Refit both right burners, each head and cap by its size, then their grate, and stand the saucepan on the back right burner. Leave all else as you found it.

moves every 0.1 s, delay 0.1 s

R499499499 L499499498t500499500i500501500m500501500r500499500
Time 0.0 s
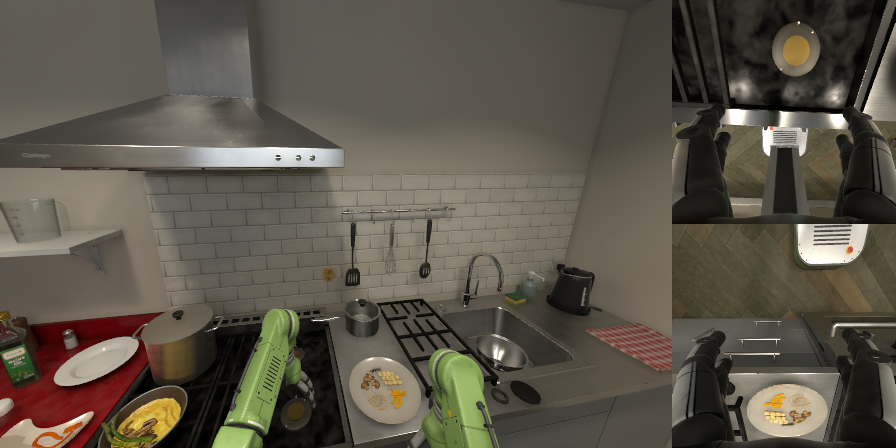C514 R560661339500600500402500480126t518426647i518574647m482574647r482426647e551626267 L466661372500600500598500520126t518574647i518426647m482426647r482574647e459613297 E489514

R491498508500498500500t500506500i500494500m500494500r500506500 L501499497500488500500t500494500i500506500m500506500r500494500
R479497523500496500500t500512500i500489500m500489500r500511500 L504498496500470500500t500488500i500512500m500512500r500488500
R474497534500495500500t500511500i500489500m500489500r500511500 L506498495500459500500t500489500i500512500m500512500r500488500
R476497539501494500500t500509499i500490499m500490499r500511499 L506498495500456500500t500491500i500511500m500511500r500489500
R477496540501494500500t500506500i500489500m500489500r500511500e493491538 L506498494500456500500t500494500i500510500m500510500r500490500
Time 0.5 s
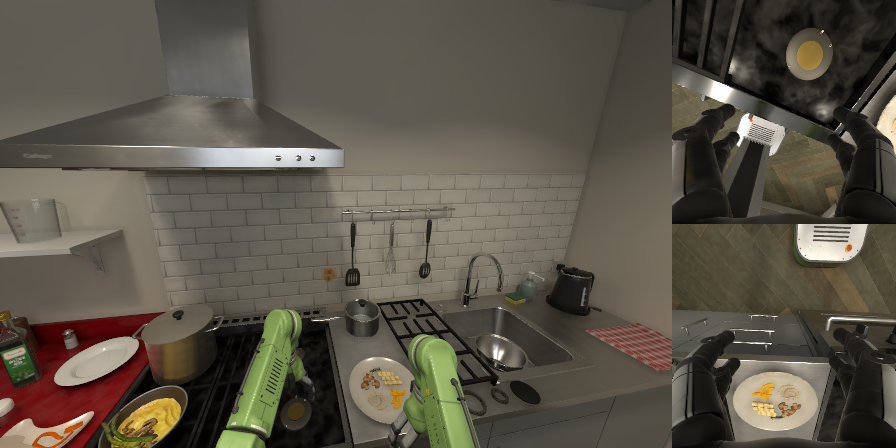C514 R551660350500600499404500474109t518438647i518562647m482562647r482438647e550624276 L468660371500600500578500563107t518562647i518439647m482439647r482561647e460615296 E489514

R475496539501495500500t500505500i500489500m500489500r500511500e492484535 L506498493500456500500t500495500i500504500m500504500r500496500
R474496538502495500500t500506500i500488500m500488500r500512500e490484534 L506497493500456500500t500495500i500504500m500504500r500496500
R473495537502494500500t500507500i500489500m500489500r500511500e489489536 L506498493500455500500t500501500i500506500m500506500r500494500e502502502
R474495537502494500500t500508500i500489500m500489500r500511500 L506497494500456499500t500491501i500522499m500522499r500478499
R474496538502494501500t500508500i500488500m500488500r500512500 L505497494500456499500t500499500i500501500m500501500r500499500
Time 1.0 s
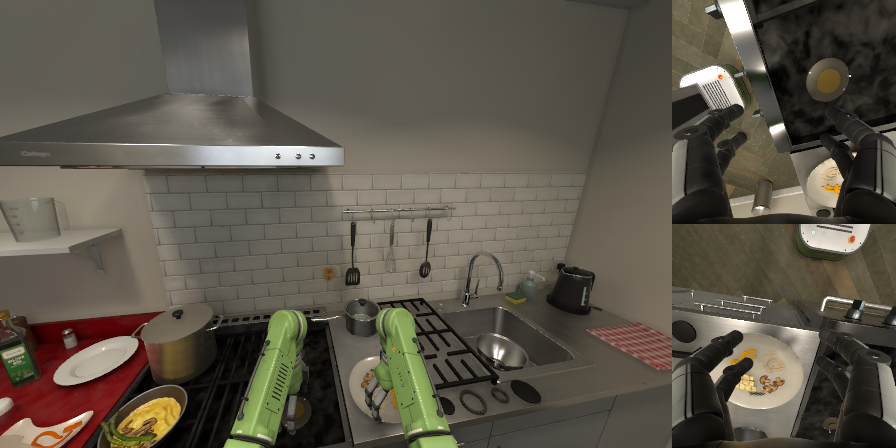C514 R538658372501600499407500463082t518448647i518546647m482546647r482455647e545616296 L472659368500600501504499600091t518556647i518448647m482448647r482552647e462618295 E489514

R474496537502495501500t500508500i500495500m500495500r500505500 L505498494499456500500t500492500i500506500m500506500r500494500
R476496535502495500500t500509500i500495500m500495500r500505500 L506498494499456500500t500502499i500489500m500489500r500511500e503498500
R482497526502496500500t500509500i500497500m500497500r500503500 L506497494499456500500e503493498
R490498512502498501500t500500499i500498500m500498500 L506498493500456500500
R496498502t500507499i500485498m500485498r500515498 L506498492500456500500
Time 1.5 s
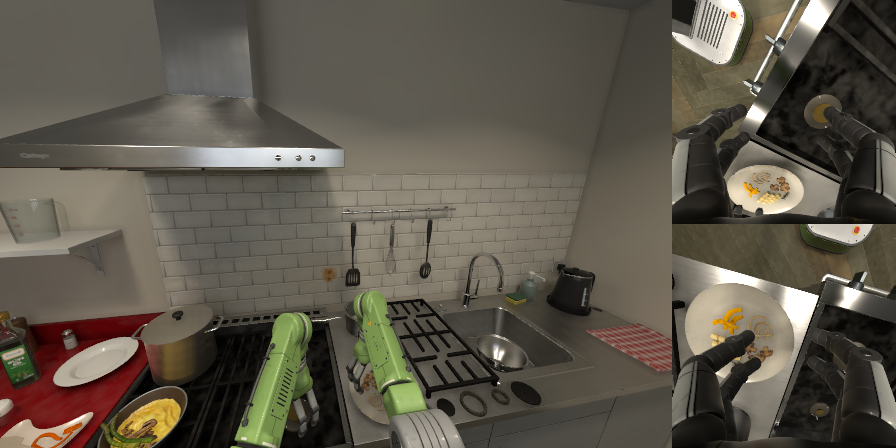C514 R526658389501600499411500455060t518461647i518536647m482536647r482464647e538609313 L476659366500600500428500569087t518552647i518449647m482449647r482551647e464620292 E489514

Rt500503500i500499500m500499500r500501500 L506497492500455500500
Rt500507500i500492499m500492499r500507499 L506497494500455500500
R500500499t500501501i500506501m500506501r500494501 L506498494500456499500
Rr500495500 L506497495500458499500
Rt500499500 L505498495499460500500
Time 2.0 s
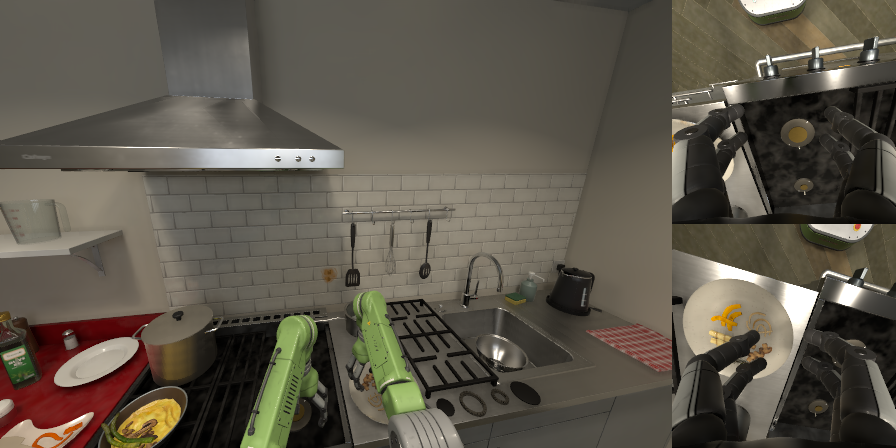C514 R525658390500600500411500455050t518466647i518531647m482531647r482469647e538610314 L479658363500600501400500491090t518553647i518447647m482447647r482553647e465624292 E489514

L503498495499470500500
L501498495500484500500
L500498497500494500500
hold
Le498484495
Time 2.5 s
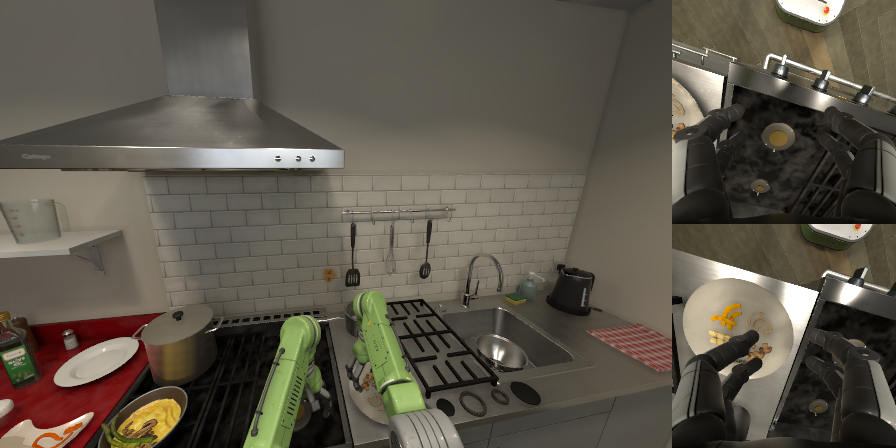C514 R525658390500600500411500455054t518465646i518535647m482535647r482465646e538610314 L481658362500600500411500455090t518553647i518447647m482447647r482553647e466623291 E489514

L499499498
hold
hold
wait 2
R499498497 L499498496
hold
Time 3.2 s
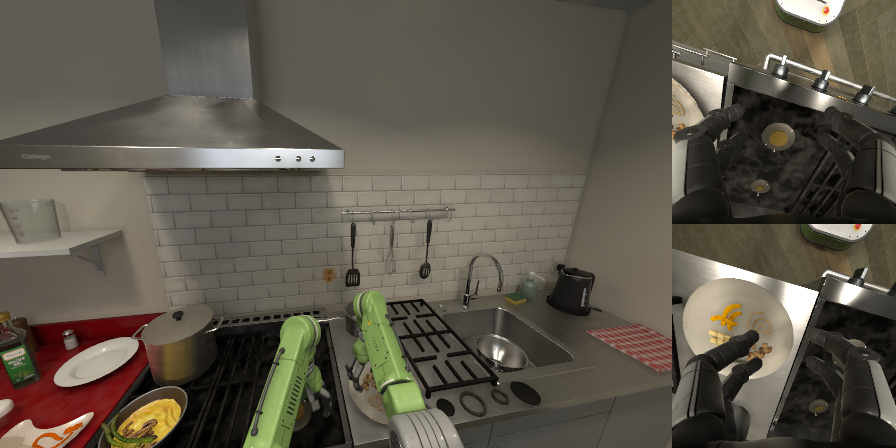C514 R525658390500600500411500455054t518465646i518535647m482535647r482465646e538610314 L481658362500600500411500455090t518553647i518447647m482447647r482553647e466623291 E489514

R499498497 Le497483494
hold
hold
hold
R500502498e500502503 L499502498e499502501
R500509498e500509503 L499509498e499510501
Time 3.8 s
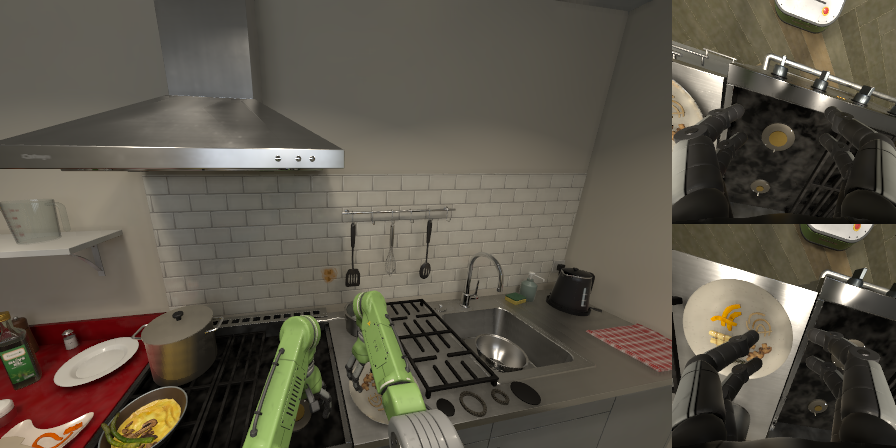C514 R525658389500600500411500455054t518465646i518535647m482535647r482465646e538610314 L481658362500600500411500455090t518553647i518447647m482447647r482553647e466623291 E489514

R500518498e500517502 L499517498e499518501
R499523499e499521502 L499523499e499523501
R499524499e499522502 L499524499e499524501
R500523499e500522502 L499523498e499523501
R500518498e500520502 L499518498e500520501
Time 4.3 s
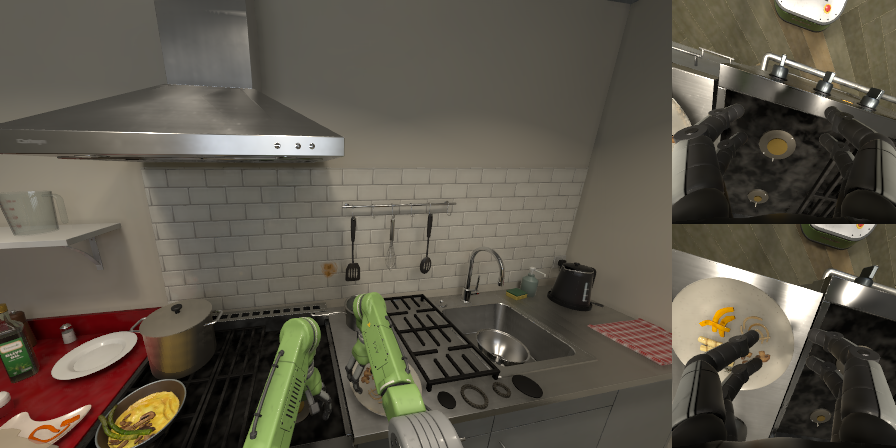C514 R525659389500600500411500455054t518465646i518535647m482535647r482465646e538610314 L481659362500600500411500455090t518553647i518447647m482447647r482553647e466624291 E489514

R500510498e499514503 L500510498e500513502
hold
R499498498
hold
hold
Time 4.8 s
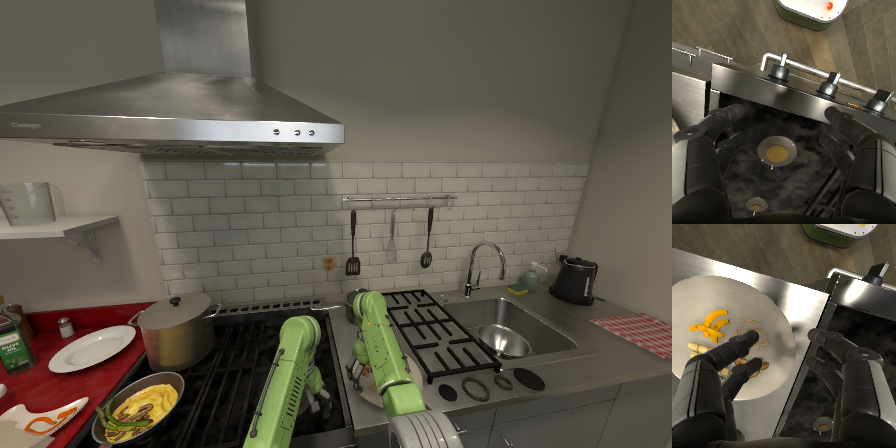C514 R525658389500600500411500455054t518465646i518535647m482535647r482465646e538610314 L481658362500600500411500455090t518553647i518447647m482447647r482553647e466623291 E489514

hold
B501498499
B504492495
B508484489
R503501500 B512475484
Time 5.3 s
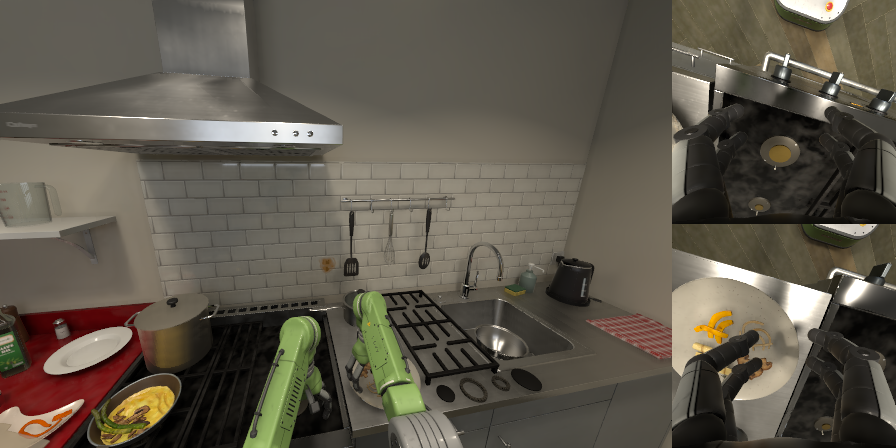C514 R526658390500600500411501455054t518465646i518535647m482535647r482465646e538610315 L482658362500600500411500455090t518553647i518447647m482447647r482553647e467623291 E489514

L504500501 B515466478
B518458473
B521452469
B524447466
B525443463
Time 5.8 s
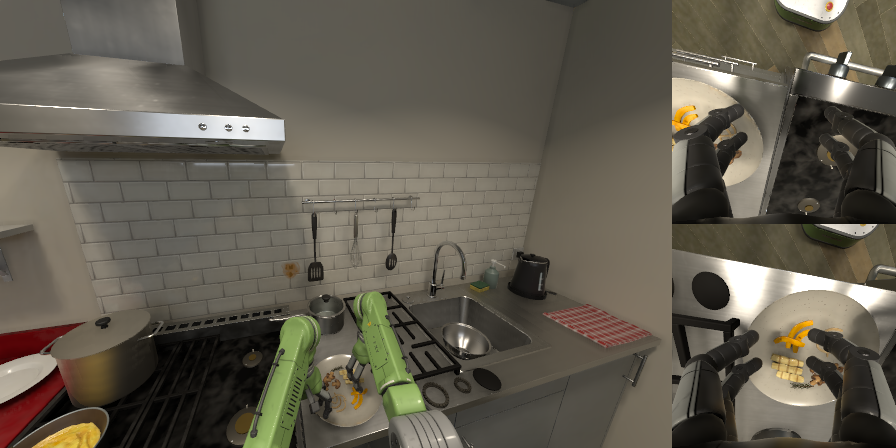C514 R526658390500600500411500455054t518465646i518535647m482535647r482465646e535610313 L481658362500600500411500455090t518553647i518447647m482447647r482553647e463623289 E489514

B526440462
B526440462
B526441462
B525443463
B523446465
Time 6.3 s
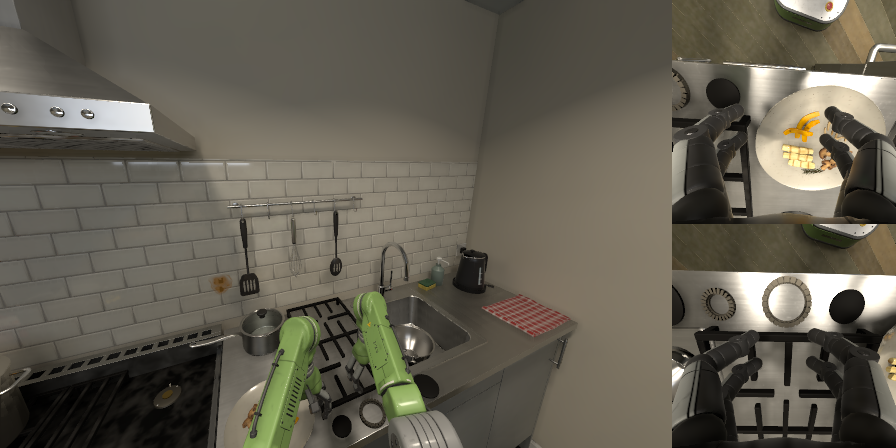C514 R525659389500600500411500455054t518465646i518535647m482535647r482465646e533610312 L481658361500600500411500455090t518553647i518447647m482447647r482553647e462623287 E489514

B521451468
B519457472
B516465477
B513473482
B509482488
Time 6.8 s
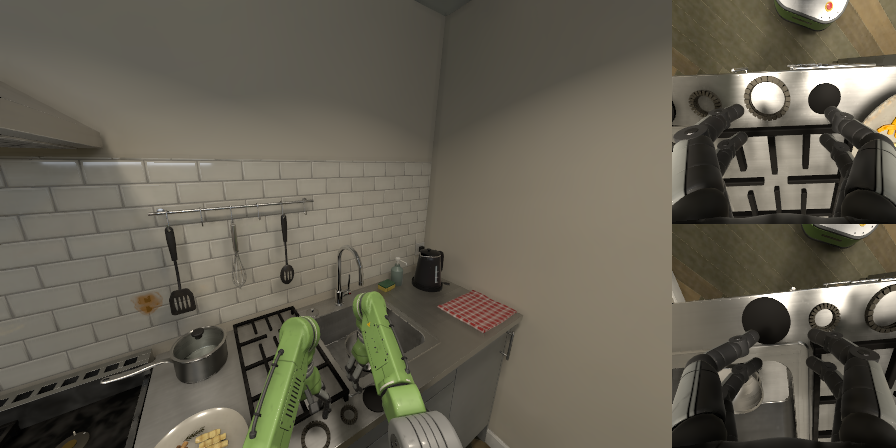C514 R524659389499600500411500455054t518465646i518535647m482535647r482465646e534610312 L480658361500600500411499455090t518553647i518447647m482447647r482553647e462623288 E489514

B504491494
hold
hold
hold
hold
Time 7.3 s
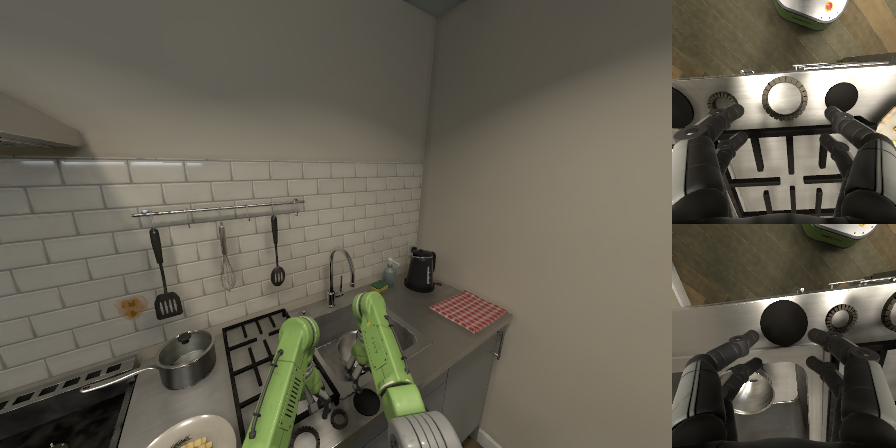C514 R525658389500600500411500455054t518465646i518535647m482535647r482465646e538610314 L481658362500600500411500455090t518553647i518447647m482447647r482553647e466623291 E489514

hold
hold
hold
hold
hold
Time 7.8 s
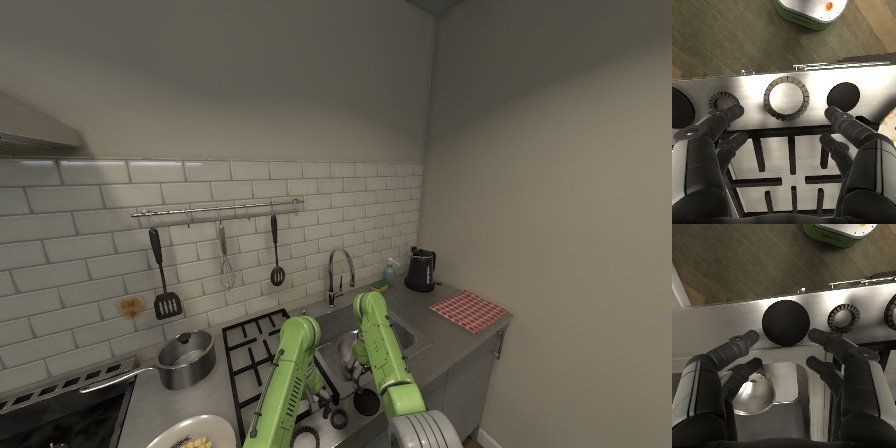C514 R525659389500600500411500455054t518465646i518535647m482535647r482465646e537610314 L481658361500600500411500455090t518553647i518447647m482447647r482553647e466623290 E489514

hold
E504510
E513536
E524568
E533593
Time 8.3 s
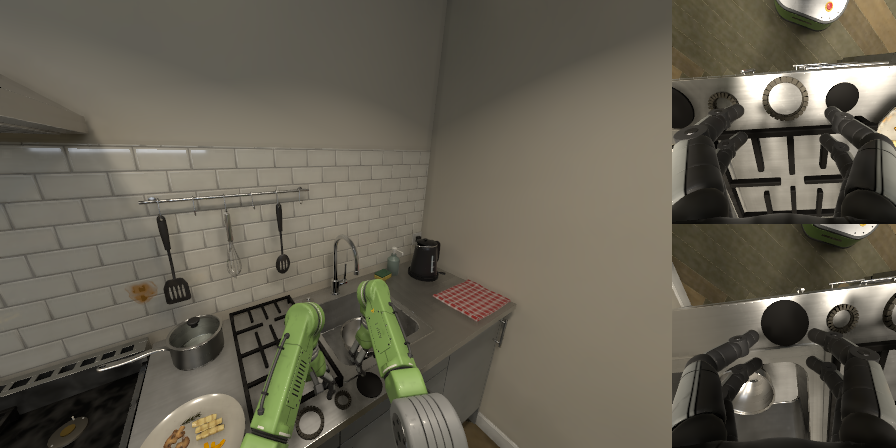C519 R530657389500600500409500458054t518465646i518535647m482535647r482465646e540608313 L485656362500600500409500458090t518553647i518447647m482447647r482553647e468621292 E491519

E536601
E531587
E520555
hold
hold
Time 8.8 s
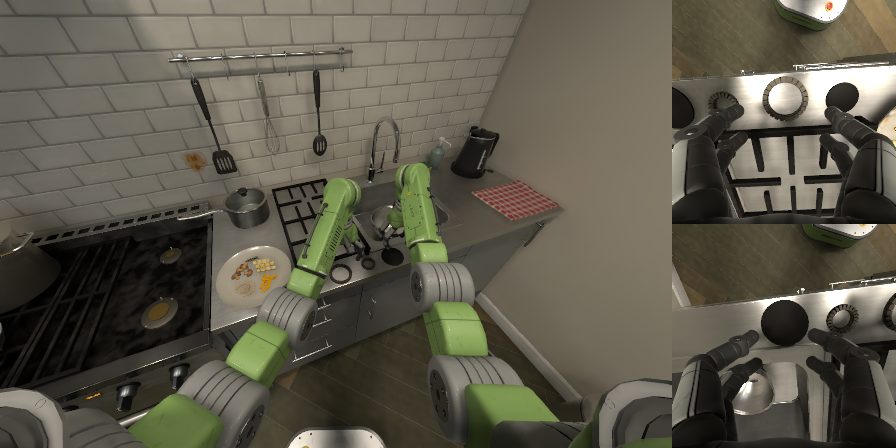C544 R556647385500600500404500473054t518465646i518535647m482535647r482465646e554598308 L507646366500600500404500473090t518553647i518447647m482447647r482553647e479611299 E500544

hold
hold
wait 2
L498513495
L498526492e497517493
L498521493e497511494
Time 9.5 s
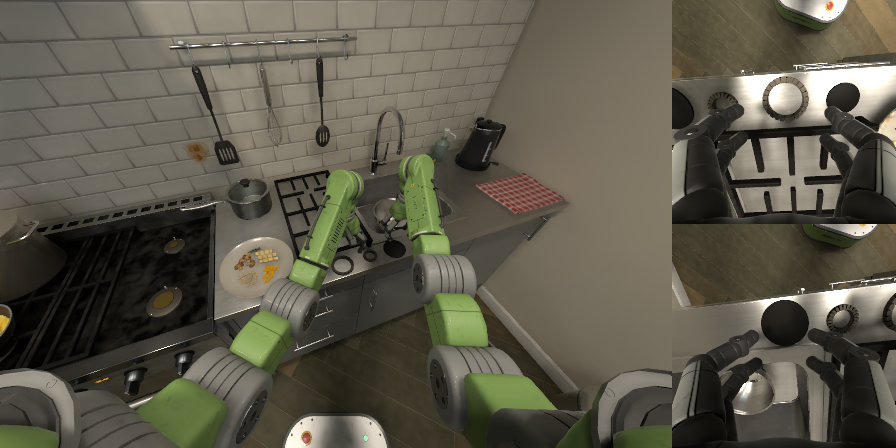C545 R557646385500600500403500474054t518465646i518535647m482535647r482465646e554598308 L508648366500600500404500474090t518553647i518447647m482447647r482553647e479613299 E500545

Re500500502 L499508496e498502497
L499502497
L499500498
hold
hold
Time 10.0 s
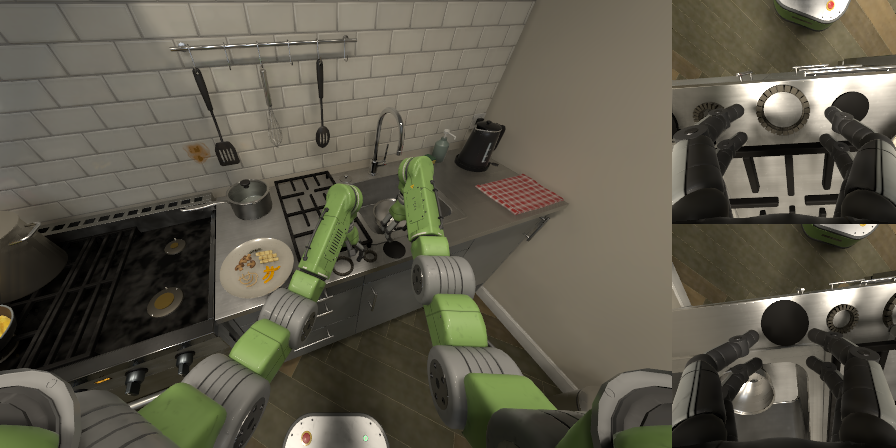C545 R557647385500600500403500474054t518465646i518535647m482535647r482465646e554599308 L508655364500600500404500474090t518553647i518447647m482447647r482553647e478617297 E500545

hold
hold
L499499499
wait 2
L499513499
L499525499
L499523498
L499514499
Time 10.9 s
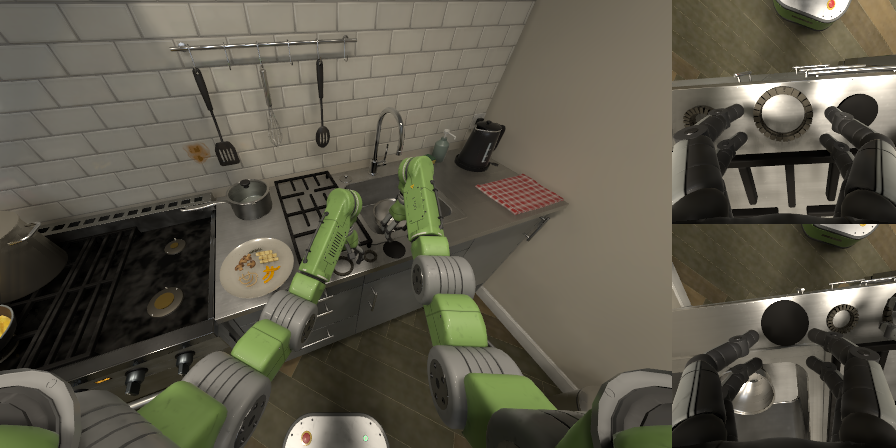C545 R557647385500600500403500474054t518465646i518535647m482535647r482465646e554599308 L508661364500600499404500474090t518553647i518447647m482447647r482553647e478620296 E500545

hold
L499501498
hold
hold
Lt500491500i500505500m500505500r500495500
Lt500485500i500511500m500511500r500489500
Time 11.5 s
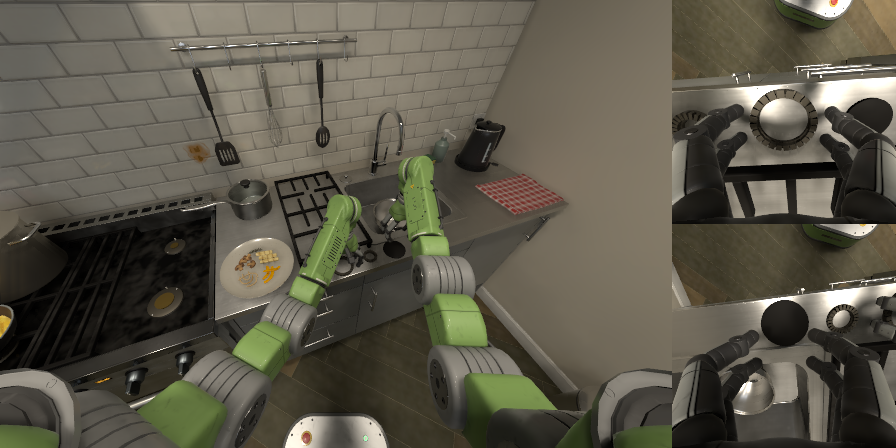C545 R557647385500600500403500474054t518465646i518535647m482535647r482465646e554599308 L508665365500600500404500474090t518553647i518447647m482447647r482553647e478621296 E500545

Li500512500m500512500r500488500
Lt500494500i500512500m500512500r500488500
Lt500508500i500501500m500512500r500488500
Lt500504500i500507500m500506500r500494500
Lt500489498i500523497m500520497r500481497
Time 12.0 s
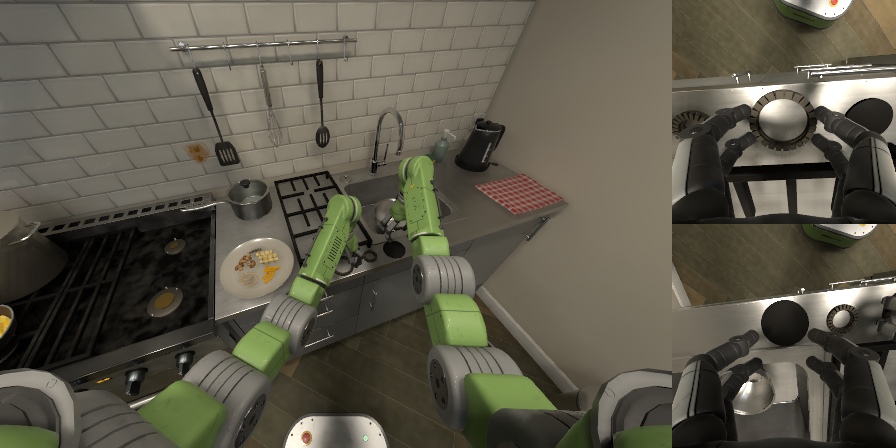C545 R557647385500600500403500474054t518465646i518535647m482535647r482465646e554599308 L508665365500600500404500474071t518543647i518456647m482459647r482541647e478621296 E500545

Lt500475496i500539490m500535490r500464490
Lt500473494i500542487m500538487r500459487
Lt500474495i500541488m500537488r500461488
Lm500535488
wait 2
L500495496
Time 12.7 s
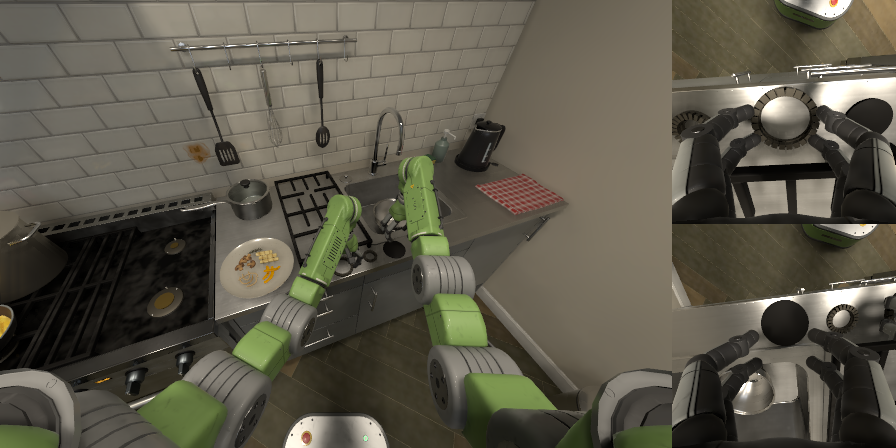C545 R557647385500600500403500474054t518465646i518535647m482535647r482465646e554599308 L508665365500600500404500474067t519543646i518459646m482465646r482538646e478621296 E500545

L500488494
L500479495
R496499497 L499472496
R480499490 L495466496
R463498483 L487465496
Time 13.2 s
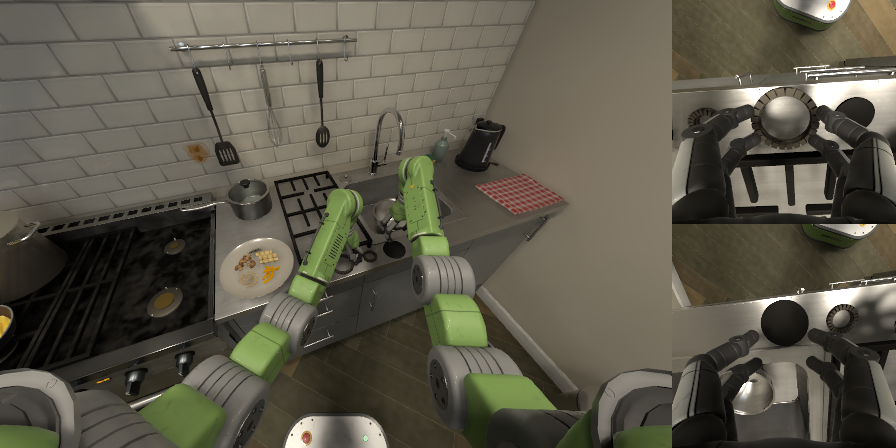C545 R557647384500600500403500474054t518465646i518535647m482535647r482465646e554599308 L508657363500600500404500474067t519543646i518459646m482465646r482538646e478618295 E500545

R455498480 L470476493
R455500480 L456490491
R464510484 L452498490
R476518490 L456500491
R488515495 L472501494
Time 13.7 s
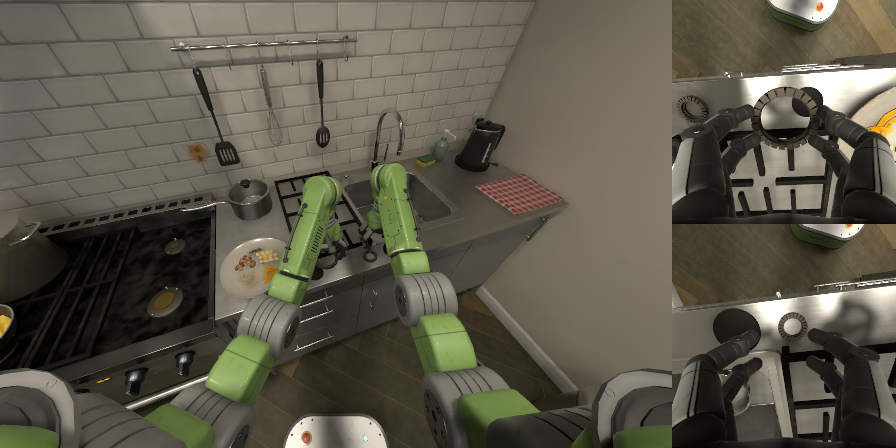C545 R536649376500600501403501474054t518465646i518535647m482535647r482465646e545605301 L492647360500600501404501474067t519543646i518459646m482465646r482538646e470613291 E500545

R497507497 L488501498
R501502498 L497500499
hold
hold
hold
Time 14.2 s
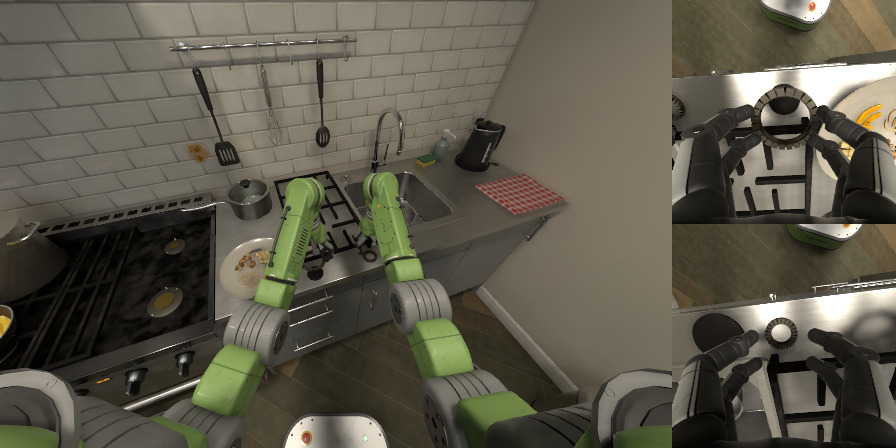C545 R533653374500600500403500474054t518465646i518535647m482535647r482465646e543608299 L484647358500600500404500474067t519543646i518459646m482465646r482538646e466612288 E500545

R501511499
R504522500 Lt499474495i501540488m501535489r501462488
R504522499
R501517499
R500513498 Li501540488m501535489r501462488
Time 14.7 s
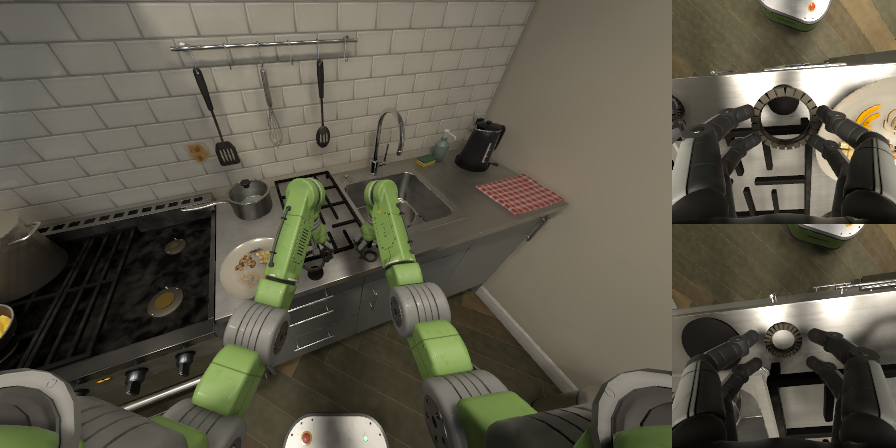C545 R534660374500600500404500474054t518465646i518535647m482535647r482465646e544612299 L484647358500600500404500474067t519543646i518459646m482465646r482538646e466612288 E500545

R500508499 Li501540488m501535489r501462488
R500504499 Li501540488m501535489r501462488
Li501540488m501535489r501462488
Li501540488m501535489r501462488
Li501540488m501535489r501462488
Rt500503500i500497499m500497499r500503500 Li502540488m502535489r501462488
Rt500508500i500491500m500491500r500508500 Li502540488m502535489r502462488
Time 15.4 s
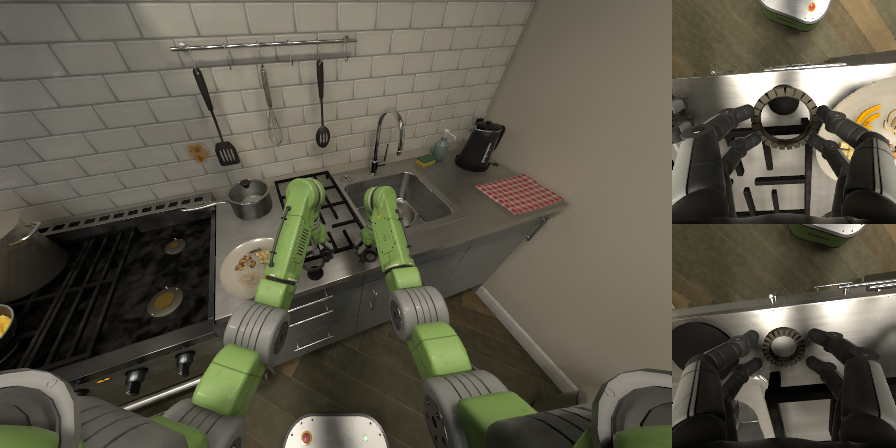C545 R534665375500600500403500474054t518465646i518534647m482535647r482465646e544614299 L484647358500600500404500474067t519543646i518459646m482465646r482538646e466612288 E500545

Rt500512500i500488500m500488500r500512500 Li502540488m502535489r502462488
Rt500512500i500488500m500488500r500512500 Li502540488m502535489r502462488
Ri500493500m500493500 Li502540488m502535489r502462488
Rt500502499i500494498m500494498r500504499 Li502540488m502535489r502462488
Rt500505497i500488496m500488496r500510496 Li502540488m502535489r502462488
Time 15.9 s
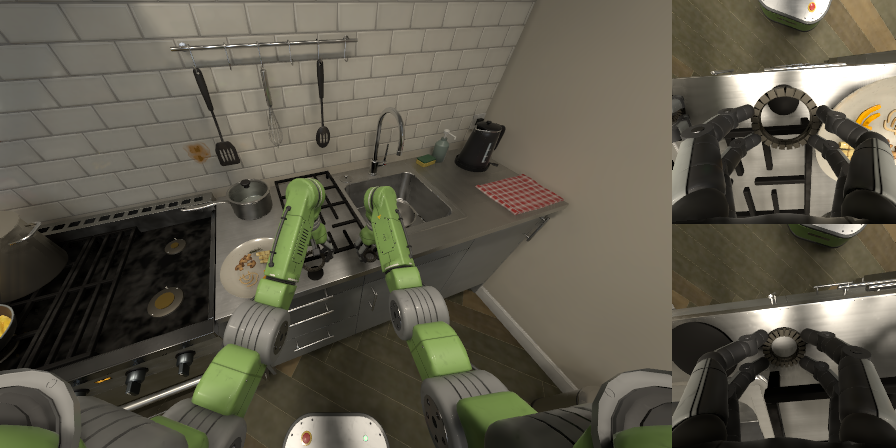C545 R534664375500600500403500474036t519475647i518527647m482526647r482474647e544614299 L484647358500600500404500474067t519543646i518459646m482465646r482538646e466612288 E500545

Rt500508496i500484494m500484494r500514495 Li502540488m502535489r502462488
Rt500509497m500486496 Li502540488m502535489r502462488
Ri500487496m500488496 Li502540488m502535489r502462488
Li502540488m502535489r502462488
Li502540488m502535489r502462488
Li502540488m502535489r502462488
R500499498 Li502540488m502535489r502462488
R500494498 Lt498474495i502540488m502535489r502462488
R500487499 Li502540488m502535489r502462488
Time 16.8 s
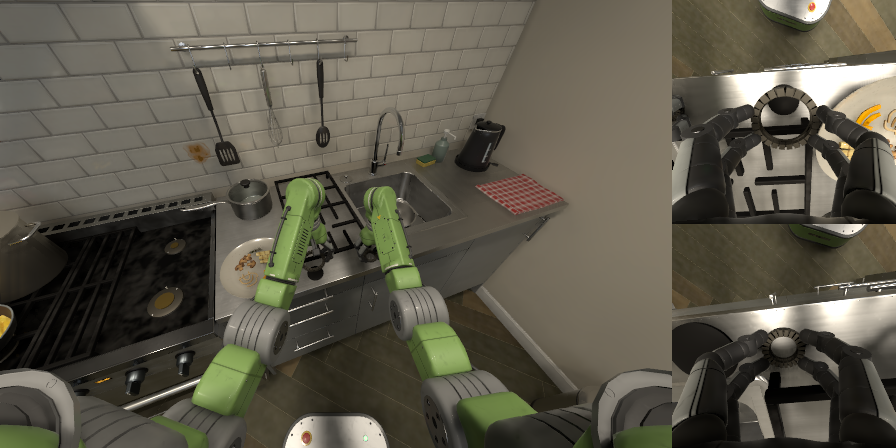C545 R534665374500600500403500474034t519475646i518525646m482524646r482474646e544614298 L484647358500600500404500474067t519543646i518459646m482465646r482538646e466612288 E500545

R500480499 Li502540488m502535489r502462488
R500474499 L502499499i502540488m502535489r502462488
R504468499e500490504 L514499504i502540488m502535489r502462488e507495507
R510466498500501500500 L526498509i502540488m502535489r502462488e513491513
R525476497499503500500e503490504 L531497511i502540488m502535489r502462488e516489514
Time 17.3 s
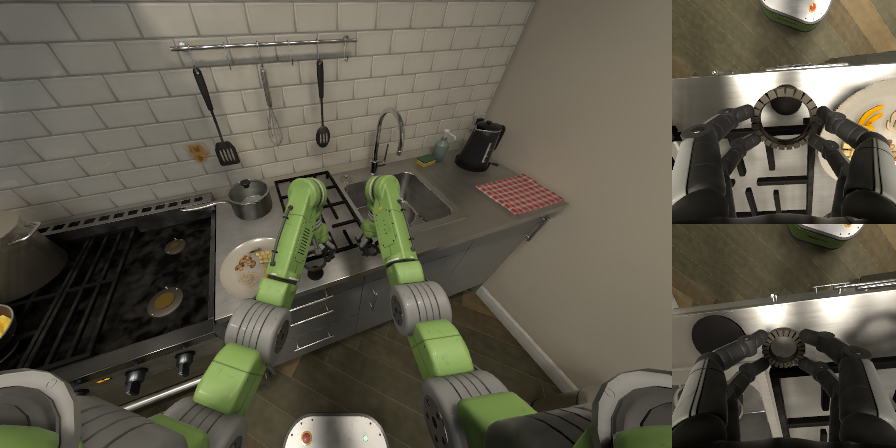C545 R535653374500600501403500474034t519475646i518525646m482524646r482474646e545610300 L487647359500600499404500474067t519543646i518459646m482465646r482538646e468611289 E500545

R539489496499505500500 L529497510i502540488m502535489r502462488e514489512
R546497495500506500500 L520498506i502540488m502535489r502462488
R547498494500505500500 L509498502i502540488m502535489r502462488
R546499493499505500500 L502499499i502540488m502535489r502462488
R544498494500505499500 L499498499501500499500i502540488m502535489r502462488
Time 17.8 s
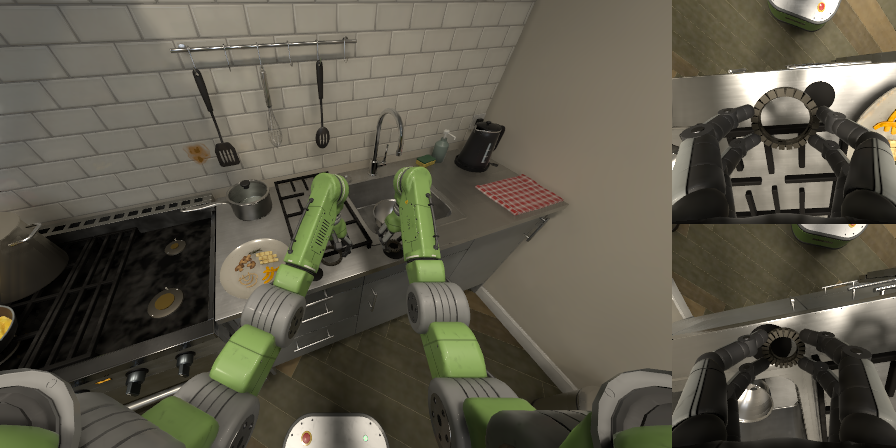C545 R554648372500600500402500482034t519475646i518525646m482524646r482474646e553609298 L498648364499600499404499474067t519543646i518459646m482465646r482538646e473608294 E500545

R542499495500505499500 Li502540488m502535489r502462488
R538499496500505500500 Li502540488m502535489r502462488
R525499497500503500500 Li502540488m502535489r502462488
R511499498500501499500 Li502540488m502535489r502462488
R503499498500501499500 L499499498i502540488m502535489r502462488
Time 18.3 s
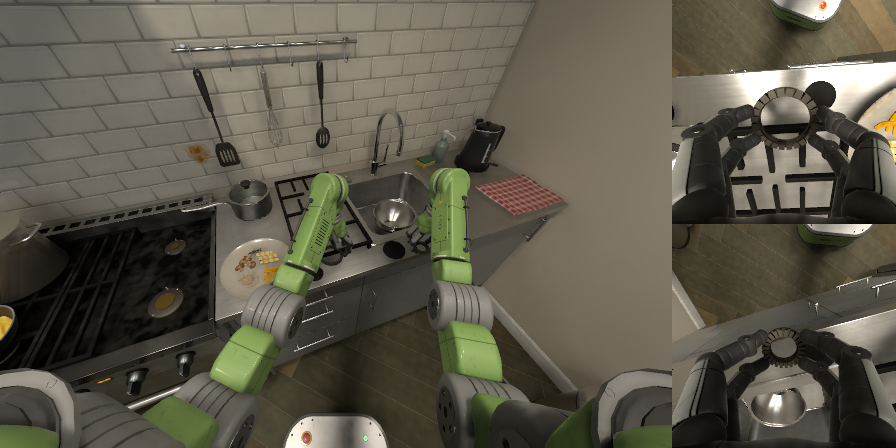C545 R576648371499600500400499490034t519475646i518525646m482524646r482474646e563608298 L498648364500600500404500474067t519543646i518459646m482465646r482538646e473608294 E500545

Li502540488m502535489r502462488
Li502540488m502535489r502462488
Li502540488m502535489r502462488
Li502540488m502535489r502462488
Li502540488m502535489r502462488 B502503505
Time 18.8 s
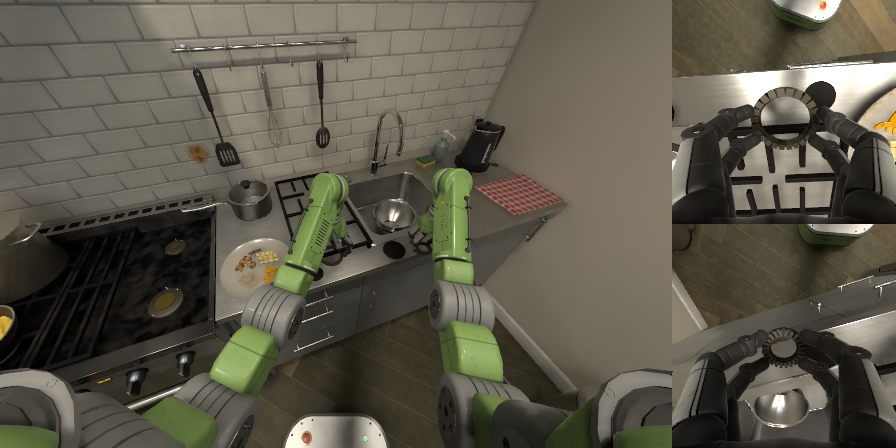C545 R577648371500600500400500491034t519475646i518525646m482524646r482474646e563608298 L498648364500600500404500474067t519543646i518459646m482465646r482538646e473608294 E500545

Li502540488m502535489r502462488 B506509515
Li502540488m502535489r502462488 B510516526
Li502540488m502535489r502462488 B513522536
Li502540488m502535489r502462488 B516529545
Li502540488m503535489r502462488 B519534553
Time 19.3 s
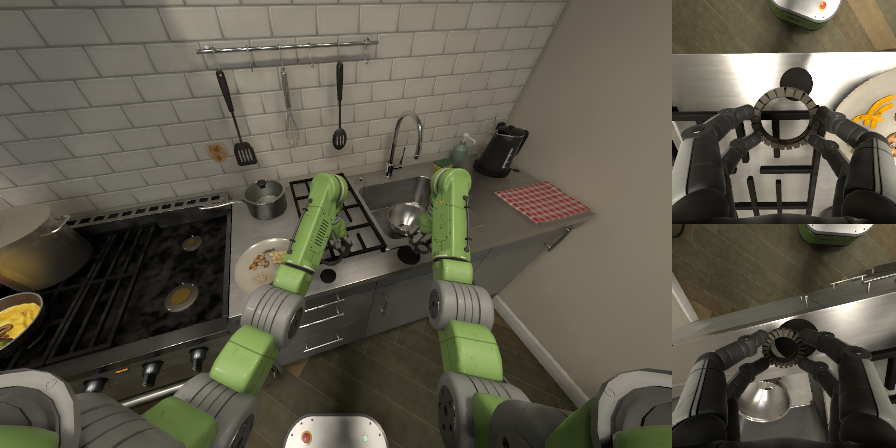C545 R576648371499600500400499491034t519475646i518525646m482524646r482474646e561608299 L497648364500600500404500474067t519543646i518459646m482465646r482538646e471608295 E500545

Li503540488m503535489r502462488 B522538560
Li503540488m503535489r502462488 B524542567
Li503540488m503535489r502462488 B525546572
Li503540488m503535489r503462488 B525548576
Li503540488m503535489r503462488 B526549578
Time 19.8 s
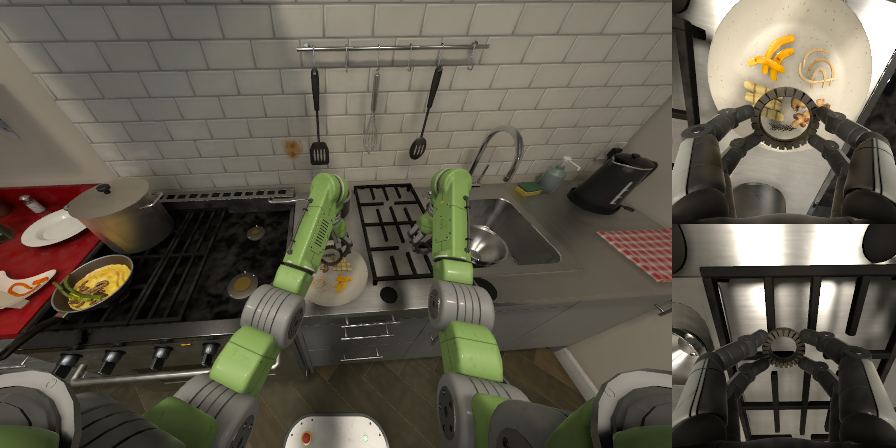C545 R576648371500600500400500491034t519475646i518525646m482524646r482474646e562608298 L498648364500600500404500474067t519543646i518459646m482465646r482538646e472608294 E500545

Li503540488m503535489r503462488 B527550578
Li503540488m503535489r503462488 B527550577
Li503540488m503535489r503462488 B525548575
Li503540488m503535489r503462488 B524545571
Li503540488m503535489r503462488 B523541565
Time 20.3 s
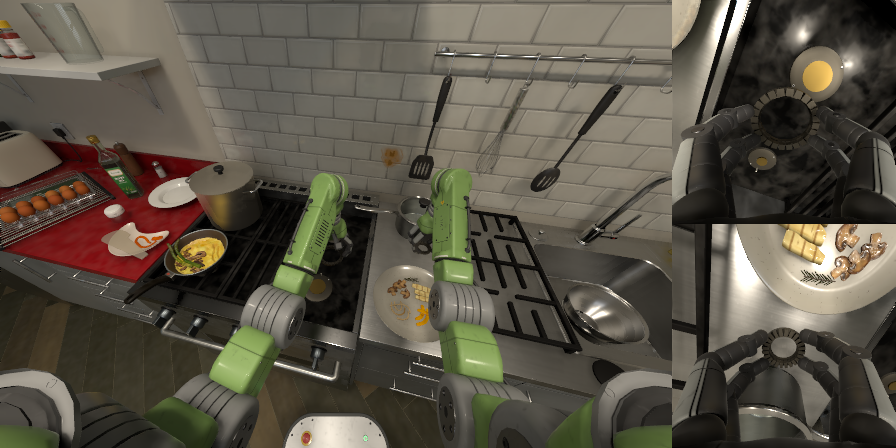C546 R577648370500600500400500491034t519475646i518525646m482524646r482474646e563608297 L498648363500600500404500474067t519543646i518459646m482465646r482538646e473608293 E500545

Li503540488m503535489r503462488 B521537559
Li503540488m503535489r503462488 B518532552
Li503540488m503535489r503462488 B515527543
Ri501487497m501488497r501515496 Li503540488m503535489r503462488 B512521533
Li503540488m503535489r503462488 B509514523
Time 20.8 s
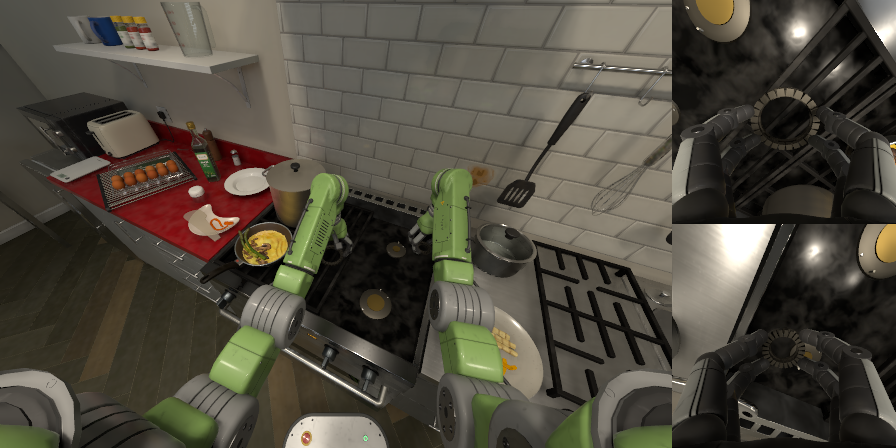C546 R577648370500600500400500491034t519475646i518525646m482524646r482474646e564608297 L499648363501600500404501474067t519543646i518459646m482465646r482538646e474608293 E500545

Li503540488m503535489r503462488 B505508513
Li503540488m503535489r503462488
Li503540488m503535489r503462488
Li503540488m503535489r503462488
Li503540488m503535489r503462488
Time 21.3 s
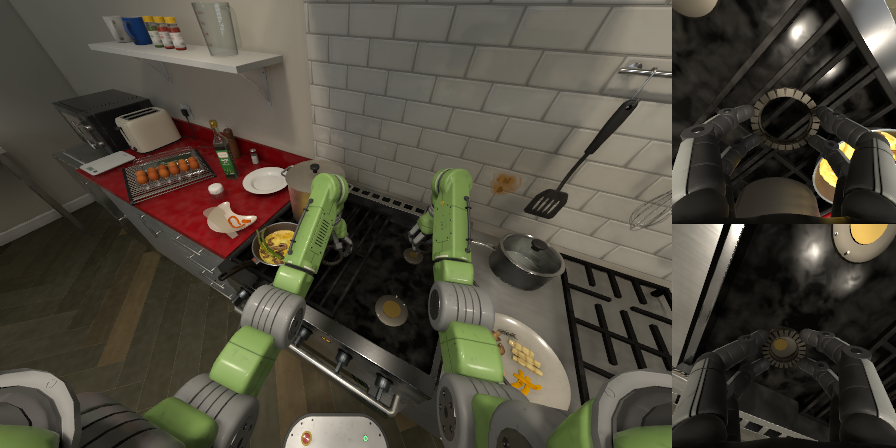C545 R577648370500600500400500491034t519475646i518525646m482524646r482474646e563608298 L499648364500600500404500474067t519543646i518459646m482465646r482538646e473608294 E500545

Li503540488m503535489r503462488
Ri501486496m501488496r501514495 Li503540488m503535489r503462488
Li503540488m503535489r503462488
Li503540488m503535489r503462488
Ri501486496m501488497r501514496 Li503540488m503535489r503462488
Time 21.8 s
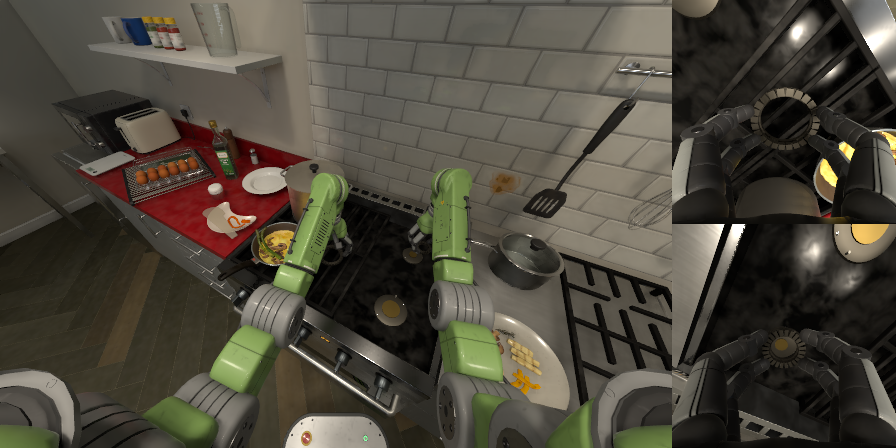C545 R577648371500600500400500491034t519476646i518525646m482524646r482474646e563608298 L499648364500600500404500474067t519543646i518459646m482465646r482538646e473608294 E500545

Li503540488m503535489r503462488
R499503505 Li503540488m503535489r503462488
R499512519 Li503540488m503535489r503462488
R499519528 Li503540488m503535489r503462488
R499520530 Li503540488m503535489r503462488
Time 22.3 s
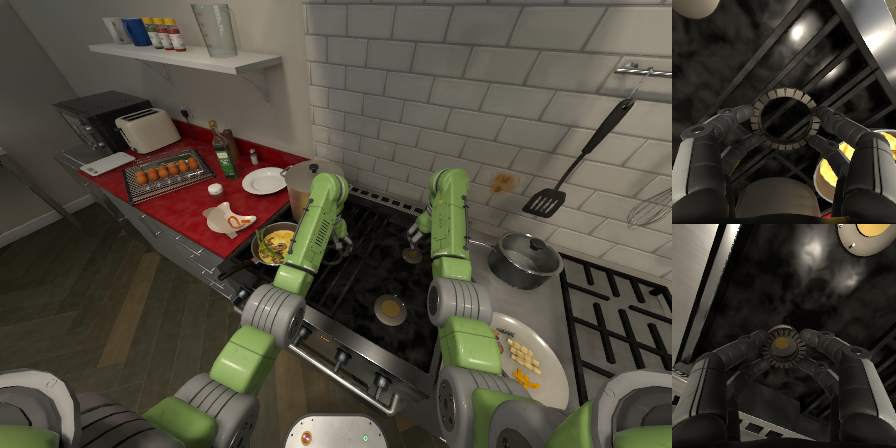C545 R577651375500600500400500491034t519476646i518525646m482525646r482474646e563608302 L498647364500600500404500474067t519543646i518459646m482465646r482538646e473608295 E500545

R499515524i501486496m501488497r501514496 Li503540488m503535489r503462488
R499507513i501486496m501488497r501514496 Li503540489m503535490r503462488
R499502503i501486496m501488497r501514496 Li503540489m503535490r503462488
R499499499i501486496m501488497r501514496 Li503540488m503535489r503462488
Ri501486496m501488497r501514496 Li503540488m503535489r503462488
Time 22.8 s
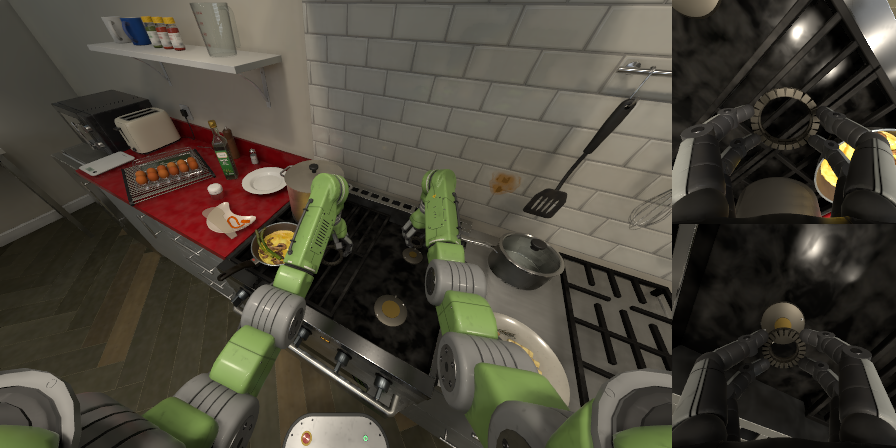C545 R577658385500600499400500491034t519476646i518525646m482525646r482474646e564606309 L498648364500600500404500474067t519543646i518459646m482464646r482538646e473608294 E500545

Ri501486496m501488497r501514496 Li503540488m503535489r503462488
Ri501486496m501488497r501514496 Li503540488m503535489r503462488
Ri501486496m501488497r501514496 Li503540488m503535489r503462488
R499500498i501486496m501488497r501514496 Li503540488m503535489r503462488
R500511495i501486496m501488497r501514496 Li503540488m503535489r503462488
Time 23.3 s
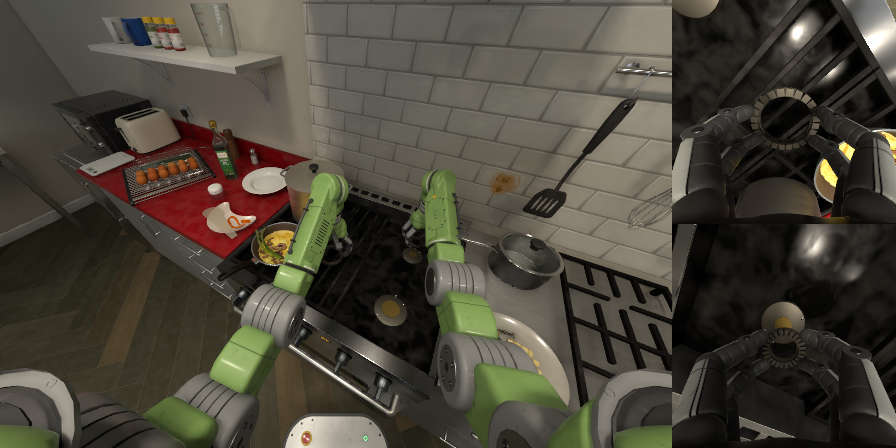C545 R577658385500600500400500491034t519476646i518525646m482525646r482474646e564606309 L498648364500600500404500474067t519543646i518459646m482465646r482538646e473608294 E500545

R500523492i501486496m501488497r501514496 Li503540488m503535489r503462488
R500526492i501486496m501488497r501514496 Li503540488m503535489r503462488
R500522495i501486496m502488497r501514496 Li503540488m503535489r503462488
R500517497i502486496m502488496r502514496 Li503540488m503535489r503462488
R499511499i502486496m502488496r502514496 Li503540488m503535489r503462488
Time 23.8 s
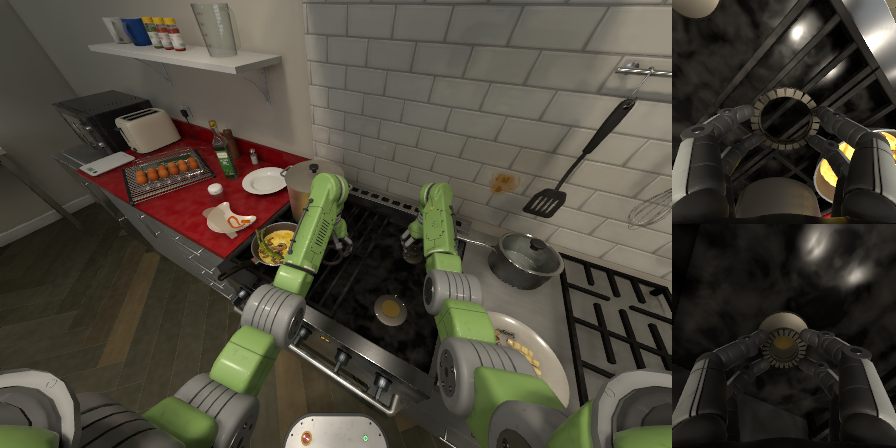C545 R577669383500600500400500491034t519476646i518525646m482525646r482474646e564612307 L498648364500600500404500474067t519543646i518459646m482465646r482538646e473608294 E500545

R499508499t499508498i502486496m502488497r502514496 Li503540488m503535489r503462488
R499506498i502486496m502488497r502514496 Li503540488m503535489r503462488
R499503498i502486496m502488497r502514496 Li503540488m503535489r503462488
Ri502486496m502488496r502514496 Li503540488m503535489r503462488
Ri502486496m502488496r502514496 Li503540488m503535489r503462488
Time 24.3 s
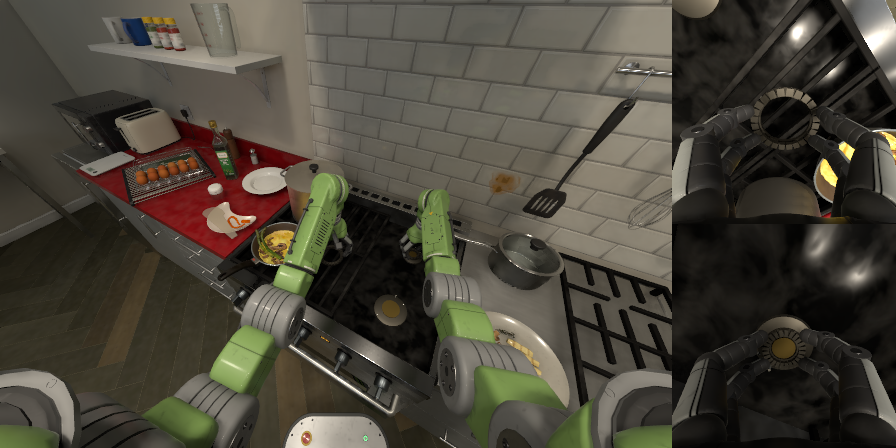C545 R577673383500600500400500491034t518475646i518525646m482525646r482474646e564614307 L498648364500600500404500474067t519543646i518459646m482465646r482538646e473608294 E500545

Ri502486496m502488496r502514496 Li503540488m503535489r503462488
Rt500507498i501489497m501490498r501511497 Li503540488m503535489r503462488
Rt500503499i500496499m500496499r500504499 Li503540488m503535489r503462488
Rt500499500i500501500m500501500r500499500 Li503540488m503535489r503462488
Rt500499500i500501500m500501500r500499500 Li503540488m503535489r503462488
Rt500498500i500502500m500502500r500498500 Li503540488m503535489r503462488
Rt500498500i500502500m500502500r500498500 Li503540488m503535489r503462488
Rt500494500i500505500m500506500r500495500 Li503540488m503535489r503462488
Ri500506500m500507500r500495500 Li503540488m503535489r503462488
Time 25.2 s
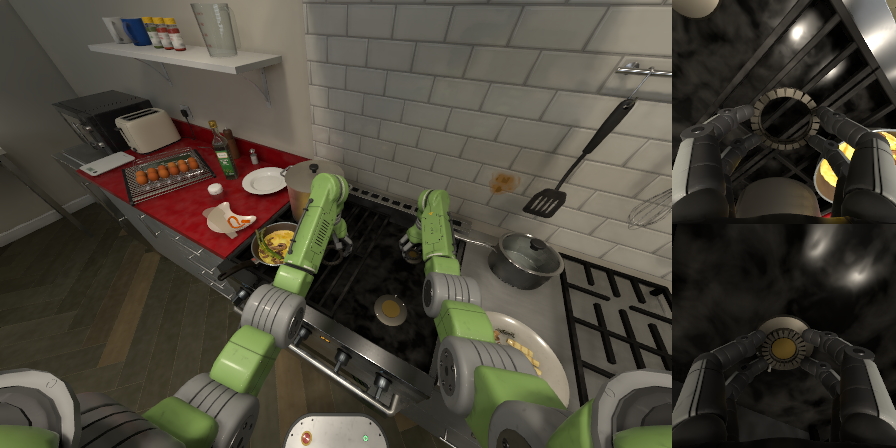C545 R577674383500600500400500491040t518472646i518528646m482527646r482471646e564614307 L498648364500600500404500474067t519543646i518459646m482465646r482538646e473608294 E500545

Ri500506500m500507500 Li503540488m503535489r503462488
Ri500503500m500503500 Li503540488m503535489r503462488
R499497499i500500501r500499501 Li503540488m503535489r503462488
R499488499m500499501r500500501 Li503540488m503535489r503462488
R499476498i500499500 Li503540488m503535489r503462488
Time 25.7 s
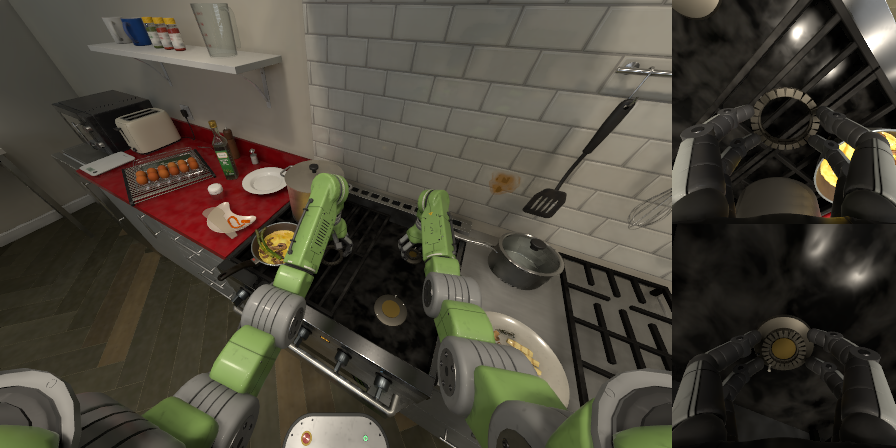C545 R577673383500600500400500491050t518468646i518534647m482534646r482467646e564614307 L498648364500600500404500474067t519543646i518459646m482465646r482538646e473608294 E500545

R500464497 Li503540488m503535489r503462488
R502456494 Li503540488m503535489r503462488
R508462480 Li503540488m503535489r503462488
R516474466 L501499497i503540488m503535489r503462488
R521486458 L515499488i503540488m503535489r503462488
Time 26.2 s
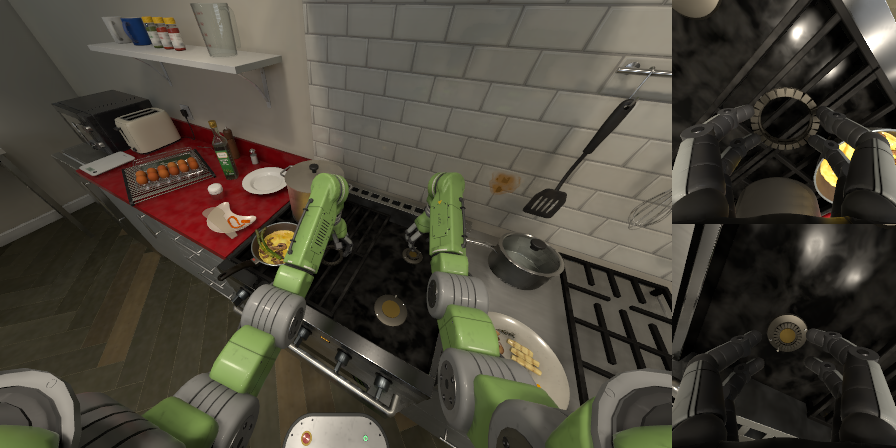C545 R580655377500600501400500491049t518468646i518533647m482533647r482467647e565610304 L499648364500600500404500474067t519543646i518459646m482465646r482538646e473608294 E500545

R523492455 L531499477i503540488m503535489r503462488
R523495453 L539499472i503540488m503535489r503462488
R523495453 L540499472i503540488m503535489r503462488
R523495454 L539499473i503540488m503535489r503462488
R522495455 L538500472i503540488m503535489r503462488
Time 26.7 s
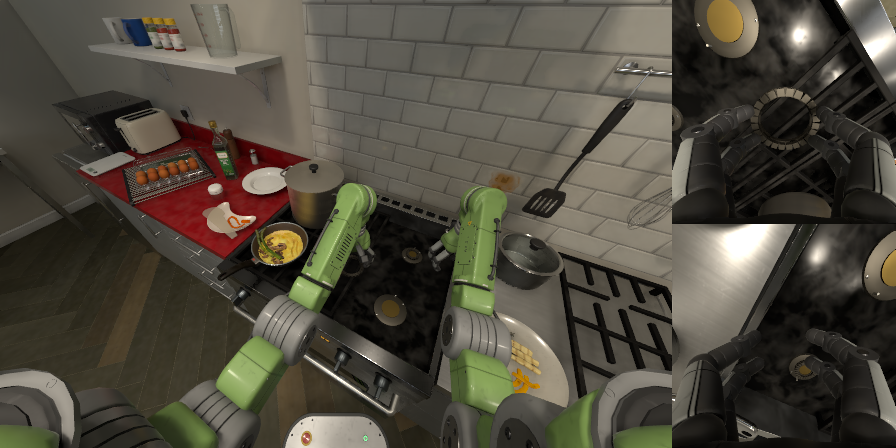C545 R593651354500600502400500491049t518468646i518533647m482533647r482467647e567614286 L517648352500600500404500474067t519543646i518459646m482465646r482538646e479610289 E500545

R522495455 L538501472i503540488m503535489r503462488
R522496454 L537502473i503540488m503535489r503462488
R521496456 L535507475i503540488m503535489r503462488
R519496460e498486475 L532514477i503540488m503535489r503462488
R513497472e498488483 L526520480i503540488m503535489r503462488
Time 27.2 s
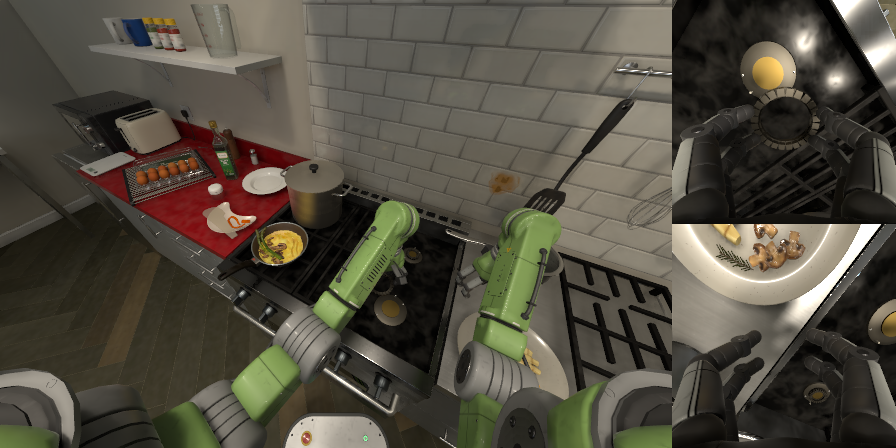C545 R605648330500600501400500491049t518468646i518533647m482533647r482467647e568614269 L538651338500600500404500474067t519543646i518459646m482465646r482538646e489613284 E500545

R506499486 L521521484i503540488m503535489r503462488
R501500495 L512516490i503540488m503535489r503462488
L505506496i503540488m503535489r503462488
Li503540488m503535489r503462488e497481497
Li503540488m503535489r503462488
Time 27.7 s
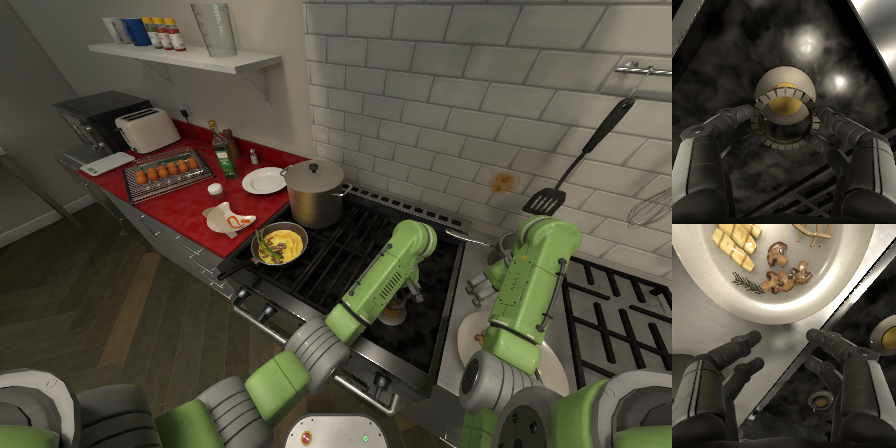C545 R608648325500600500400500491049t518468646i518533647m482533647r482467647e567610264 L546658332500600500404500474067t519543646i518459646m482465646r482538646e493618280 E500545

Li503540488m503535489r503462488
Li503540488m503535489r503462488e498479498
L500499499i503540488m503535489r503462488
Li503540488m503535489r503462488
R499499500 Li503540488m503535489r503462488
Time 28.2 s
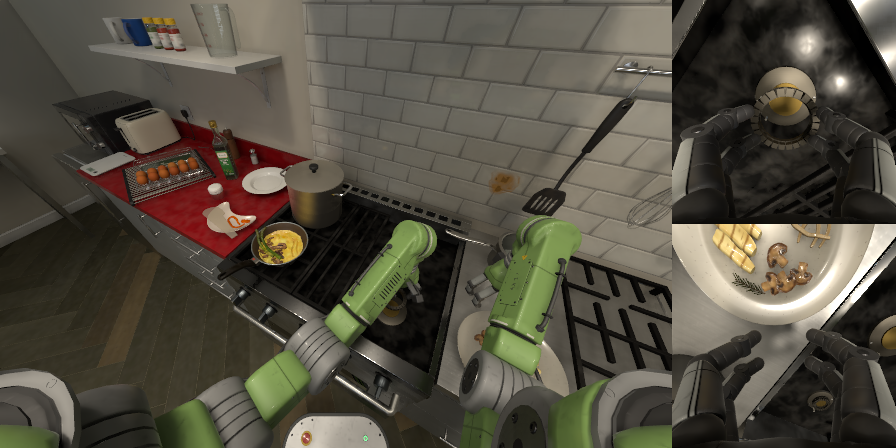C545 R608647325500600500400500491049t518468646i518533647m482533647r482467647e567610264 L546658333500600500404500474067t519543646i518459646m482465646r482538646e493618281 E500545

R499499500 Li503540488m503535489r503462488
Li503540488m503535489r503462488
Li503540488m503535489r503462488
Li503540488m503535489r503462488
Li503540488m503535489r503462488
L499505498i503540488m503535489r503462488
L499517495i503540488m503535489r503462488
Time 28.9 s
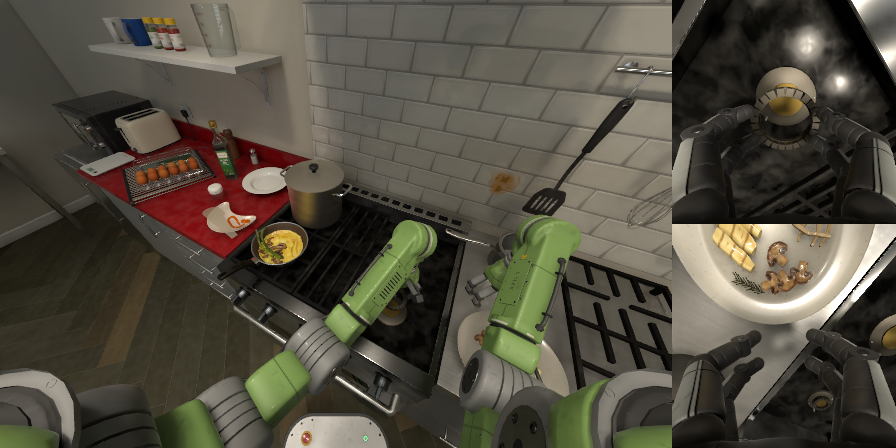C545 R608648325500600500400500491049t518468646i518533647m482533647r482467647e567610264 L546658333500600500404500474067t519543646i518459646m482465646r482538646e493618281 E500545

L499525494i503540488m503535489r503462488
L499525495i503540488m503535489r503462488
L499519497i503540488m503535489r503462488
L499513498i503540488m503535489r503462488
L499509499i503540488m503535489r503462488
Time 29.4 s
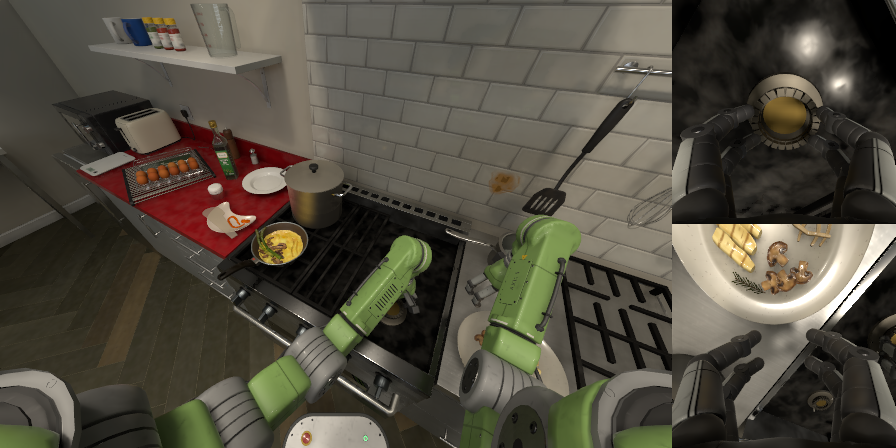C545 R608648325500600500400500491049t518468646i518533647m482533647r482467647e567610264 L546670331500600500404500474067t519543646i518459646m482465646r482538646e492624278 E500545

L499507499i503540488m503535489r503462488
L499505499i503540488m503535489r503462488
Li503540488m503535489r503462488
Li503540488m503535489r503462488
Li503540488m503535489r503462488
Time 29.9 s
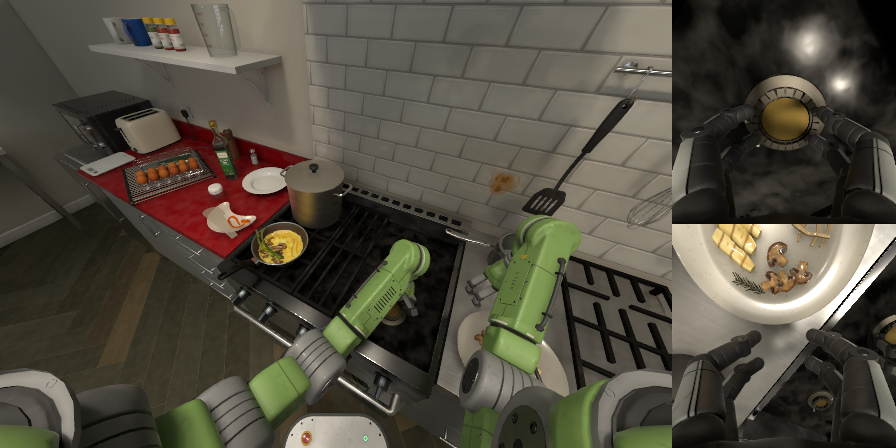C545 R608648325500600500400500491049t518468646i518533647m482533647r482467647e567610265 L546673331500600500404500474068t519543646i518459646m482464646r482538646e492626278 E500545

Li503540488m503535489r503462488
Lt499485498i502523496m502520496r502478496
Lt500499500i500502500m500502500r500498500
Lt500501500i500499500m500499500r500501500
Lt500501500i500499500m500499500r500501500
Lt500502500i500499500m500499500r500501500
Lt500502500i500498500m500498500r500502500
Lt500508500i500493500m500488500r500510500
L499500499i500491500m500484500r500513500
Lt500504500i500494500m500485500r500510500
Lt500499500m500495500r500504500
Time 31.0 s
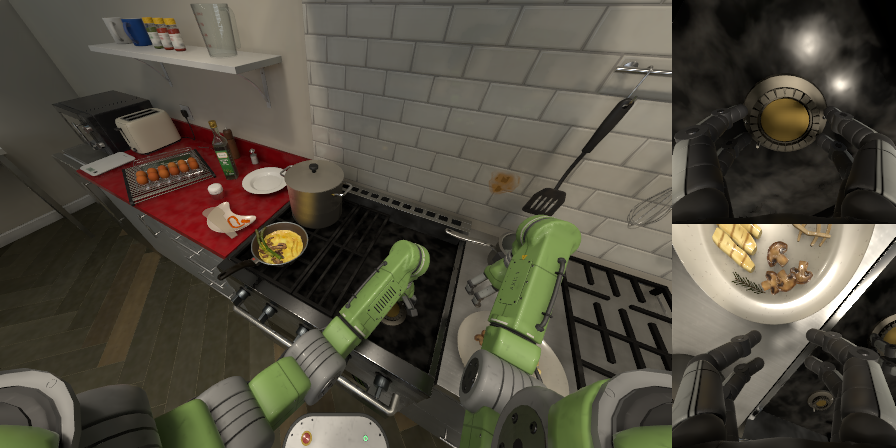C545 R608647325500600500400500491049t518468646i518533647m482533647r482467647e567610264 L546674331500600500404500474087t519553646i518450646m482450647r482550646e491626278 E500545

Lm500501500r500499500
Lr500499500
L499494499
L499483499
L498470499
L496460500
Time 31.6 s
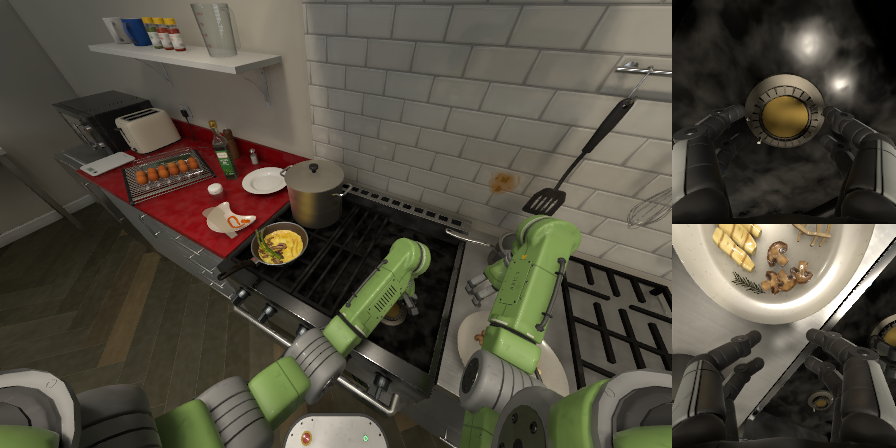C545 R608648325500600500400500491049t518468646i518533647m482533647r482467647e567610264 L546670331500600500404500474086t519551646i518449646m482449646r482551646e492625278 E500545

R492499506t500494501i500505500m500505500r500495500 L488459503t500496500i500506500m500505500r500494500
R479499520500501500500t500489501i500511500m500511500r500489500 L473468509t500490500i500512500m500511500r500488500
R469499531t500484500i500516500m500516500r500484500 L459481514t500490500i500513500m500512500r500487500
R466499535500501500500t500486500i500515500m500515500r500485500 L453490516t500492500i500511500m500512500r500489500
R466499535501502500500 L451494516t500495500i500505500m500505500r500495500
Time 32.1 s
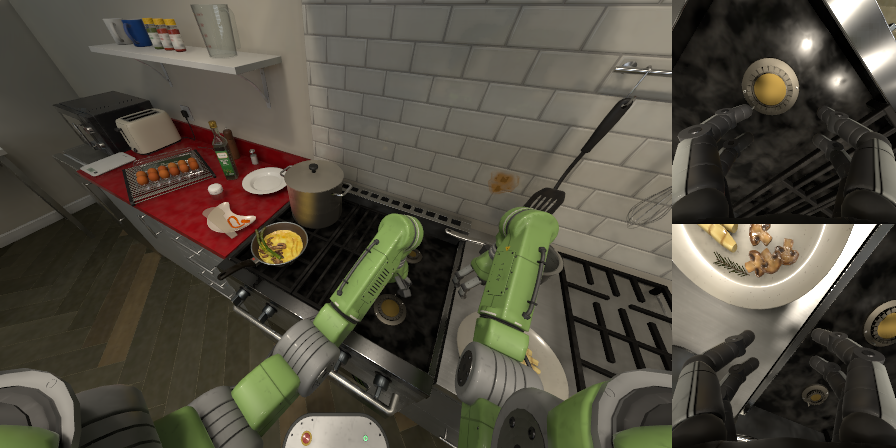C545 R600648334500600500400500492069t518457647i518542647m482542647r482458647e566610269 L536653335501600501404501474068t519543646i518458646m482457646r482542646e487617280 E500545

R467499534501502500500 L451495516i500504500m500505500r500496500
R467499533501502500500 L452495515t500496500
R467499533 L452495515t500495499i500508499m500508499r500492499
R467498534501501500500 L451495516t500499500i500501500m500501500r500499500
R467498534501502500500 L451495516t500499500
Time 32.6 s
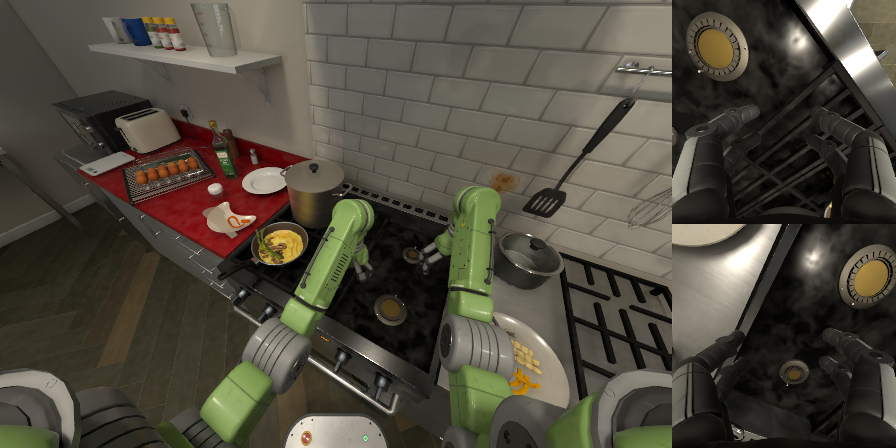C545 R583648353500600499400500495087t518449647i518551647m482551647r482449647e563611283 L510650343501600500404501474054t519536646i518466646m482466646r482534646e475615280 E500545

R467499534 L453495515i500497501r500503501
R467499534501501500500 L456496514
R467498533 L464496511
R469498531502502501500 L479497506
R476498524 L492499502
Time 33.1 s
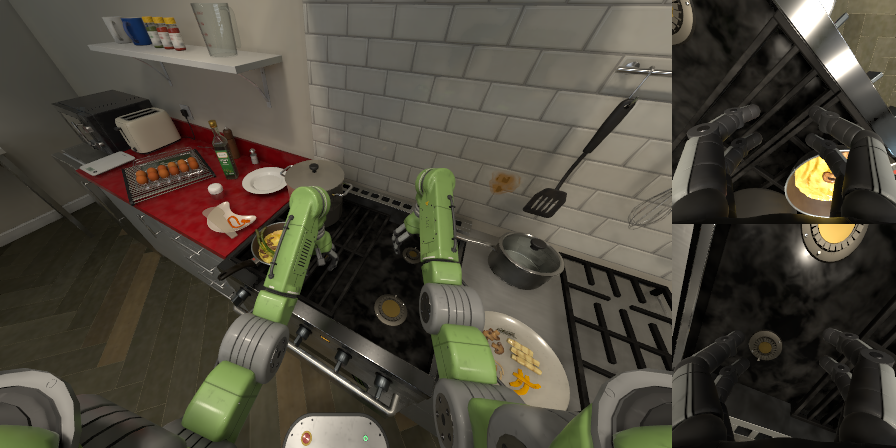C545 R565648372501600498400501498087t518448647i518551647m482552647r482449647e558608299 L486648351501600500404501474054t519535646i518465647m482465646r482535647e466612282 E500545

R487499513 L498499499
R495499504
R499499500
hold
hold
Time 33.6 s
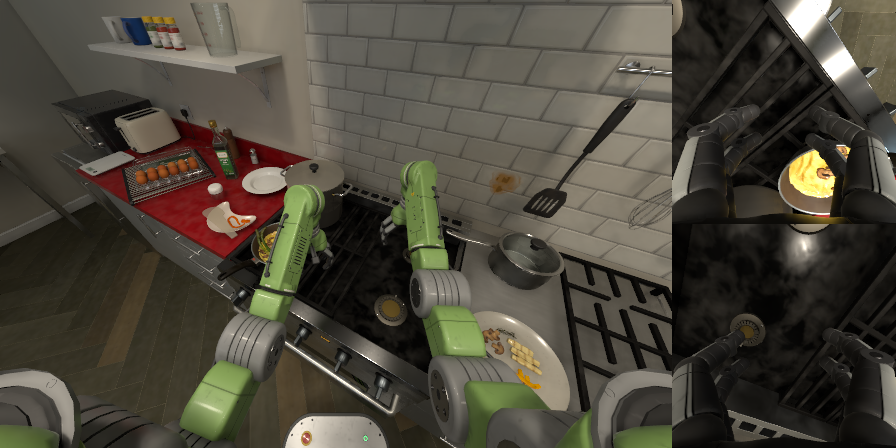C545 R558647379500600500400500499087t518448647i518551647m482552647r482449647e555607305 L484647352500600500404500474054t519535646i518465647m482465646r482535647e465612282 E500545

hold
hold
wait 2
R501498498
hold
R500499498
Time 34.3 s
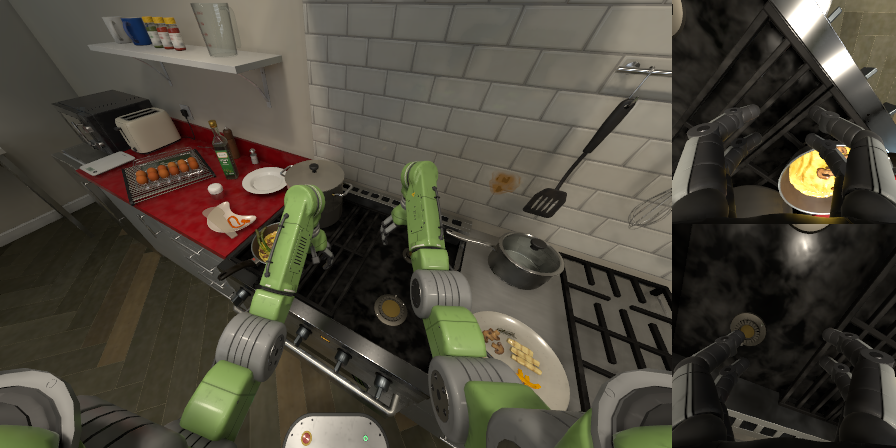C545 R558647379500600500400500499087t518448647i518551647m482552647r482449647e555607305 L484647352500600500404500474054t519535646i518465647m482465646r482535647e465612282 E500545

hold
hold
B498497495
B495492486
B491485476
B488479466
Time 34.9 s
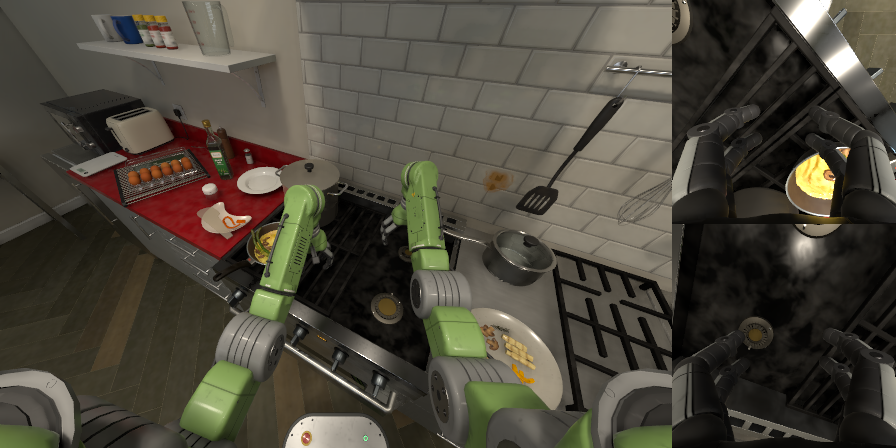C546 R559647379500600500400500499087t518448647i518551647m482552647r482449647e555607305 L485648352501600500404501474054t519535646i518465647m482465646r482535647e465612281 E500545

B484473456
B480469447
R501499498500500500500 B477464440
B475461433
B473458428
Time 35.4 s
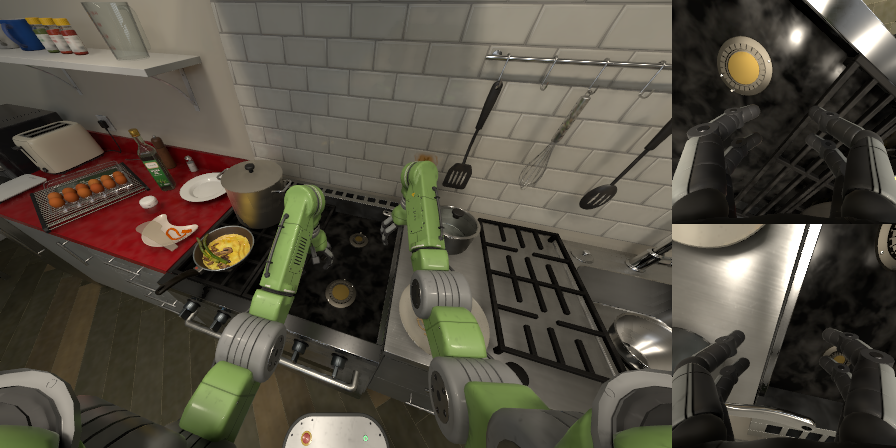C545 R558647379500600500400500499087t518448647i518551647m482552647r482449647e551607306 L484648352500600500404500474054t519535646i518465647m482465646r482535647e461612281 E500545

R501499497 B471456425
B470455423
B469455421
B469455422
B471456425
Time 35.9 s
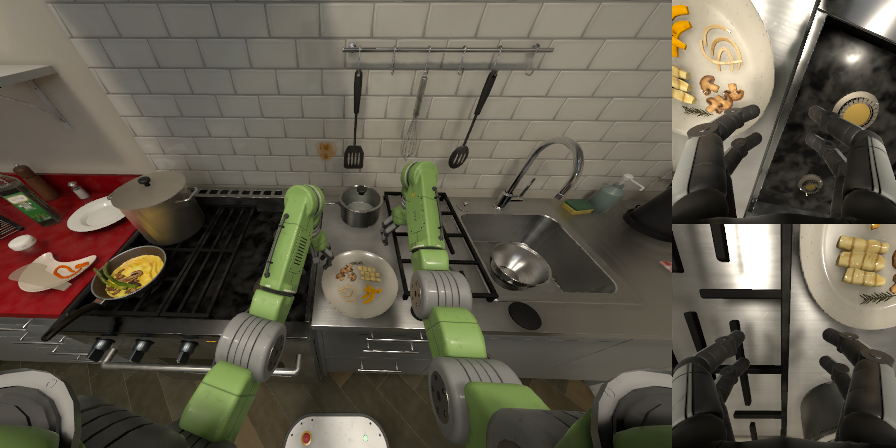C546 R558648378500600500400500499087t518448647i518551647m482552647r482449647e549607307 L484648352500600500404500474054t519535646i518465647m482465646r482535647e460612281 E500545

B473458428
B474461433
B477465440
B481469447
B484474456
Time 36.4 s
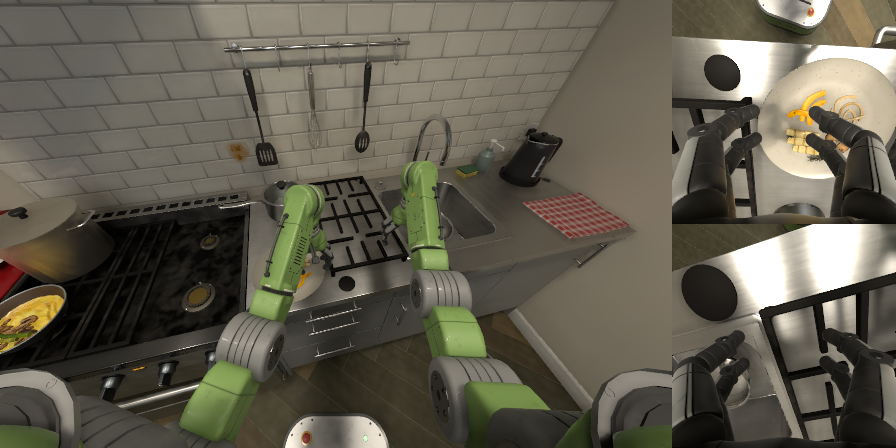C545 R557648379500600500400500499087t518448647i518551647m482552647r482448647e550607307 L484647352500600500404500474054t519535646i518465647m482465646r482535647e461612282 E500545

B487479466
B491485476
B495492486
hold
hold
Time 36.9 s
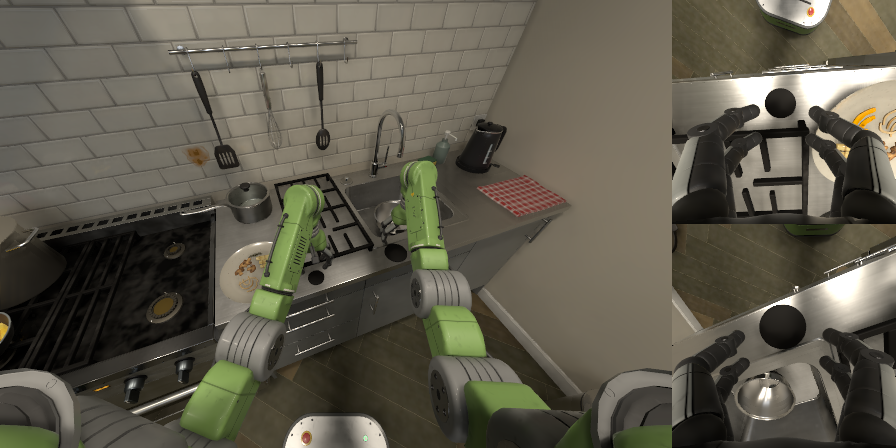C545 R557648379500600500400500499087t518448647i518551647m482552647r482448647e553607306 L483647353500600500404500474054t519535646i518465647m482465646r482535647e463612283 E500545

hold
hold
hold
hold
hold
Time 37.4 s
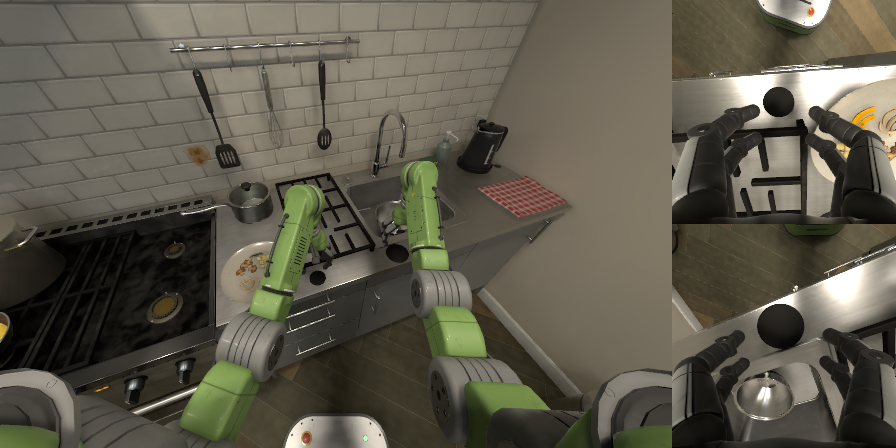C545 R558648379500600500400500499087t518448647i518551647m482552647r482448647e555607305 L484647352500600500404500474054t519535646i518465647m482465646r482535647e465612282 E500545

hold
hold
R501514496 L501508499
R504526493 L504516499e501508499
R504522494e501511496 L505518499e501508499
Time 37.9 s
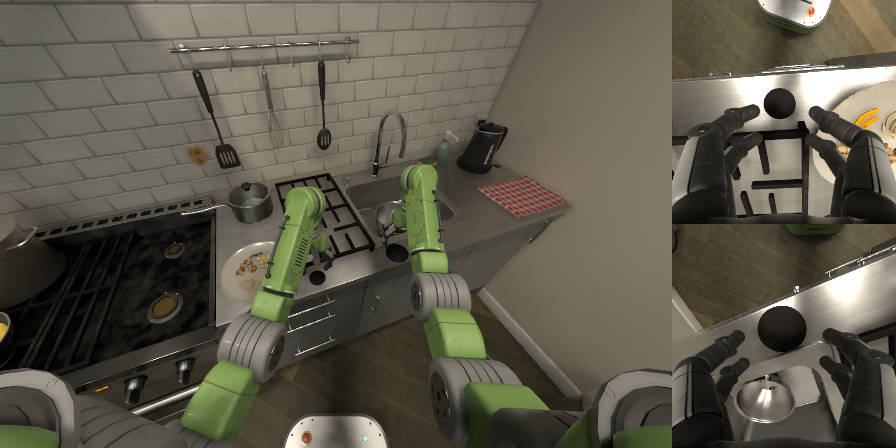C545 R559652378500600500400500499087t518448647i518551647m482552647r482448647e555609304 L485650352500600500404500474054t519535646i518465647m482465646r482535647e465613282 E500545

R502509497e501505497 L505516499e501507500
R500502498e500504501 L503510499e501503500
Re500501502 L500504499e500503501
L499500499
hold
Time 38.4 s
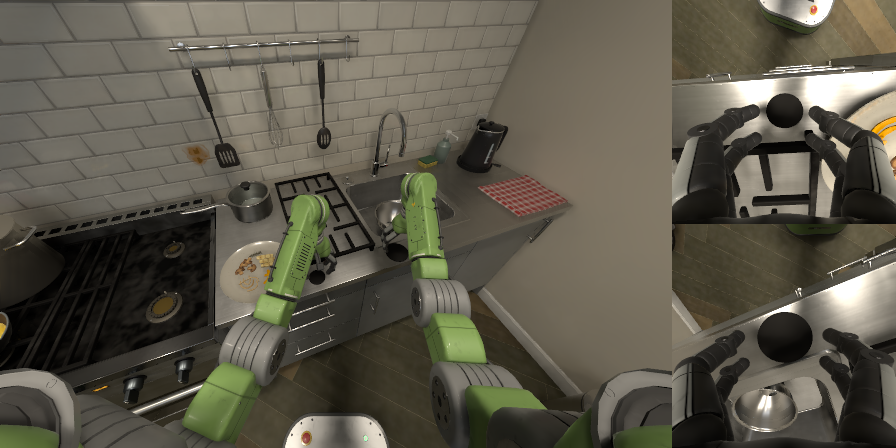C545 R560655377500600500400500499087t518448647i518551647m482552647r482448647e555612302 L487655352500600500404500474054t519535646i518465647m482465646r482535647e466615281 E500545

hold
hold
R499510499 L498511499
R499520500 L497522499
R499519500 L498520499
R500511499 L499513499
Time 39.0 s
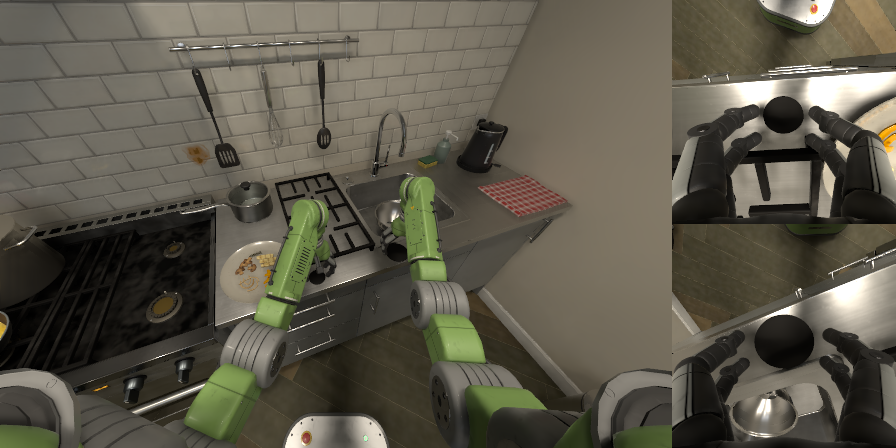C545 R559660378500600500400500499087t518448647i518551647m482552647r482448647e555614302 L486660352500600500404500474054t519535646i518465647m482465646r482535647e465619281 E500545

R500505498 L500506498
R500501498 L500501498
hold
hold
Lt500498500i500503500m500503500r500497500
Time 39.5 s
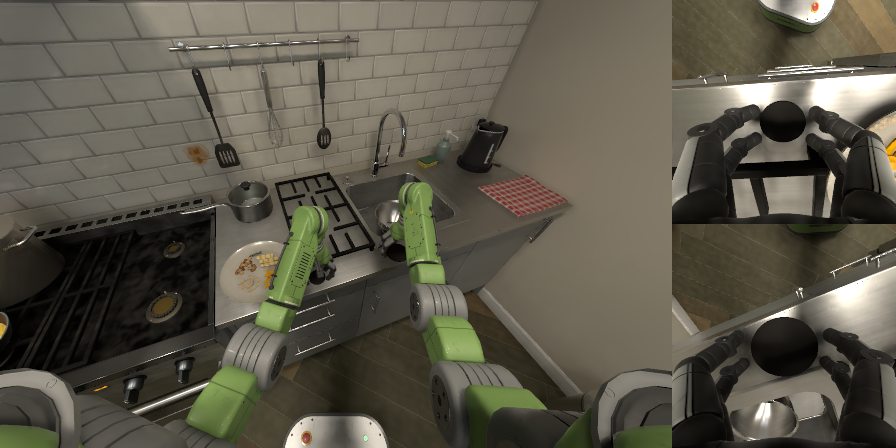C545 R559663378500600500400500499087t518448647i518551647m482552647r482448647e555616302 L486664352500600500404500474054t519535646i518465647m482465646r482535647e465621280 E500545

Lt500492500i500509500m500508500r500491500
Lt500489500i500512500m500512500r500488500
Lt500489500i500512500m500512500r500488500
Lt500501500i500498500m500512500r500488500
Lt500498499i500505498m500503498r500495498
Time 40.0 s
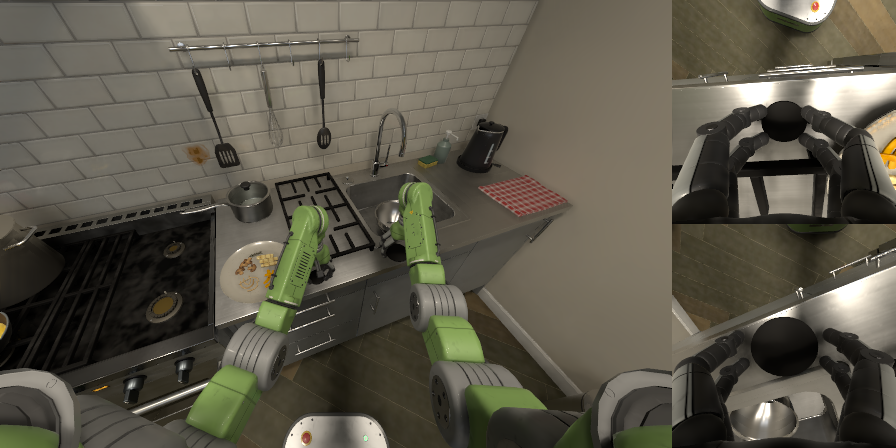C545 R559663378500600500400500499087t518448647i518551647m482552647r482448647e555616302 L486663352500600500404500474035t519525647i518474647m482475647r482525647e465621280 E500545

Lt500496498i500509497m500506497r500493497
Lt500494498i500511497m500508496r500492496
Lt500495499i500511497m500509497r500490497
Lt500495499i500512497m500510497r500488497
Lt500494498i500513496m500511496r500487496
Rt500504500i500497500m500499500r500502500 Li500514496m500512496r500486496
Rt500509500i500492500m500493500r500508500
Rt500512500i500488500m500489500r500511500
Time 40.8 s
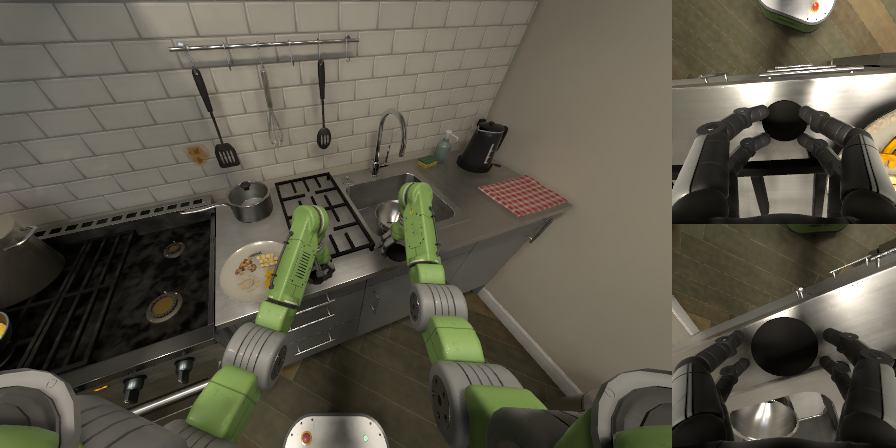C545 R559663378500600500400500499086t518449647i518551647m482552647r482449647e555616302 L486663352500600500404500474032t519523645i518475646m482476646r482525646e465621280 E500545

Ri500488500m500489500r500512500
Rt500505500i500488500m500489500r500512500
Rt500503500i500488500m500502500r500499500
Rt500507500i500490500r500497500
Rt500507500i500499500m500500499r500501500
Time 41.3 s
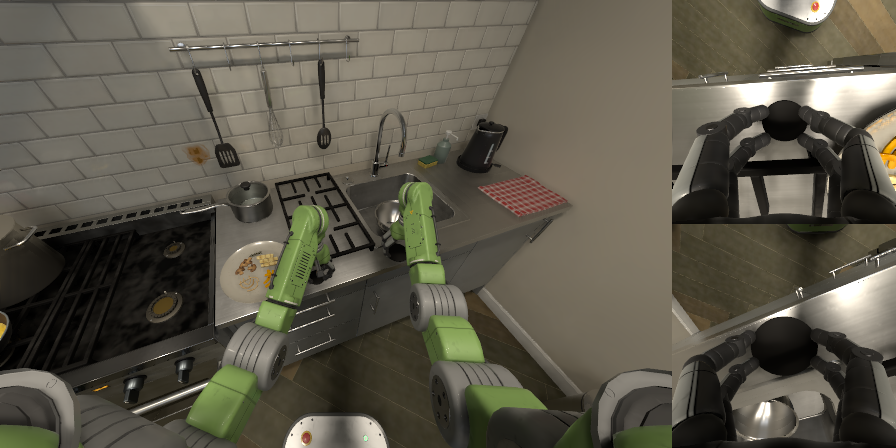C545 R559663378500600500400500499060t518461647i518537647m482540647r482460647e555616302 L486663352500600500404500474032t519523645i518475646m482476646r482525646e465621281 E500545

Rt500507499i500490498m500485498r500515498
Rt500514496i500478494m500472495r500527495
Rt500519494i500468490m500468492r500534491
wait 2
R499494499 L499495499
R499486499 L499488499
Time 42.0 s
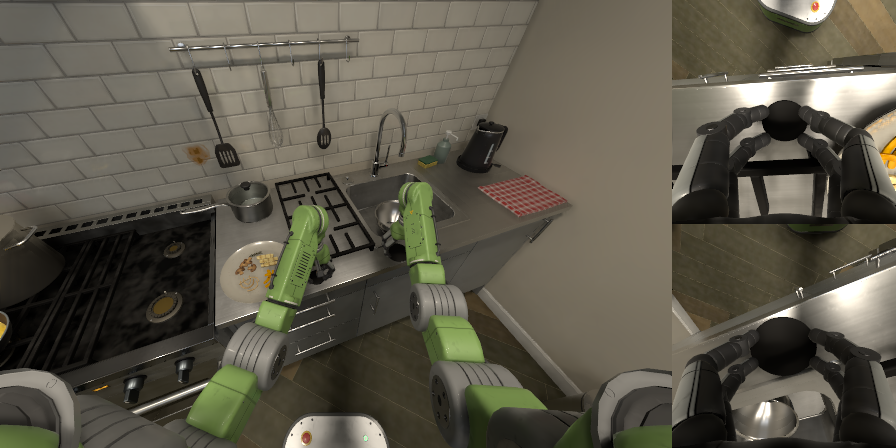C545 R560663378500600500400500499055t519465646i518536647m482539646r482460647e555616302 L486663353500600500404500474032t519524645i518475646m482477646r482525646e465621281 E500545

R500474499 L500477499t499497499i500509498m500507498r500491497
R497466498 L498470499
R485466495e499489504 L490467501t500496499i500510497m500509498r500489497e497471504
R472472492 L480469505t500494499i500512496m500510497r500487496
R459484491 L467481510i500513496m500512497r500486496
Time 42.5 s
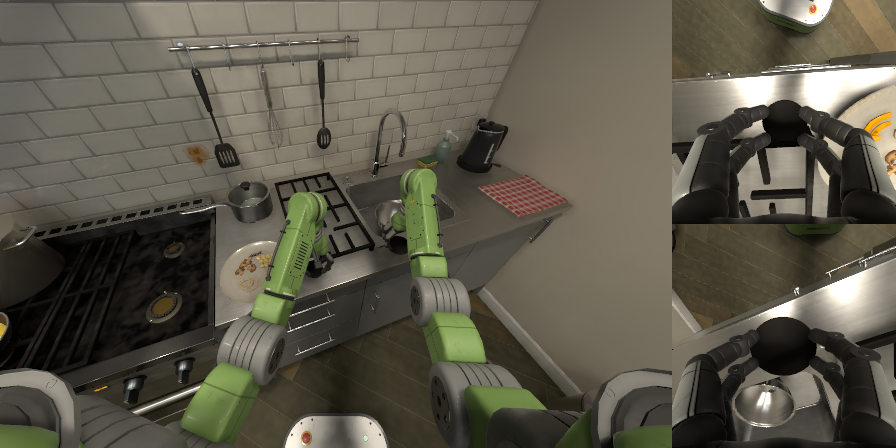C545 R557651377500600500400500499055t519465646i518536647m482539646r482460647e554611303 L484652353500600500404500474032t518524645i518475646m482477646r482525646e464613281 E500545

R450495489 L456494514t500493498
R447498489 L452499515
R447499488 L452499515m500511496
R448499487 L453499515
R450498487 L453498514
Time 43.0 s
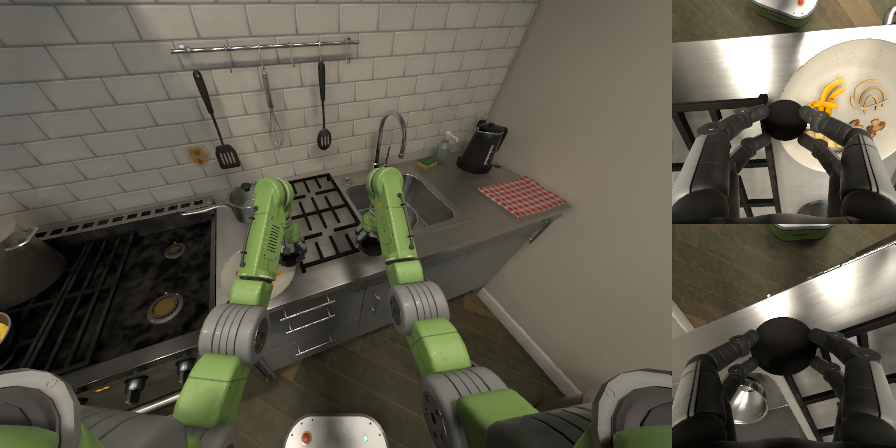C545 R531648371500600500400500499055t519465646i518536647m482539646r482460647e543612299 L462648360501600500404501474032t519524646i518476646m482477646r482525646e457608286 E500545

R452498488 L453499514
R457498490e488501501 L454499515e481487515
R472499493 L456499515
R488499496 L461499512
R497499497 L475498507
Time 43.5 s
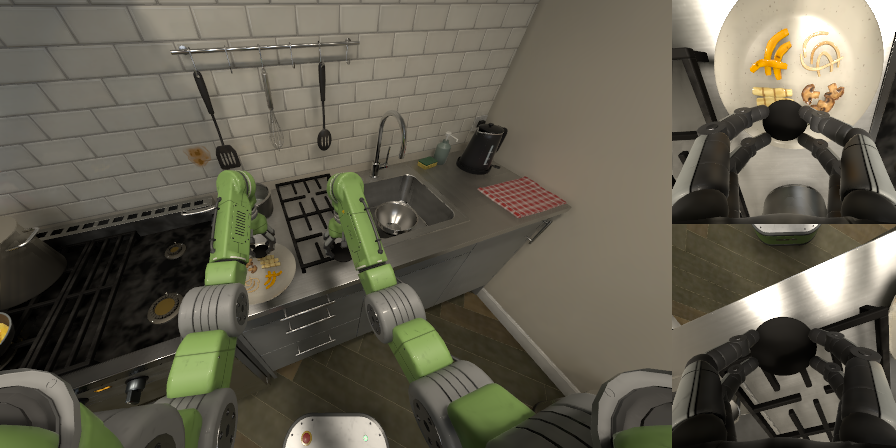C545 R508648366501600500400501499055t519465646i518536647m482539646r482460647e532613298 L436649369501600499404501474032t519524646i518476646m482477646r482525646e447603295 E500545

R501498498 L490498502
hold
L501498499
hold
hold
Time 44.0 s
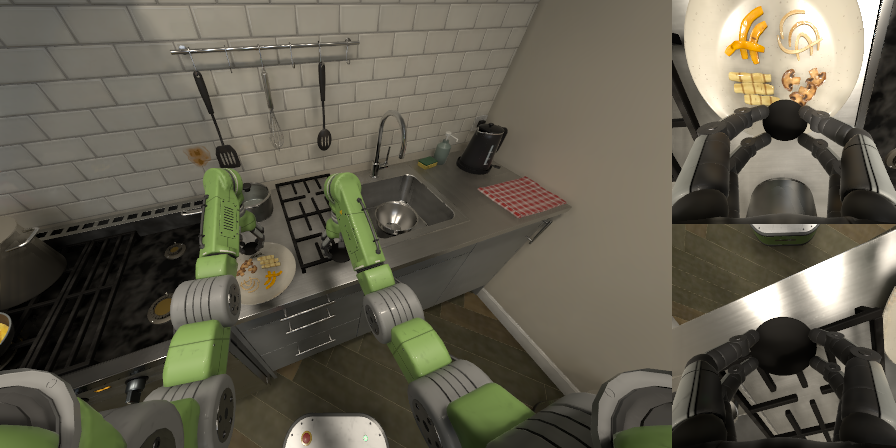C545 R507648366500600500400500499055t519465646i518536647m482539646r482460647e532613298 L429649371500600500404500474032t519524646i518476646m482477646r482525646e443602297 E500545

hold
hold
R502498498 L502498498
R503498498 L503498498
hold
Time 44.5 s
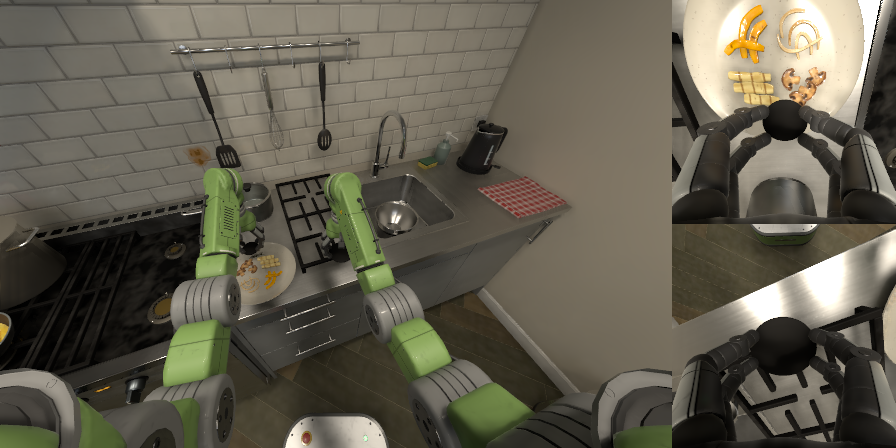C545 R507648366500600500400500499055t519465646i518536647m482539646r482460647e532613298 L429649371500600500404500474032t519524646i518476646m482477646r482525646e443602297 E500545

hold
L501499499
hold
B500502500
B499506498
B498513497
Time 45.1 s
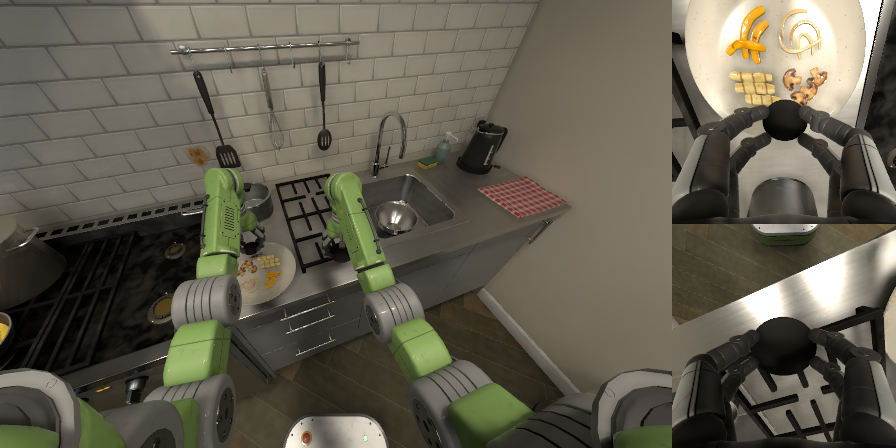C545 R507648366500600500400500499055t519465646i518536647m482539646r482460647e532613298 L429649372500600500404500474032t519524646i518476646m482477646r482525646e443602297 E500545

B497521496
B496528494
B495534492
B494540492
B494545491
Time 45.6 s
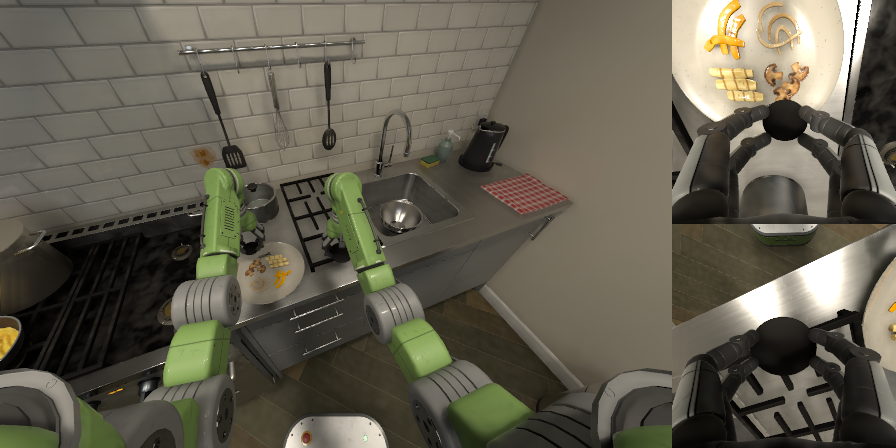C545 R507648366500600500400500499055t519465646i518536647m482539646r482460647e531613298 L429648371500600500404500474032t519524646i518476646m482477646r482525646e442602297 E500545

B493550489
B493554488
B492557488
B492559487
B492561487
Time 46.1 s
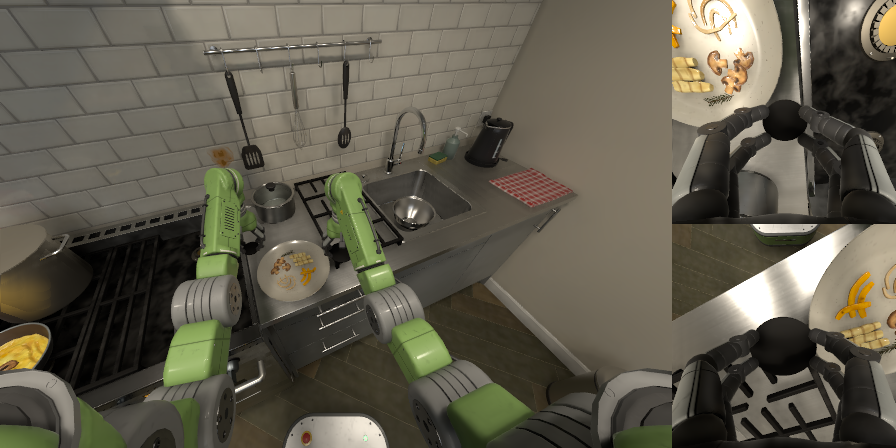C545 R507648366500600500400500499055t519465646i518536647m482539646r482460647e531613298 L429648372500600500404500474032t519524646i518476646m482477646r482525646e443602297 E500545

B492562487
B491562487
B492561487
B492559487
B492556488
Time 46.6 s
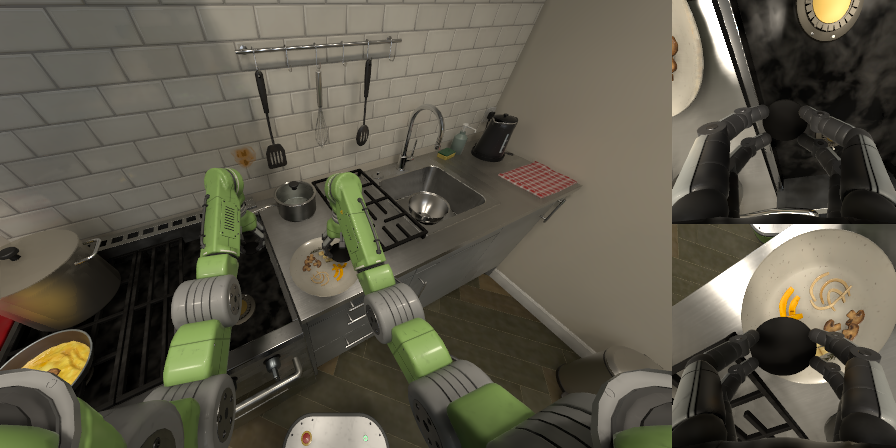C545 R507648366500600500400500499055t519465646i518536647m482539646r482460647e532613298 L430649372500600500404500474032t519524646i518476646m482477646r482525646e444602297 E500545

B493552489
B494548489
B494544490
B494539492
B495533493
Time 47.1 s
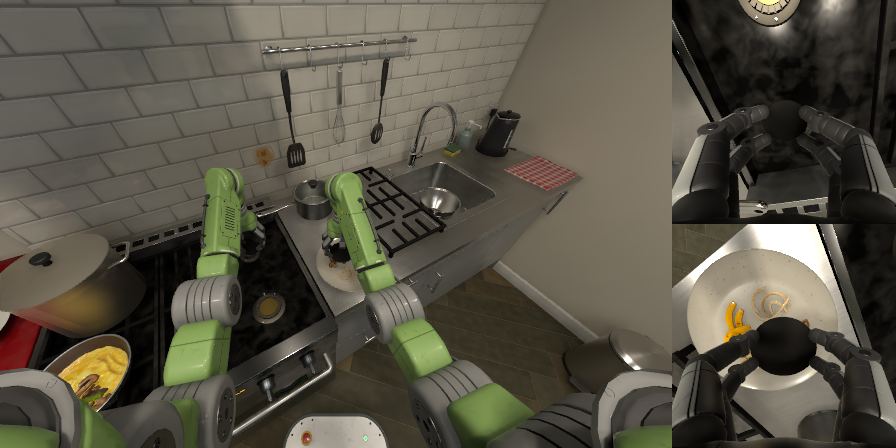C545 R508648366500600500400500499055t519465646i518536647m482539646r482460647e533613298 L430649372500600500404500474032t519524646i518476646m482477646r482525646e444602297 E500545

B497526494
B498519496
B498512498
hold
hold
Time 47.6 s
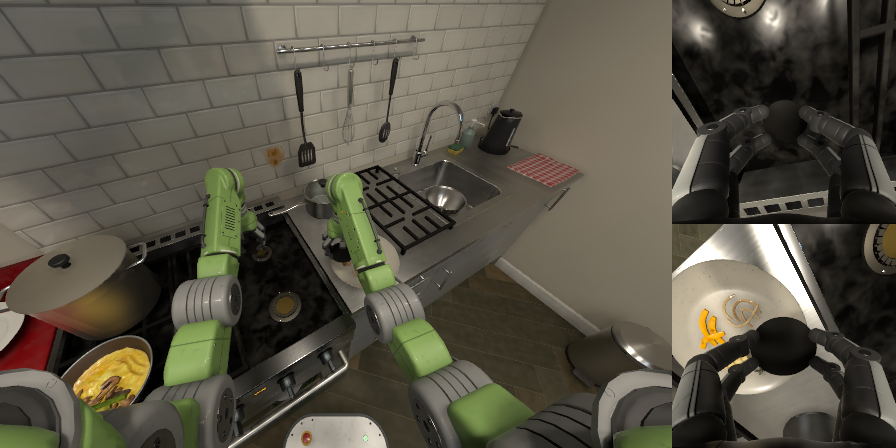C545 R508648366500600500400500499055t519465646i518536647m482539646r482460647e533613298 L430649372501600500404500474032t519524646i518476646m482477646r482525646e445602297 E500545

hold
hold
hold
hold
hold
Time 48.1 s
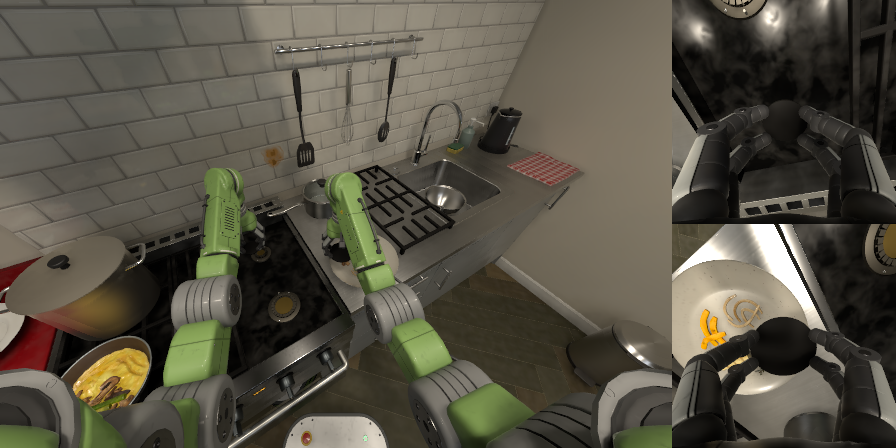C545 R507648366500600500400500499055t519465646i518536647m482539646r482460647e531613298 L429648372500600500404500474032t519524646i518476646m482477646r482525646e443602297 E500545

hold
hold
L502506512
L502514525
L502516530
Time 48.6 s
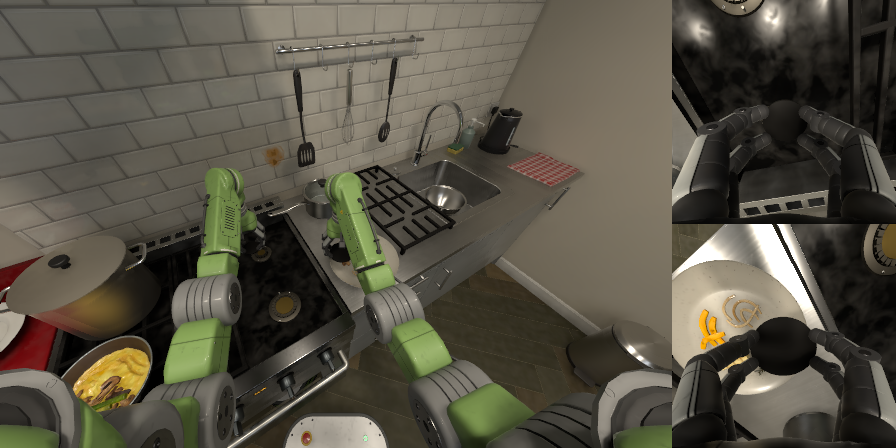C545 R507648366500600500400500499055t519465646i518536647m482539646r482460647e532613298 L429650374500600500404500474032t519524646i518476646m482477646r482525646e443602299 E500545

L502514527
L502508517
L502502506
hold
L501498498
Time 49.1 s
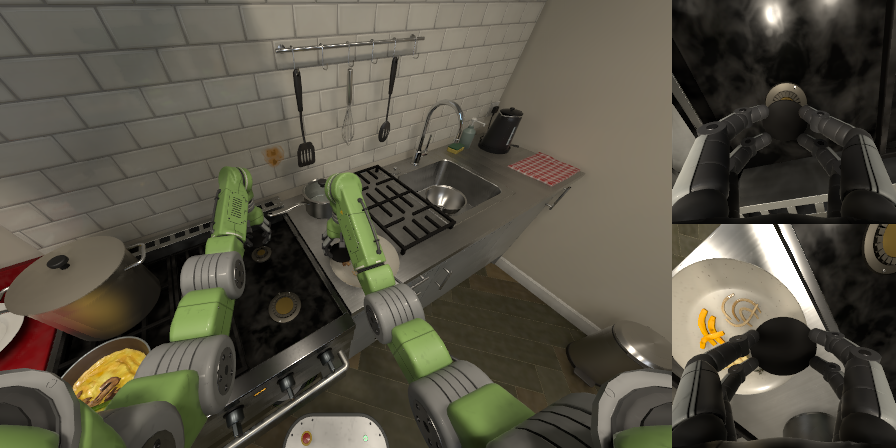C546 R507649366500600500400500499055t519465646i518536647m482539646r482460647e532613297 L430657385500600499404500474032t519524646i518476646m482477646r482525646e443599309 E500545

hold
L501500499
hold
hold
L499511498
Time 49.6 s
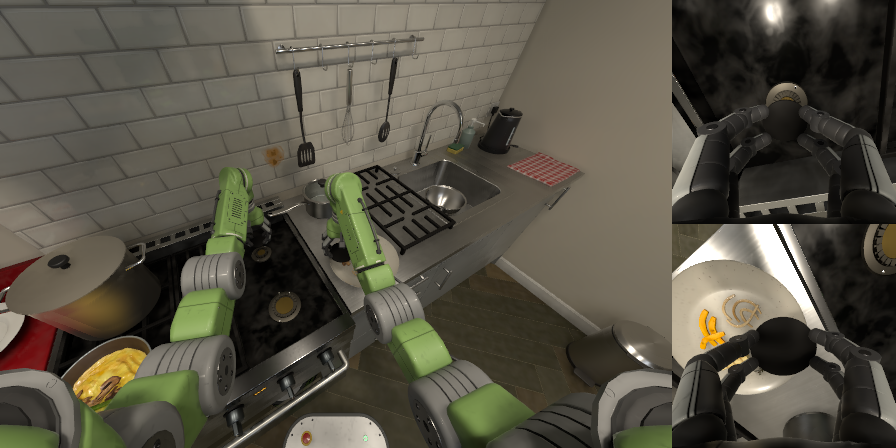C545 R507648366500600500400500499055t519465646i518536647m482539646r482460647e532613298 L430657386500600500404500474032t519524646i518476646m482477646r482525646e443600309 E500545

L498524499
L499526499
L500520499
L500514499
L501509498
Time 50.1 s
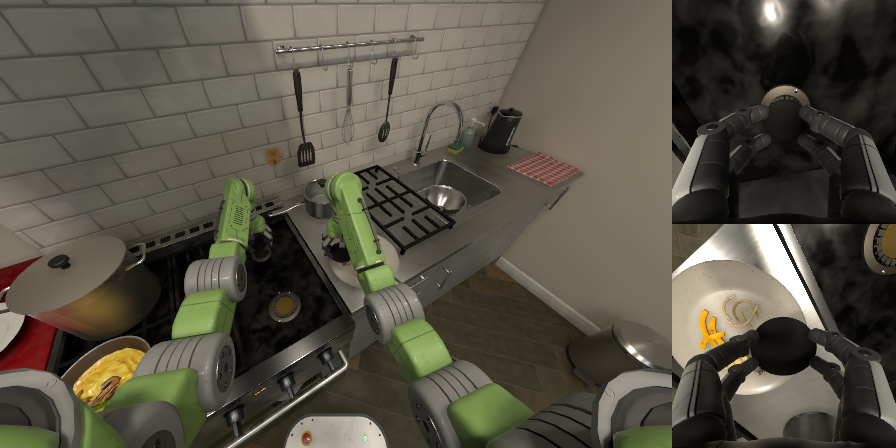C545 R507648366500600500400500499055t519465646i518536647m482539646r482460647e532613298 L429667386500600500404500474032t519524646i518476646m482477646r482525646e442604309 E500545

L501506498
L501506498
hold
hold
hold
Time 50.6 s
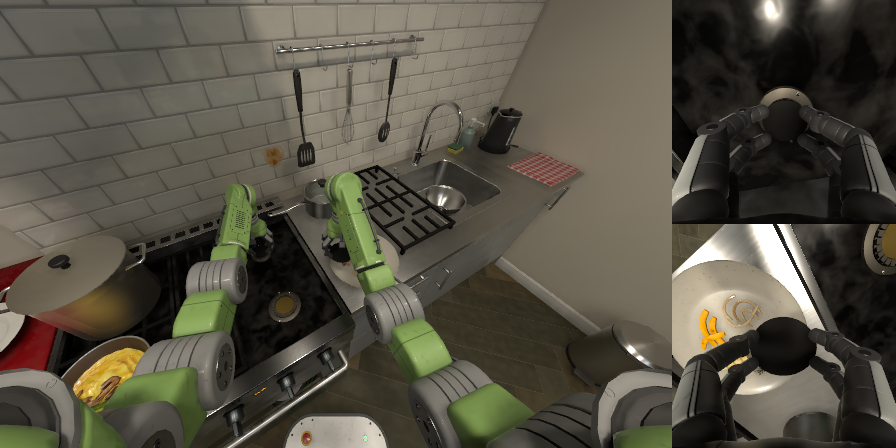C545 R507648366500600500400500499055t519465646i518536647m482539646r482460647e532613298 L429671386500600500404500474032t519524646i518476646m482477646r482525646e442605310 E500545

L501501498t499495498i500511496m500509497r500488496
Lt499500500i500504499m500502499r500496499
Lt499507501i500495500m500493500r500505500
Lt500509501i500492501m500490501r500508500
Lt500510501i500490501m500489501r500509501
Lt500507501i500494501m500494501
Lt500502500r500502500
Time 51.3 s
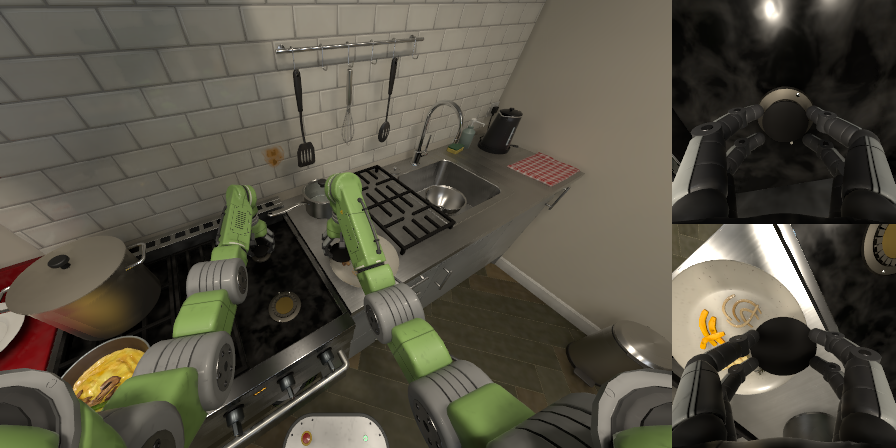C545 R507648366500600500400500499055t519465646i518536647m482539646r482460647e532613298 L429672386500600500404500474049t519533647i518468647m482468647r482532647e442605309 E500545

Lt500499500
L501492498
L501481498
L500470496
L498461493
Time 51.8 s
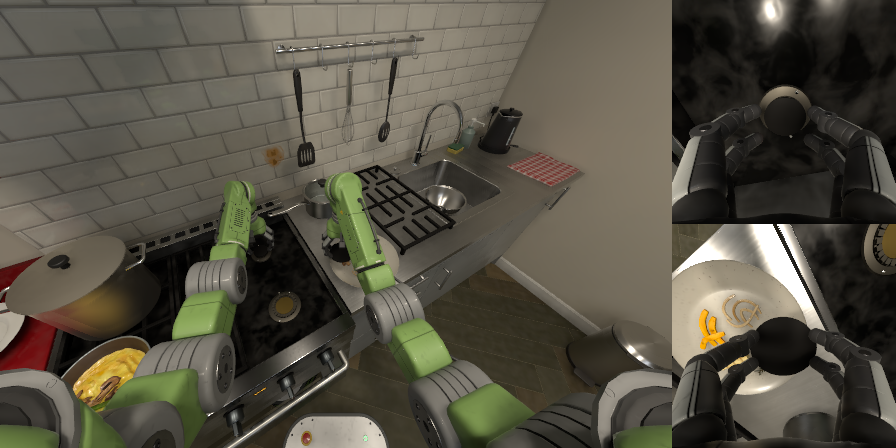C545 R507648366500600500400500499055t519465646i518536647m482539646r482460647e532613298 L429667386500600500404500474051t519533647i518467647m482467647r482533646e442604309 E500545

L492463483
L484474469
R492498491 L478486460
R476498480 L476492457
R465498472 L475495455
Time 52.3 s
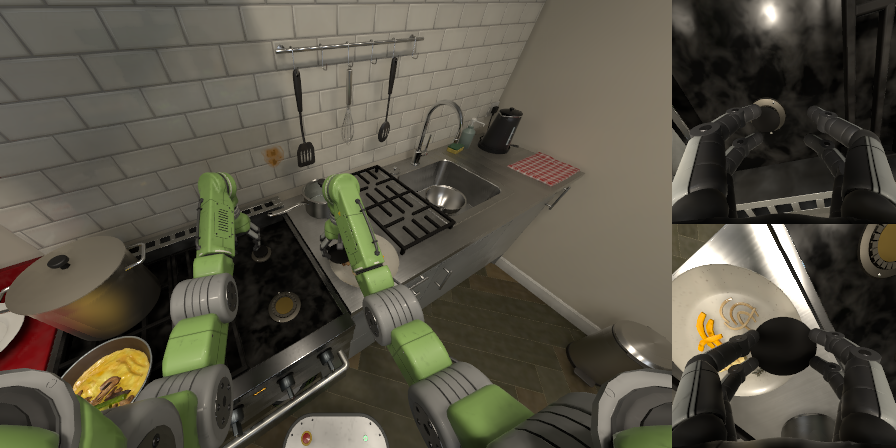C545 R504648364500600500400500499055t519465646i518536647m482539646r482460647e531613297 L421653372500600501404500474050t519533647i518467647m482467647r482533646e440605299 E500545

R462498469 L475495455
R463499470 L475495456
R463499471 L476496456
R464499471 L476496457
R464499470 L476495457
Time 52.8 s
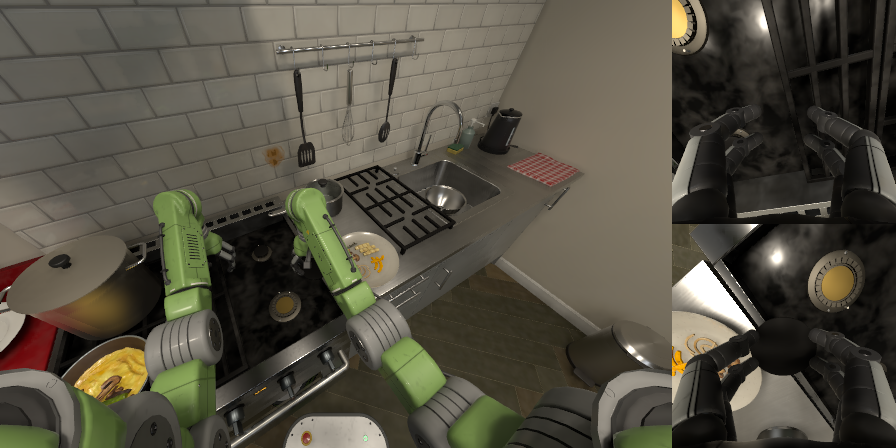C545 R483648348501600500400501499055t519465646i518536647m482539646r482460647e523614288 L408650349500600501404501474050t519533647i518467647m482467647r482533646e438609281 E500545

R464502471 L477495457
R466507473 L478496459
R470510476e491505496 L483497468e499501485
R475514479 L491498482
R482513485 L497499493
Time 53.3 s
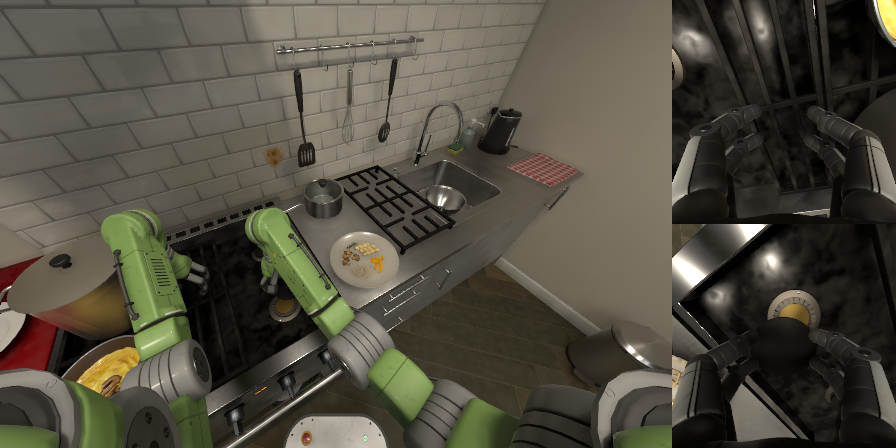C545 R465652334501600500400501499055t519465646i518536647m482539646r482460647e515615282 L397648330500600501404501474050t519533647i518467647m482467647r482533646e437609268 E500545

R491507492
R498501496 L501499499
R501499498
hold
Re505481496 L501499498
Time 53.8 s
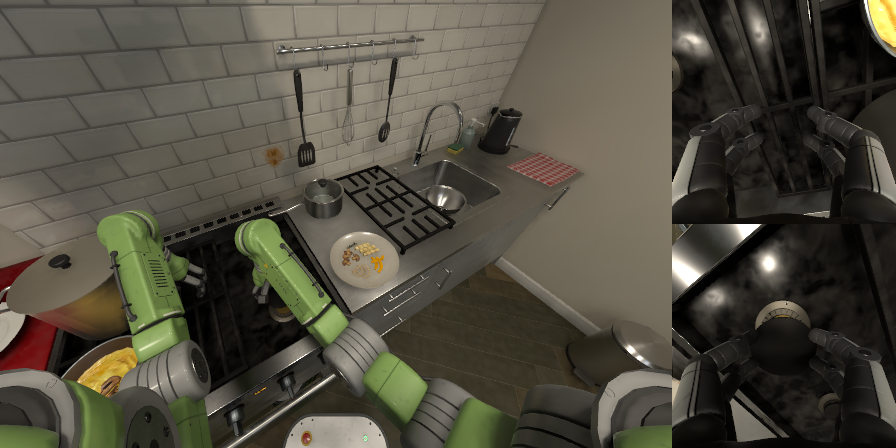C545 R461656331500600500400500499055t519465646i518536647m482539646r482460647e513618280 L396648329500600500404500474050t519533647i518467647m482467647r482533646e437609267 E500545

hold
R501499499
R501501499
R502512498
R503524498e504512497
R503527498e505511496
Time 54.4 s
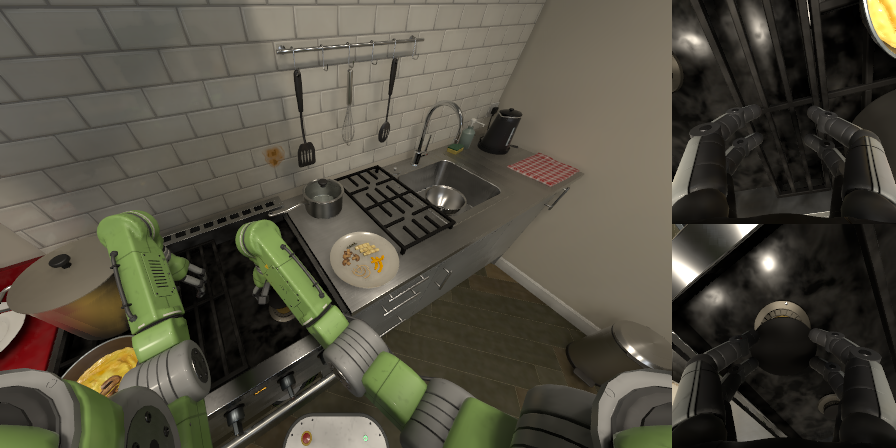C545 R461658331500600500400500499055t519465646i518536647m482539646r482460647e513620280 L396648329500600500404500474050t519533647i518467647m482467647r482533646e437609267 E500545

R502522499
R501516499
R501510499
R501507499
R501506499
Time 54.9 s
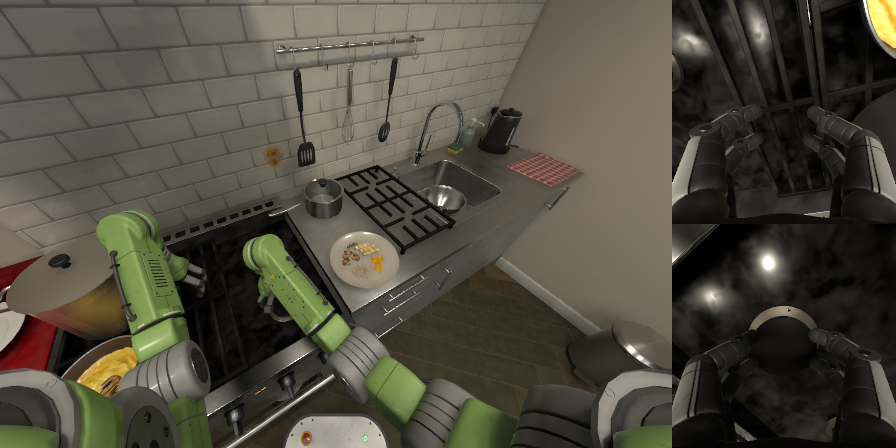C545 R461669331500600500400500499055t519465646i518536647m482539646r482460647e515624278 L396648329500600500404500474050t519533647i518467647m482467647r482533646e437609267 E500545

R501503499
hold
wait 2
Rt500511498i500478495m500477496r500525495
Rt500497500i500497499m500495500r500507499
Rt499488500i500510500m500507500r500494500
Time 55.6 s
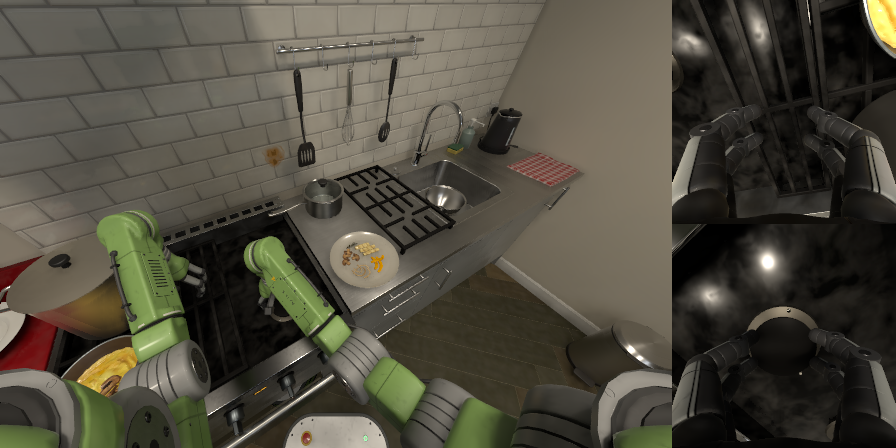C545 R461671331500600500400500499055t519465646i518536647m482539646r482460647e515625278 L396648329500600500404500474050t519533647i518467647m482467647r482533646e437609267 E500545

Rt499486500i500513499m500510500r500492500
Rt500488500i500515499m500511500r500490500
Rt500496500i500507500r500492500
Ri500501500m500502500r500498500
R501497499m500499500r500501500
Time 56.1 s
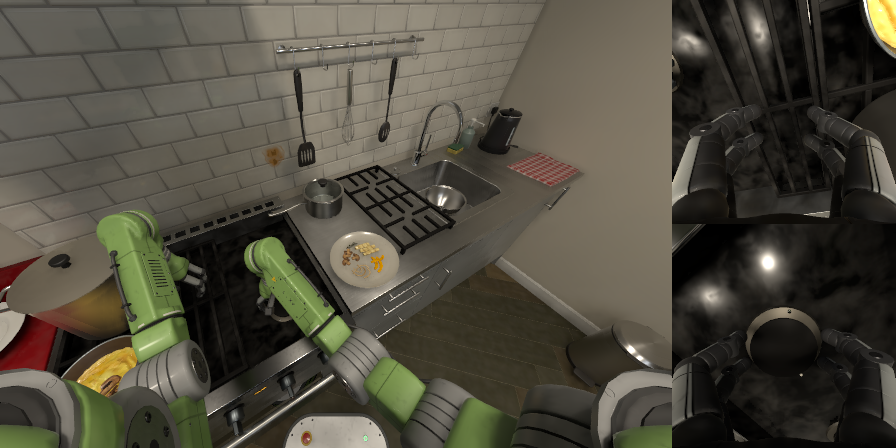C545 R461671331500600500400500499082t518452646i518550646m482549647r482450647e515625278 L396648329500600500404500474050t519533647i518467647m482467647r482533646e437609267 E500545

R501488499
R502477499
R505465500
R512460502t500502500i500497500m500497500r500502500 L504499500t500497500i500504500m500503500r500497500
R526468507t500508500i500491500m500492500r500508500 L522498506500501501500t500491500i500509500m500509500r500492500
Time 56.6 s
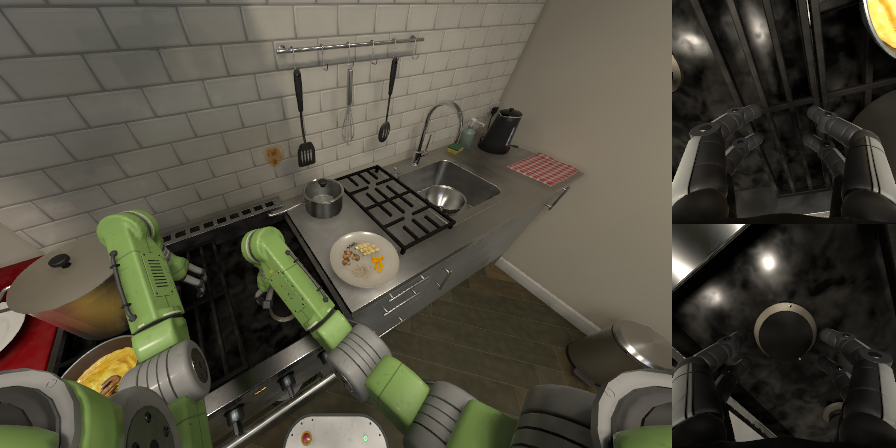C545 R462660331500600500400500499080t518452646i518548646m482548647r482452647e515622279 L396648329500600500404500474050t519533647i518467647m482467647r482533646e437609267 E500545

R540481510t500511500i500488500m500488500r500512500 L541497512500503501500t500497500i500502500m500502500r500499500e513506502
R548489513t500510500i500488500m500488500r500512500 L549496515500506500500t500495499i500508498m500508498r500493499
R550493514t500511500i500488500m500488500r500512500 L550497516500508500500t500498500i500503500m500503500r500498500
R549494513t500511500i500488500m500488500r500512500 L549498515500509500500t500495500i500505500m500505500r500496500
R548493513t500512500i500488500m500488500r500512500 L548497515501509499500i500503501m500503501r500496501
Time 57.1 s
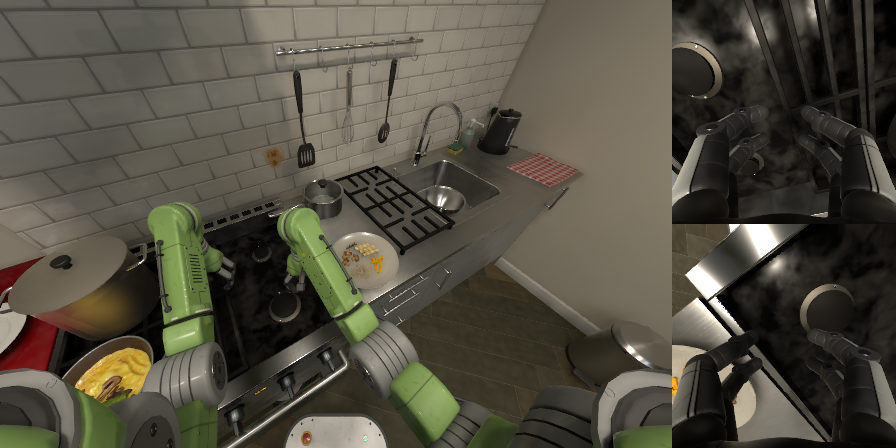C545 R484652338499600500400499499050t518467647i518533647m482533647r482466647e525617279 L418648337499600500401499483034t518526646i518475646m482475646r482526646e443611268 E500545

R548494513t500502499i500497499m500496499r500504499 L548497515501509499500t500499500i500501500m500501500r500499500
R548494513t500509498i500487497m500487497r500514497 L549497515500509499500t500496499i500507498m500506498r500494499
R548493513t500504500i500497500m500496500r500504500 L549497514500506499500t500499500i500501500m500501500r500498500
R548493513t500506499i500492498m500491498r500509498 L549496514t500497499i500505499m500504499r500495499
R548494513t500498501i500502501m500502501r500498501 L550496513500501499500t500501501i500498501m500498501r500500501
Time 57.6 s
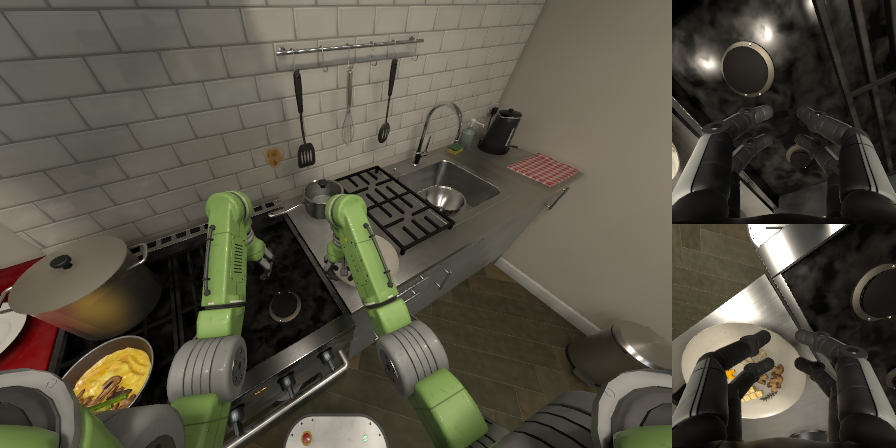C545 R510648346499600500400499499026t518478646i518520645m482520646r482480646e537614279 L445647345499600500400499497026t518522646i518480646m482479646r482522646e451611273 E500545

R547494513t500502499i500496499m500496499r500504499e509497503 L549496513e516495514
R545494512t500499502i500503502m500504502r500497502 L546497512501501500500m500498501
R540493511t500500501r500497501 L541497511501502500500
R526496506 L527497507
R512498502 L512498502
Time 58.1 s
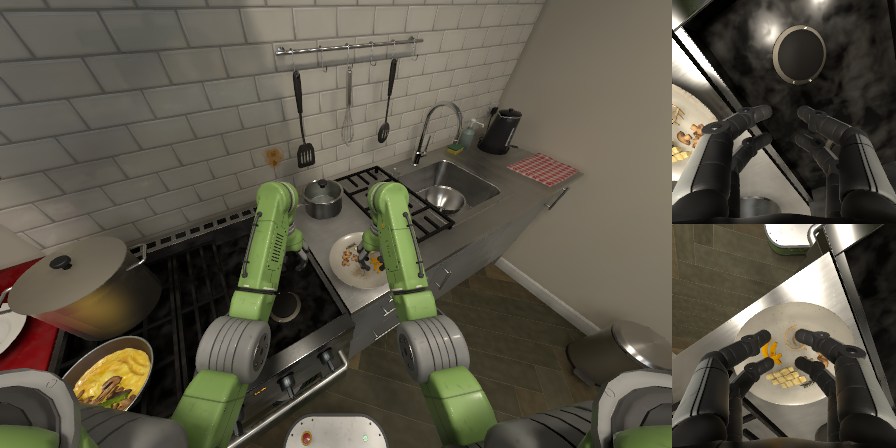C545 R534646353499600500400499499027t518478647i518521646m482521647r482479647e545611281 L469645353499600500400499500028t518522647i518478647m482478647r482522647e459609280 E500545

L503499499
hold
R499499499
hold
hold
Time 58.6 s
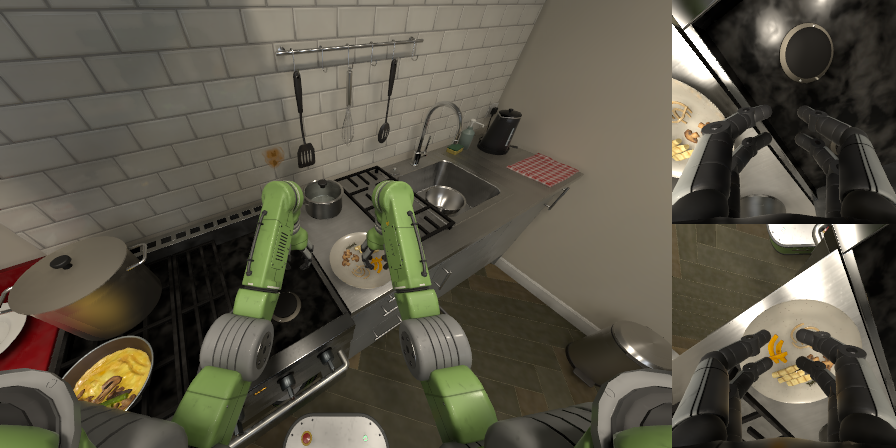C545 R536645353500600500400500499028t518478647i518521647m482522647r482478647e546611282 L471645353500600500400500500028t518522647i518478647m482478647r482522647e460609281 E500545

hold
L499499499
R499500498 L498500499
L499500499
hold
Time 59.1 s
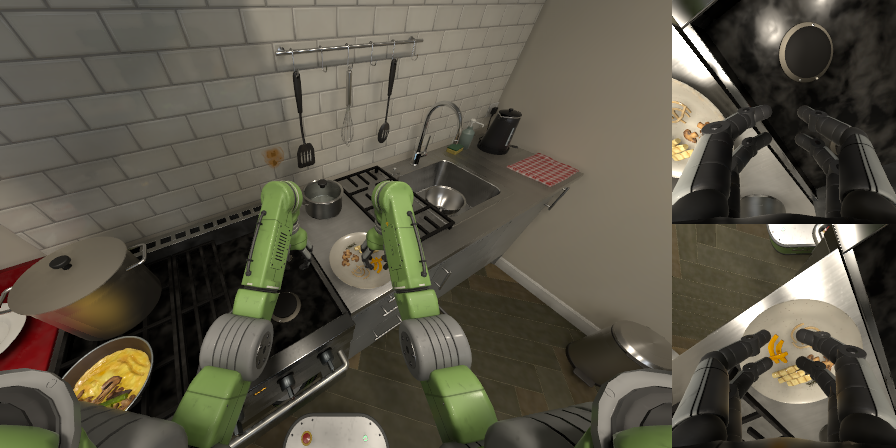C545 R535646353500600500400500499028t518478647i518521647m482522647r482478647e546611282 L471646353500600500400500500028t518522647i518478647m482478647r482522647e460609281 E500545

hold
hold
R500499499 B501497502
B502491504
B504485507
B506479510
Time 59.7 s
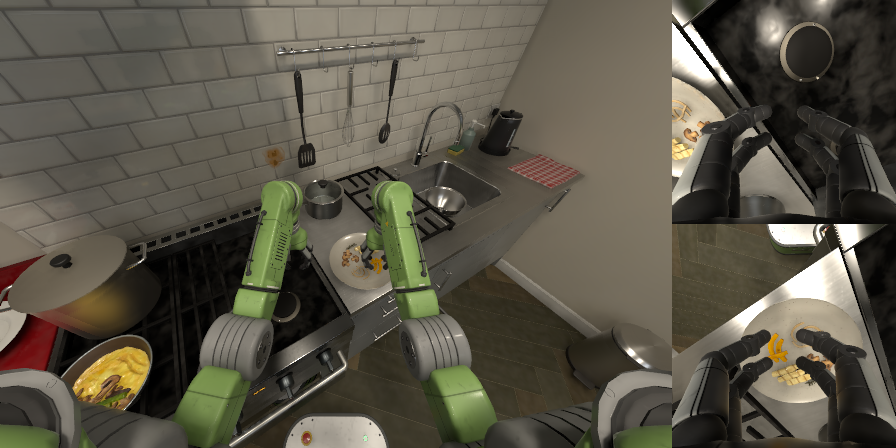C545 R536645353500600500400500499028t518478647i518521647m482522647r482478647e547611282 L471646353500600500400500500028t518522647i518478647m482478647r482522647e461609281 E500545

B508473512
R503500500 B510468515
B511463518
B513458520
B514453522
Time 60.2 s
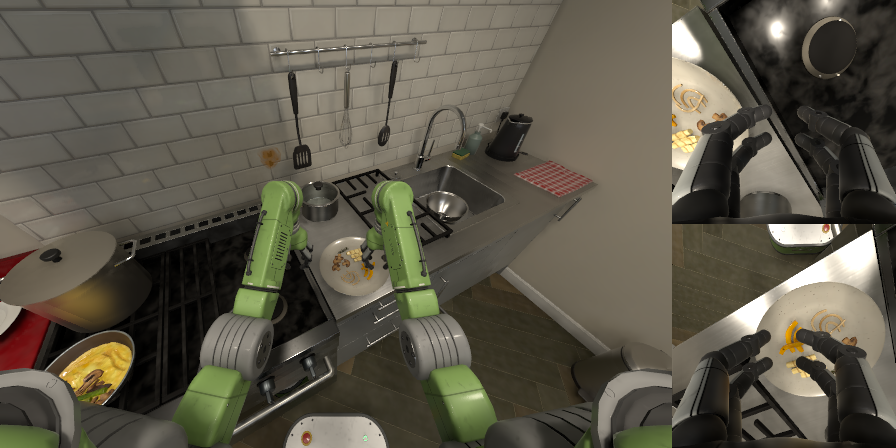C545 R536646354500600500400500499028t518478647i518521647m482522647r482478647e545611281 L471646353500600500400500500028t518522647i518478647m482478647r482522647e459609281 E500545

B516449524
B517446526
B518443528
B519440529
B519437530
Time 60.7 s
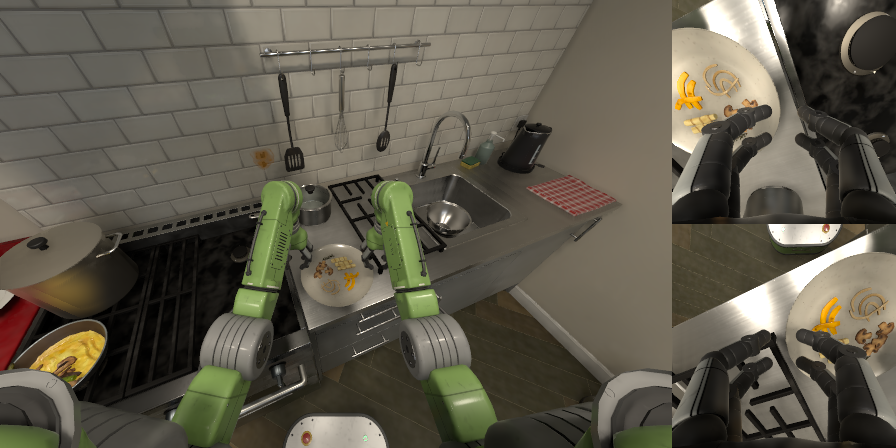C545 R535646354500600500400500499028t518478647i518521647m482522647r482478647e544611281 L471646353500600500400500500028t518522647i518478647m482478647r482522647e457609281 E500545

B520435531
B521434531
B521434531
B520434532
B520435532
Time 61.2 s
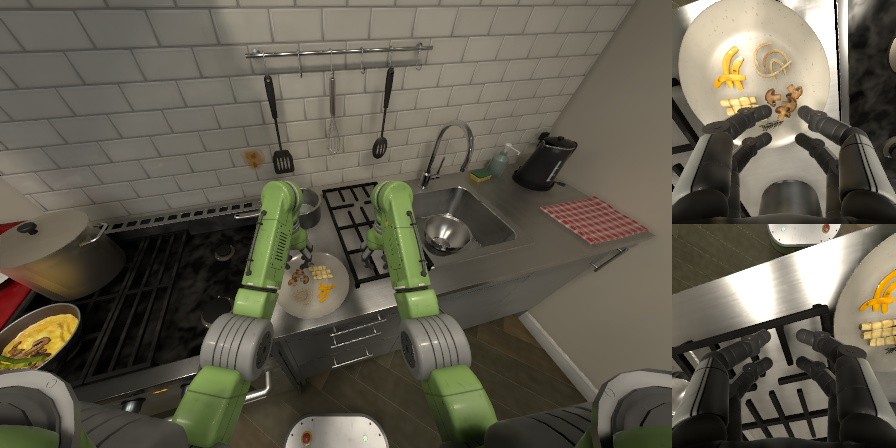C545 R535646354500600500400500499028t518478647i518521647m482522647r482478647e543611281 L471645353500600500400500500028t518522647i518478647m482478647r482522647e457609281 E500545

B520436531
B520438530
B519439529
B518442527
B517445526
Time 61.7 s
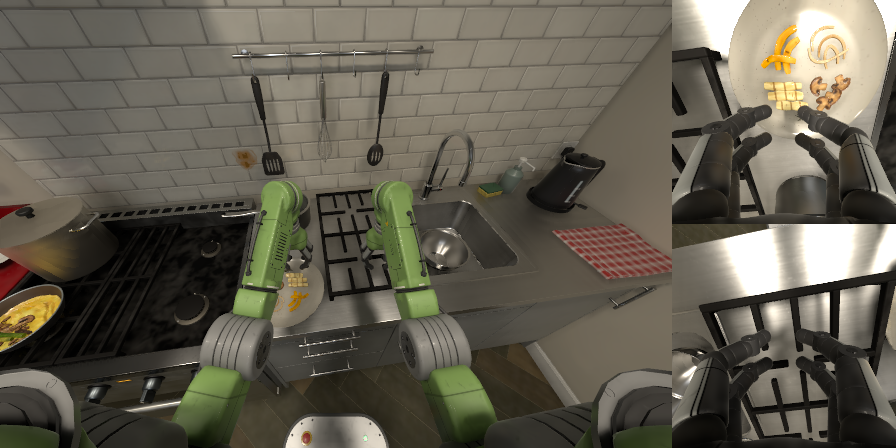C545 R535646353500600500400500499028t518478647i518521647m482522647r482478647e543611281 L471646353500600500400500500028t518522647i518478647m482478647r482522647e457609281 E500545

B516449525
B514453522
B513458520
B511462518
B509468515
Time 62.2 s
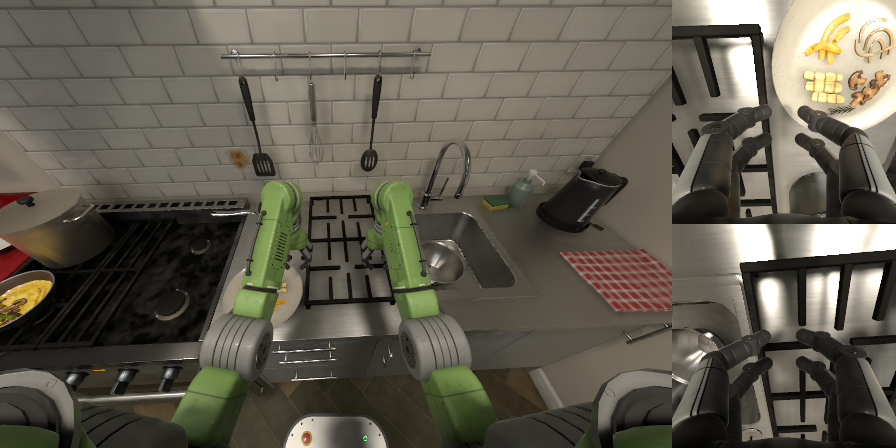C545 R535646353500600500400500499028t518478647i518521647m482522647r482478647e544611281 L470645353499600500400499500028t519522647i518478647m482478647r482522647e457609281 E500545

B508473513
B507479510
B504485507
B502491504
hold
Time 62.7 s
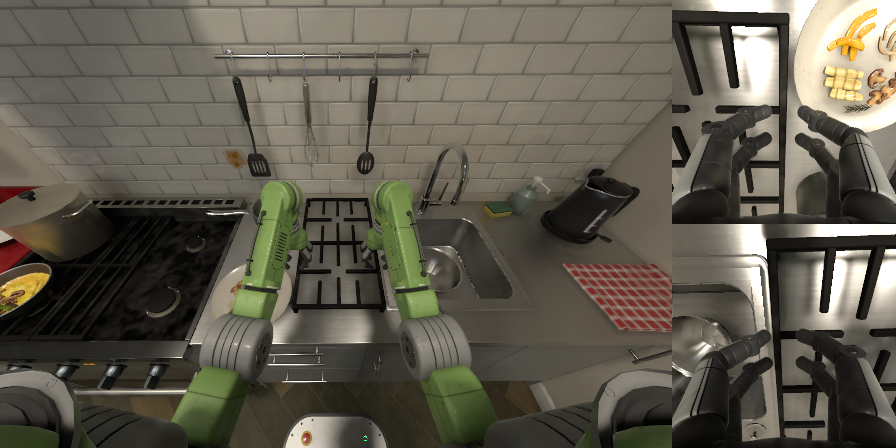C545 R535646353500600500400500499028t518478647i518521647m482522647r482478647e545611281 L470646353499600500400499500028t518522647i518478647m482478647r482522647e458609281 E500545

hold
hold
hold
hold
hold
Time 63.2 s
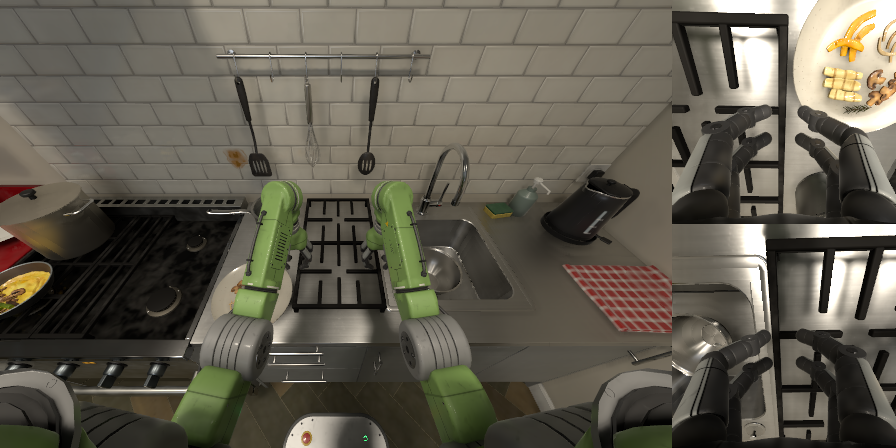C545 R535645353500600500400500499028t518478647i518521647m482522647r482478647e547611282 L471645353500600500400500500028t518522647i518478647m482478647r482522647e460609281 E500545

hold
hold
hold
R494500515500500504500e500499501 L506501515500500496500e501497516
R488502532500500507500e500494512 L514502532500500493500e502493531
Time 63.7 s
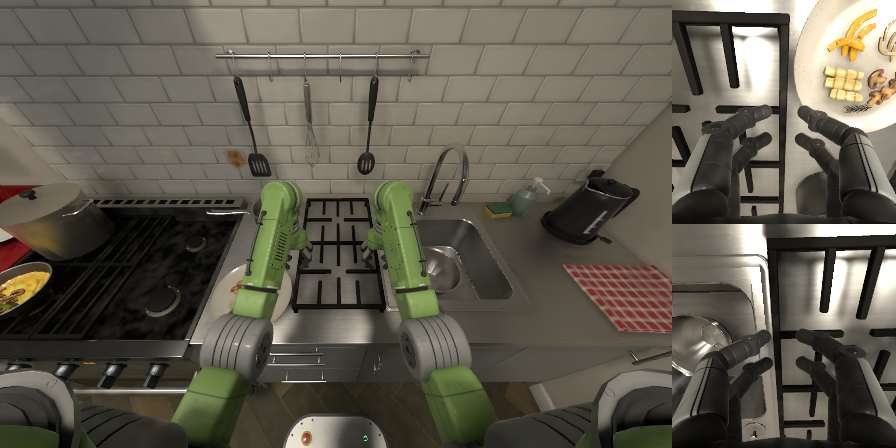C545 R535646354499600500400499499028t518478647i518521647m482522647r482478647e546611282 L471646354500600500400500500028t518522647i518478647m482478647r482522647e460609282 E500545

R487503541500500508500 L517503540500500491500
R487503542499500509500 L517504540501500491500
R486502539500501509500 L516503539501500491500
R486501536502501509500 L516501536501500491500
R487501534502500509500 L515500534502499491500
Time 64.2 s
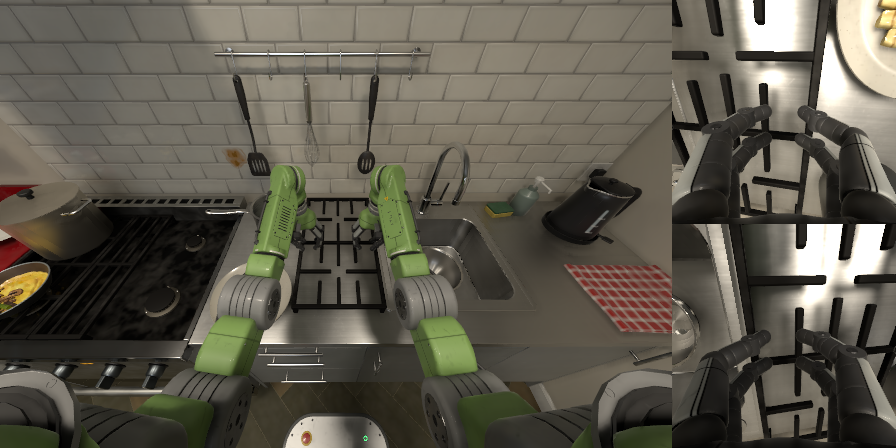C546 R527647375484599498401484500028t518478647i518522647m482522647r482478647e545605299 L480647375516599498401516500028t518522647i518478647m482478647r482522647e461605299 E500545

R489500530502500508500 L514501530502499491500
R493500520502501506500 L509500520502500494500
R497500509 L504499509
R499499502
hold
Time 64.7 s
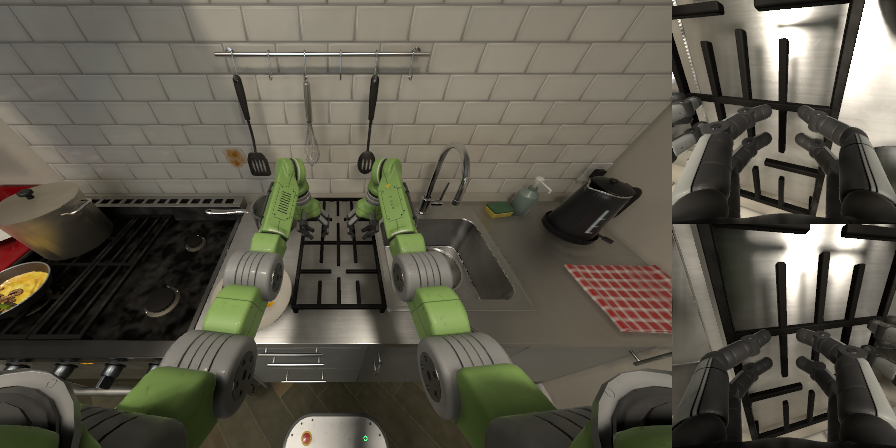C546 R523648387475597499403475500028t518478647i518522647m482522647r482478647e546600311 L486648387525597499403525500028t518522647i518478647m482478647r482522647e461600311 E500545

hold
R500499498
R500501498 L500502499
R498510496 L503510497
R496518493500499500500 L506518493500499500500
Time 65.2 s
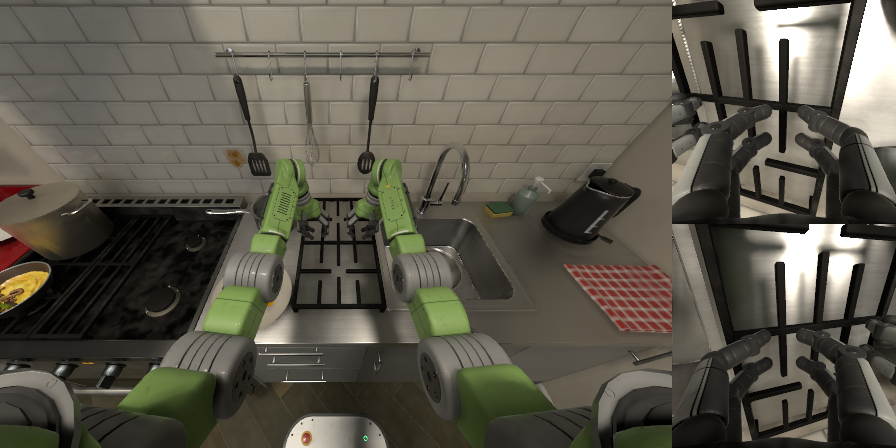C545 R522649387474597500403474500028t518478647i518522647m482522647r482478647e546601311 L486649387526597500403526500028t518522647i518478647m482478647r482522647e461601311 E500545

R496520492 L506520493
R496517494 L505517495
R496515497 L504515497
R496512499 L503514498
R498507499 L502507499
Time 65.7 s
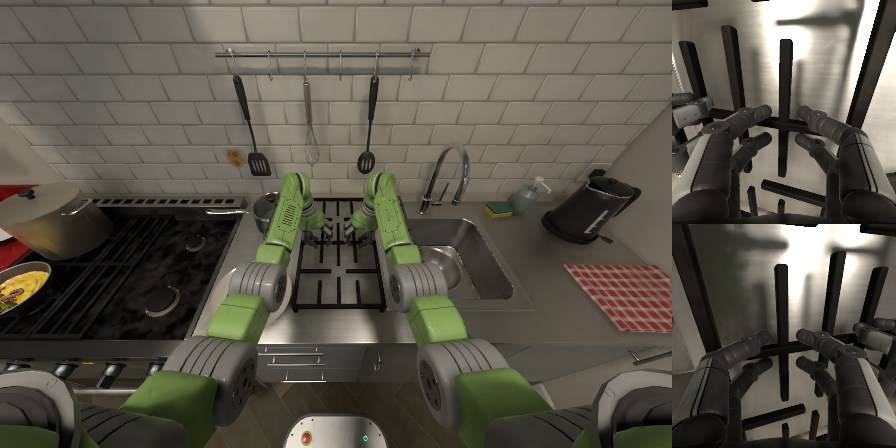C545 R520659385474597499403474499028t518478647i518522647m482522647r482478647e545607309 L489659385526597500403526499028t518522647i518478647m482478647r482522647e463607309 E500545

hold
L500499498
Rt500503500i500497500m500496500r500503500 Lt500496500i500503500m500503500r500496500
R500499498t500505500i500495500m500494500r500505500 Lt500494500i500506500m500506500r500494500
Rt500505500i500495500r500505500 Lt500494500r500494500
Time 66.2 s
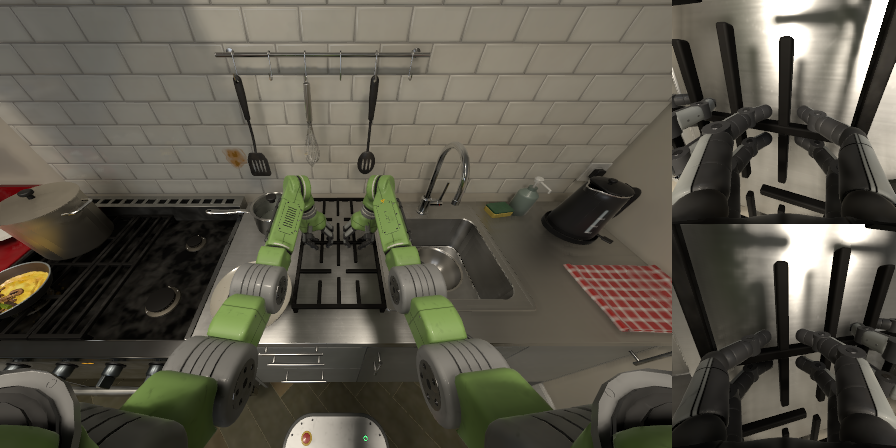C545 R520660385474597500403474499025t518480647i518520647m482520647r482479647e544607308 L489660385526597500403526499025t518520647i518479647m482479647r482520647e463608308 E500545

Rt500505500i500495500m500494500r500505500 Lt500494500i500506500m500506500r500494500
Rt500505500i500495500m500494500r500505500 Lt500494500i500506500m500506500r500494500
Rt500505500i500495500m500494500r500505500 Lt500494500i500506500m500506500r500494500
Rt500501500i500495500m500494500r500505500 Lt500499500i500506500m500506500r500498500
Ri500494500m500494500r500501500 Lt500497499i500502499m500502499r500497499
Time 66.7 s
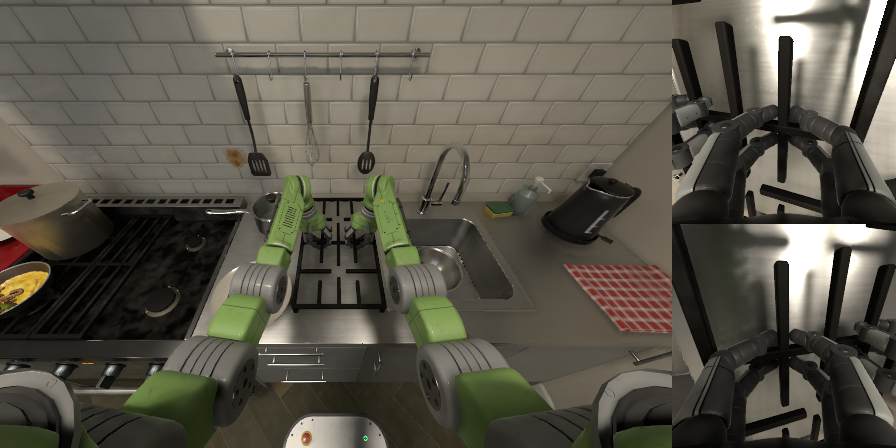C545 R520660385474597500403474499012t518486647i518513647m482512647r482485647e545607308 L489660385526597500403526499010t519513648i518487647m482487647r482513648e463608308 E500545

Rt500502499i500499499m500498499r500502499 Lt500487494i500517492m500516492r500482492
Rt500513495i500485493m500484492r500517493 Lt500476488i500529483m500529483r500468482
Rt500523489i500472484m500471482r500531483 Lt500470482i500538474m500537475r500460473
Rt500529484i500463476m500462474r500540475 Lt500472484r500462475
Lm500537476
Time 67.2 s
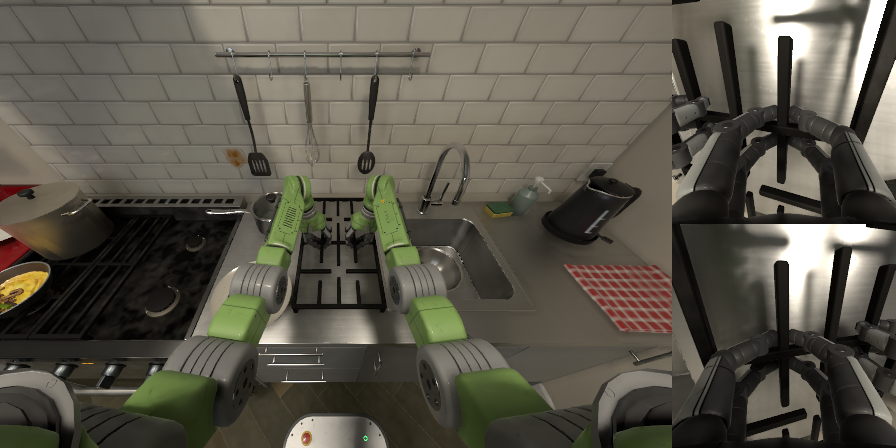C545 R520660385475597500403475499007t518488646i518510646m482510647r482488646e545607308 L489661385525597500403525499006t519511646i518489646m482489646r482511646e463608308 E500545

Ri500464476r500537477
Rm500462474
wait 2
R500493498 L501492498
R500486498 L501486498
R500477498 L501477498
R499468497 L500467498
R500459494 L500463494
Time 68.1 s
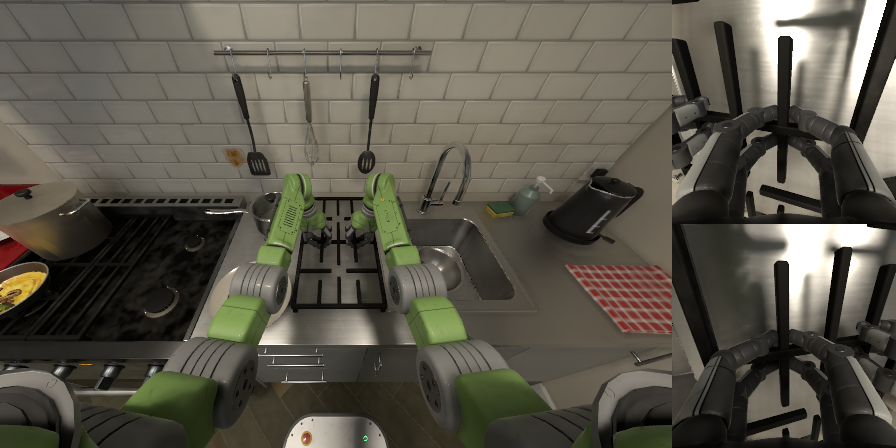C546 R520658383475597499403475499006t518488646i518510646m482510647r482488646e544606306 L489658383525597499403525499006t519511646i518489646m482489646r482511646e463607306 E500545

R500461489 L499461489
R500471478e501509492 L499470477e499490502
R500483466 L500481467
R500490461 L500490461
R500491460 L500491459501500499500
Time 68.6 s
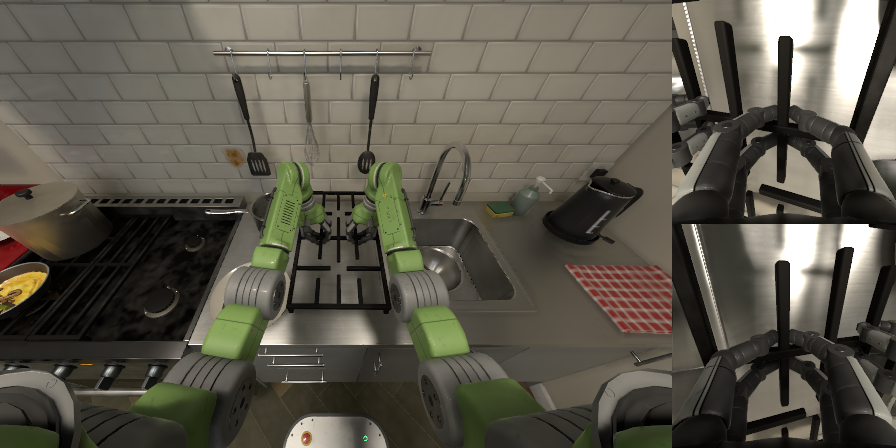C546 R520646375475597500403475499006t518488646i518510646m482510647r482488646e545609301 L489646376525597500403525499006t518511646i518489646m482489646r482511646e463606300 E500545

R500492460e503506471 L500492460e498506487
R500493461 L500493461
R500494461 L500493461
R500495461 L500495460
R500493463 L500493463
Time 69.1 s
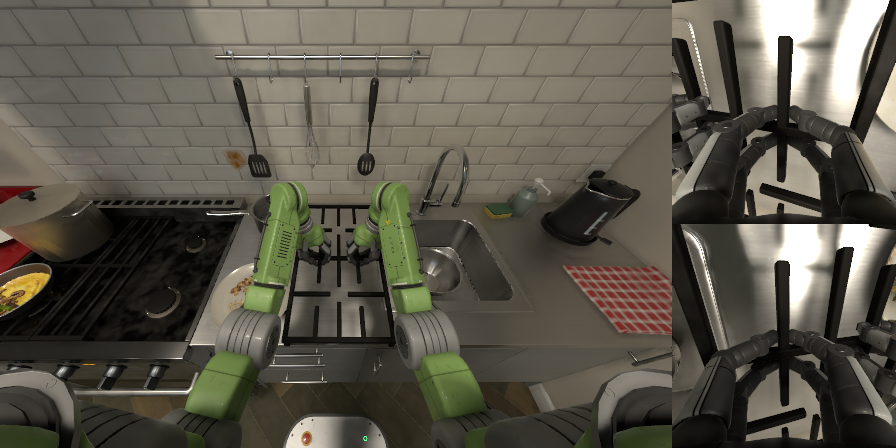C546 R520648355475597500403475499006t518488646i518510646m482510647r482488646e546617284 L489648355525597500403525499006t519511646i518489646m482489646r482511646e461616283 E500545

R500493467 L500493466m500538475r500464477
R500493478 L500493477
R500493489 L500493489
Re501483493 Le499488496
Re501484495 Le499489498
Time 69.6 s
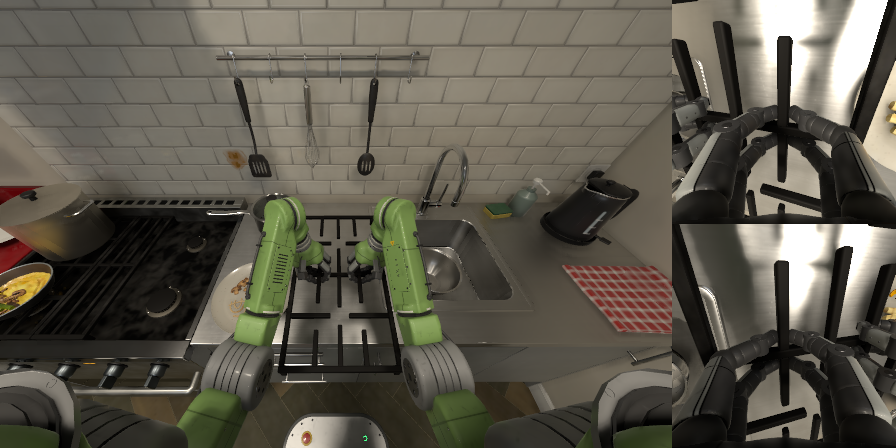C545 R520647342475597500403475499006t518488646i518510646m482510647r482488646e547619273 L489647342525597500403525499006t519511646i518489646m482489646r482511646e460619273 E500545

Re501485495 Le499491498
hold
B499501500
B495508500
L499494497 B489521500
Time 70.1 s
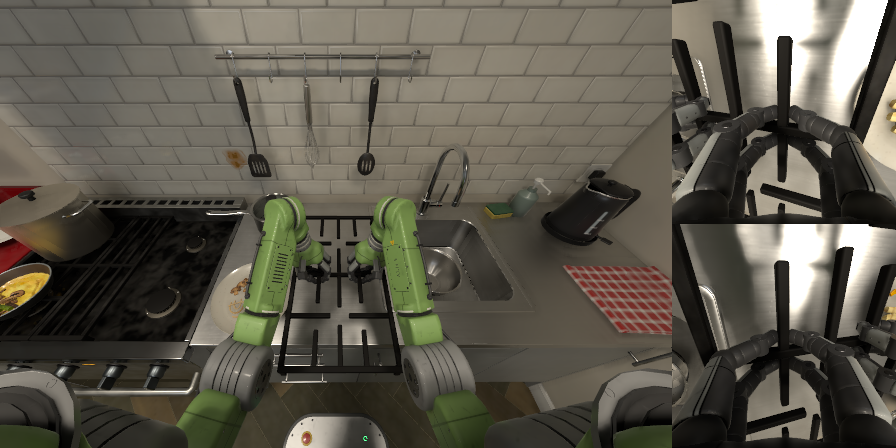C546 R520647342475597499403475499006t518488646i518510646m482510647r482488646e547618272 L489647342525597500403525499006t519511646i518489646m482489646r482511646e460618271 E500545

B482534500
B478541500
B477542500
B481535500
B488522500
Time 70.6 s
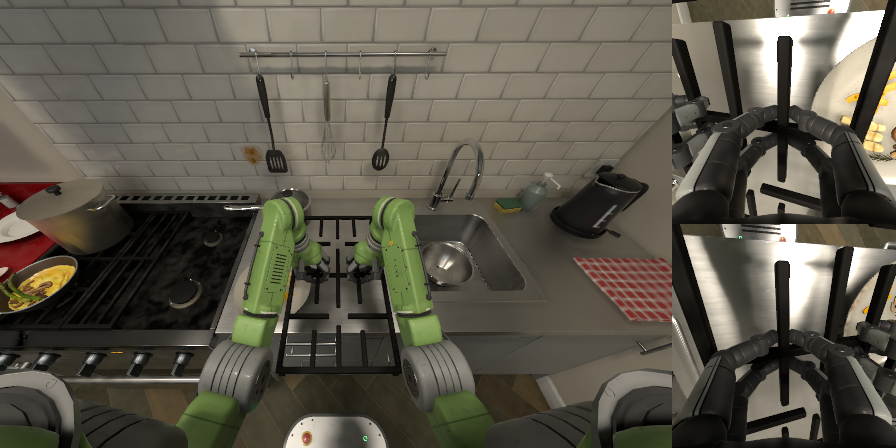C546 R519647342475597499403475499006t518488646i518510646m482510647r482488646e547618272 L489647341525597500403525499006t519511646i518489646m482489646r482511646e460618271 E500545

B495509500
B500505500
B501509500
B501518500
B500527500
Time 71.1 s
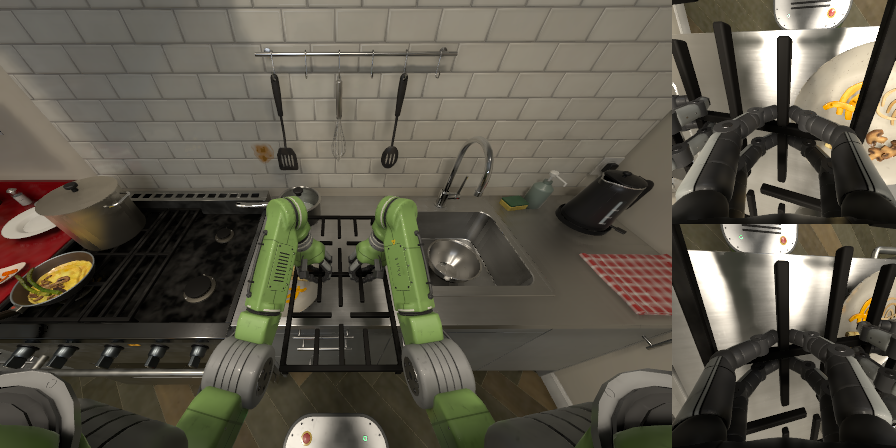C546 R520648342474597499403474499006t518488646i518510646m482510647r482488646e545618272 L489648342524597500403524499006t519511646i518489646m482489646r482511646e458618272 E500545

B500534500
B499540501
B500546501
B500550500
B500553499
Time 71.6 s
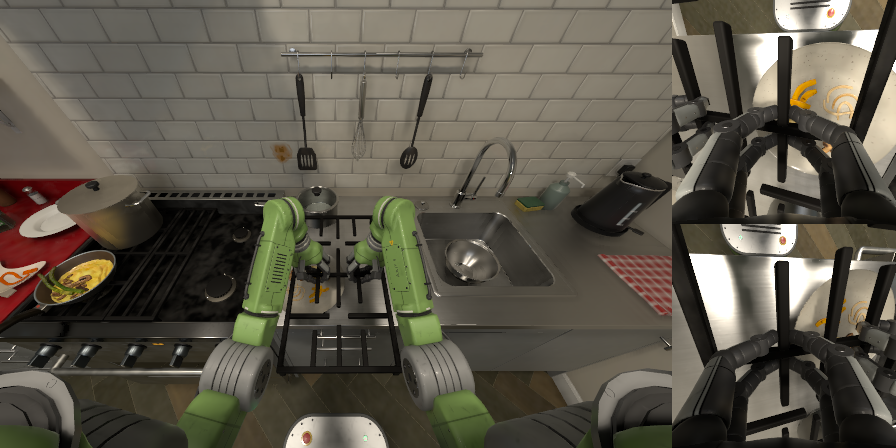C545 R520647342475597500403475499006t518488646i518510646m482510647r482488646e548618273 L489647342525597500403525499006t519511646i518489646m482489646r482511646e461618273 E500545

B500557500
B501561500
B500564500
B500565500
B500565500
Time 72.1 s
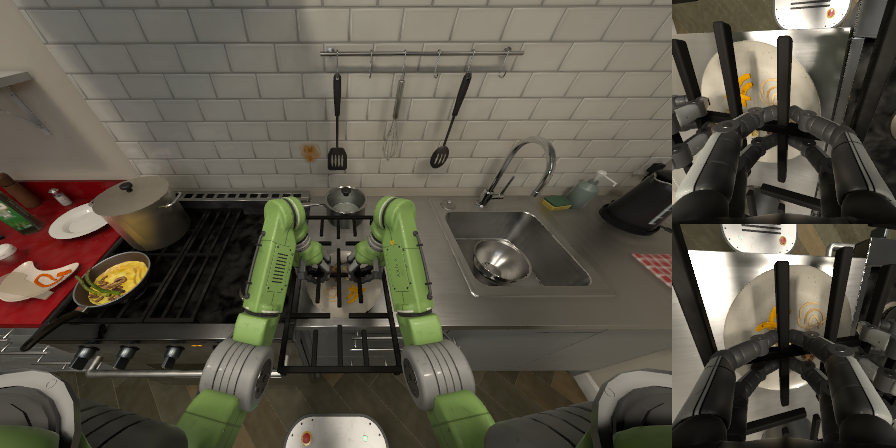C546 R520647342475597499403475499006t518488646i518510646m482510647r482488646e546618272 L489647342525597500403525499006t519511646i518489646m482489646r482511646e459618272 E500545

B500564500
B500562500
B500560500
B500558500
Lt500474486i500538474m500538474 B500554500
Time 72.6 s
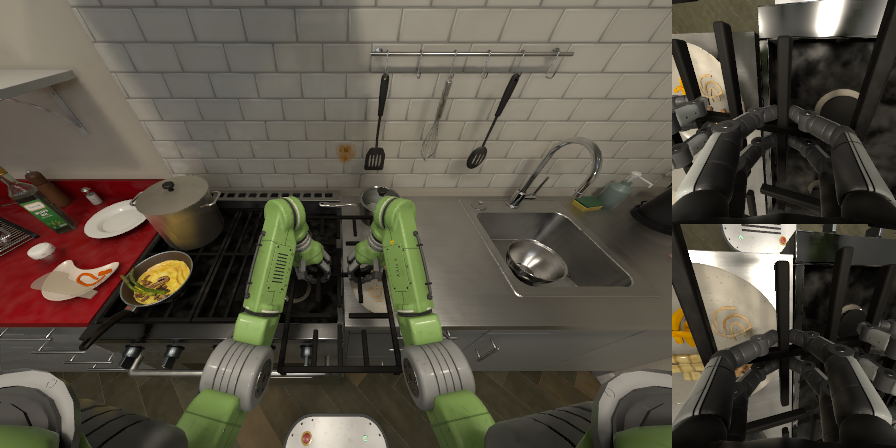C546 R520647342475597499403475499006t518488646i518510646m482510647r482488646e547618272 L490647342525597500403525499006t519511646i518489646m482489646r482511646e460618272 E500545

B500549501
Rt500526485i500464475m500462473r500537476 B500544501
B500538500
B500532499
B500525500
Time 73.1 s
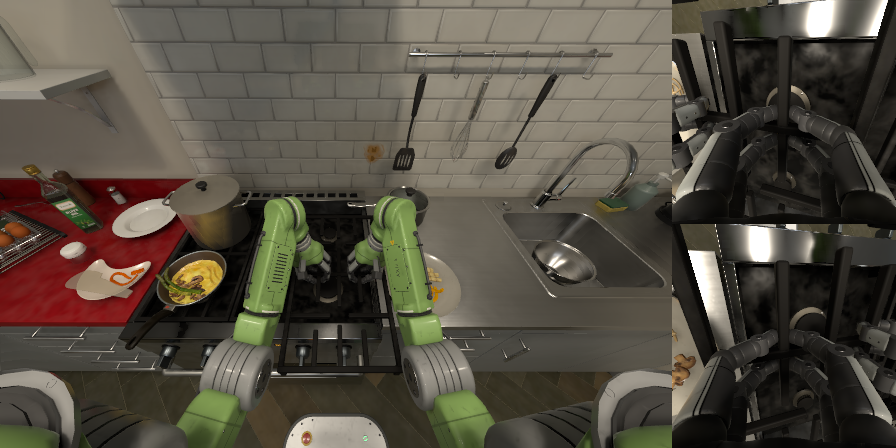C546 R521647342475597499403475499006t518488646i518510646m482510647r482488646e548618272 L490647342525597500403525499006t519511646i518489646m482489646r482511646e461618272 E500545

B500518500
B500511500
hold
hold
R503496498500500500500 L501496498500500500500
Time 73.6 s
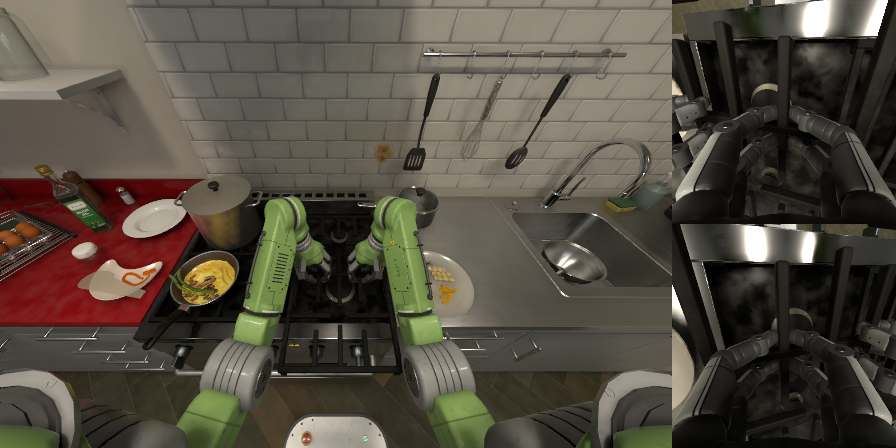C546 R521647342475597499403475499006t518488646i518510646m482510647r482488646e548618272 L490647342525597500403525499006t519511646i518489646m482489646r482511646e461618272 E500545

R502508499501500500500e499496504 L500508499501500500500e499508500
R500520503502500500500 L498520503502500500500
R499521512502500501500e501508501 L498521512502500499500e500513507
R500512523502500501500e501497506 L499512523t500473484i500537475m500537475r500462475e502504517
R502503532 L500503532
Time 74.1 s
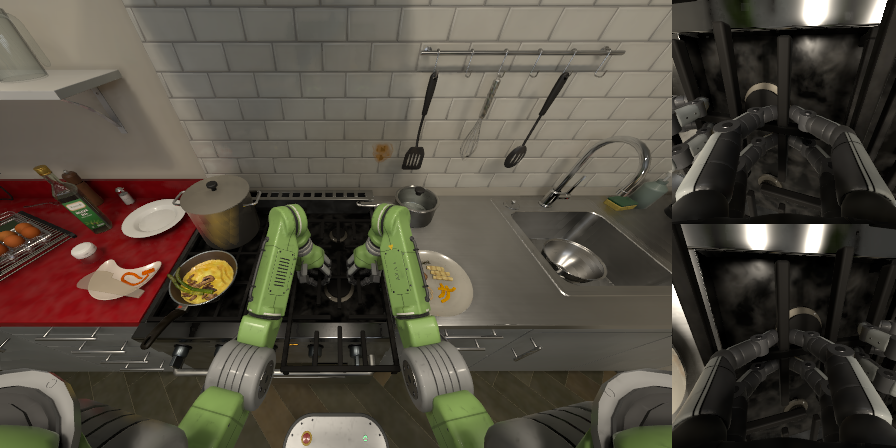C545 R520655345475597500403475498006t518488646i518510646m482510647r482488646e547620273 L489655345525597501403525499006t519511646i518489646m482489646r482511646e460622273 E500545

R503496537 L501496537
R503493539 L502493539
R503493538 L501493538
R502492537 L501492536
R502491534 L500491534
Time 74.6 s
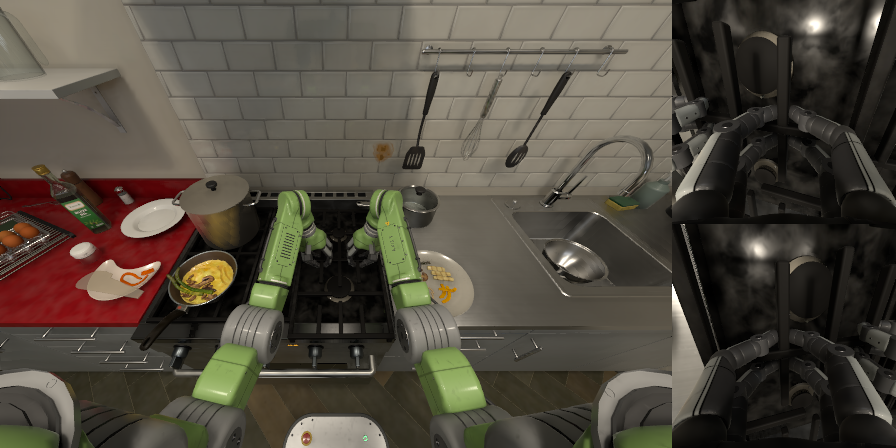C546 R521658365475597499403475498006t518488646i518510646m482510647r482488646e546613289 L490658365525597500403525499006t519511646i518489646m482489646r482511646e462617290 E500545

R501492526 L500492526
R501493517 L499493518
R501493508 L499494508
R500492502 L499492502
Re500513505
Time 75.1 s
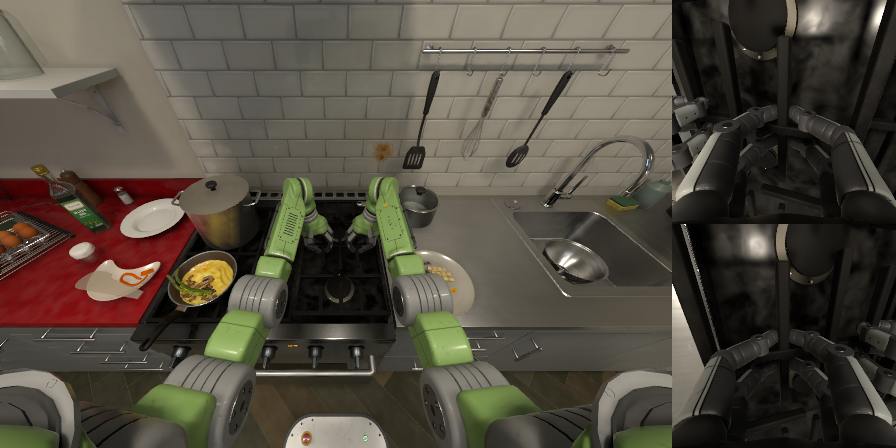C546 R521658378475597500403475498006t518488646i518510646m482510647r482488646e545607300 L490659378525597500403525499006t519511646i518489646m482489646r482511646e463610301 E500545

Re500514504
Re500511504
Re500509504
Re500509504
hold
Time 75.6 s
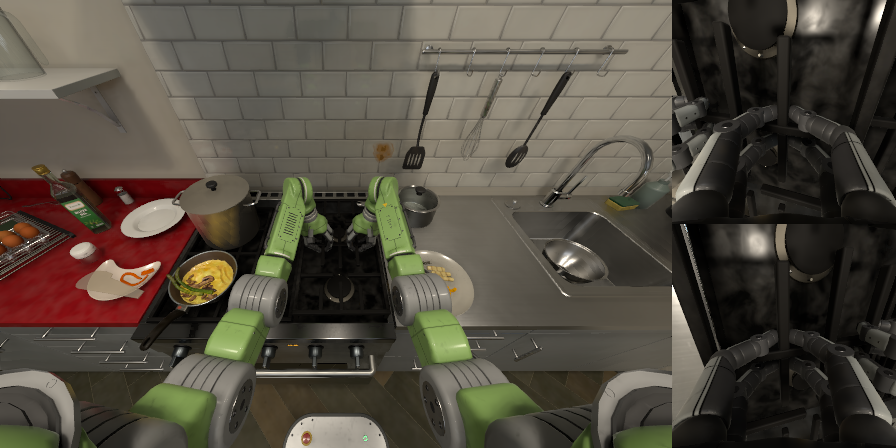C546 R521658379475597500403475498006t518488646i518510646m482510647r482488646e545608301 L490659379525597501403525500006t519511646i518489646m482489646r482511646e463610301 E500545

L499492496
L499491495
Re500509504
L499493496
hold
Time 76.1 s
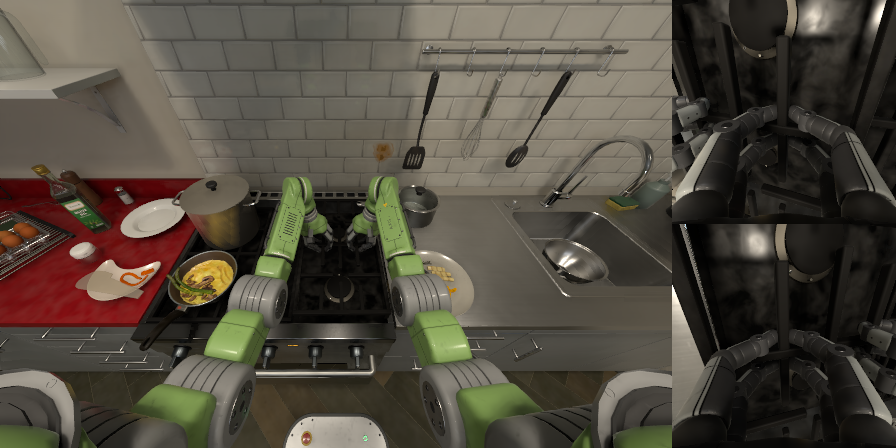C546 R521658379475597500403475498006t518488646i518510646m482510647r482488646e545609302 L490658379525597501403525499006t519511646i518489646m482489646r482511646e463611301 E500545

hold
R500497497501501500500 L498496497
R499500497501502500500 L497500498501501500500
R499503496 L497502498
R500504497501501501500 L498503497501501499500
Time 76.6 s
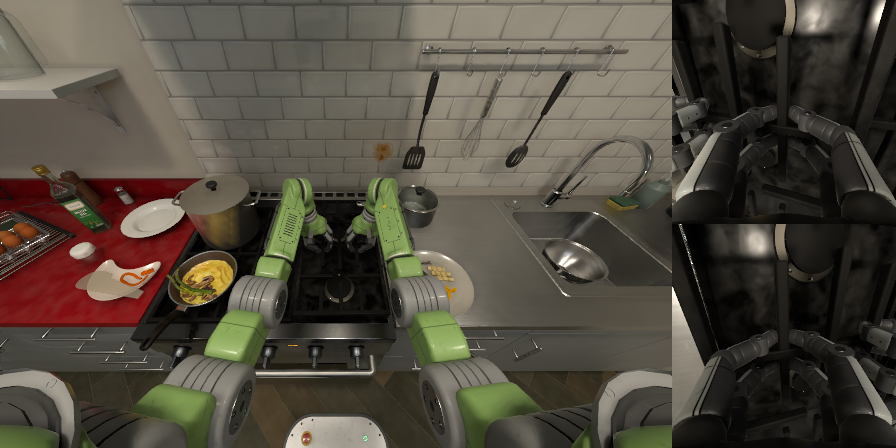C546 R521660379476597501403476499006t518488646i518510646m482510647r482488646e545611301 L490660379524597501403524500006t519511646i518489646m482489646r482511646e463611301 E500545

R501506497 L499506497
R501508497 L499508497
R501508497 L499507497
R501507497 L499506496
R501505497 L499505496
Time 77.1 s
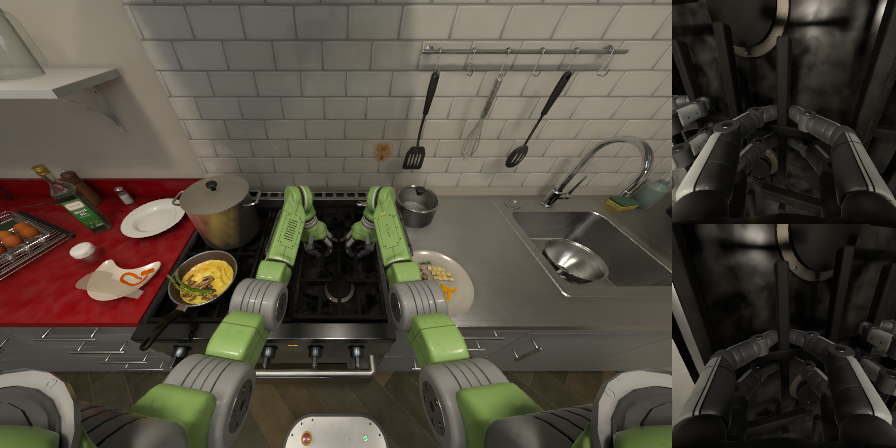C546 R520667379475597501403475500006t518488646i518510646m482510647r482488646e545614300 L490667379525597501403525501006t519511646i518489646m482489646r482511646e463614301 E500545

R501503497 L499504497
L499499497
R501496497
hold
hold
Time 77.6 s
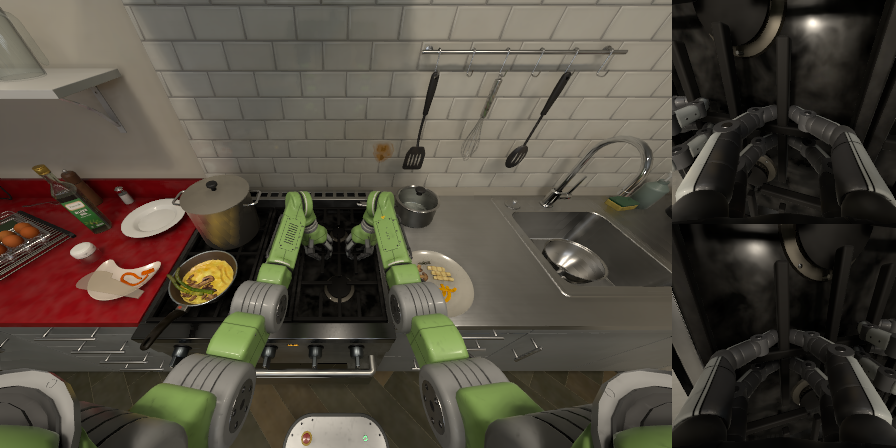C546 R520671379475597501403475499006t518488646i518510646m482510647r482488646e545615301 L490671379525597502403525501006t519511646i518489646m482489646r482511646e463615301 E500545

R500501497t500514493i500480490m500479489r500520490 L500499497t500486493i500521490m500521490r500479490
Rt500499500i500499500m500499500r500501500 Lt500501500i500501500m500501500r500499500
Ri500501500m500501500r500499500 Li500499500m500499500r500501500
Rt500499500i500501500m500501500r500499500 Lt500501500i500499500m500499500r500501500
Rt500499500i500501500m500501500r500499500 Lt500501499i500498499m500498499r500501499
R500501498t500498500i500502500m500502500r500498500 Lt500502499i500498499m500498499r500501499
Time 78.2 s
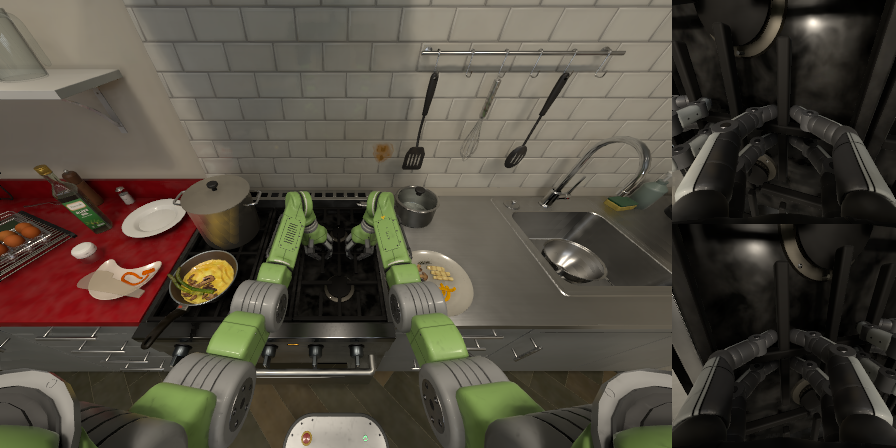C545 R521671380475597502403475500011t518486646i518512647m482512647r482486647e545615302 L490671380525597502403525501011t519513647i518486647m482487647r482514647e463615302 E500545

Rt500493500i500508500m500509499r500494500 Lt500507499i500493499m500493499r500507499
Rm500508499 Lt500506500i500494500m500494500
Rt500497500i500505500m500506499 Lt500504501r500505500
Rm500502500
R502493498 L498493498
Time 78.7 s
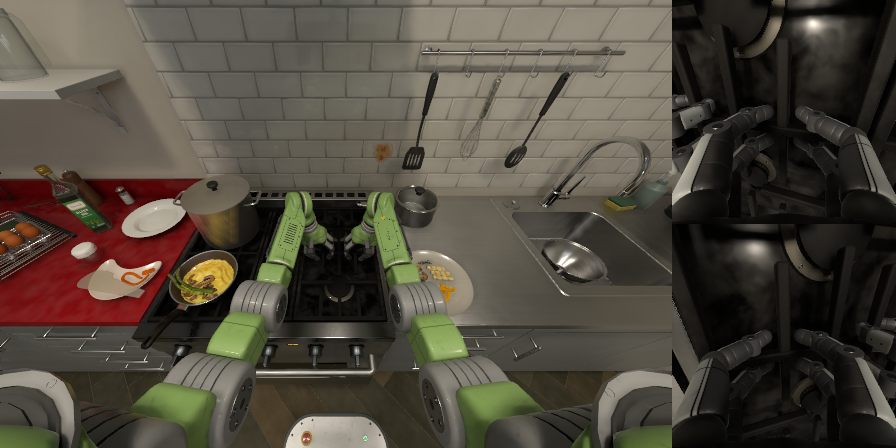C545 R520671380475597502403475500025t518479646i518520647m482520646r482480647e545615302 L490671380525597502403525501023t519520646i518480646m482481646r482520646e463615302 E500545

R504483498 L495482498
R507474495 L490472494
R509467490 L486465486
R511468488501494499500t500494500i500506500m500505500r500494500 L477468479499499501500
R512474491502483496500t500488500i500512500m500511500r500489500 L465477476499497503500
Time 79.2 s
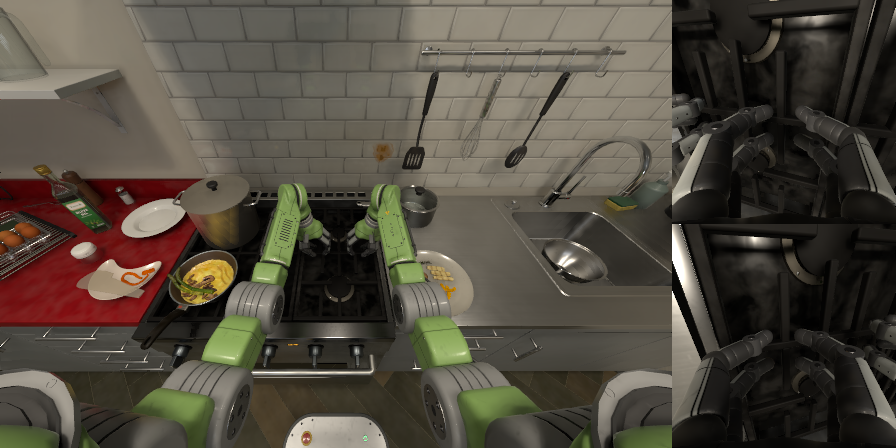C545 R523661378475597502403475500024t518480646i518520647m482521647r482480647e546613300 L486660377525597502403525501024t519520647i518480646m482480646r482520646e461614300 E500545

R513480495502475494500t500486500i500514500m500513500r500487500 L457484476498496504500
R514483499502470494500m500510500r500490500 L454488478498496505500
R514484500503468494500 L453490478498496505500
R515484499503467493500e500489504 L453490477498496505500e485489483
R516483498504467493500 L454489477498495505500
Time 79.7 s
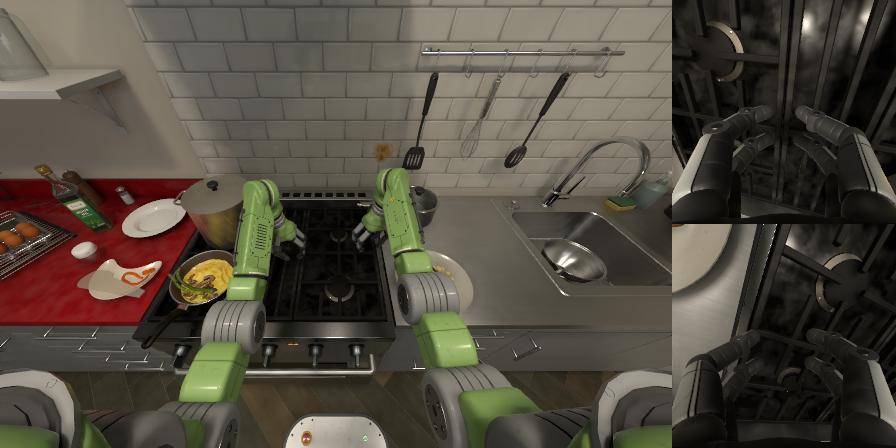C545 R531650377483599498412484455053t518466646i518534647m482534647r482466647e548604302 L464651365519598503402519494024t519520647i518480646m482480646r482520646e453614290 E500545

R516483499504467493500 L454488476498495505500
R515485498503468493500 L453489476498496504500
R514485499503470494500 L453489477498496504500
R511489499503477495500 L453490477498496505500
R507493499502487497500 L454489477498496505500
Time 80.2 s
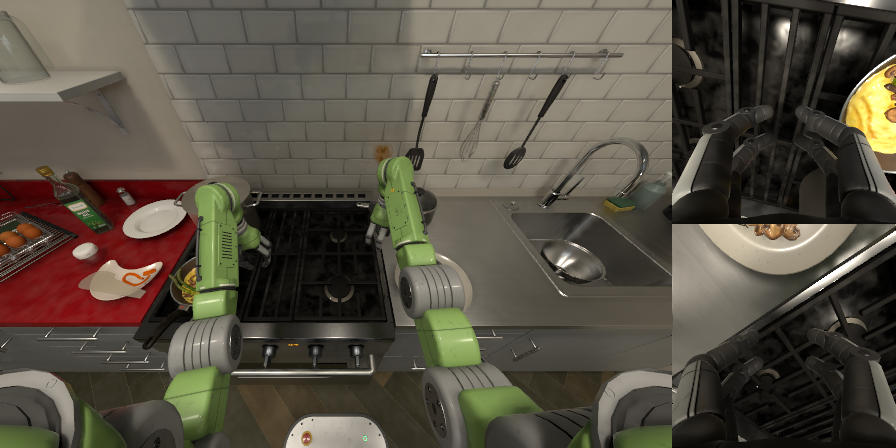C545 R540643377497600499453497412053t518465646i518534647m482534647r482465647e548599302 L438646353511599503402512485024t519520647i518480646m482480646r482520646e446610280 E500545

L454489477498496505500
R501499499500499499500 L454489477498495505500
L455489478499495505500
R500499499500500500500 L457490479499496505500
L466492484498497504500
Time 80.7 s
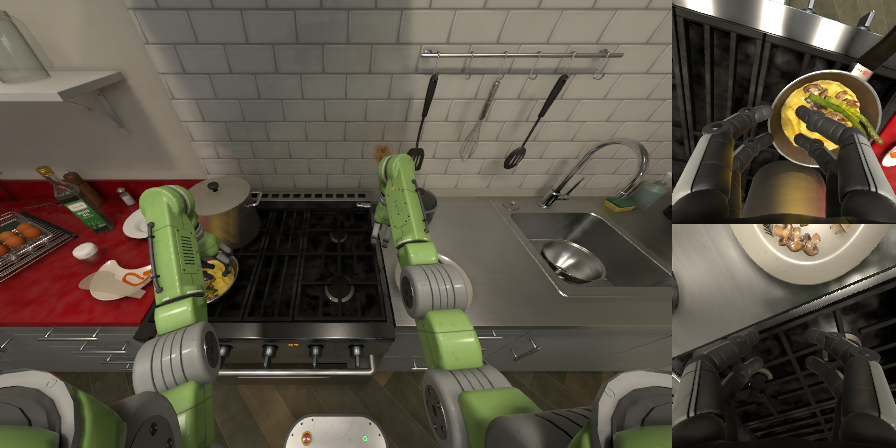C545 R542642377500600500464500407053t518465646i518534647m482534647r482465647e548597302 L413640341503600502403504476024t519520647i518480646m482480646r482520646e440604273 E500545

L482495491
L494497496
L499499498
Re500491499 Le500506502
R501499498
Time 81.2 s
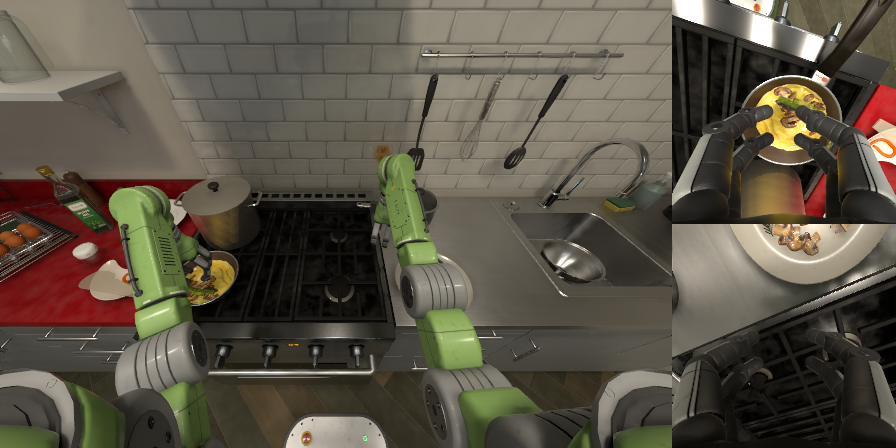C545 R542642377500600500464500407053t518465646i518534647m482534647r482465647e548597302 L403638337500600500403500474024t519520647i518480646m482480646r482520646e437601272 E500545

hold
hold
hold
hold
L502500500
hold
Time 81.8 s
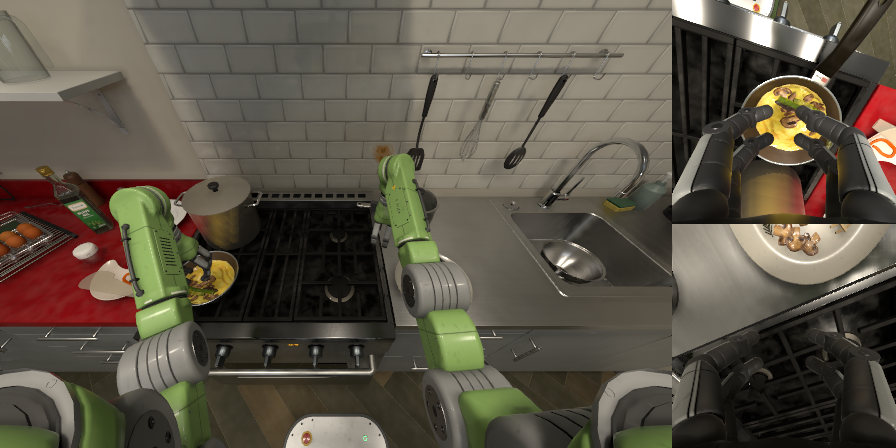C545 R542642377500600500464500407053t518465646i518534647m482534647r482465647e548595301 L403638337500600500403500474024t519520647i518480646m482480646r482520646e437602273 E500545

L501500500
hold
hold
B500501500
B506505506
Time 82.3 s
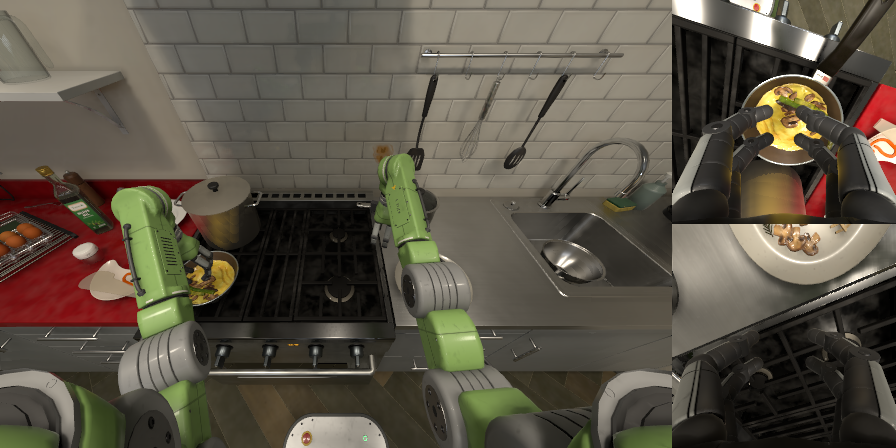C545 R542642377500600500464500407053t518465646i518534647m482534647r482465647e548595301 L403639337500600500403500474024t519520647i518480646m482480646r482520646e437602273 E500545

B516513516
B525520525
B528523527
B523519522
B511509512
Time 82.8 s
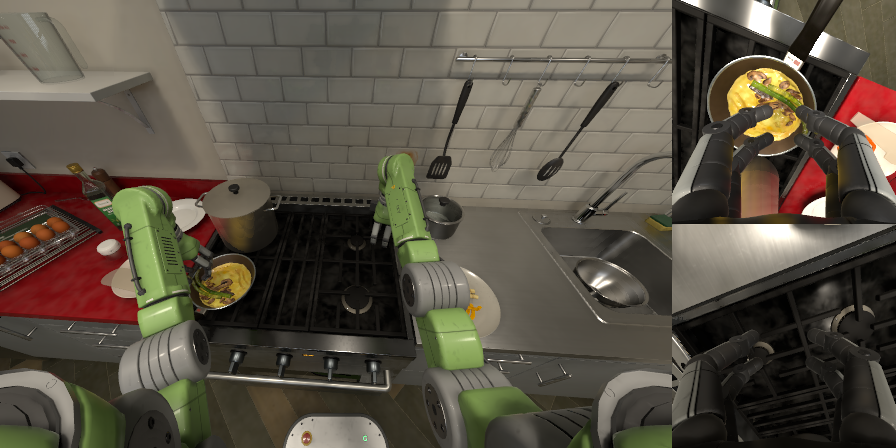C545 R541642377500600500464500407053t518465646i518534647m482534647r482465647e549595299 L403639338500600500403500474024t519520647i518480646m482480646r482520646e438603272 E500545

hold
hold
hold
hold
hold
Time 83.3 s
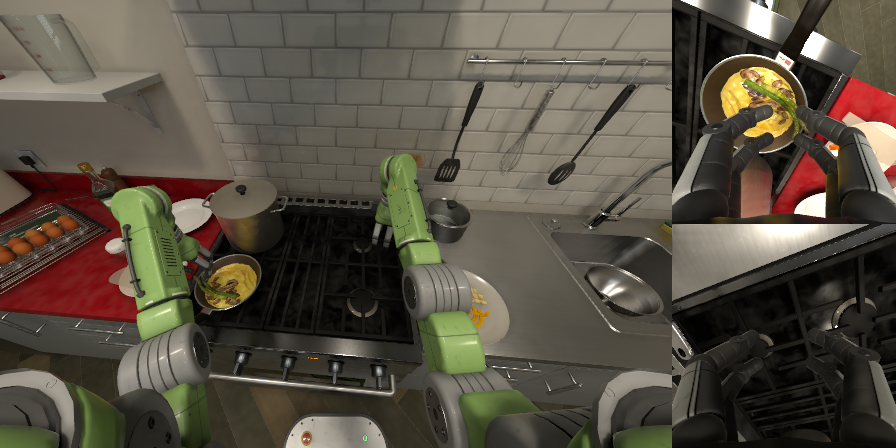C545 R541641377499600501464501407053t518465646i518534647m482534647r482465647e546595303 L403637338499600501403499474024t519520647i518480646m482480646r482520646e435602275 E500545

hold
hold
hold
hold
R510497508502492490500
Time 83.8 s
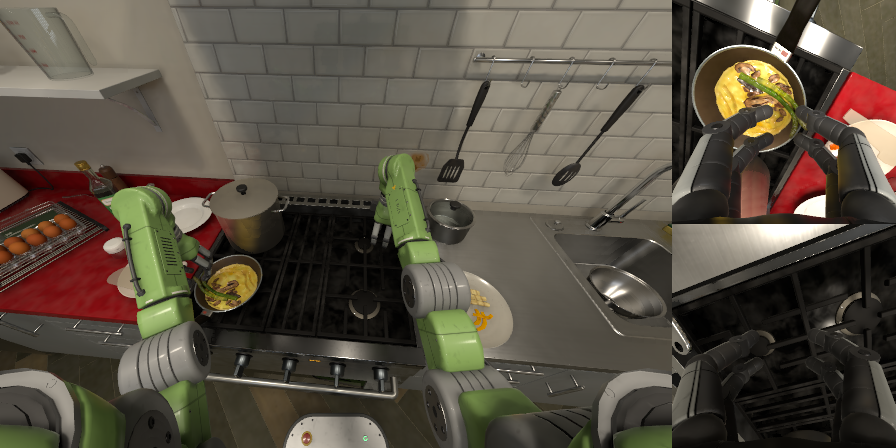C545 R542642376500600500464500407053t518465646i518534647m482534647r482465647e548595300 L403639337500600500403500474024t519520647i518480646m482480646r482520646e438602272 E500545

R515497523502484479500
R515496530503481475500
R515497530504481475500e484501513
R516496528504481475500
R518494526504480474500
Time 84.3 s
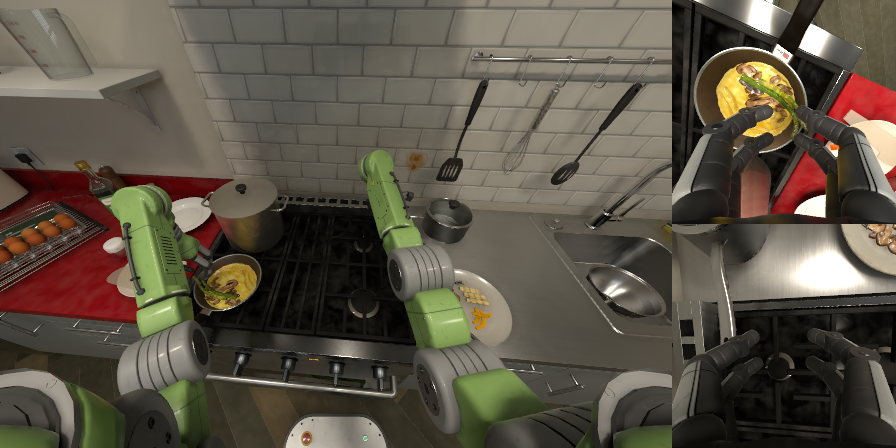C545 R550639390536593509496512401054t518465646i518534647m482534647r482465647e542590307 L403638337500600500403500474024t519520647i518480646m482480646r482520646e437601273 E500545

R519494525505480474500
R519496525505480475500
R518497527504480475500
R518498527504481475500
R517497526504481476500
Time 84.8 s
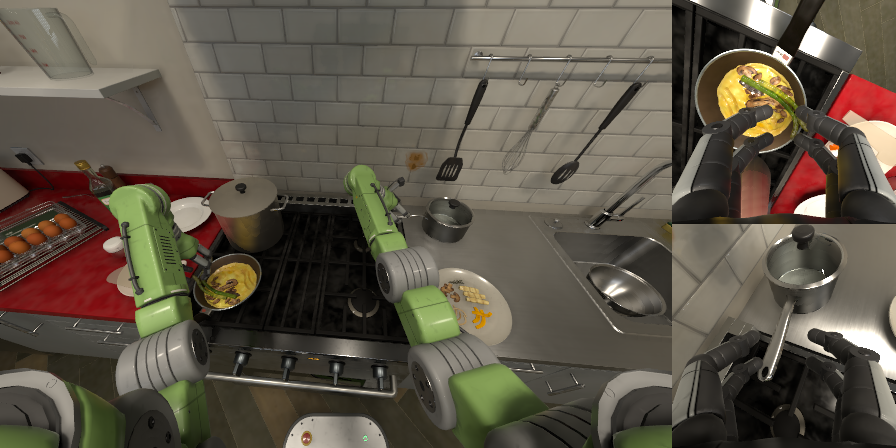C545 R561636406566567534537510408054t518465646i518534647m482534647r482465647e537595310 L403637337500600500403500474024t519520647i518480646m482480646r482520646e437601273 E500545

R516497523504483478500
R511498514503489485500
R506498505502494493500
hold
R501500499
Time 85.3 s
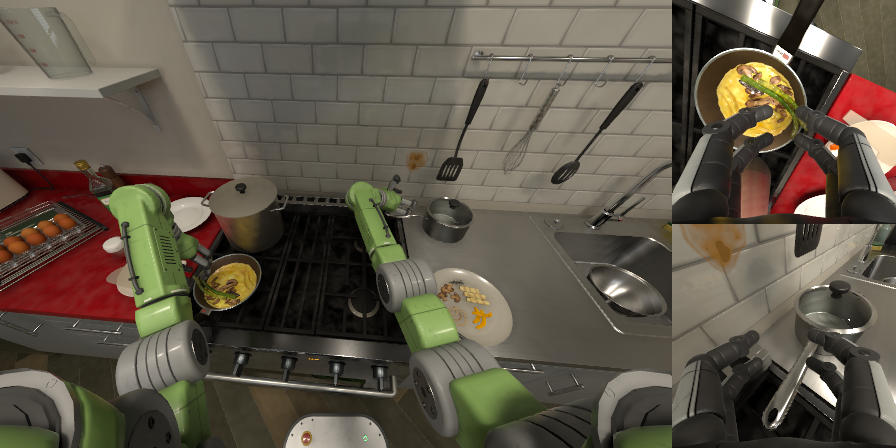C545 R567635415573546551557500418054t518465646i518534647m482534647r482465647e538602308 L403637337500600500403500474024t519520647i518480646m482480646r482520646e437601273 E500545

hold
hold
R504506494
R507513489 L501499499
R506516490
R504516493
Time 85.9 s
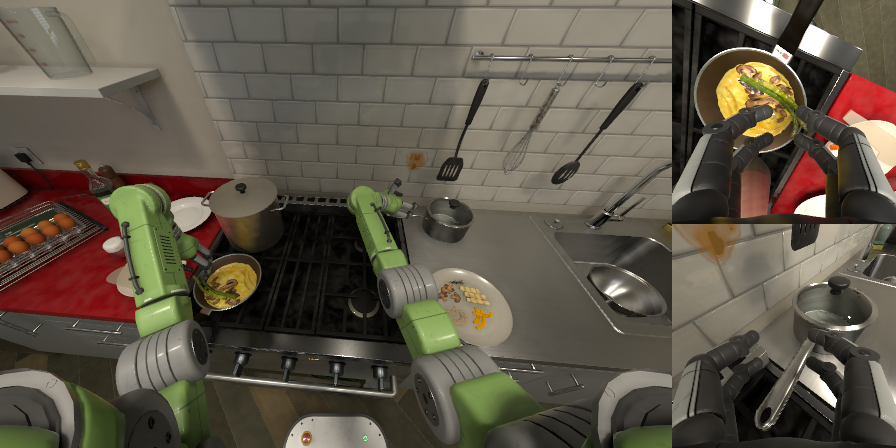C545 R568638413573546551557500418054t518465646i518534647m482534647r482465647e539605305 L403638337500600500403500474024t519520647i518480646m482480646r482520646e437601273 E500545

R503517496
R502516497t500502500i500497500m500497500r500503500
R502510489t500505500i500495500m500495500r500505500
R503505479i500495500m500495500r500505500
R505501473t500501500i500498500m500499500r500502500
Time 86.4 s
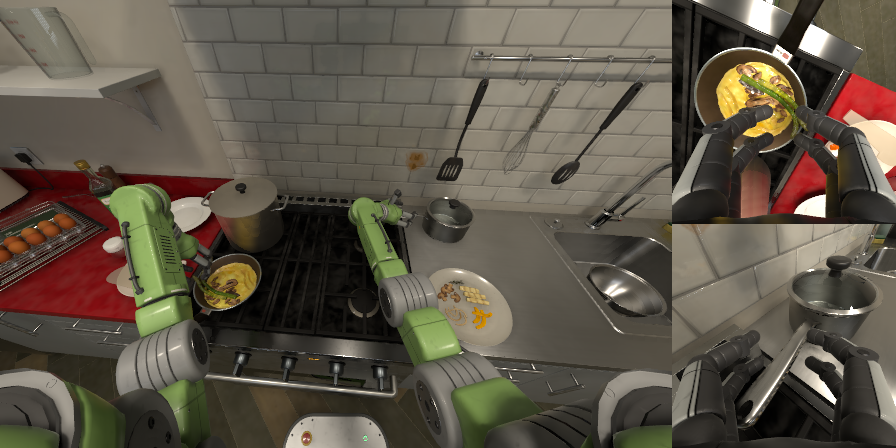C545 R569646410573546551557501418050t518467646i518533647m482532647r482467647e540610302 L403638337500600500403500474024t519520647i518480646m482480646r482520646e437601273 E500545

R508500471t500504499i500492498m500493498r500508498
R509499472t500509498i500485496m500485496r500515496
R510499473t500511497i500483495m500483495r500518495
R512499474t500498501i500505501m500504501r500497501
R513500475i500511503r500490503
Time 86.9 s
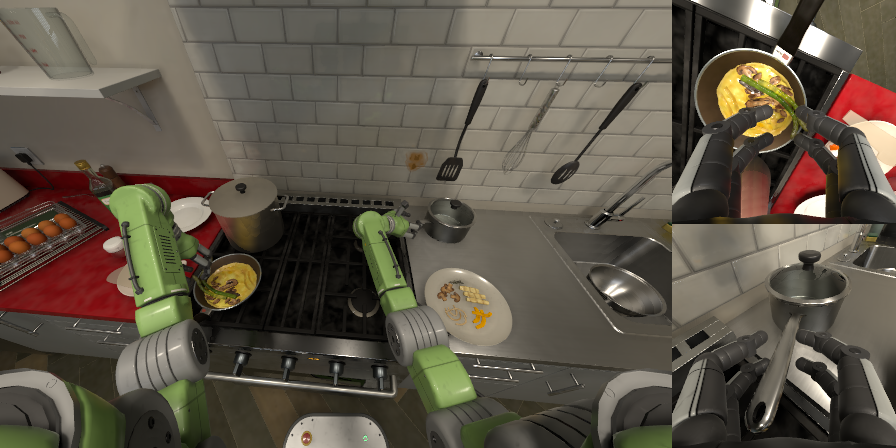C545 R572647396572546552558501418025t518477645i518518643m482518643r482479644e543619288 L403637338500600500403500474024t519520647i518480646m482480646r482520646e437601273 E500545

R514499475m500512503r500487503
R514499476m500505501r500493501
R514498485
R513496496
R511493505r500502500
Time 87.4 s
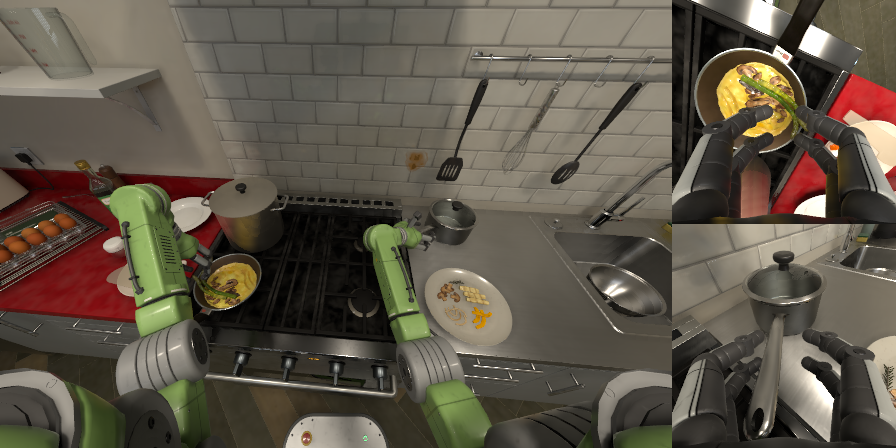C545 R579646385572546552558501418042t518471646i518529646m482529646r482466647e547623276 L403637338500600500403500474024t519520647i518480646m482480646r482520646e437601274 E500545

R509493510r500503500
R506495508r500504499
R503497503r500504499
R501499500
hold
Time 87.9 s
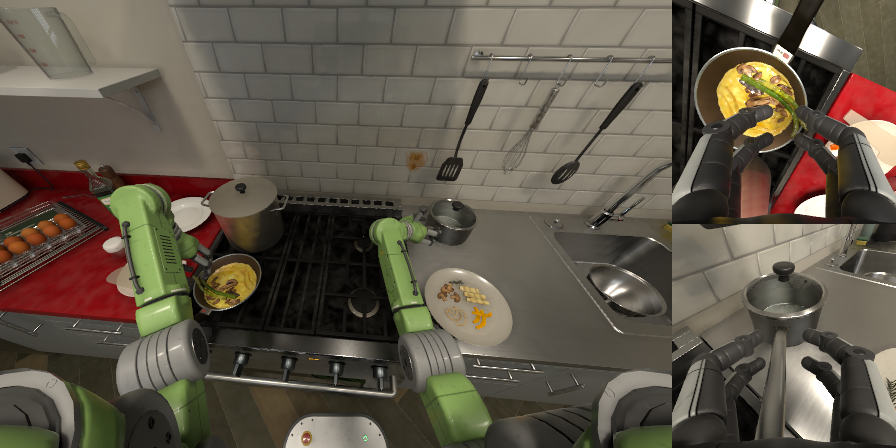C545 R583644388573546551557500418042t518471647i518529646m482529646r482469647e548622279 L403638338500600500403500474024t519520647i518480646m482480646r482520646e437601273 E500545

hold
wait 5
R500499499
hold
hold
hold
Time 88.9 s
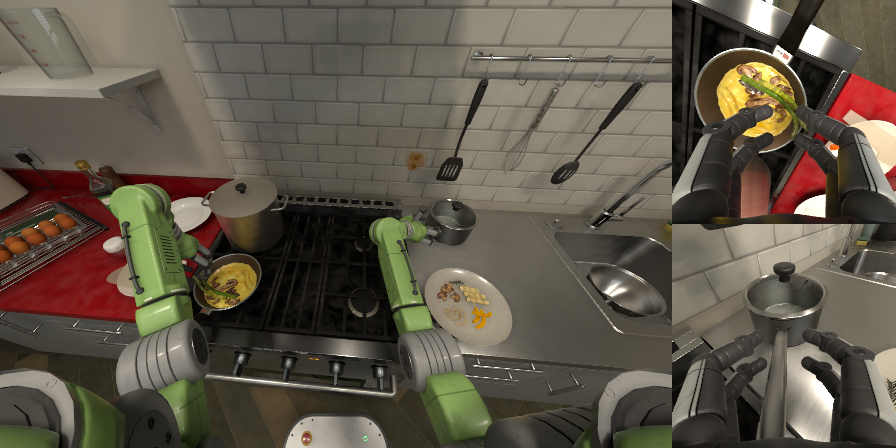C545 R583644388573546551557501418042t518471647i518529646m482529646r482471646e548622280 L403637338500600500403500474024t519520647i518480646m482480646r482520646e437601273 E500545

R507500505500502500500
R513501510500504500500
R514503512500505500500
R513505511500504500500
R510507507
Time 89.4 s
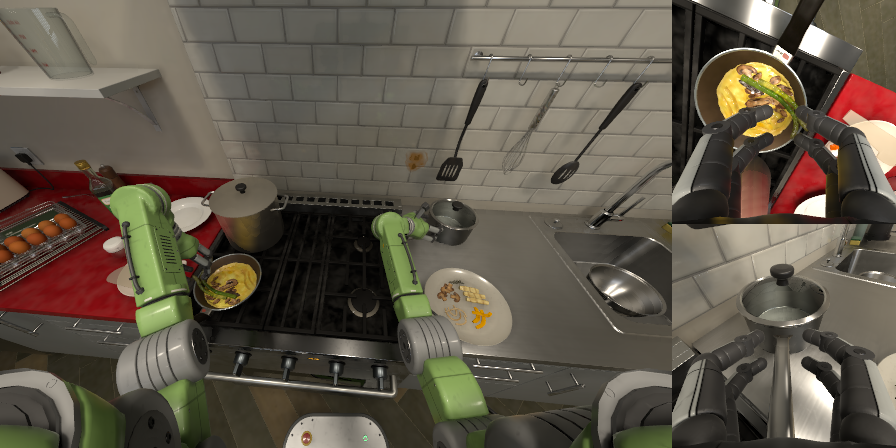C545 R588645393576546547552500415042t518471647i518529646m482529646r482471646e548620286 L403638338500600500403500474024t519520647i518480646m482480646r482520646e437601273 E500545

R506509503
R504511501
R504510500
R503507499
R501502500
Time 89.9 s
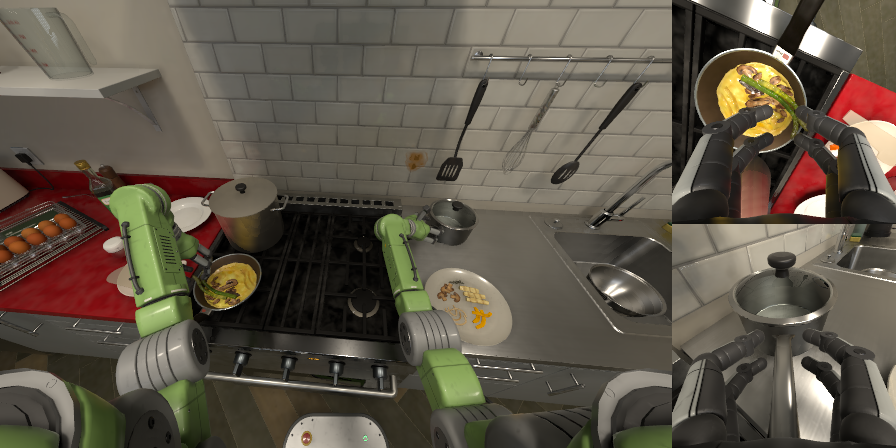C545 R591651395576546546552500414042t518471647i518529646m482529646r482471646e549620289 L403637338500600500403500474024t519520647i518480646m482480646r482520646e437601273 E500545

hold
Rt500503500i500498500m500498500r500502500
Rt500505500i500495500m500496500r500504500
Rr500504500
Rt500505500i500495500m500496500r500504500
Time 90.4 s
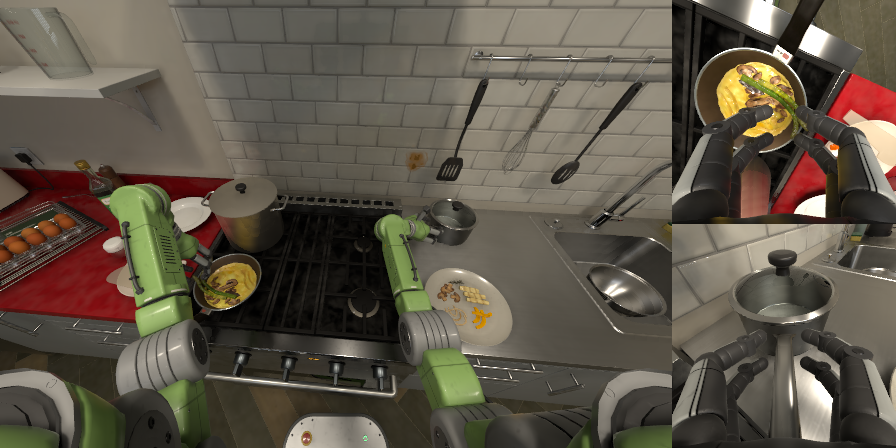C545 R591651395576546546552500414036t518475646i518526646m482526646r482473646e549620289 L403637338500600500403500474024t519520647i518480646m482480646r482520646e437601273 E500545

Rt500505500i500495500m500496500r500504500
Rt500505500i500495500m500496500r500504500
Rt500505500i500495500m500496500r500504500
Rt500505500i500495500m500496500r500504500
Rt500505500i500495500m500496500r500504500
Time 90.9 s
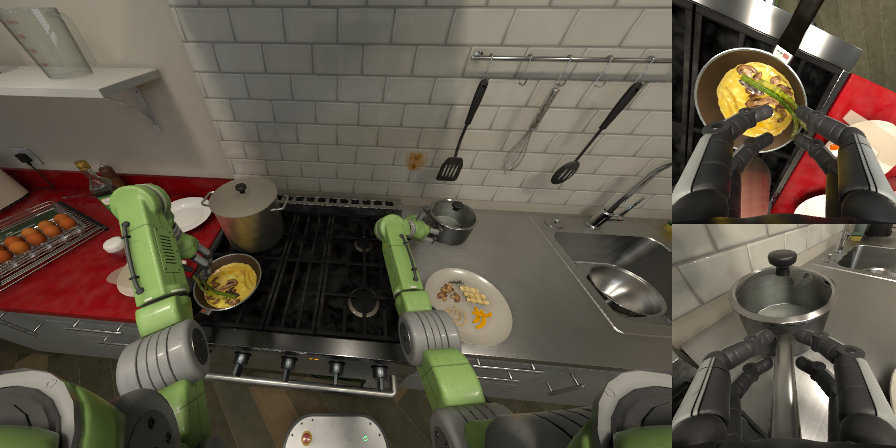C545 R591651395576546546552500414021t518482646i518519646m482521646r482479646e549620289 L403638338500600500403500474024t519520647i518480646m482480646r482520646e437601273 E500545

Rt500505500i500495500m500496500r500504500
Rt500505500i500495500m500496500r500504500
Rt500505500i500495500m500496500r500504500
Rt500505500i500495500m500496500r500504500
Rt500505500i500495500m500496500r500504500
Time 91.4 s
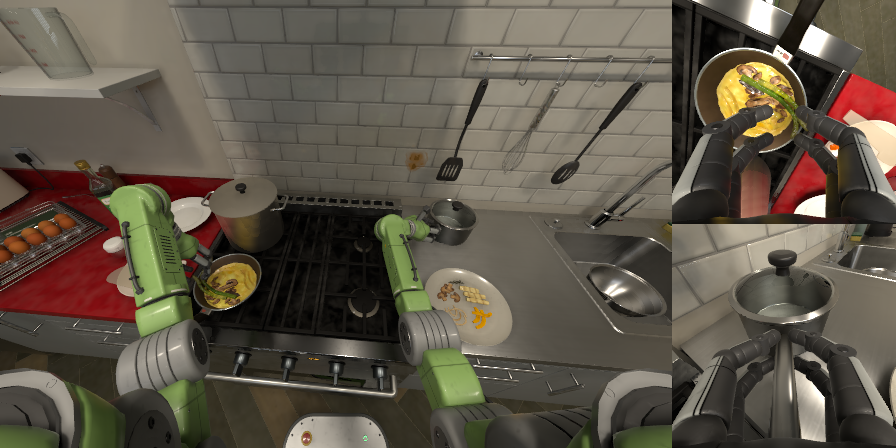C545 R591651395576546546552500414006t518490646i518512647m482515646r482484646e549620289 L403637338500600500403500474024t519520647i518480646m482480646r482520646e437601273 E500545

Rt500505500i500495500m500496500r500504500
Rt500504500i500495500m500496500r500504500
Ri500495500m500496500r500504500
Rm500496500r500504500
Rm500496500r500504500
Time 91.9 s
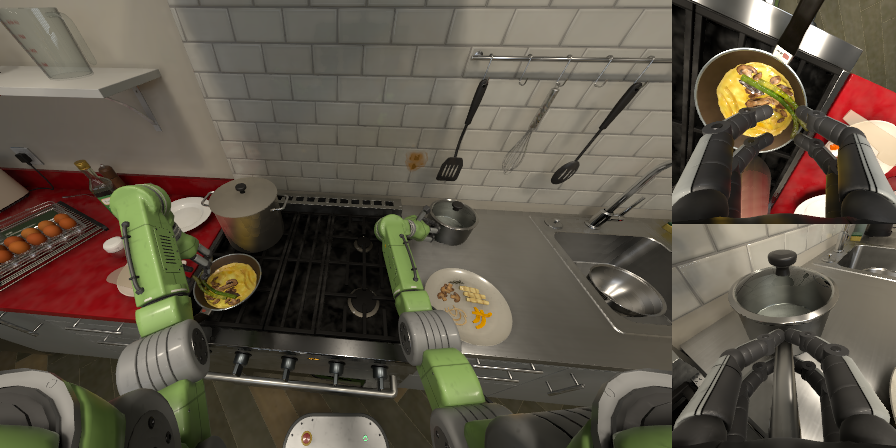C545 R591651395576546546552500414000t518494647i518507648m482510646r482490646e549620289 L403637338500600500403500474024t519520647i518480646m482480646r482520646e437601273 E500545

Rm500496500r500505500
Rm500499500r500501500
R501499498501501500500t500506498i500492497m500496498r500504498
R501498498502500498500r500504498
R500497498502500496500m500496498r500504498
R500497498503500494500
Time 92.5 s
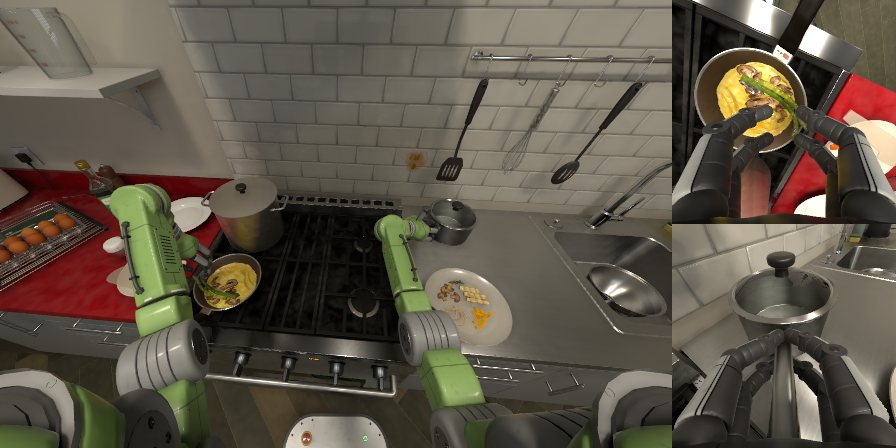C545 R591650395577544547552501414000t518495647i518507648m482506646r482493646e549621288 L403637338500600500403500474024t519520647i518480646m482480646r482520646e437601273 E500545

R501495499504500493500
R501495499505500493500t500504497
R500495498504500493500
R500490498503500495500i500493497
R501482499t500504498
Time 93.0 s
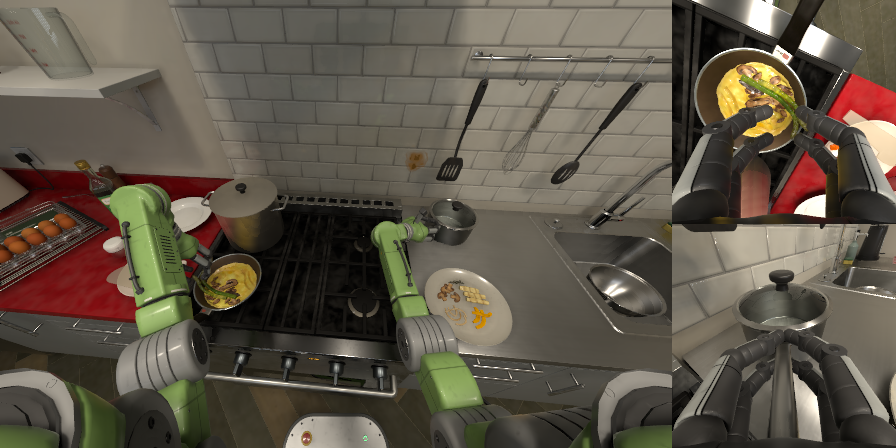C545 R591648395581532549552500414000t518494647i518506648m482506646r482493646e548623287 L403638338500600500403500474024t519520647i518480646m482480646r482520646e437601273 E500545

R500474500
R500471499t500504498i500494497
R499475497
R500478497
R500485498t500504498i500495497
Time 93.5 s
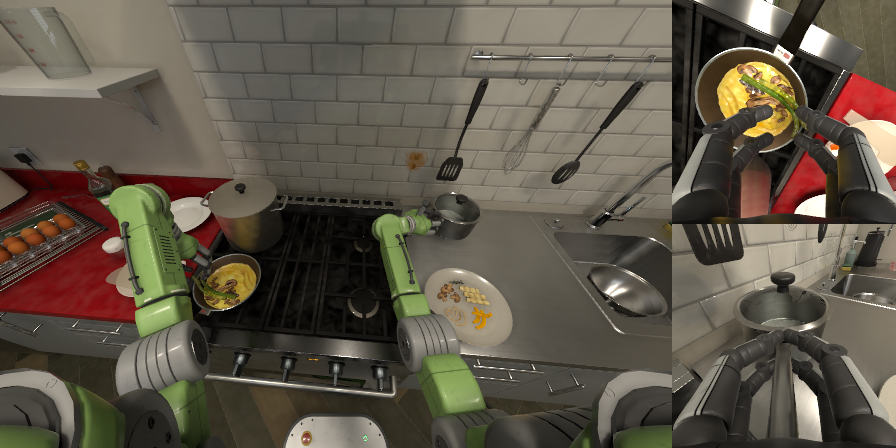C545 R591639394581532549552500414000t518494647i518506647m482507646r482493646e548621286 L403637337500600500403500474024t519520647i518480646m482480646r482520646e437601273 E500545

R500492499
Rt500503498
hold
Ri500495498
hold
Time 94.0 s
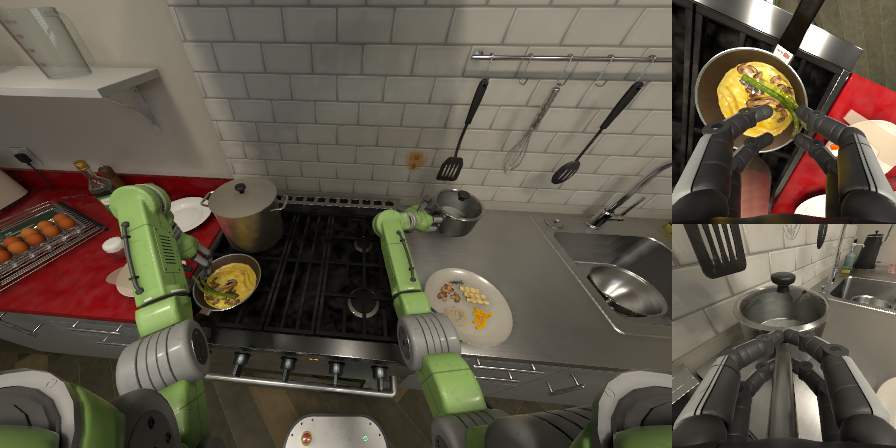C545 R591636395581532549552500414000t518494646i518506646m482507646r482493646e548620286 L403637337500600500403500474024t519520647i518480646m482480646r482520646e436601272 E500545

R497496497
R483496495
R468496493502499497500
R460496492i500496498r500504498
R459496492502499497500
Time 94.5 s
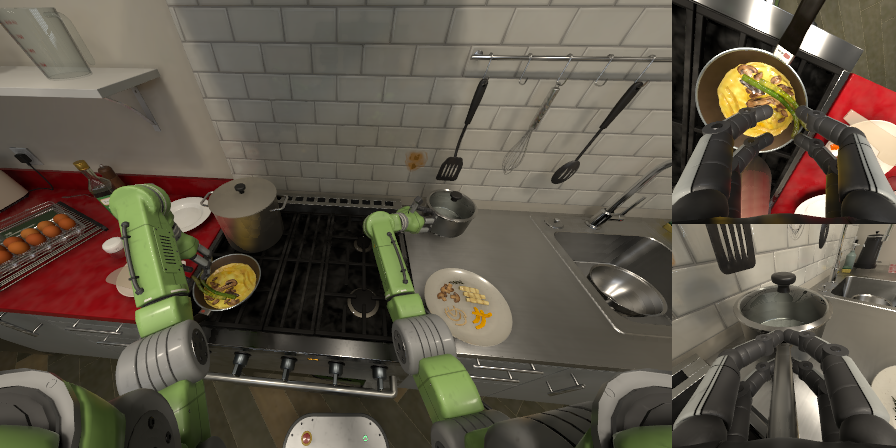C545 R581635393581532550552501415000t518494646i518506647m482507646r482493646e545620285 L403637337500600500403500474024t519520647i518480646m482480646r482520646e436601273 E500545

R460497492t500502498
R461498492501499498500
R462497493t500502499
R462496493
R461497492502499497500
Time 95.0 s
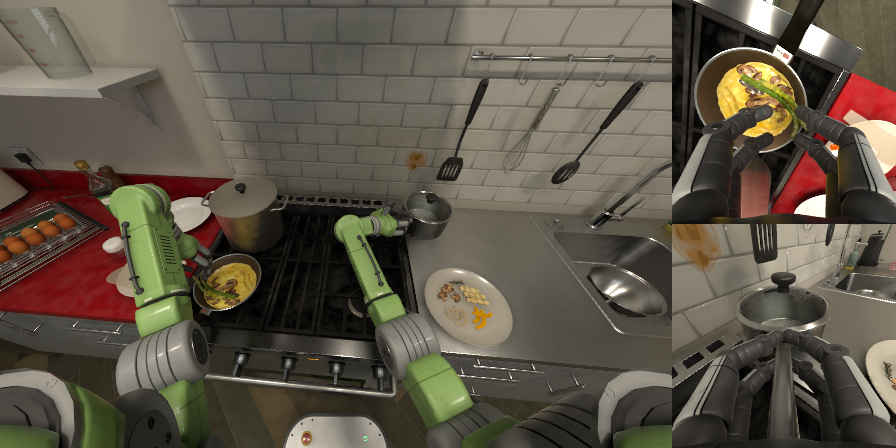C545 R560635390580532551554500416000t518493646i518506646m482507646r482493646e537619285 L403637337500600500403500474024t519520647i518480646m482480646r482520646e437601273 E500545

R461498492t500503499
R461497492
R462497492502499498500
R462497492
R462497492
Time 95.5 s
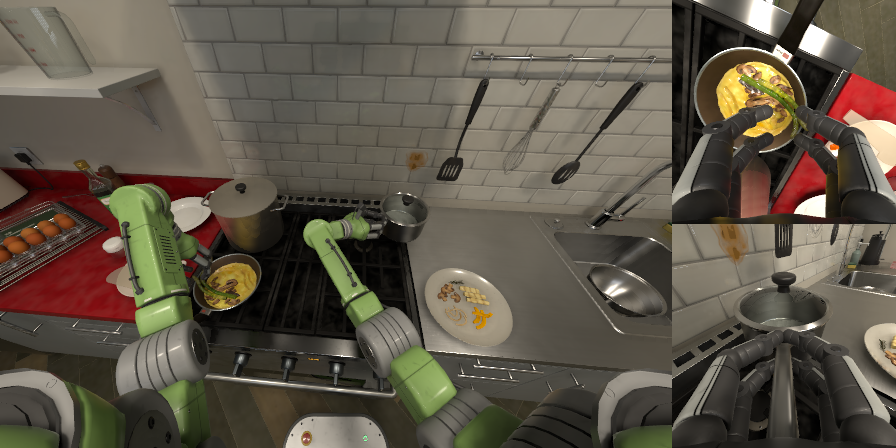C545 R538635386579532553555500417000t518493646i518506646m482507646r482493646e528616285 L403638337500600500403500474024t519520647i518480646m482480646r482520646e437601273 E500545

R462497493502499497500
R462498493
R462497492502499498500e477486506
R463497492e477484505
R468502493502499498500
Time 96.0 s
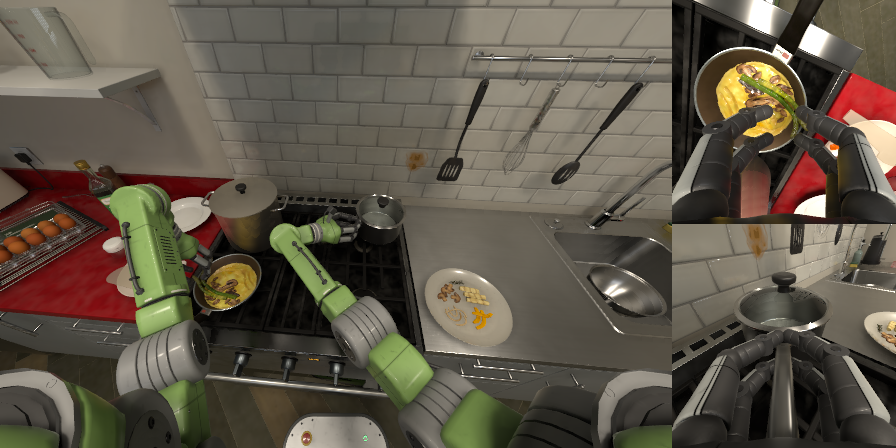C545 R516635383578532554556500417000t518493646i518506646m482507646r482493646e516611288 L403638337500600500403500474024t519520647i518480646m482480646r482520646e437602273 E500545

R475507494
R487512496501499498500
R496513497
R501515497
R502514498
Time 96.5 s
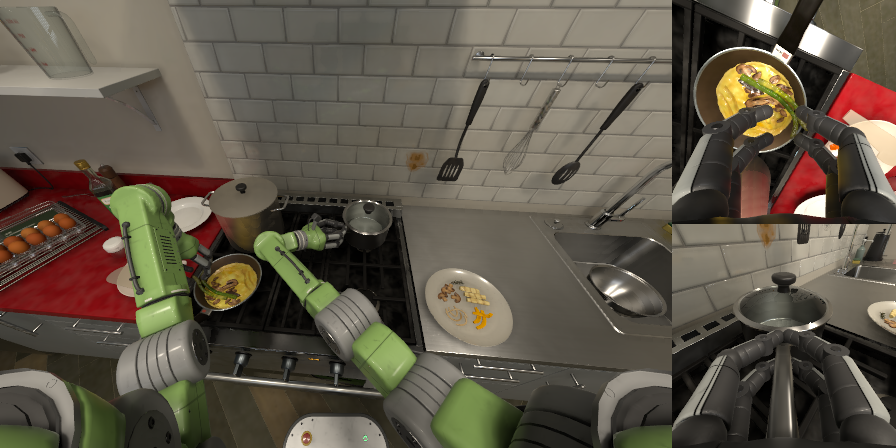C545 R507642382578532554557500418000t518493646i518506646m482507646r482493646e509607290 L403638337500600500403500474024t519520647i518480646m482480646r482520646e437601273 E500545

R502511498501500500500i500497498
R501508498500500502500
R501505497498500503500t500502498
R502504497496500505500t500502499i500497499
R502505498496500506500
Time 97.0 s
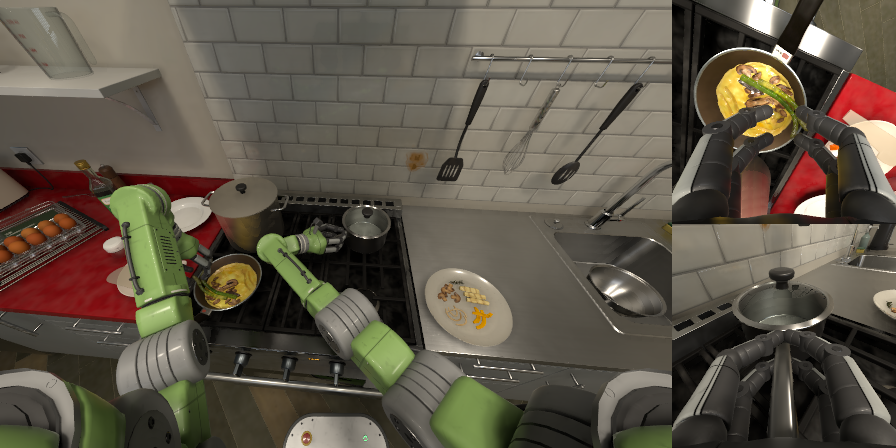C545 R507648382576537553557500418000t518493645i518506646m482506646r482493646e509609291 L403638337500600500403500474024t519520647i518480646m482480646r482520646e437601273 E500545

R502505498496500506500
R502503498497500504500
hold
Ri500496499
hold
hold
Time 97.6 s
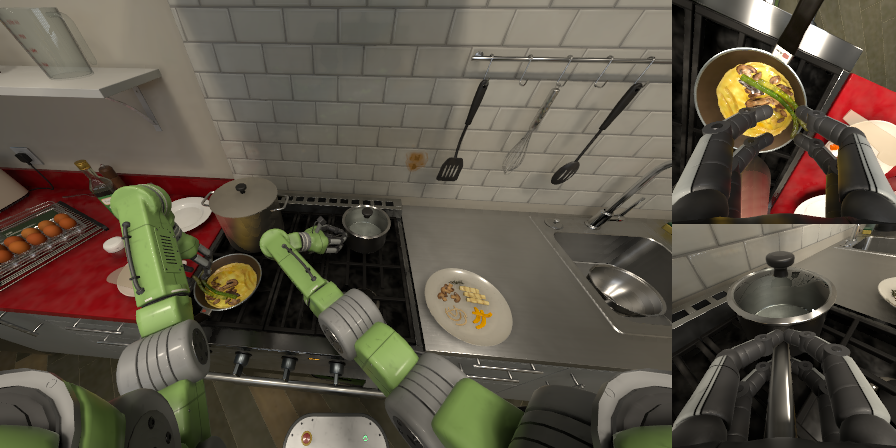C545 R507650382573545551557500418000t518493646i518506646m482506646r482493646e510609291 L403638338500600500403500474024t519520647i518480646m482480646r482520646e437601273 E500545

R502499499
hold
R503499499
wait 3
Rt500500499i500499499m500499499r500502499
Rt500489501i500510501m500508501r500492501
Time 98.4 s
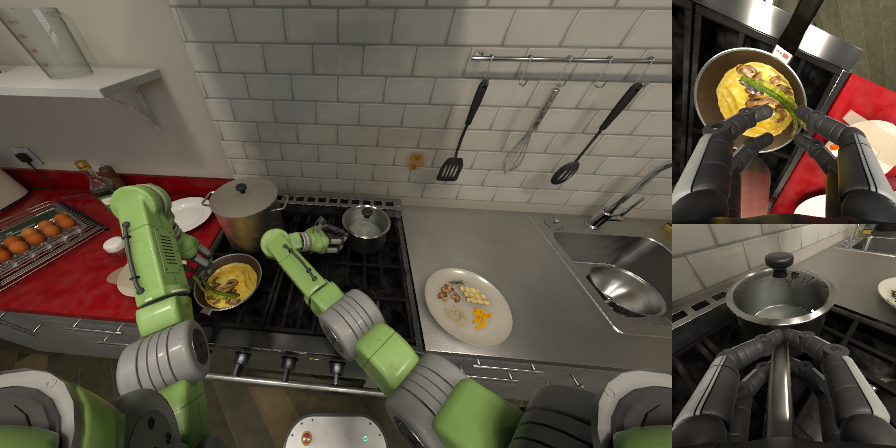C545 R507650382573545551557500418000t518493646i518506646m482506646r482493646e511609291 L403638338500600500403500474024t519520647i518480646m482480646r482520646e437601273 E500545

Rt500478501i500522501m500519501r500482501
Rt500477501i500525501m500521501r500479501
Rt500486500i500517500r500484500
hold
hold
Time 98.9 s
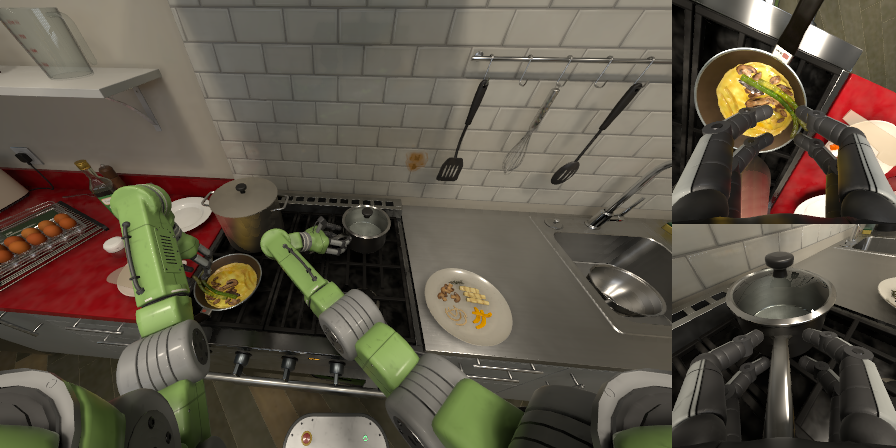C545 R507650382573545551557500418045t518469647i518530647m482527647r482473647e511609291 L403638338500600500403500474024t519520647i518480646m482480646r482520646e437601273 E500545

Rt500501500i500500499
R500493498i500499500
R498482496i500499500
R497475494
R497474493
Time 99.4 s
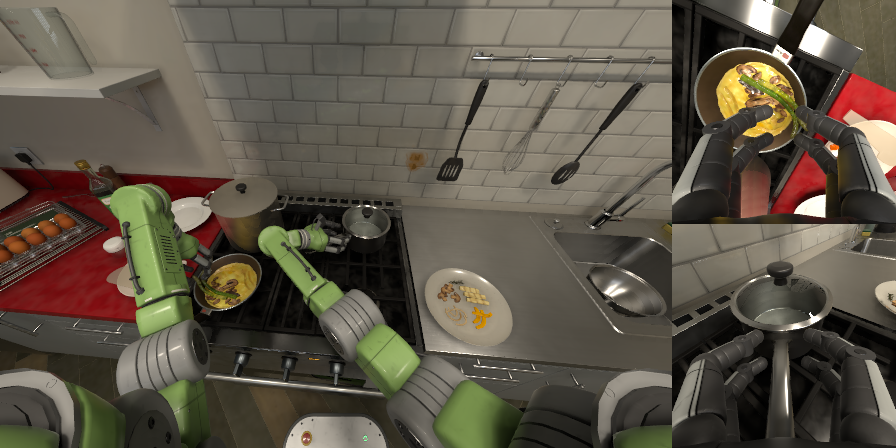C545 R506645381573545552557501418044t518470647i518530647m482529647r482471647e511608290 L403638338500600500403500474024t519520647i518480646m482480646r482520646e437601273 E500545

R498476484t500501500i500499500
R501478470500500500500
R504482459
R505484453
R505486453
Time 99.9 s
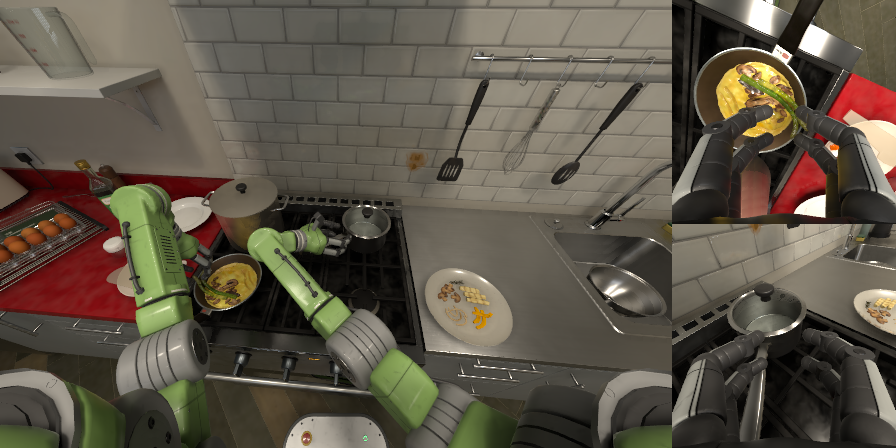C545 R506633367572546552558501419043t518471647i518529647m482529647r482471647e515609281 L403638338500600500403500474024t519520647i518480646m482480646r482520646e437601273 E500545

R505488456
R504491466
R502495481e504493491 Le500502501
R501499492
hold
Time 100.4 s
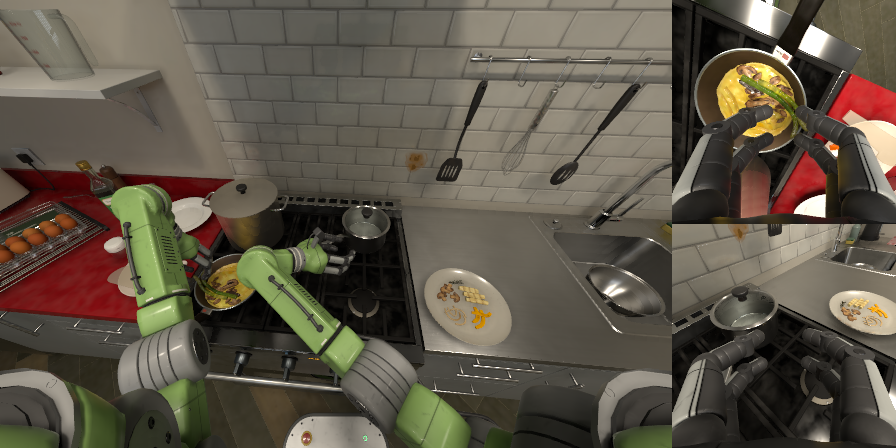C545 R507629350572545552558501419043t518471647i518529647m482529647r482471647e521611268 L403638338500600500403500474024t519520647i518480646m482480646r482520646e437602274 E500545

hold
R502499499
hold
hold
hold
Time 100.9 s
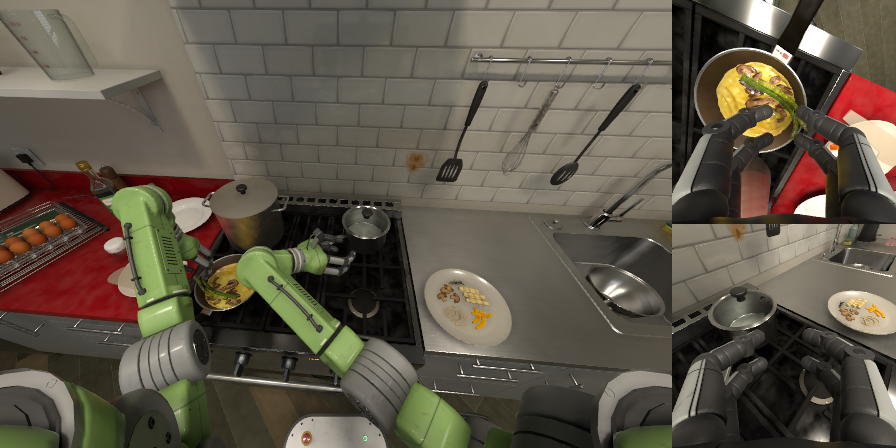C545 R507629350573545552558501418043t518471647i518529647m482529647r482471647e521610268 L403638338500600500403500474024t519520647i518480646m482480646r482520646e437603274 E500545

hold
hold
hold
hold
hold
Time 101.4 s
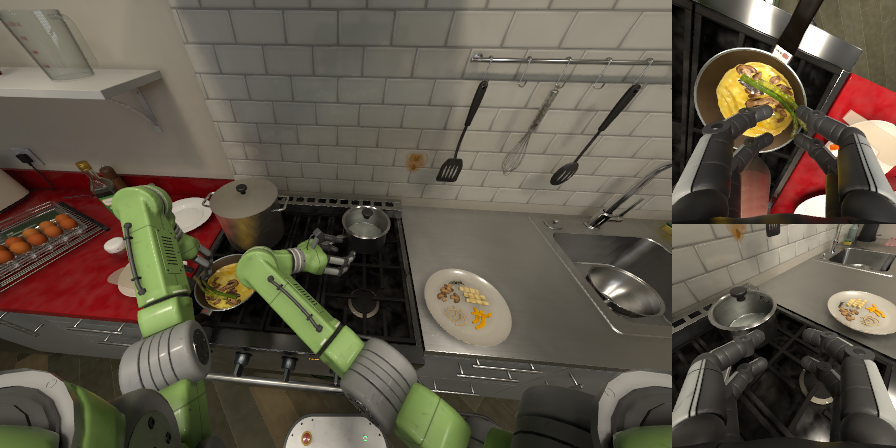C545 R507629350573545551558500418043t518471647i518529647m482529647r482471647e521610268 L403639338500600500403500474024t519520647i518480646m482480646r482520646e437603274 E500545

hold
hold
hold
hold
hold
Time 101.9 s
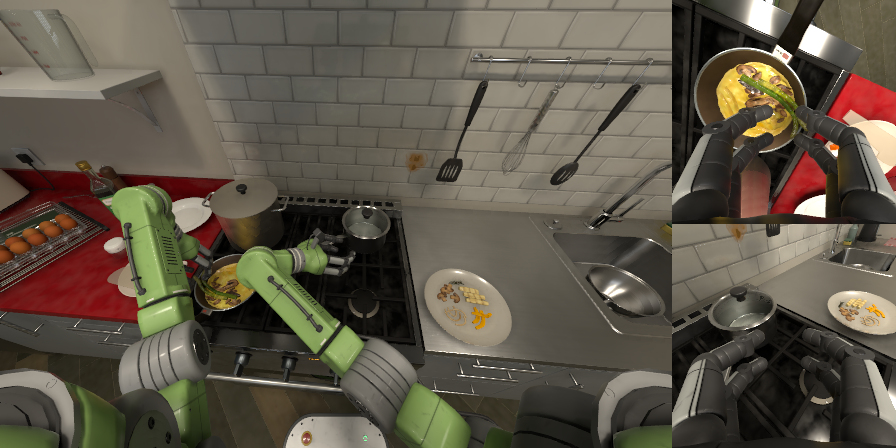C545 R507629350573545551558500418043t518471647i518529647m482529647r482471647e521610268 L403638338500600500403500474024t519520647i518480646m482480646r482520646e437603274 E500545

done
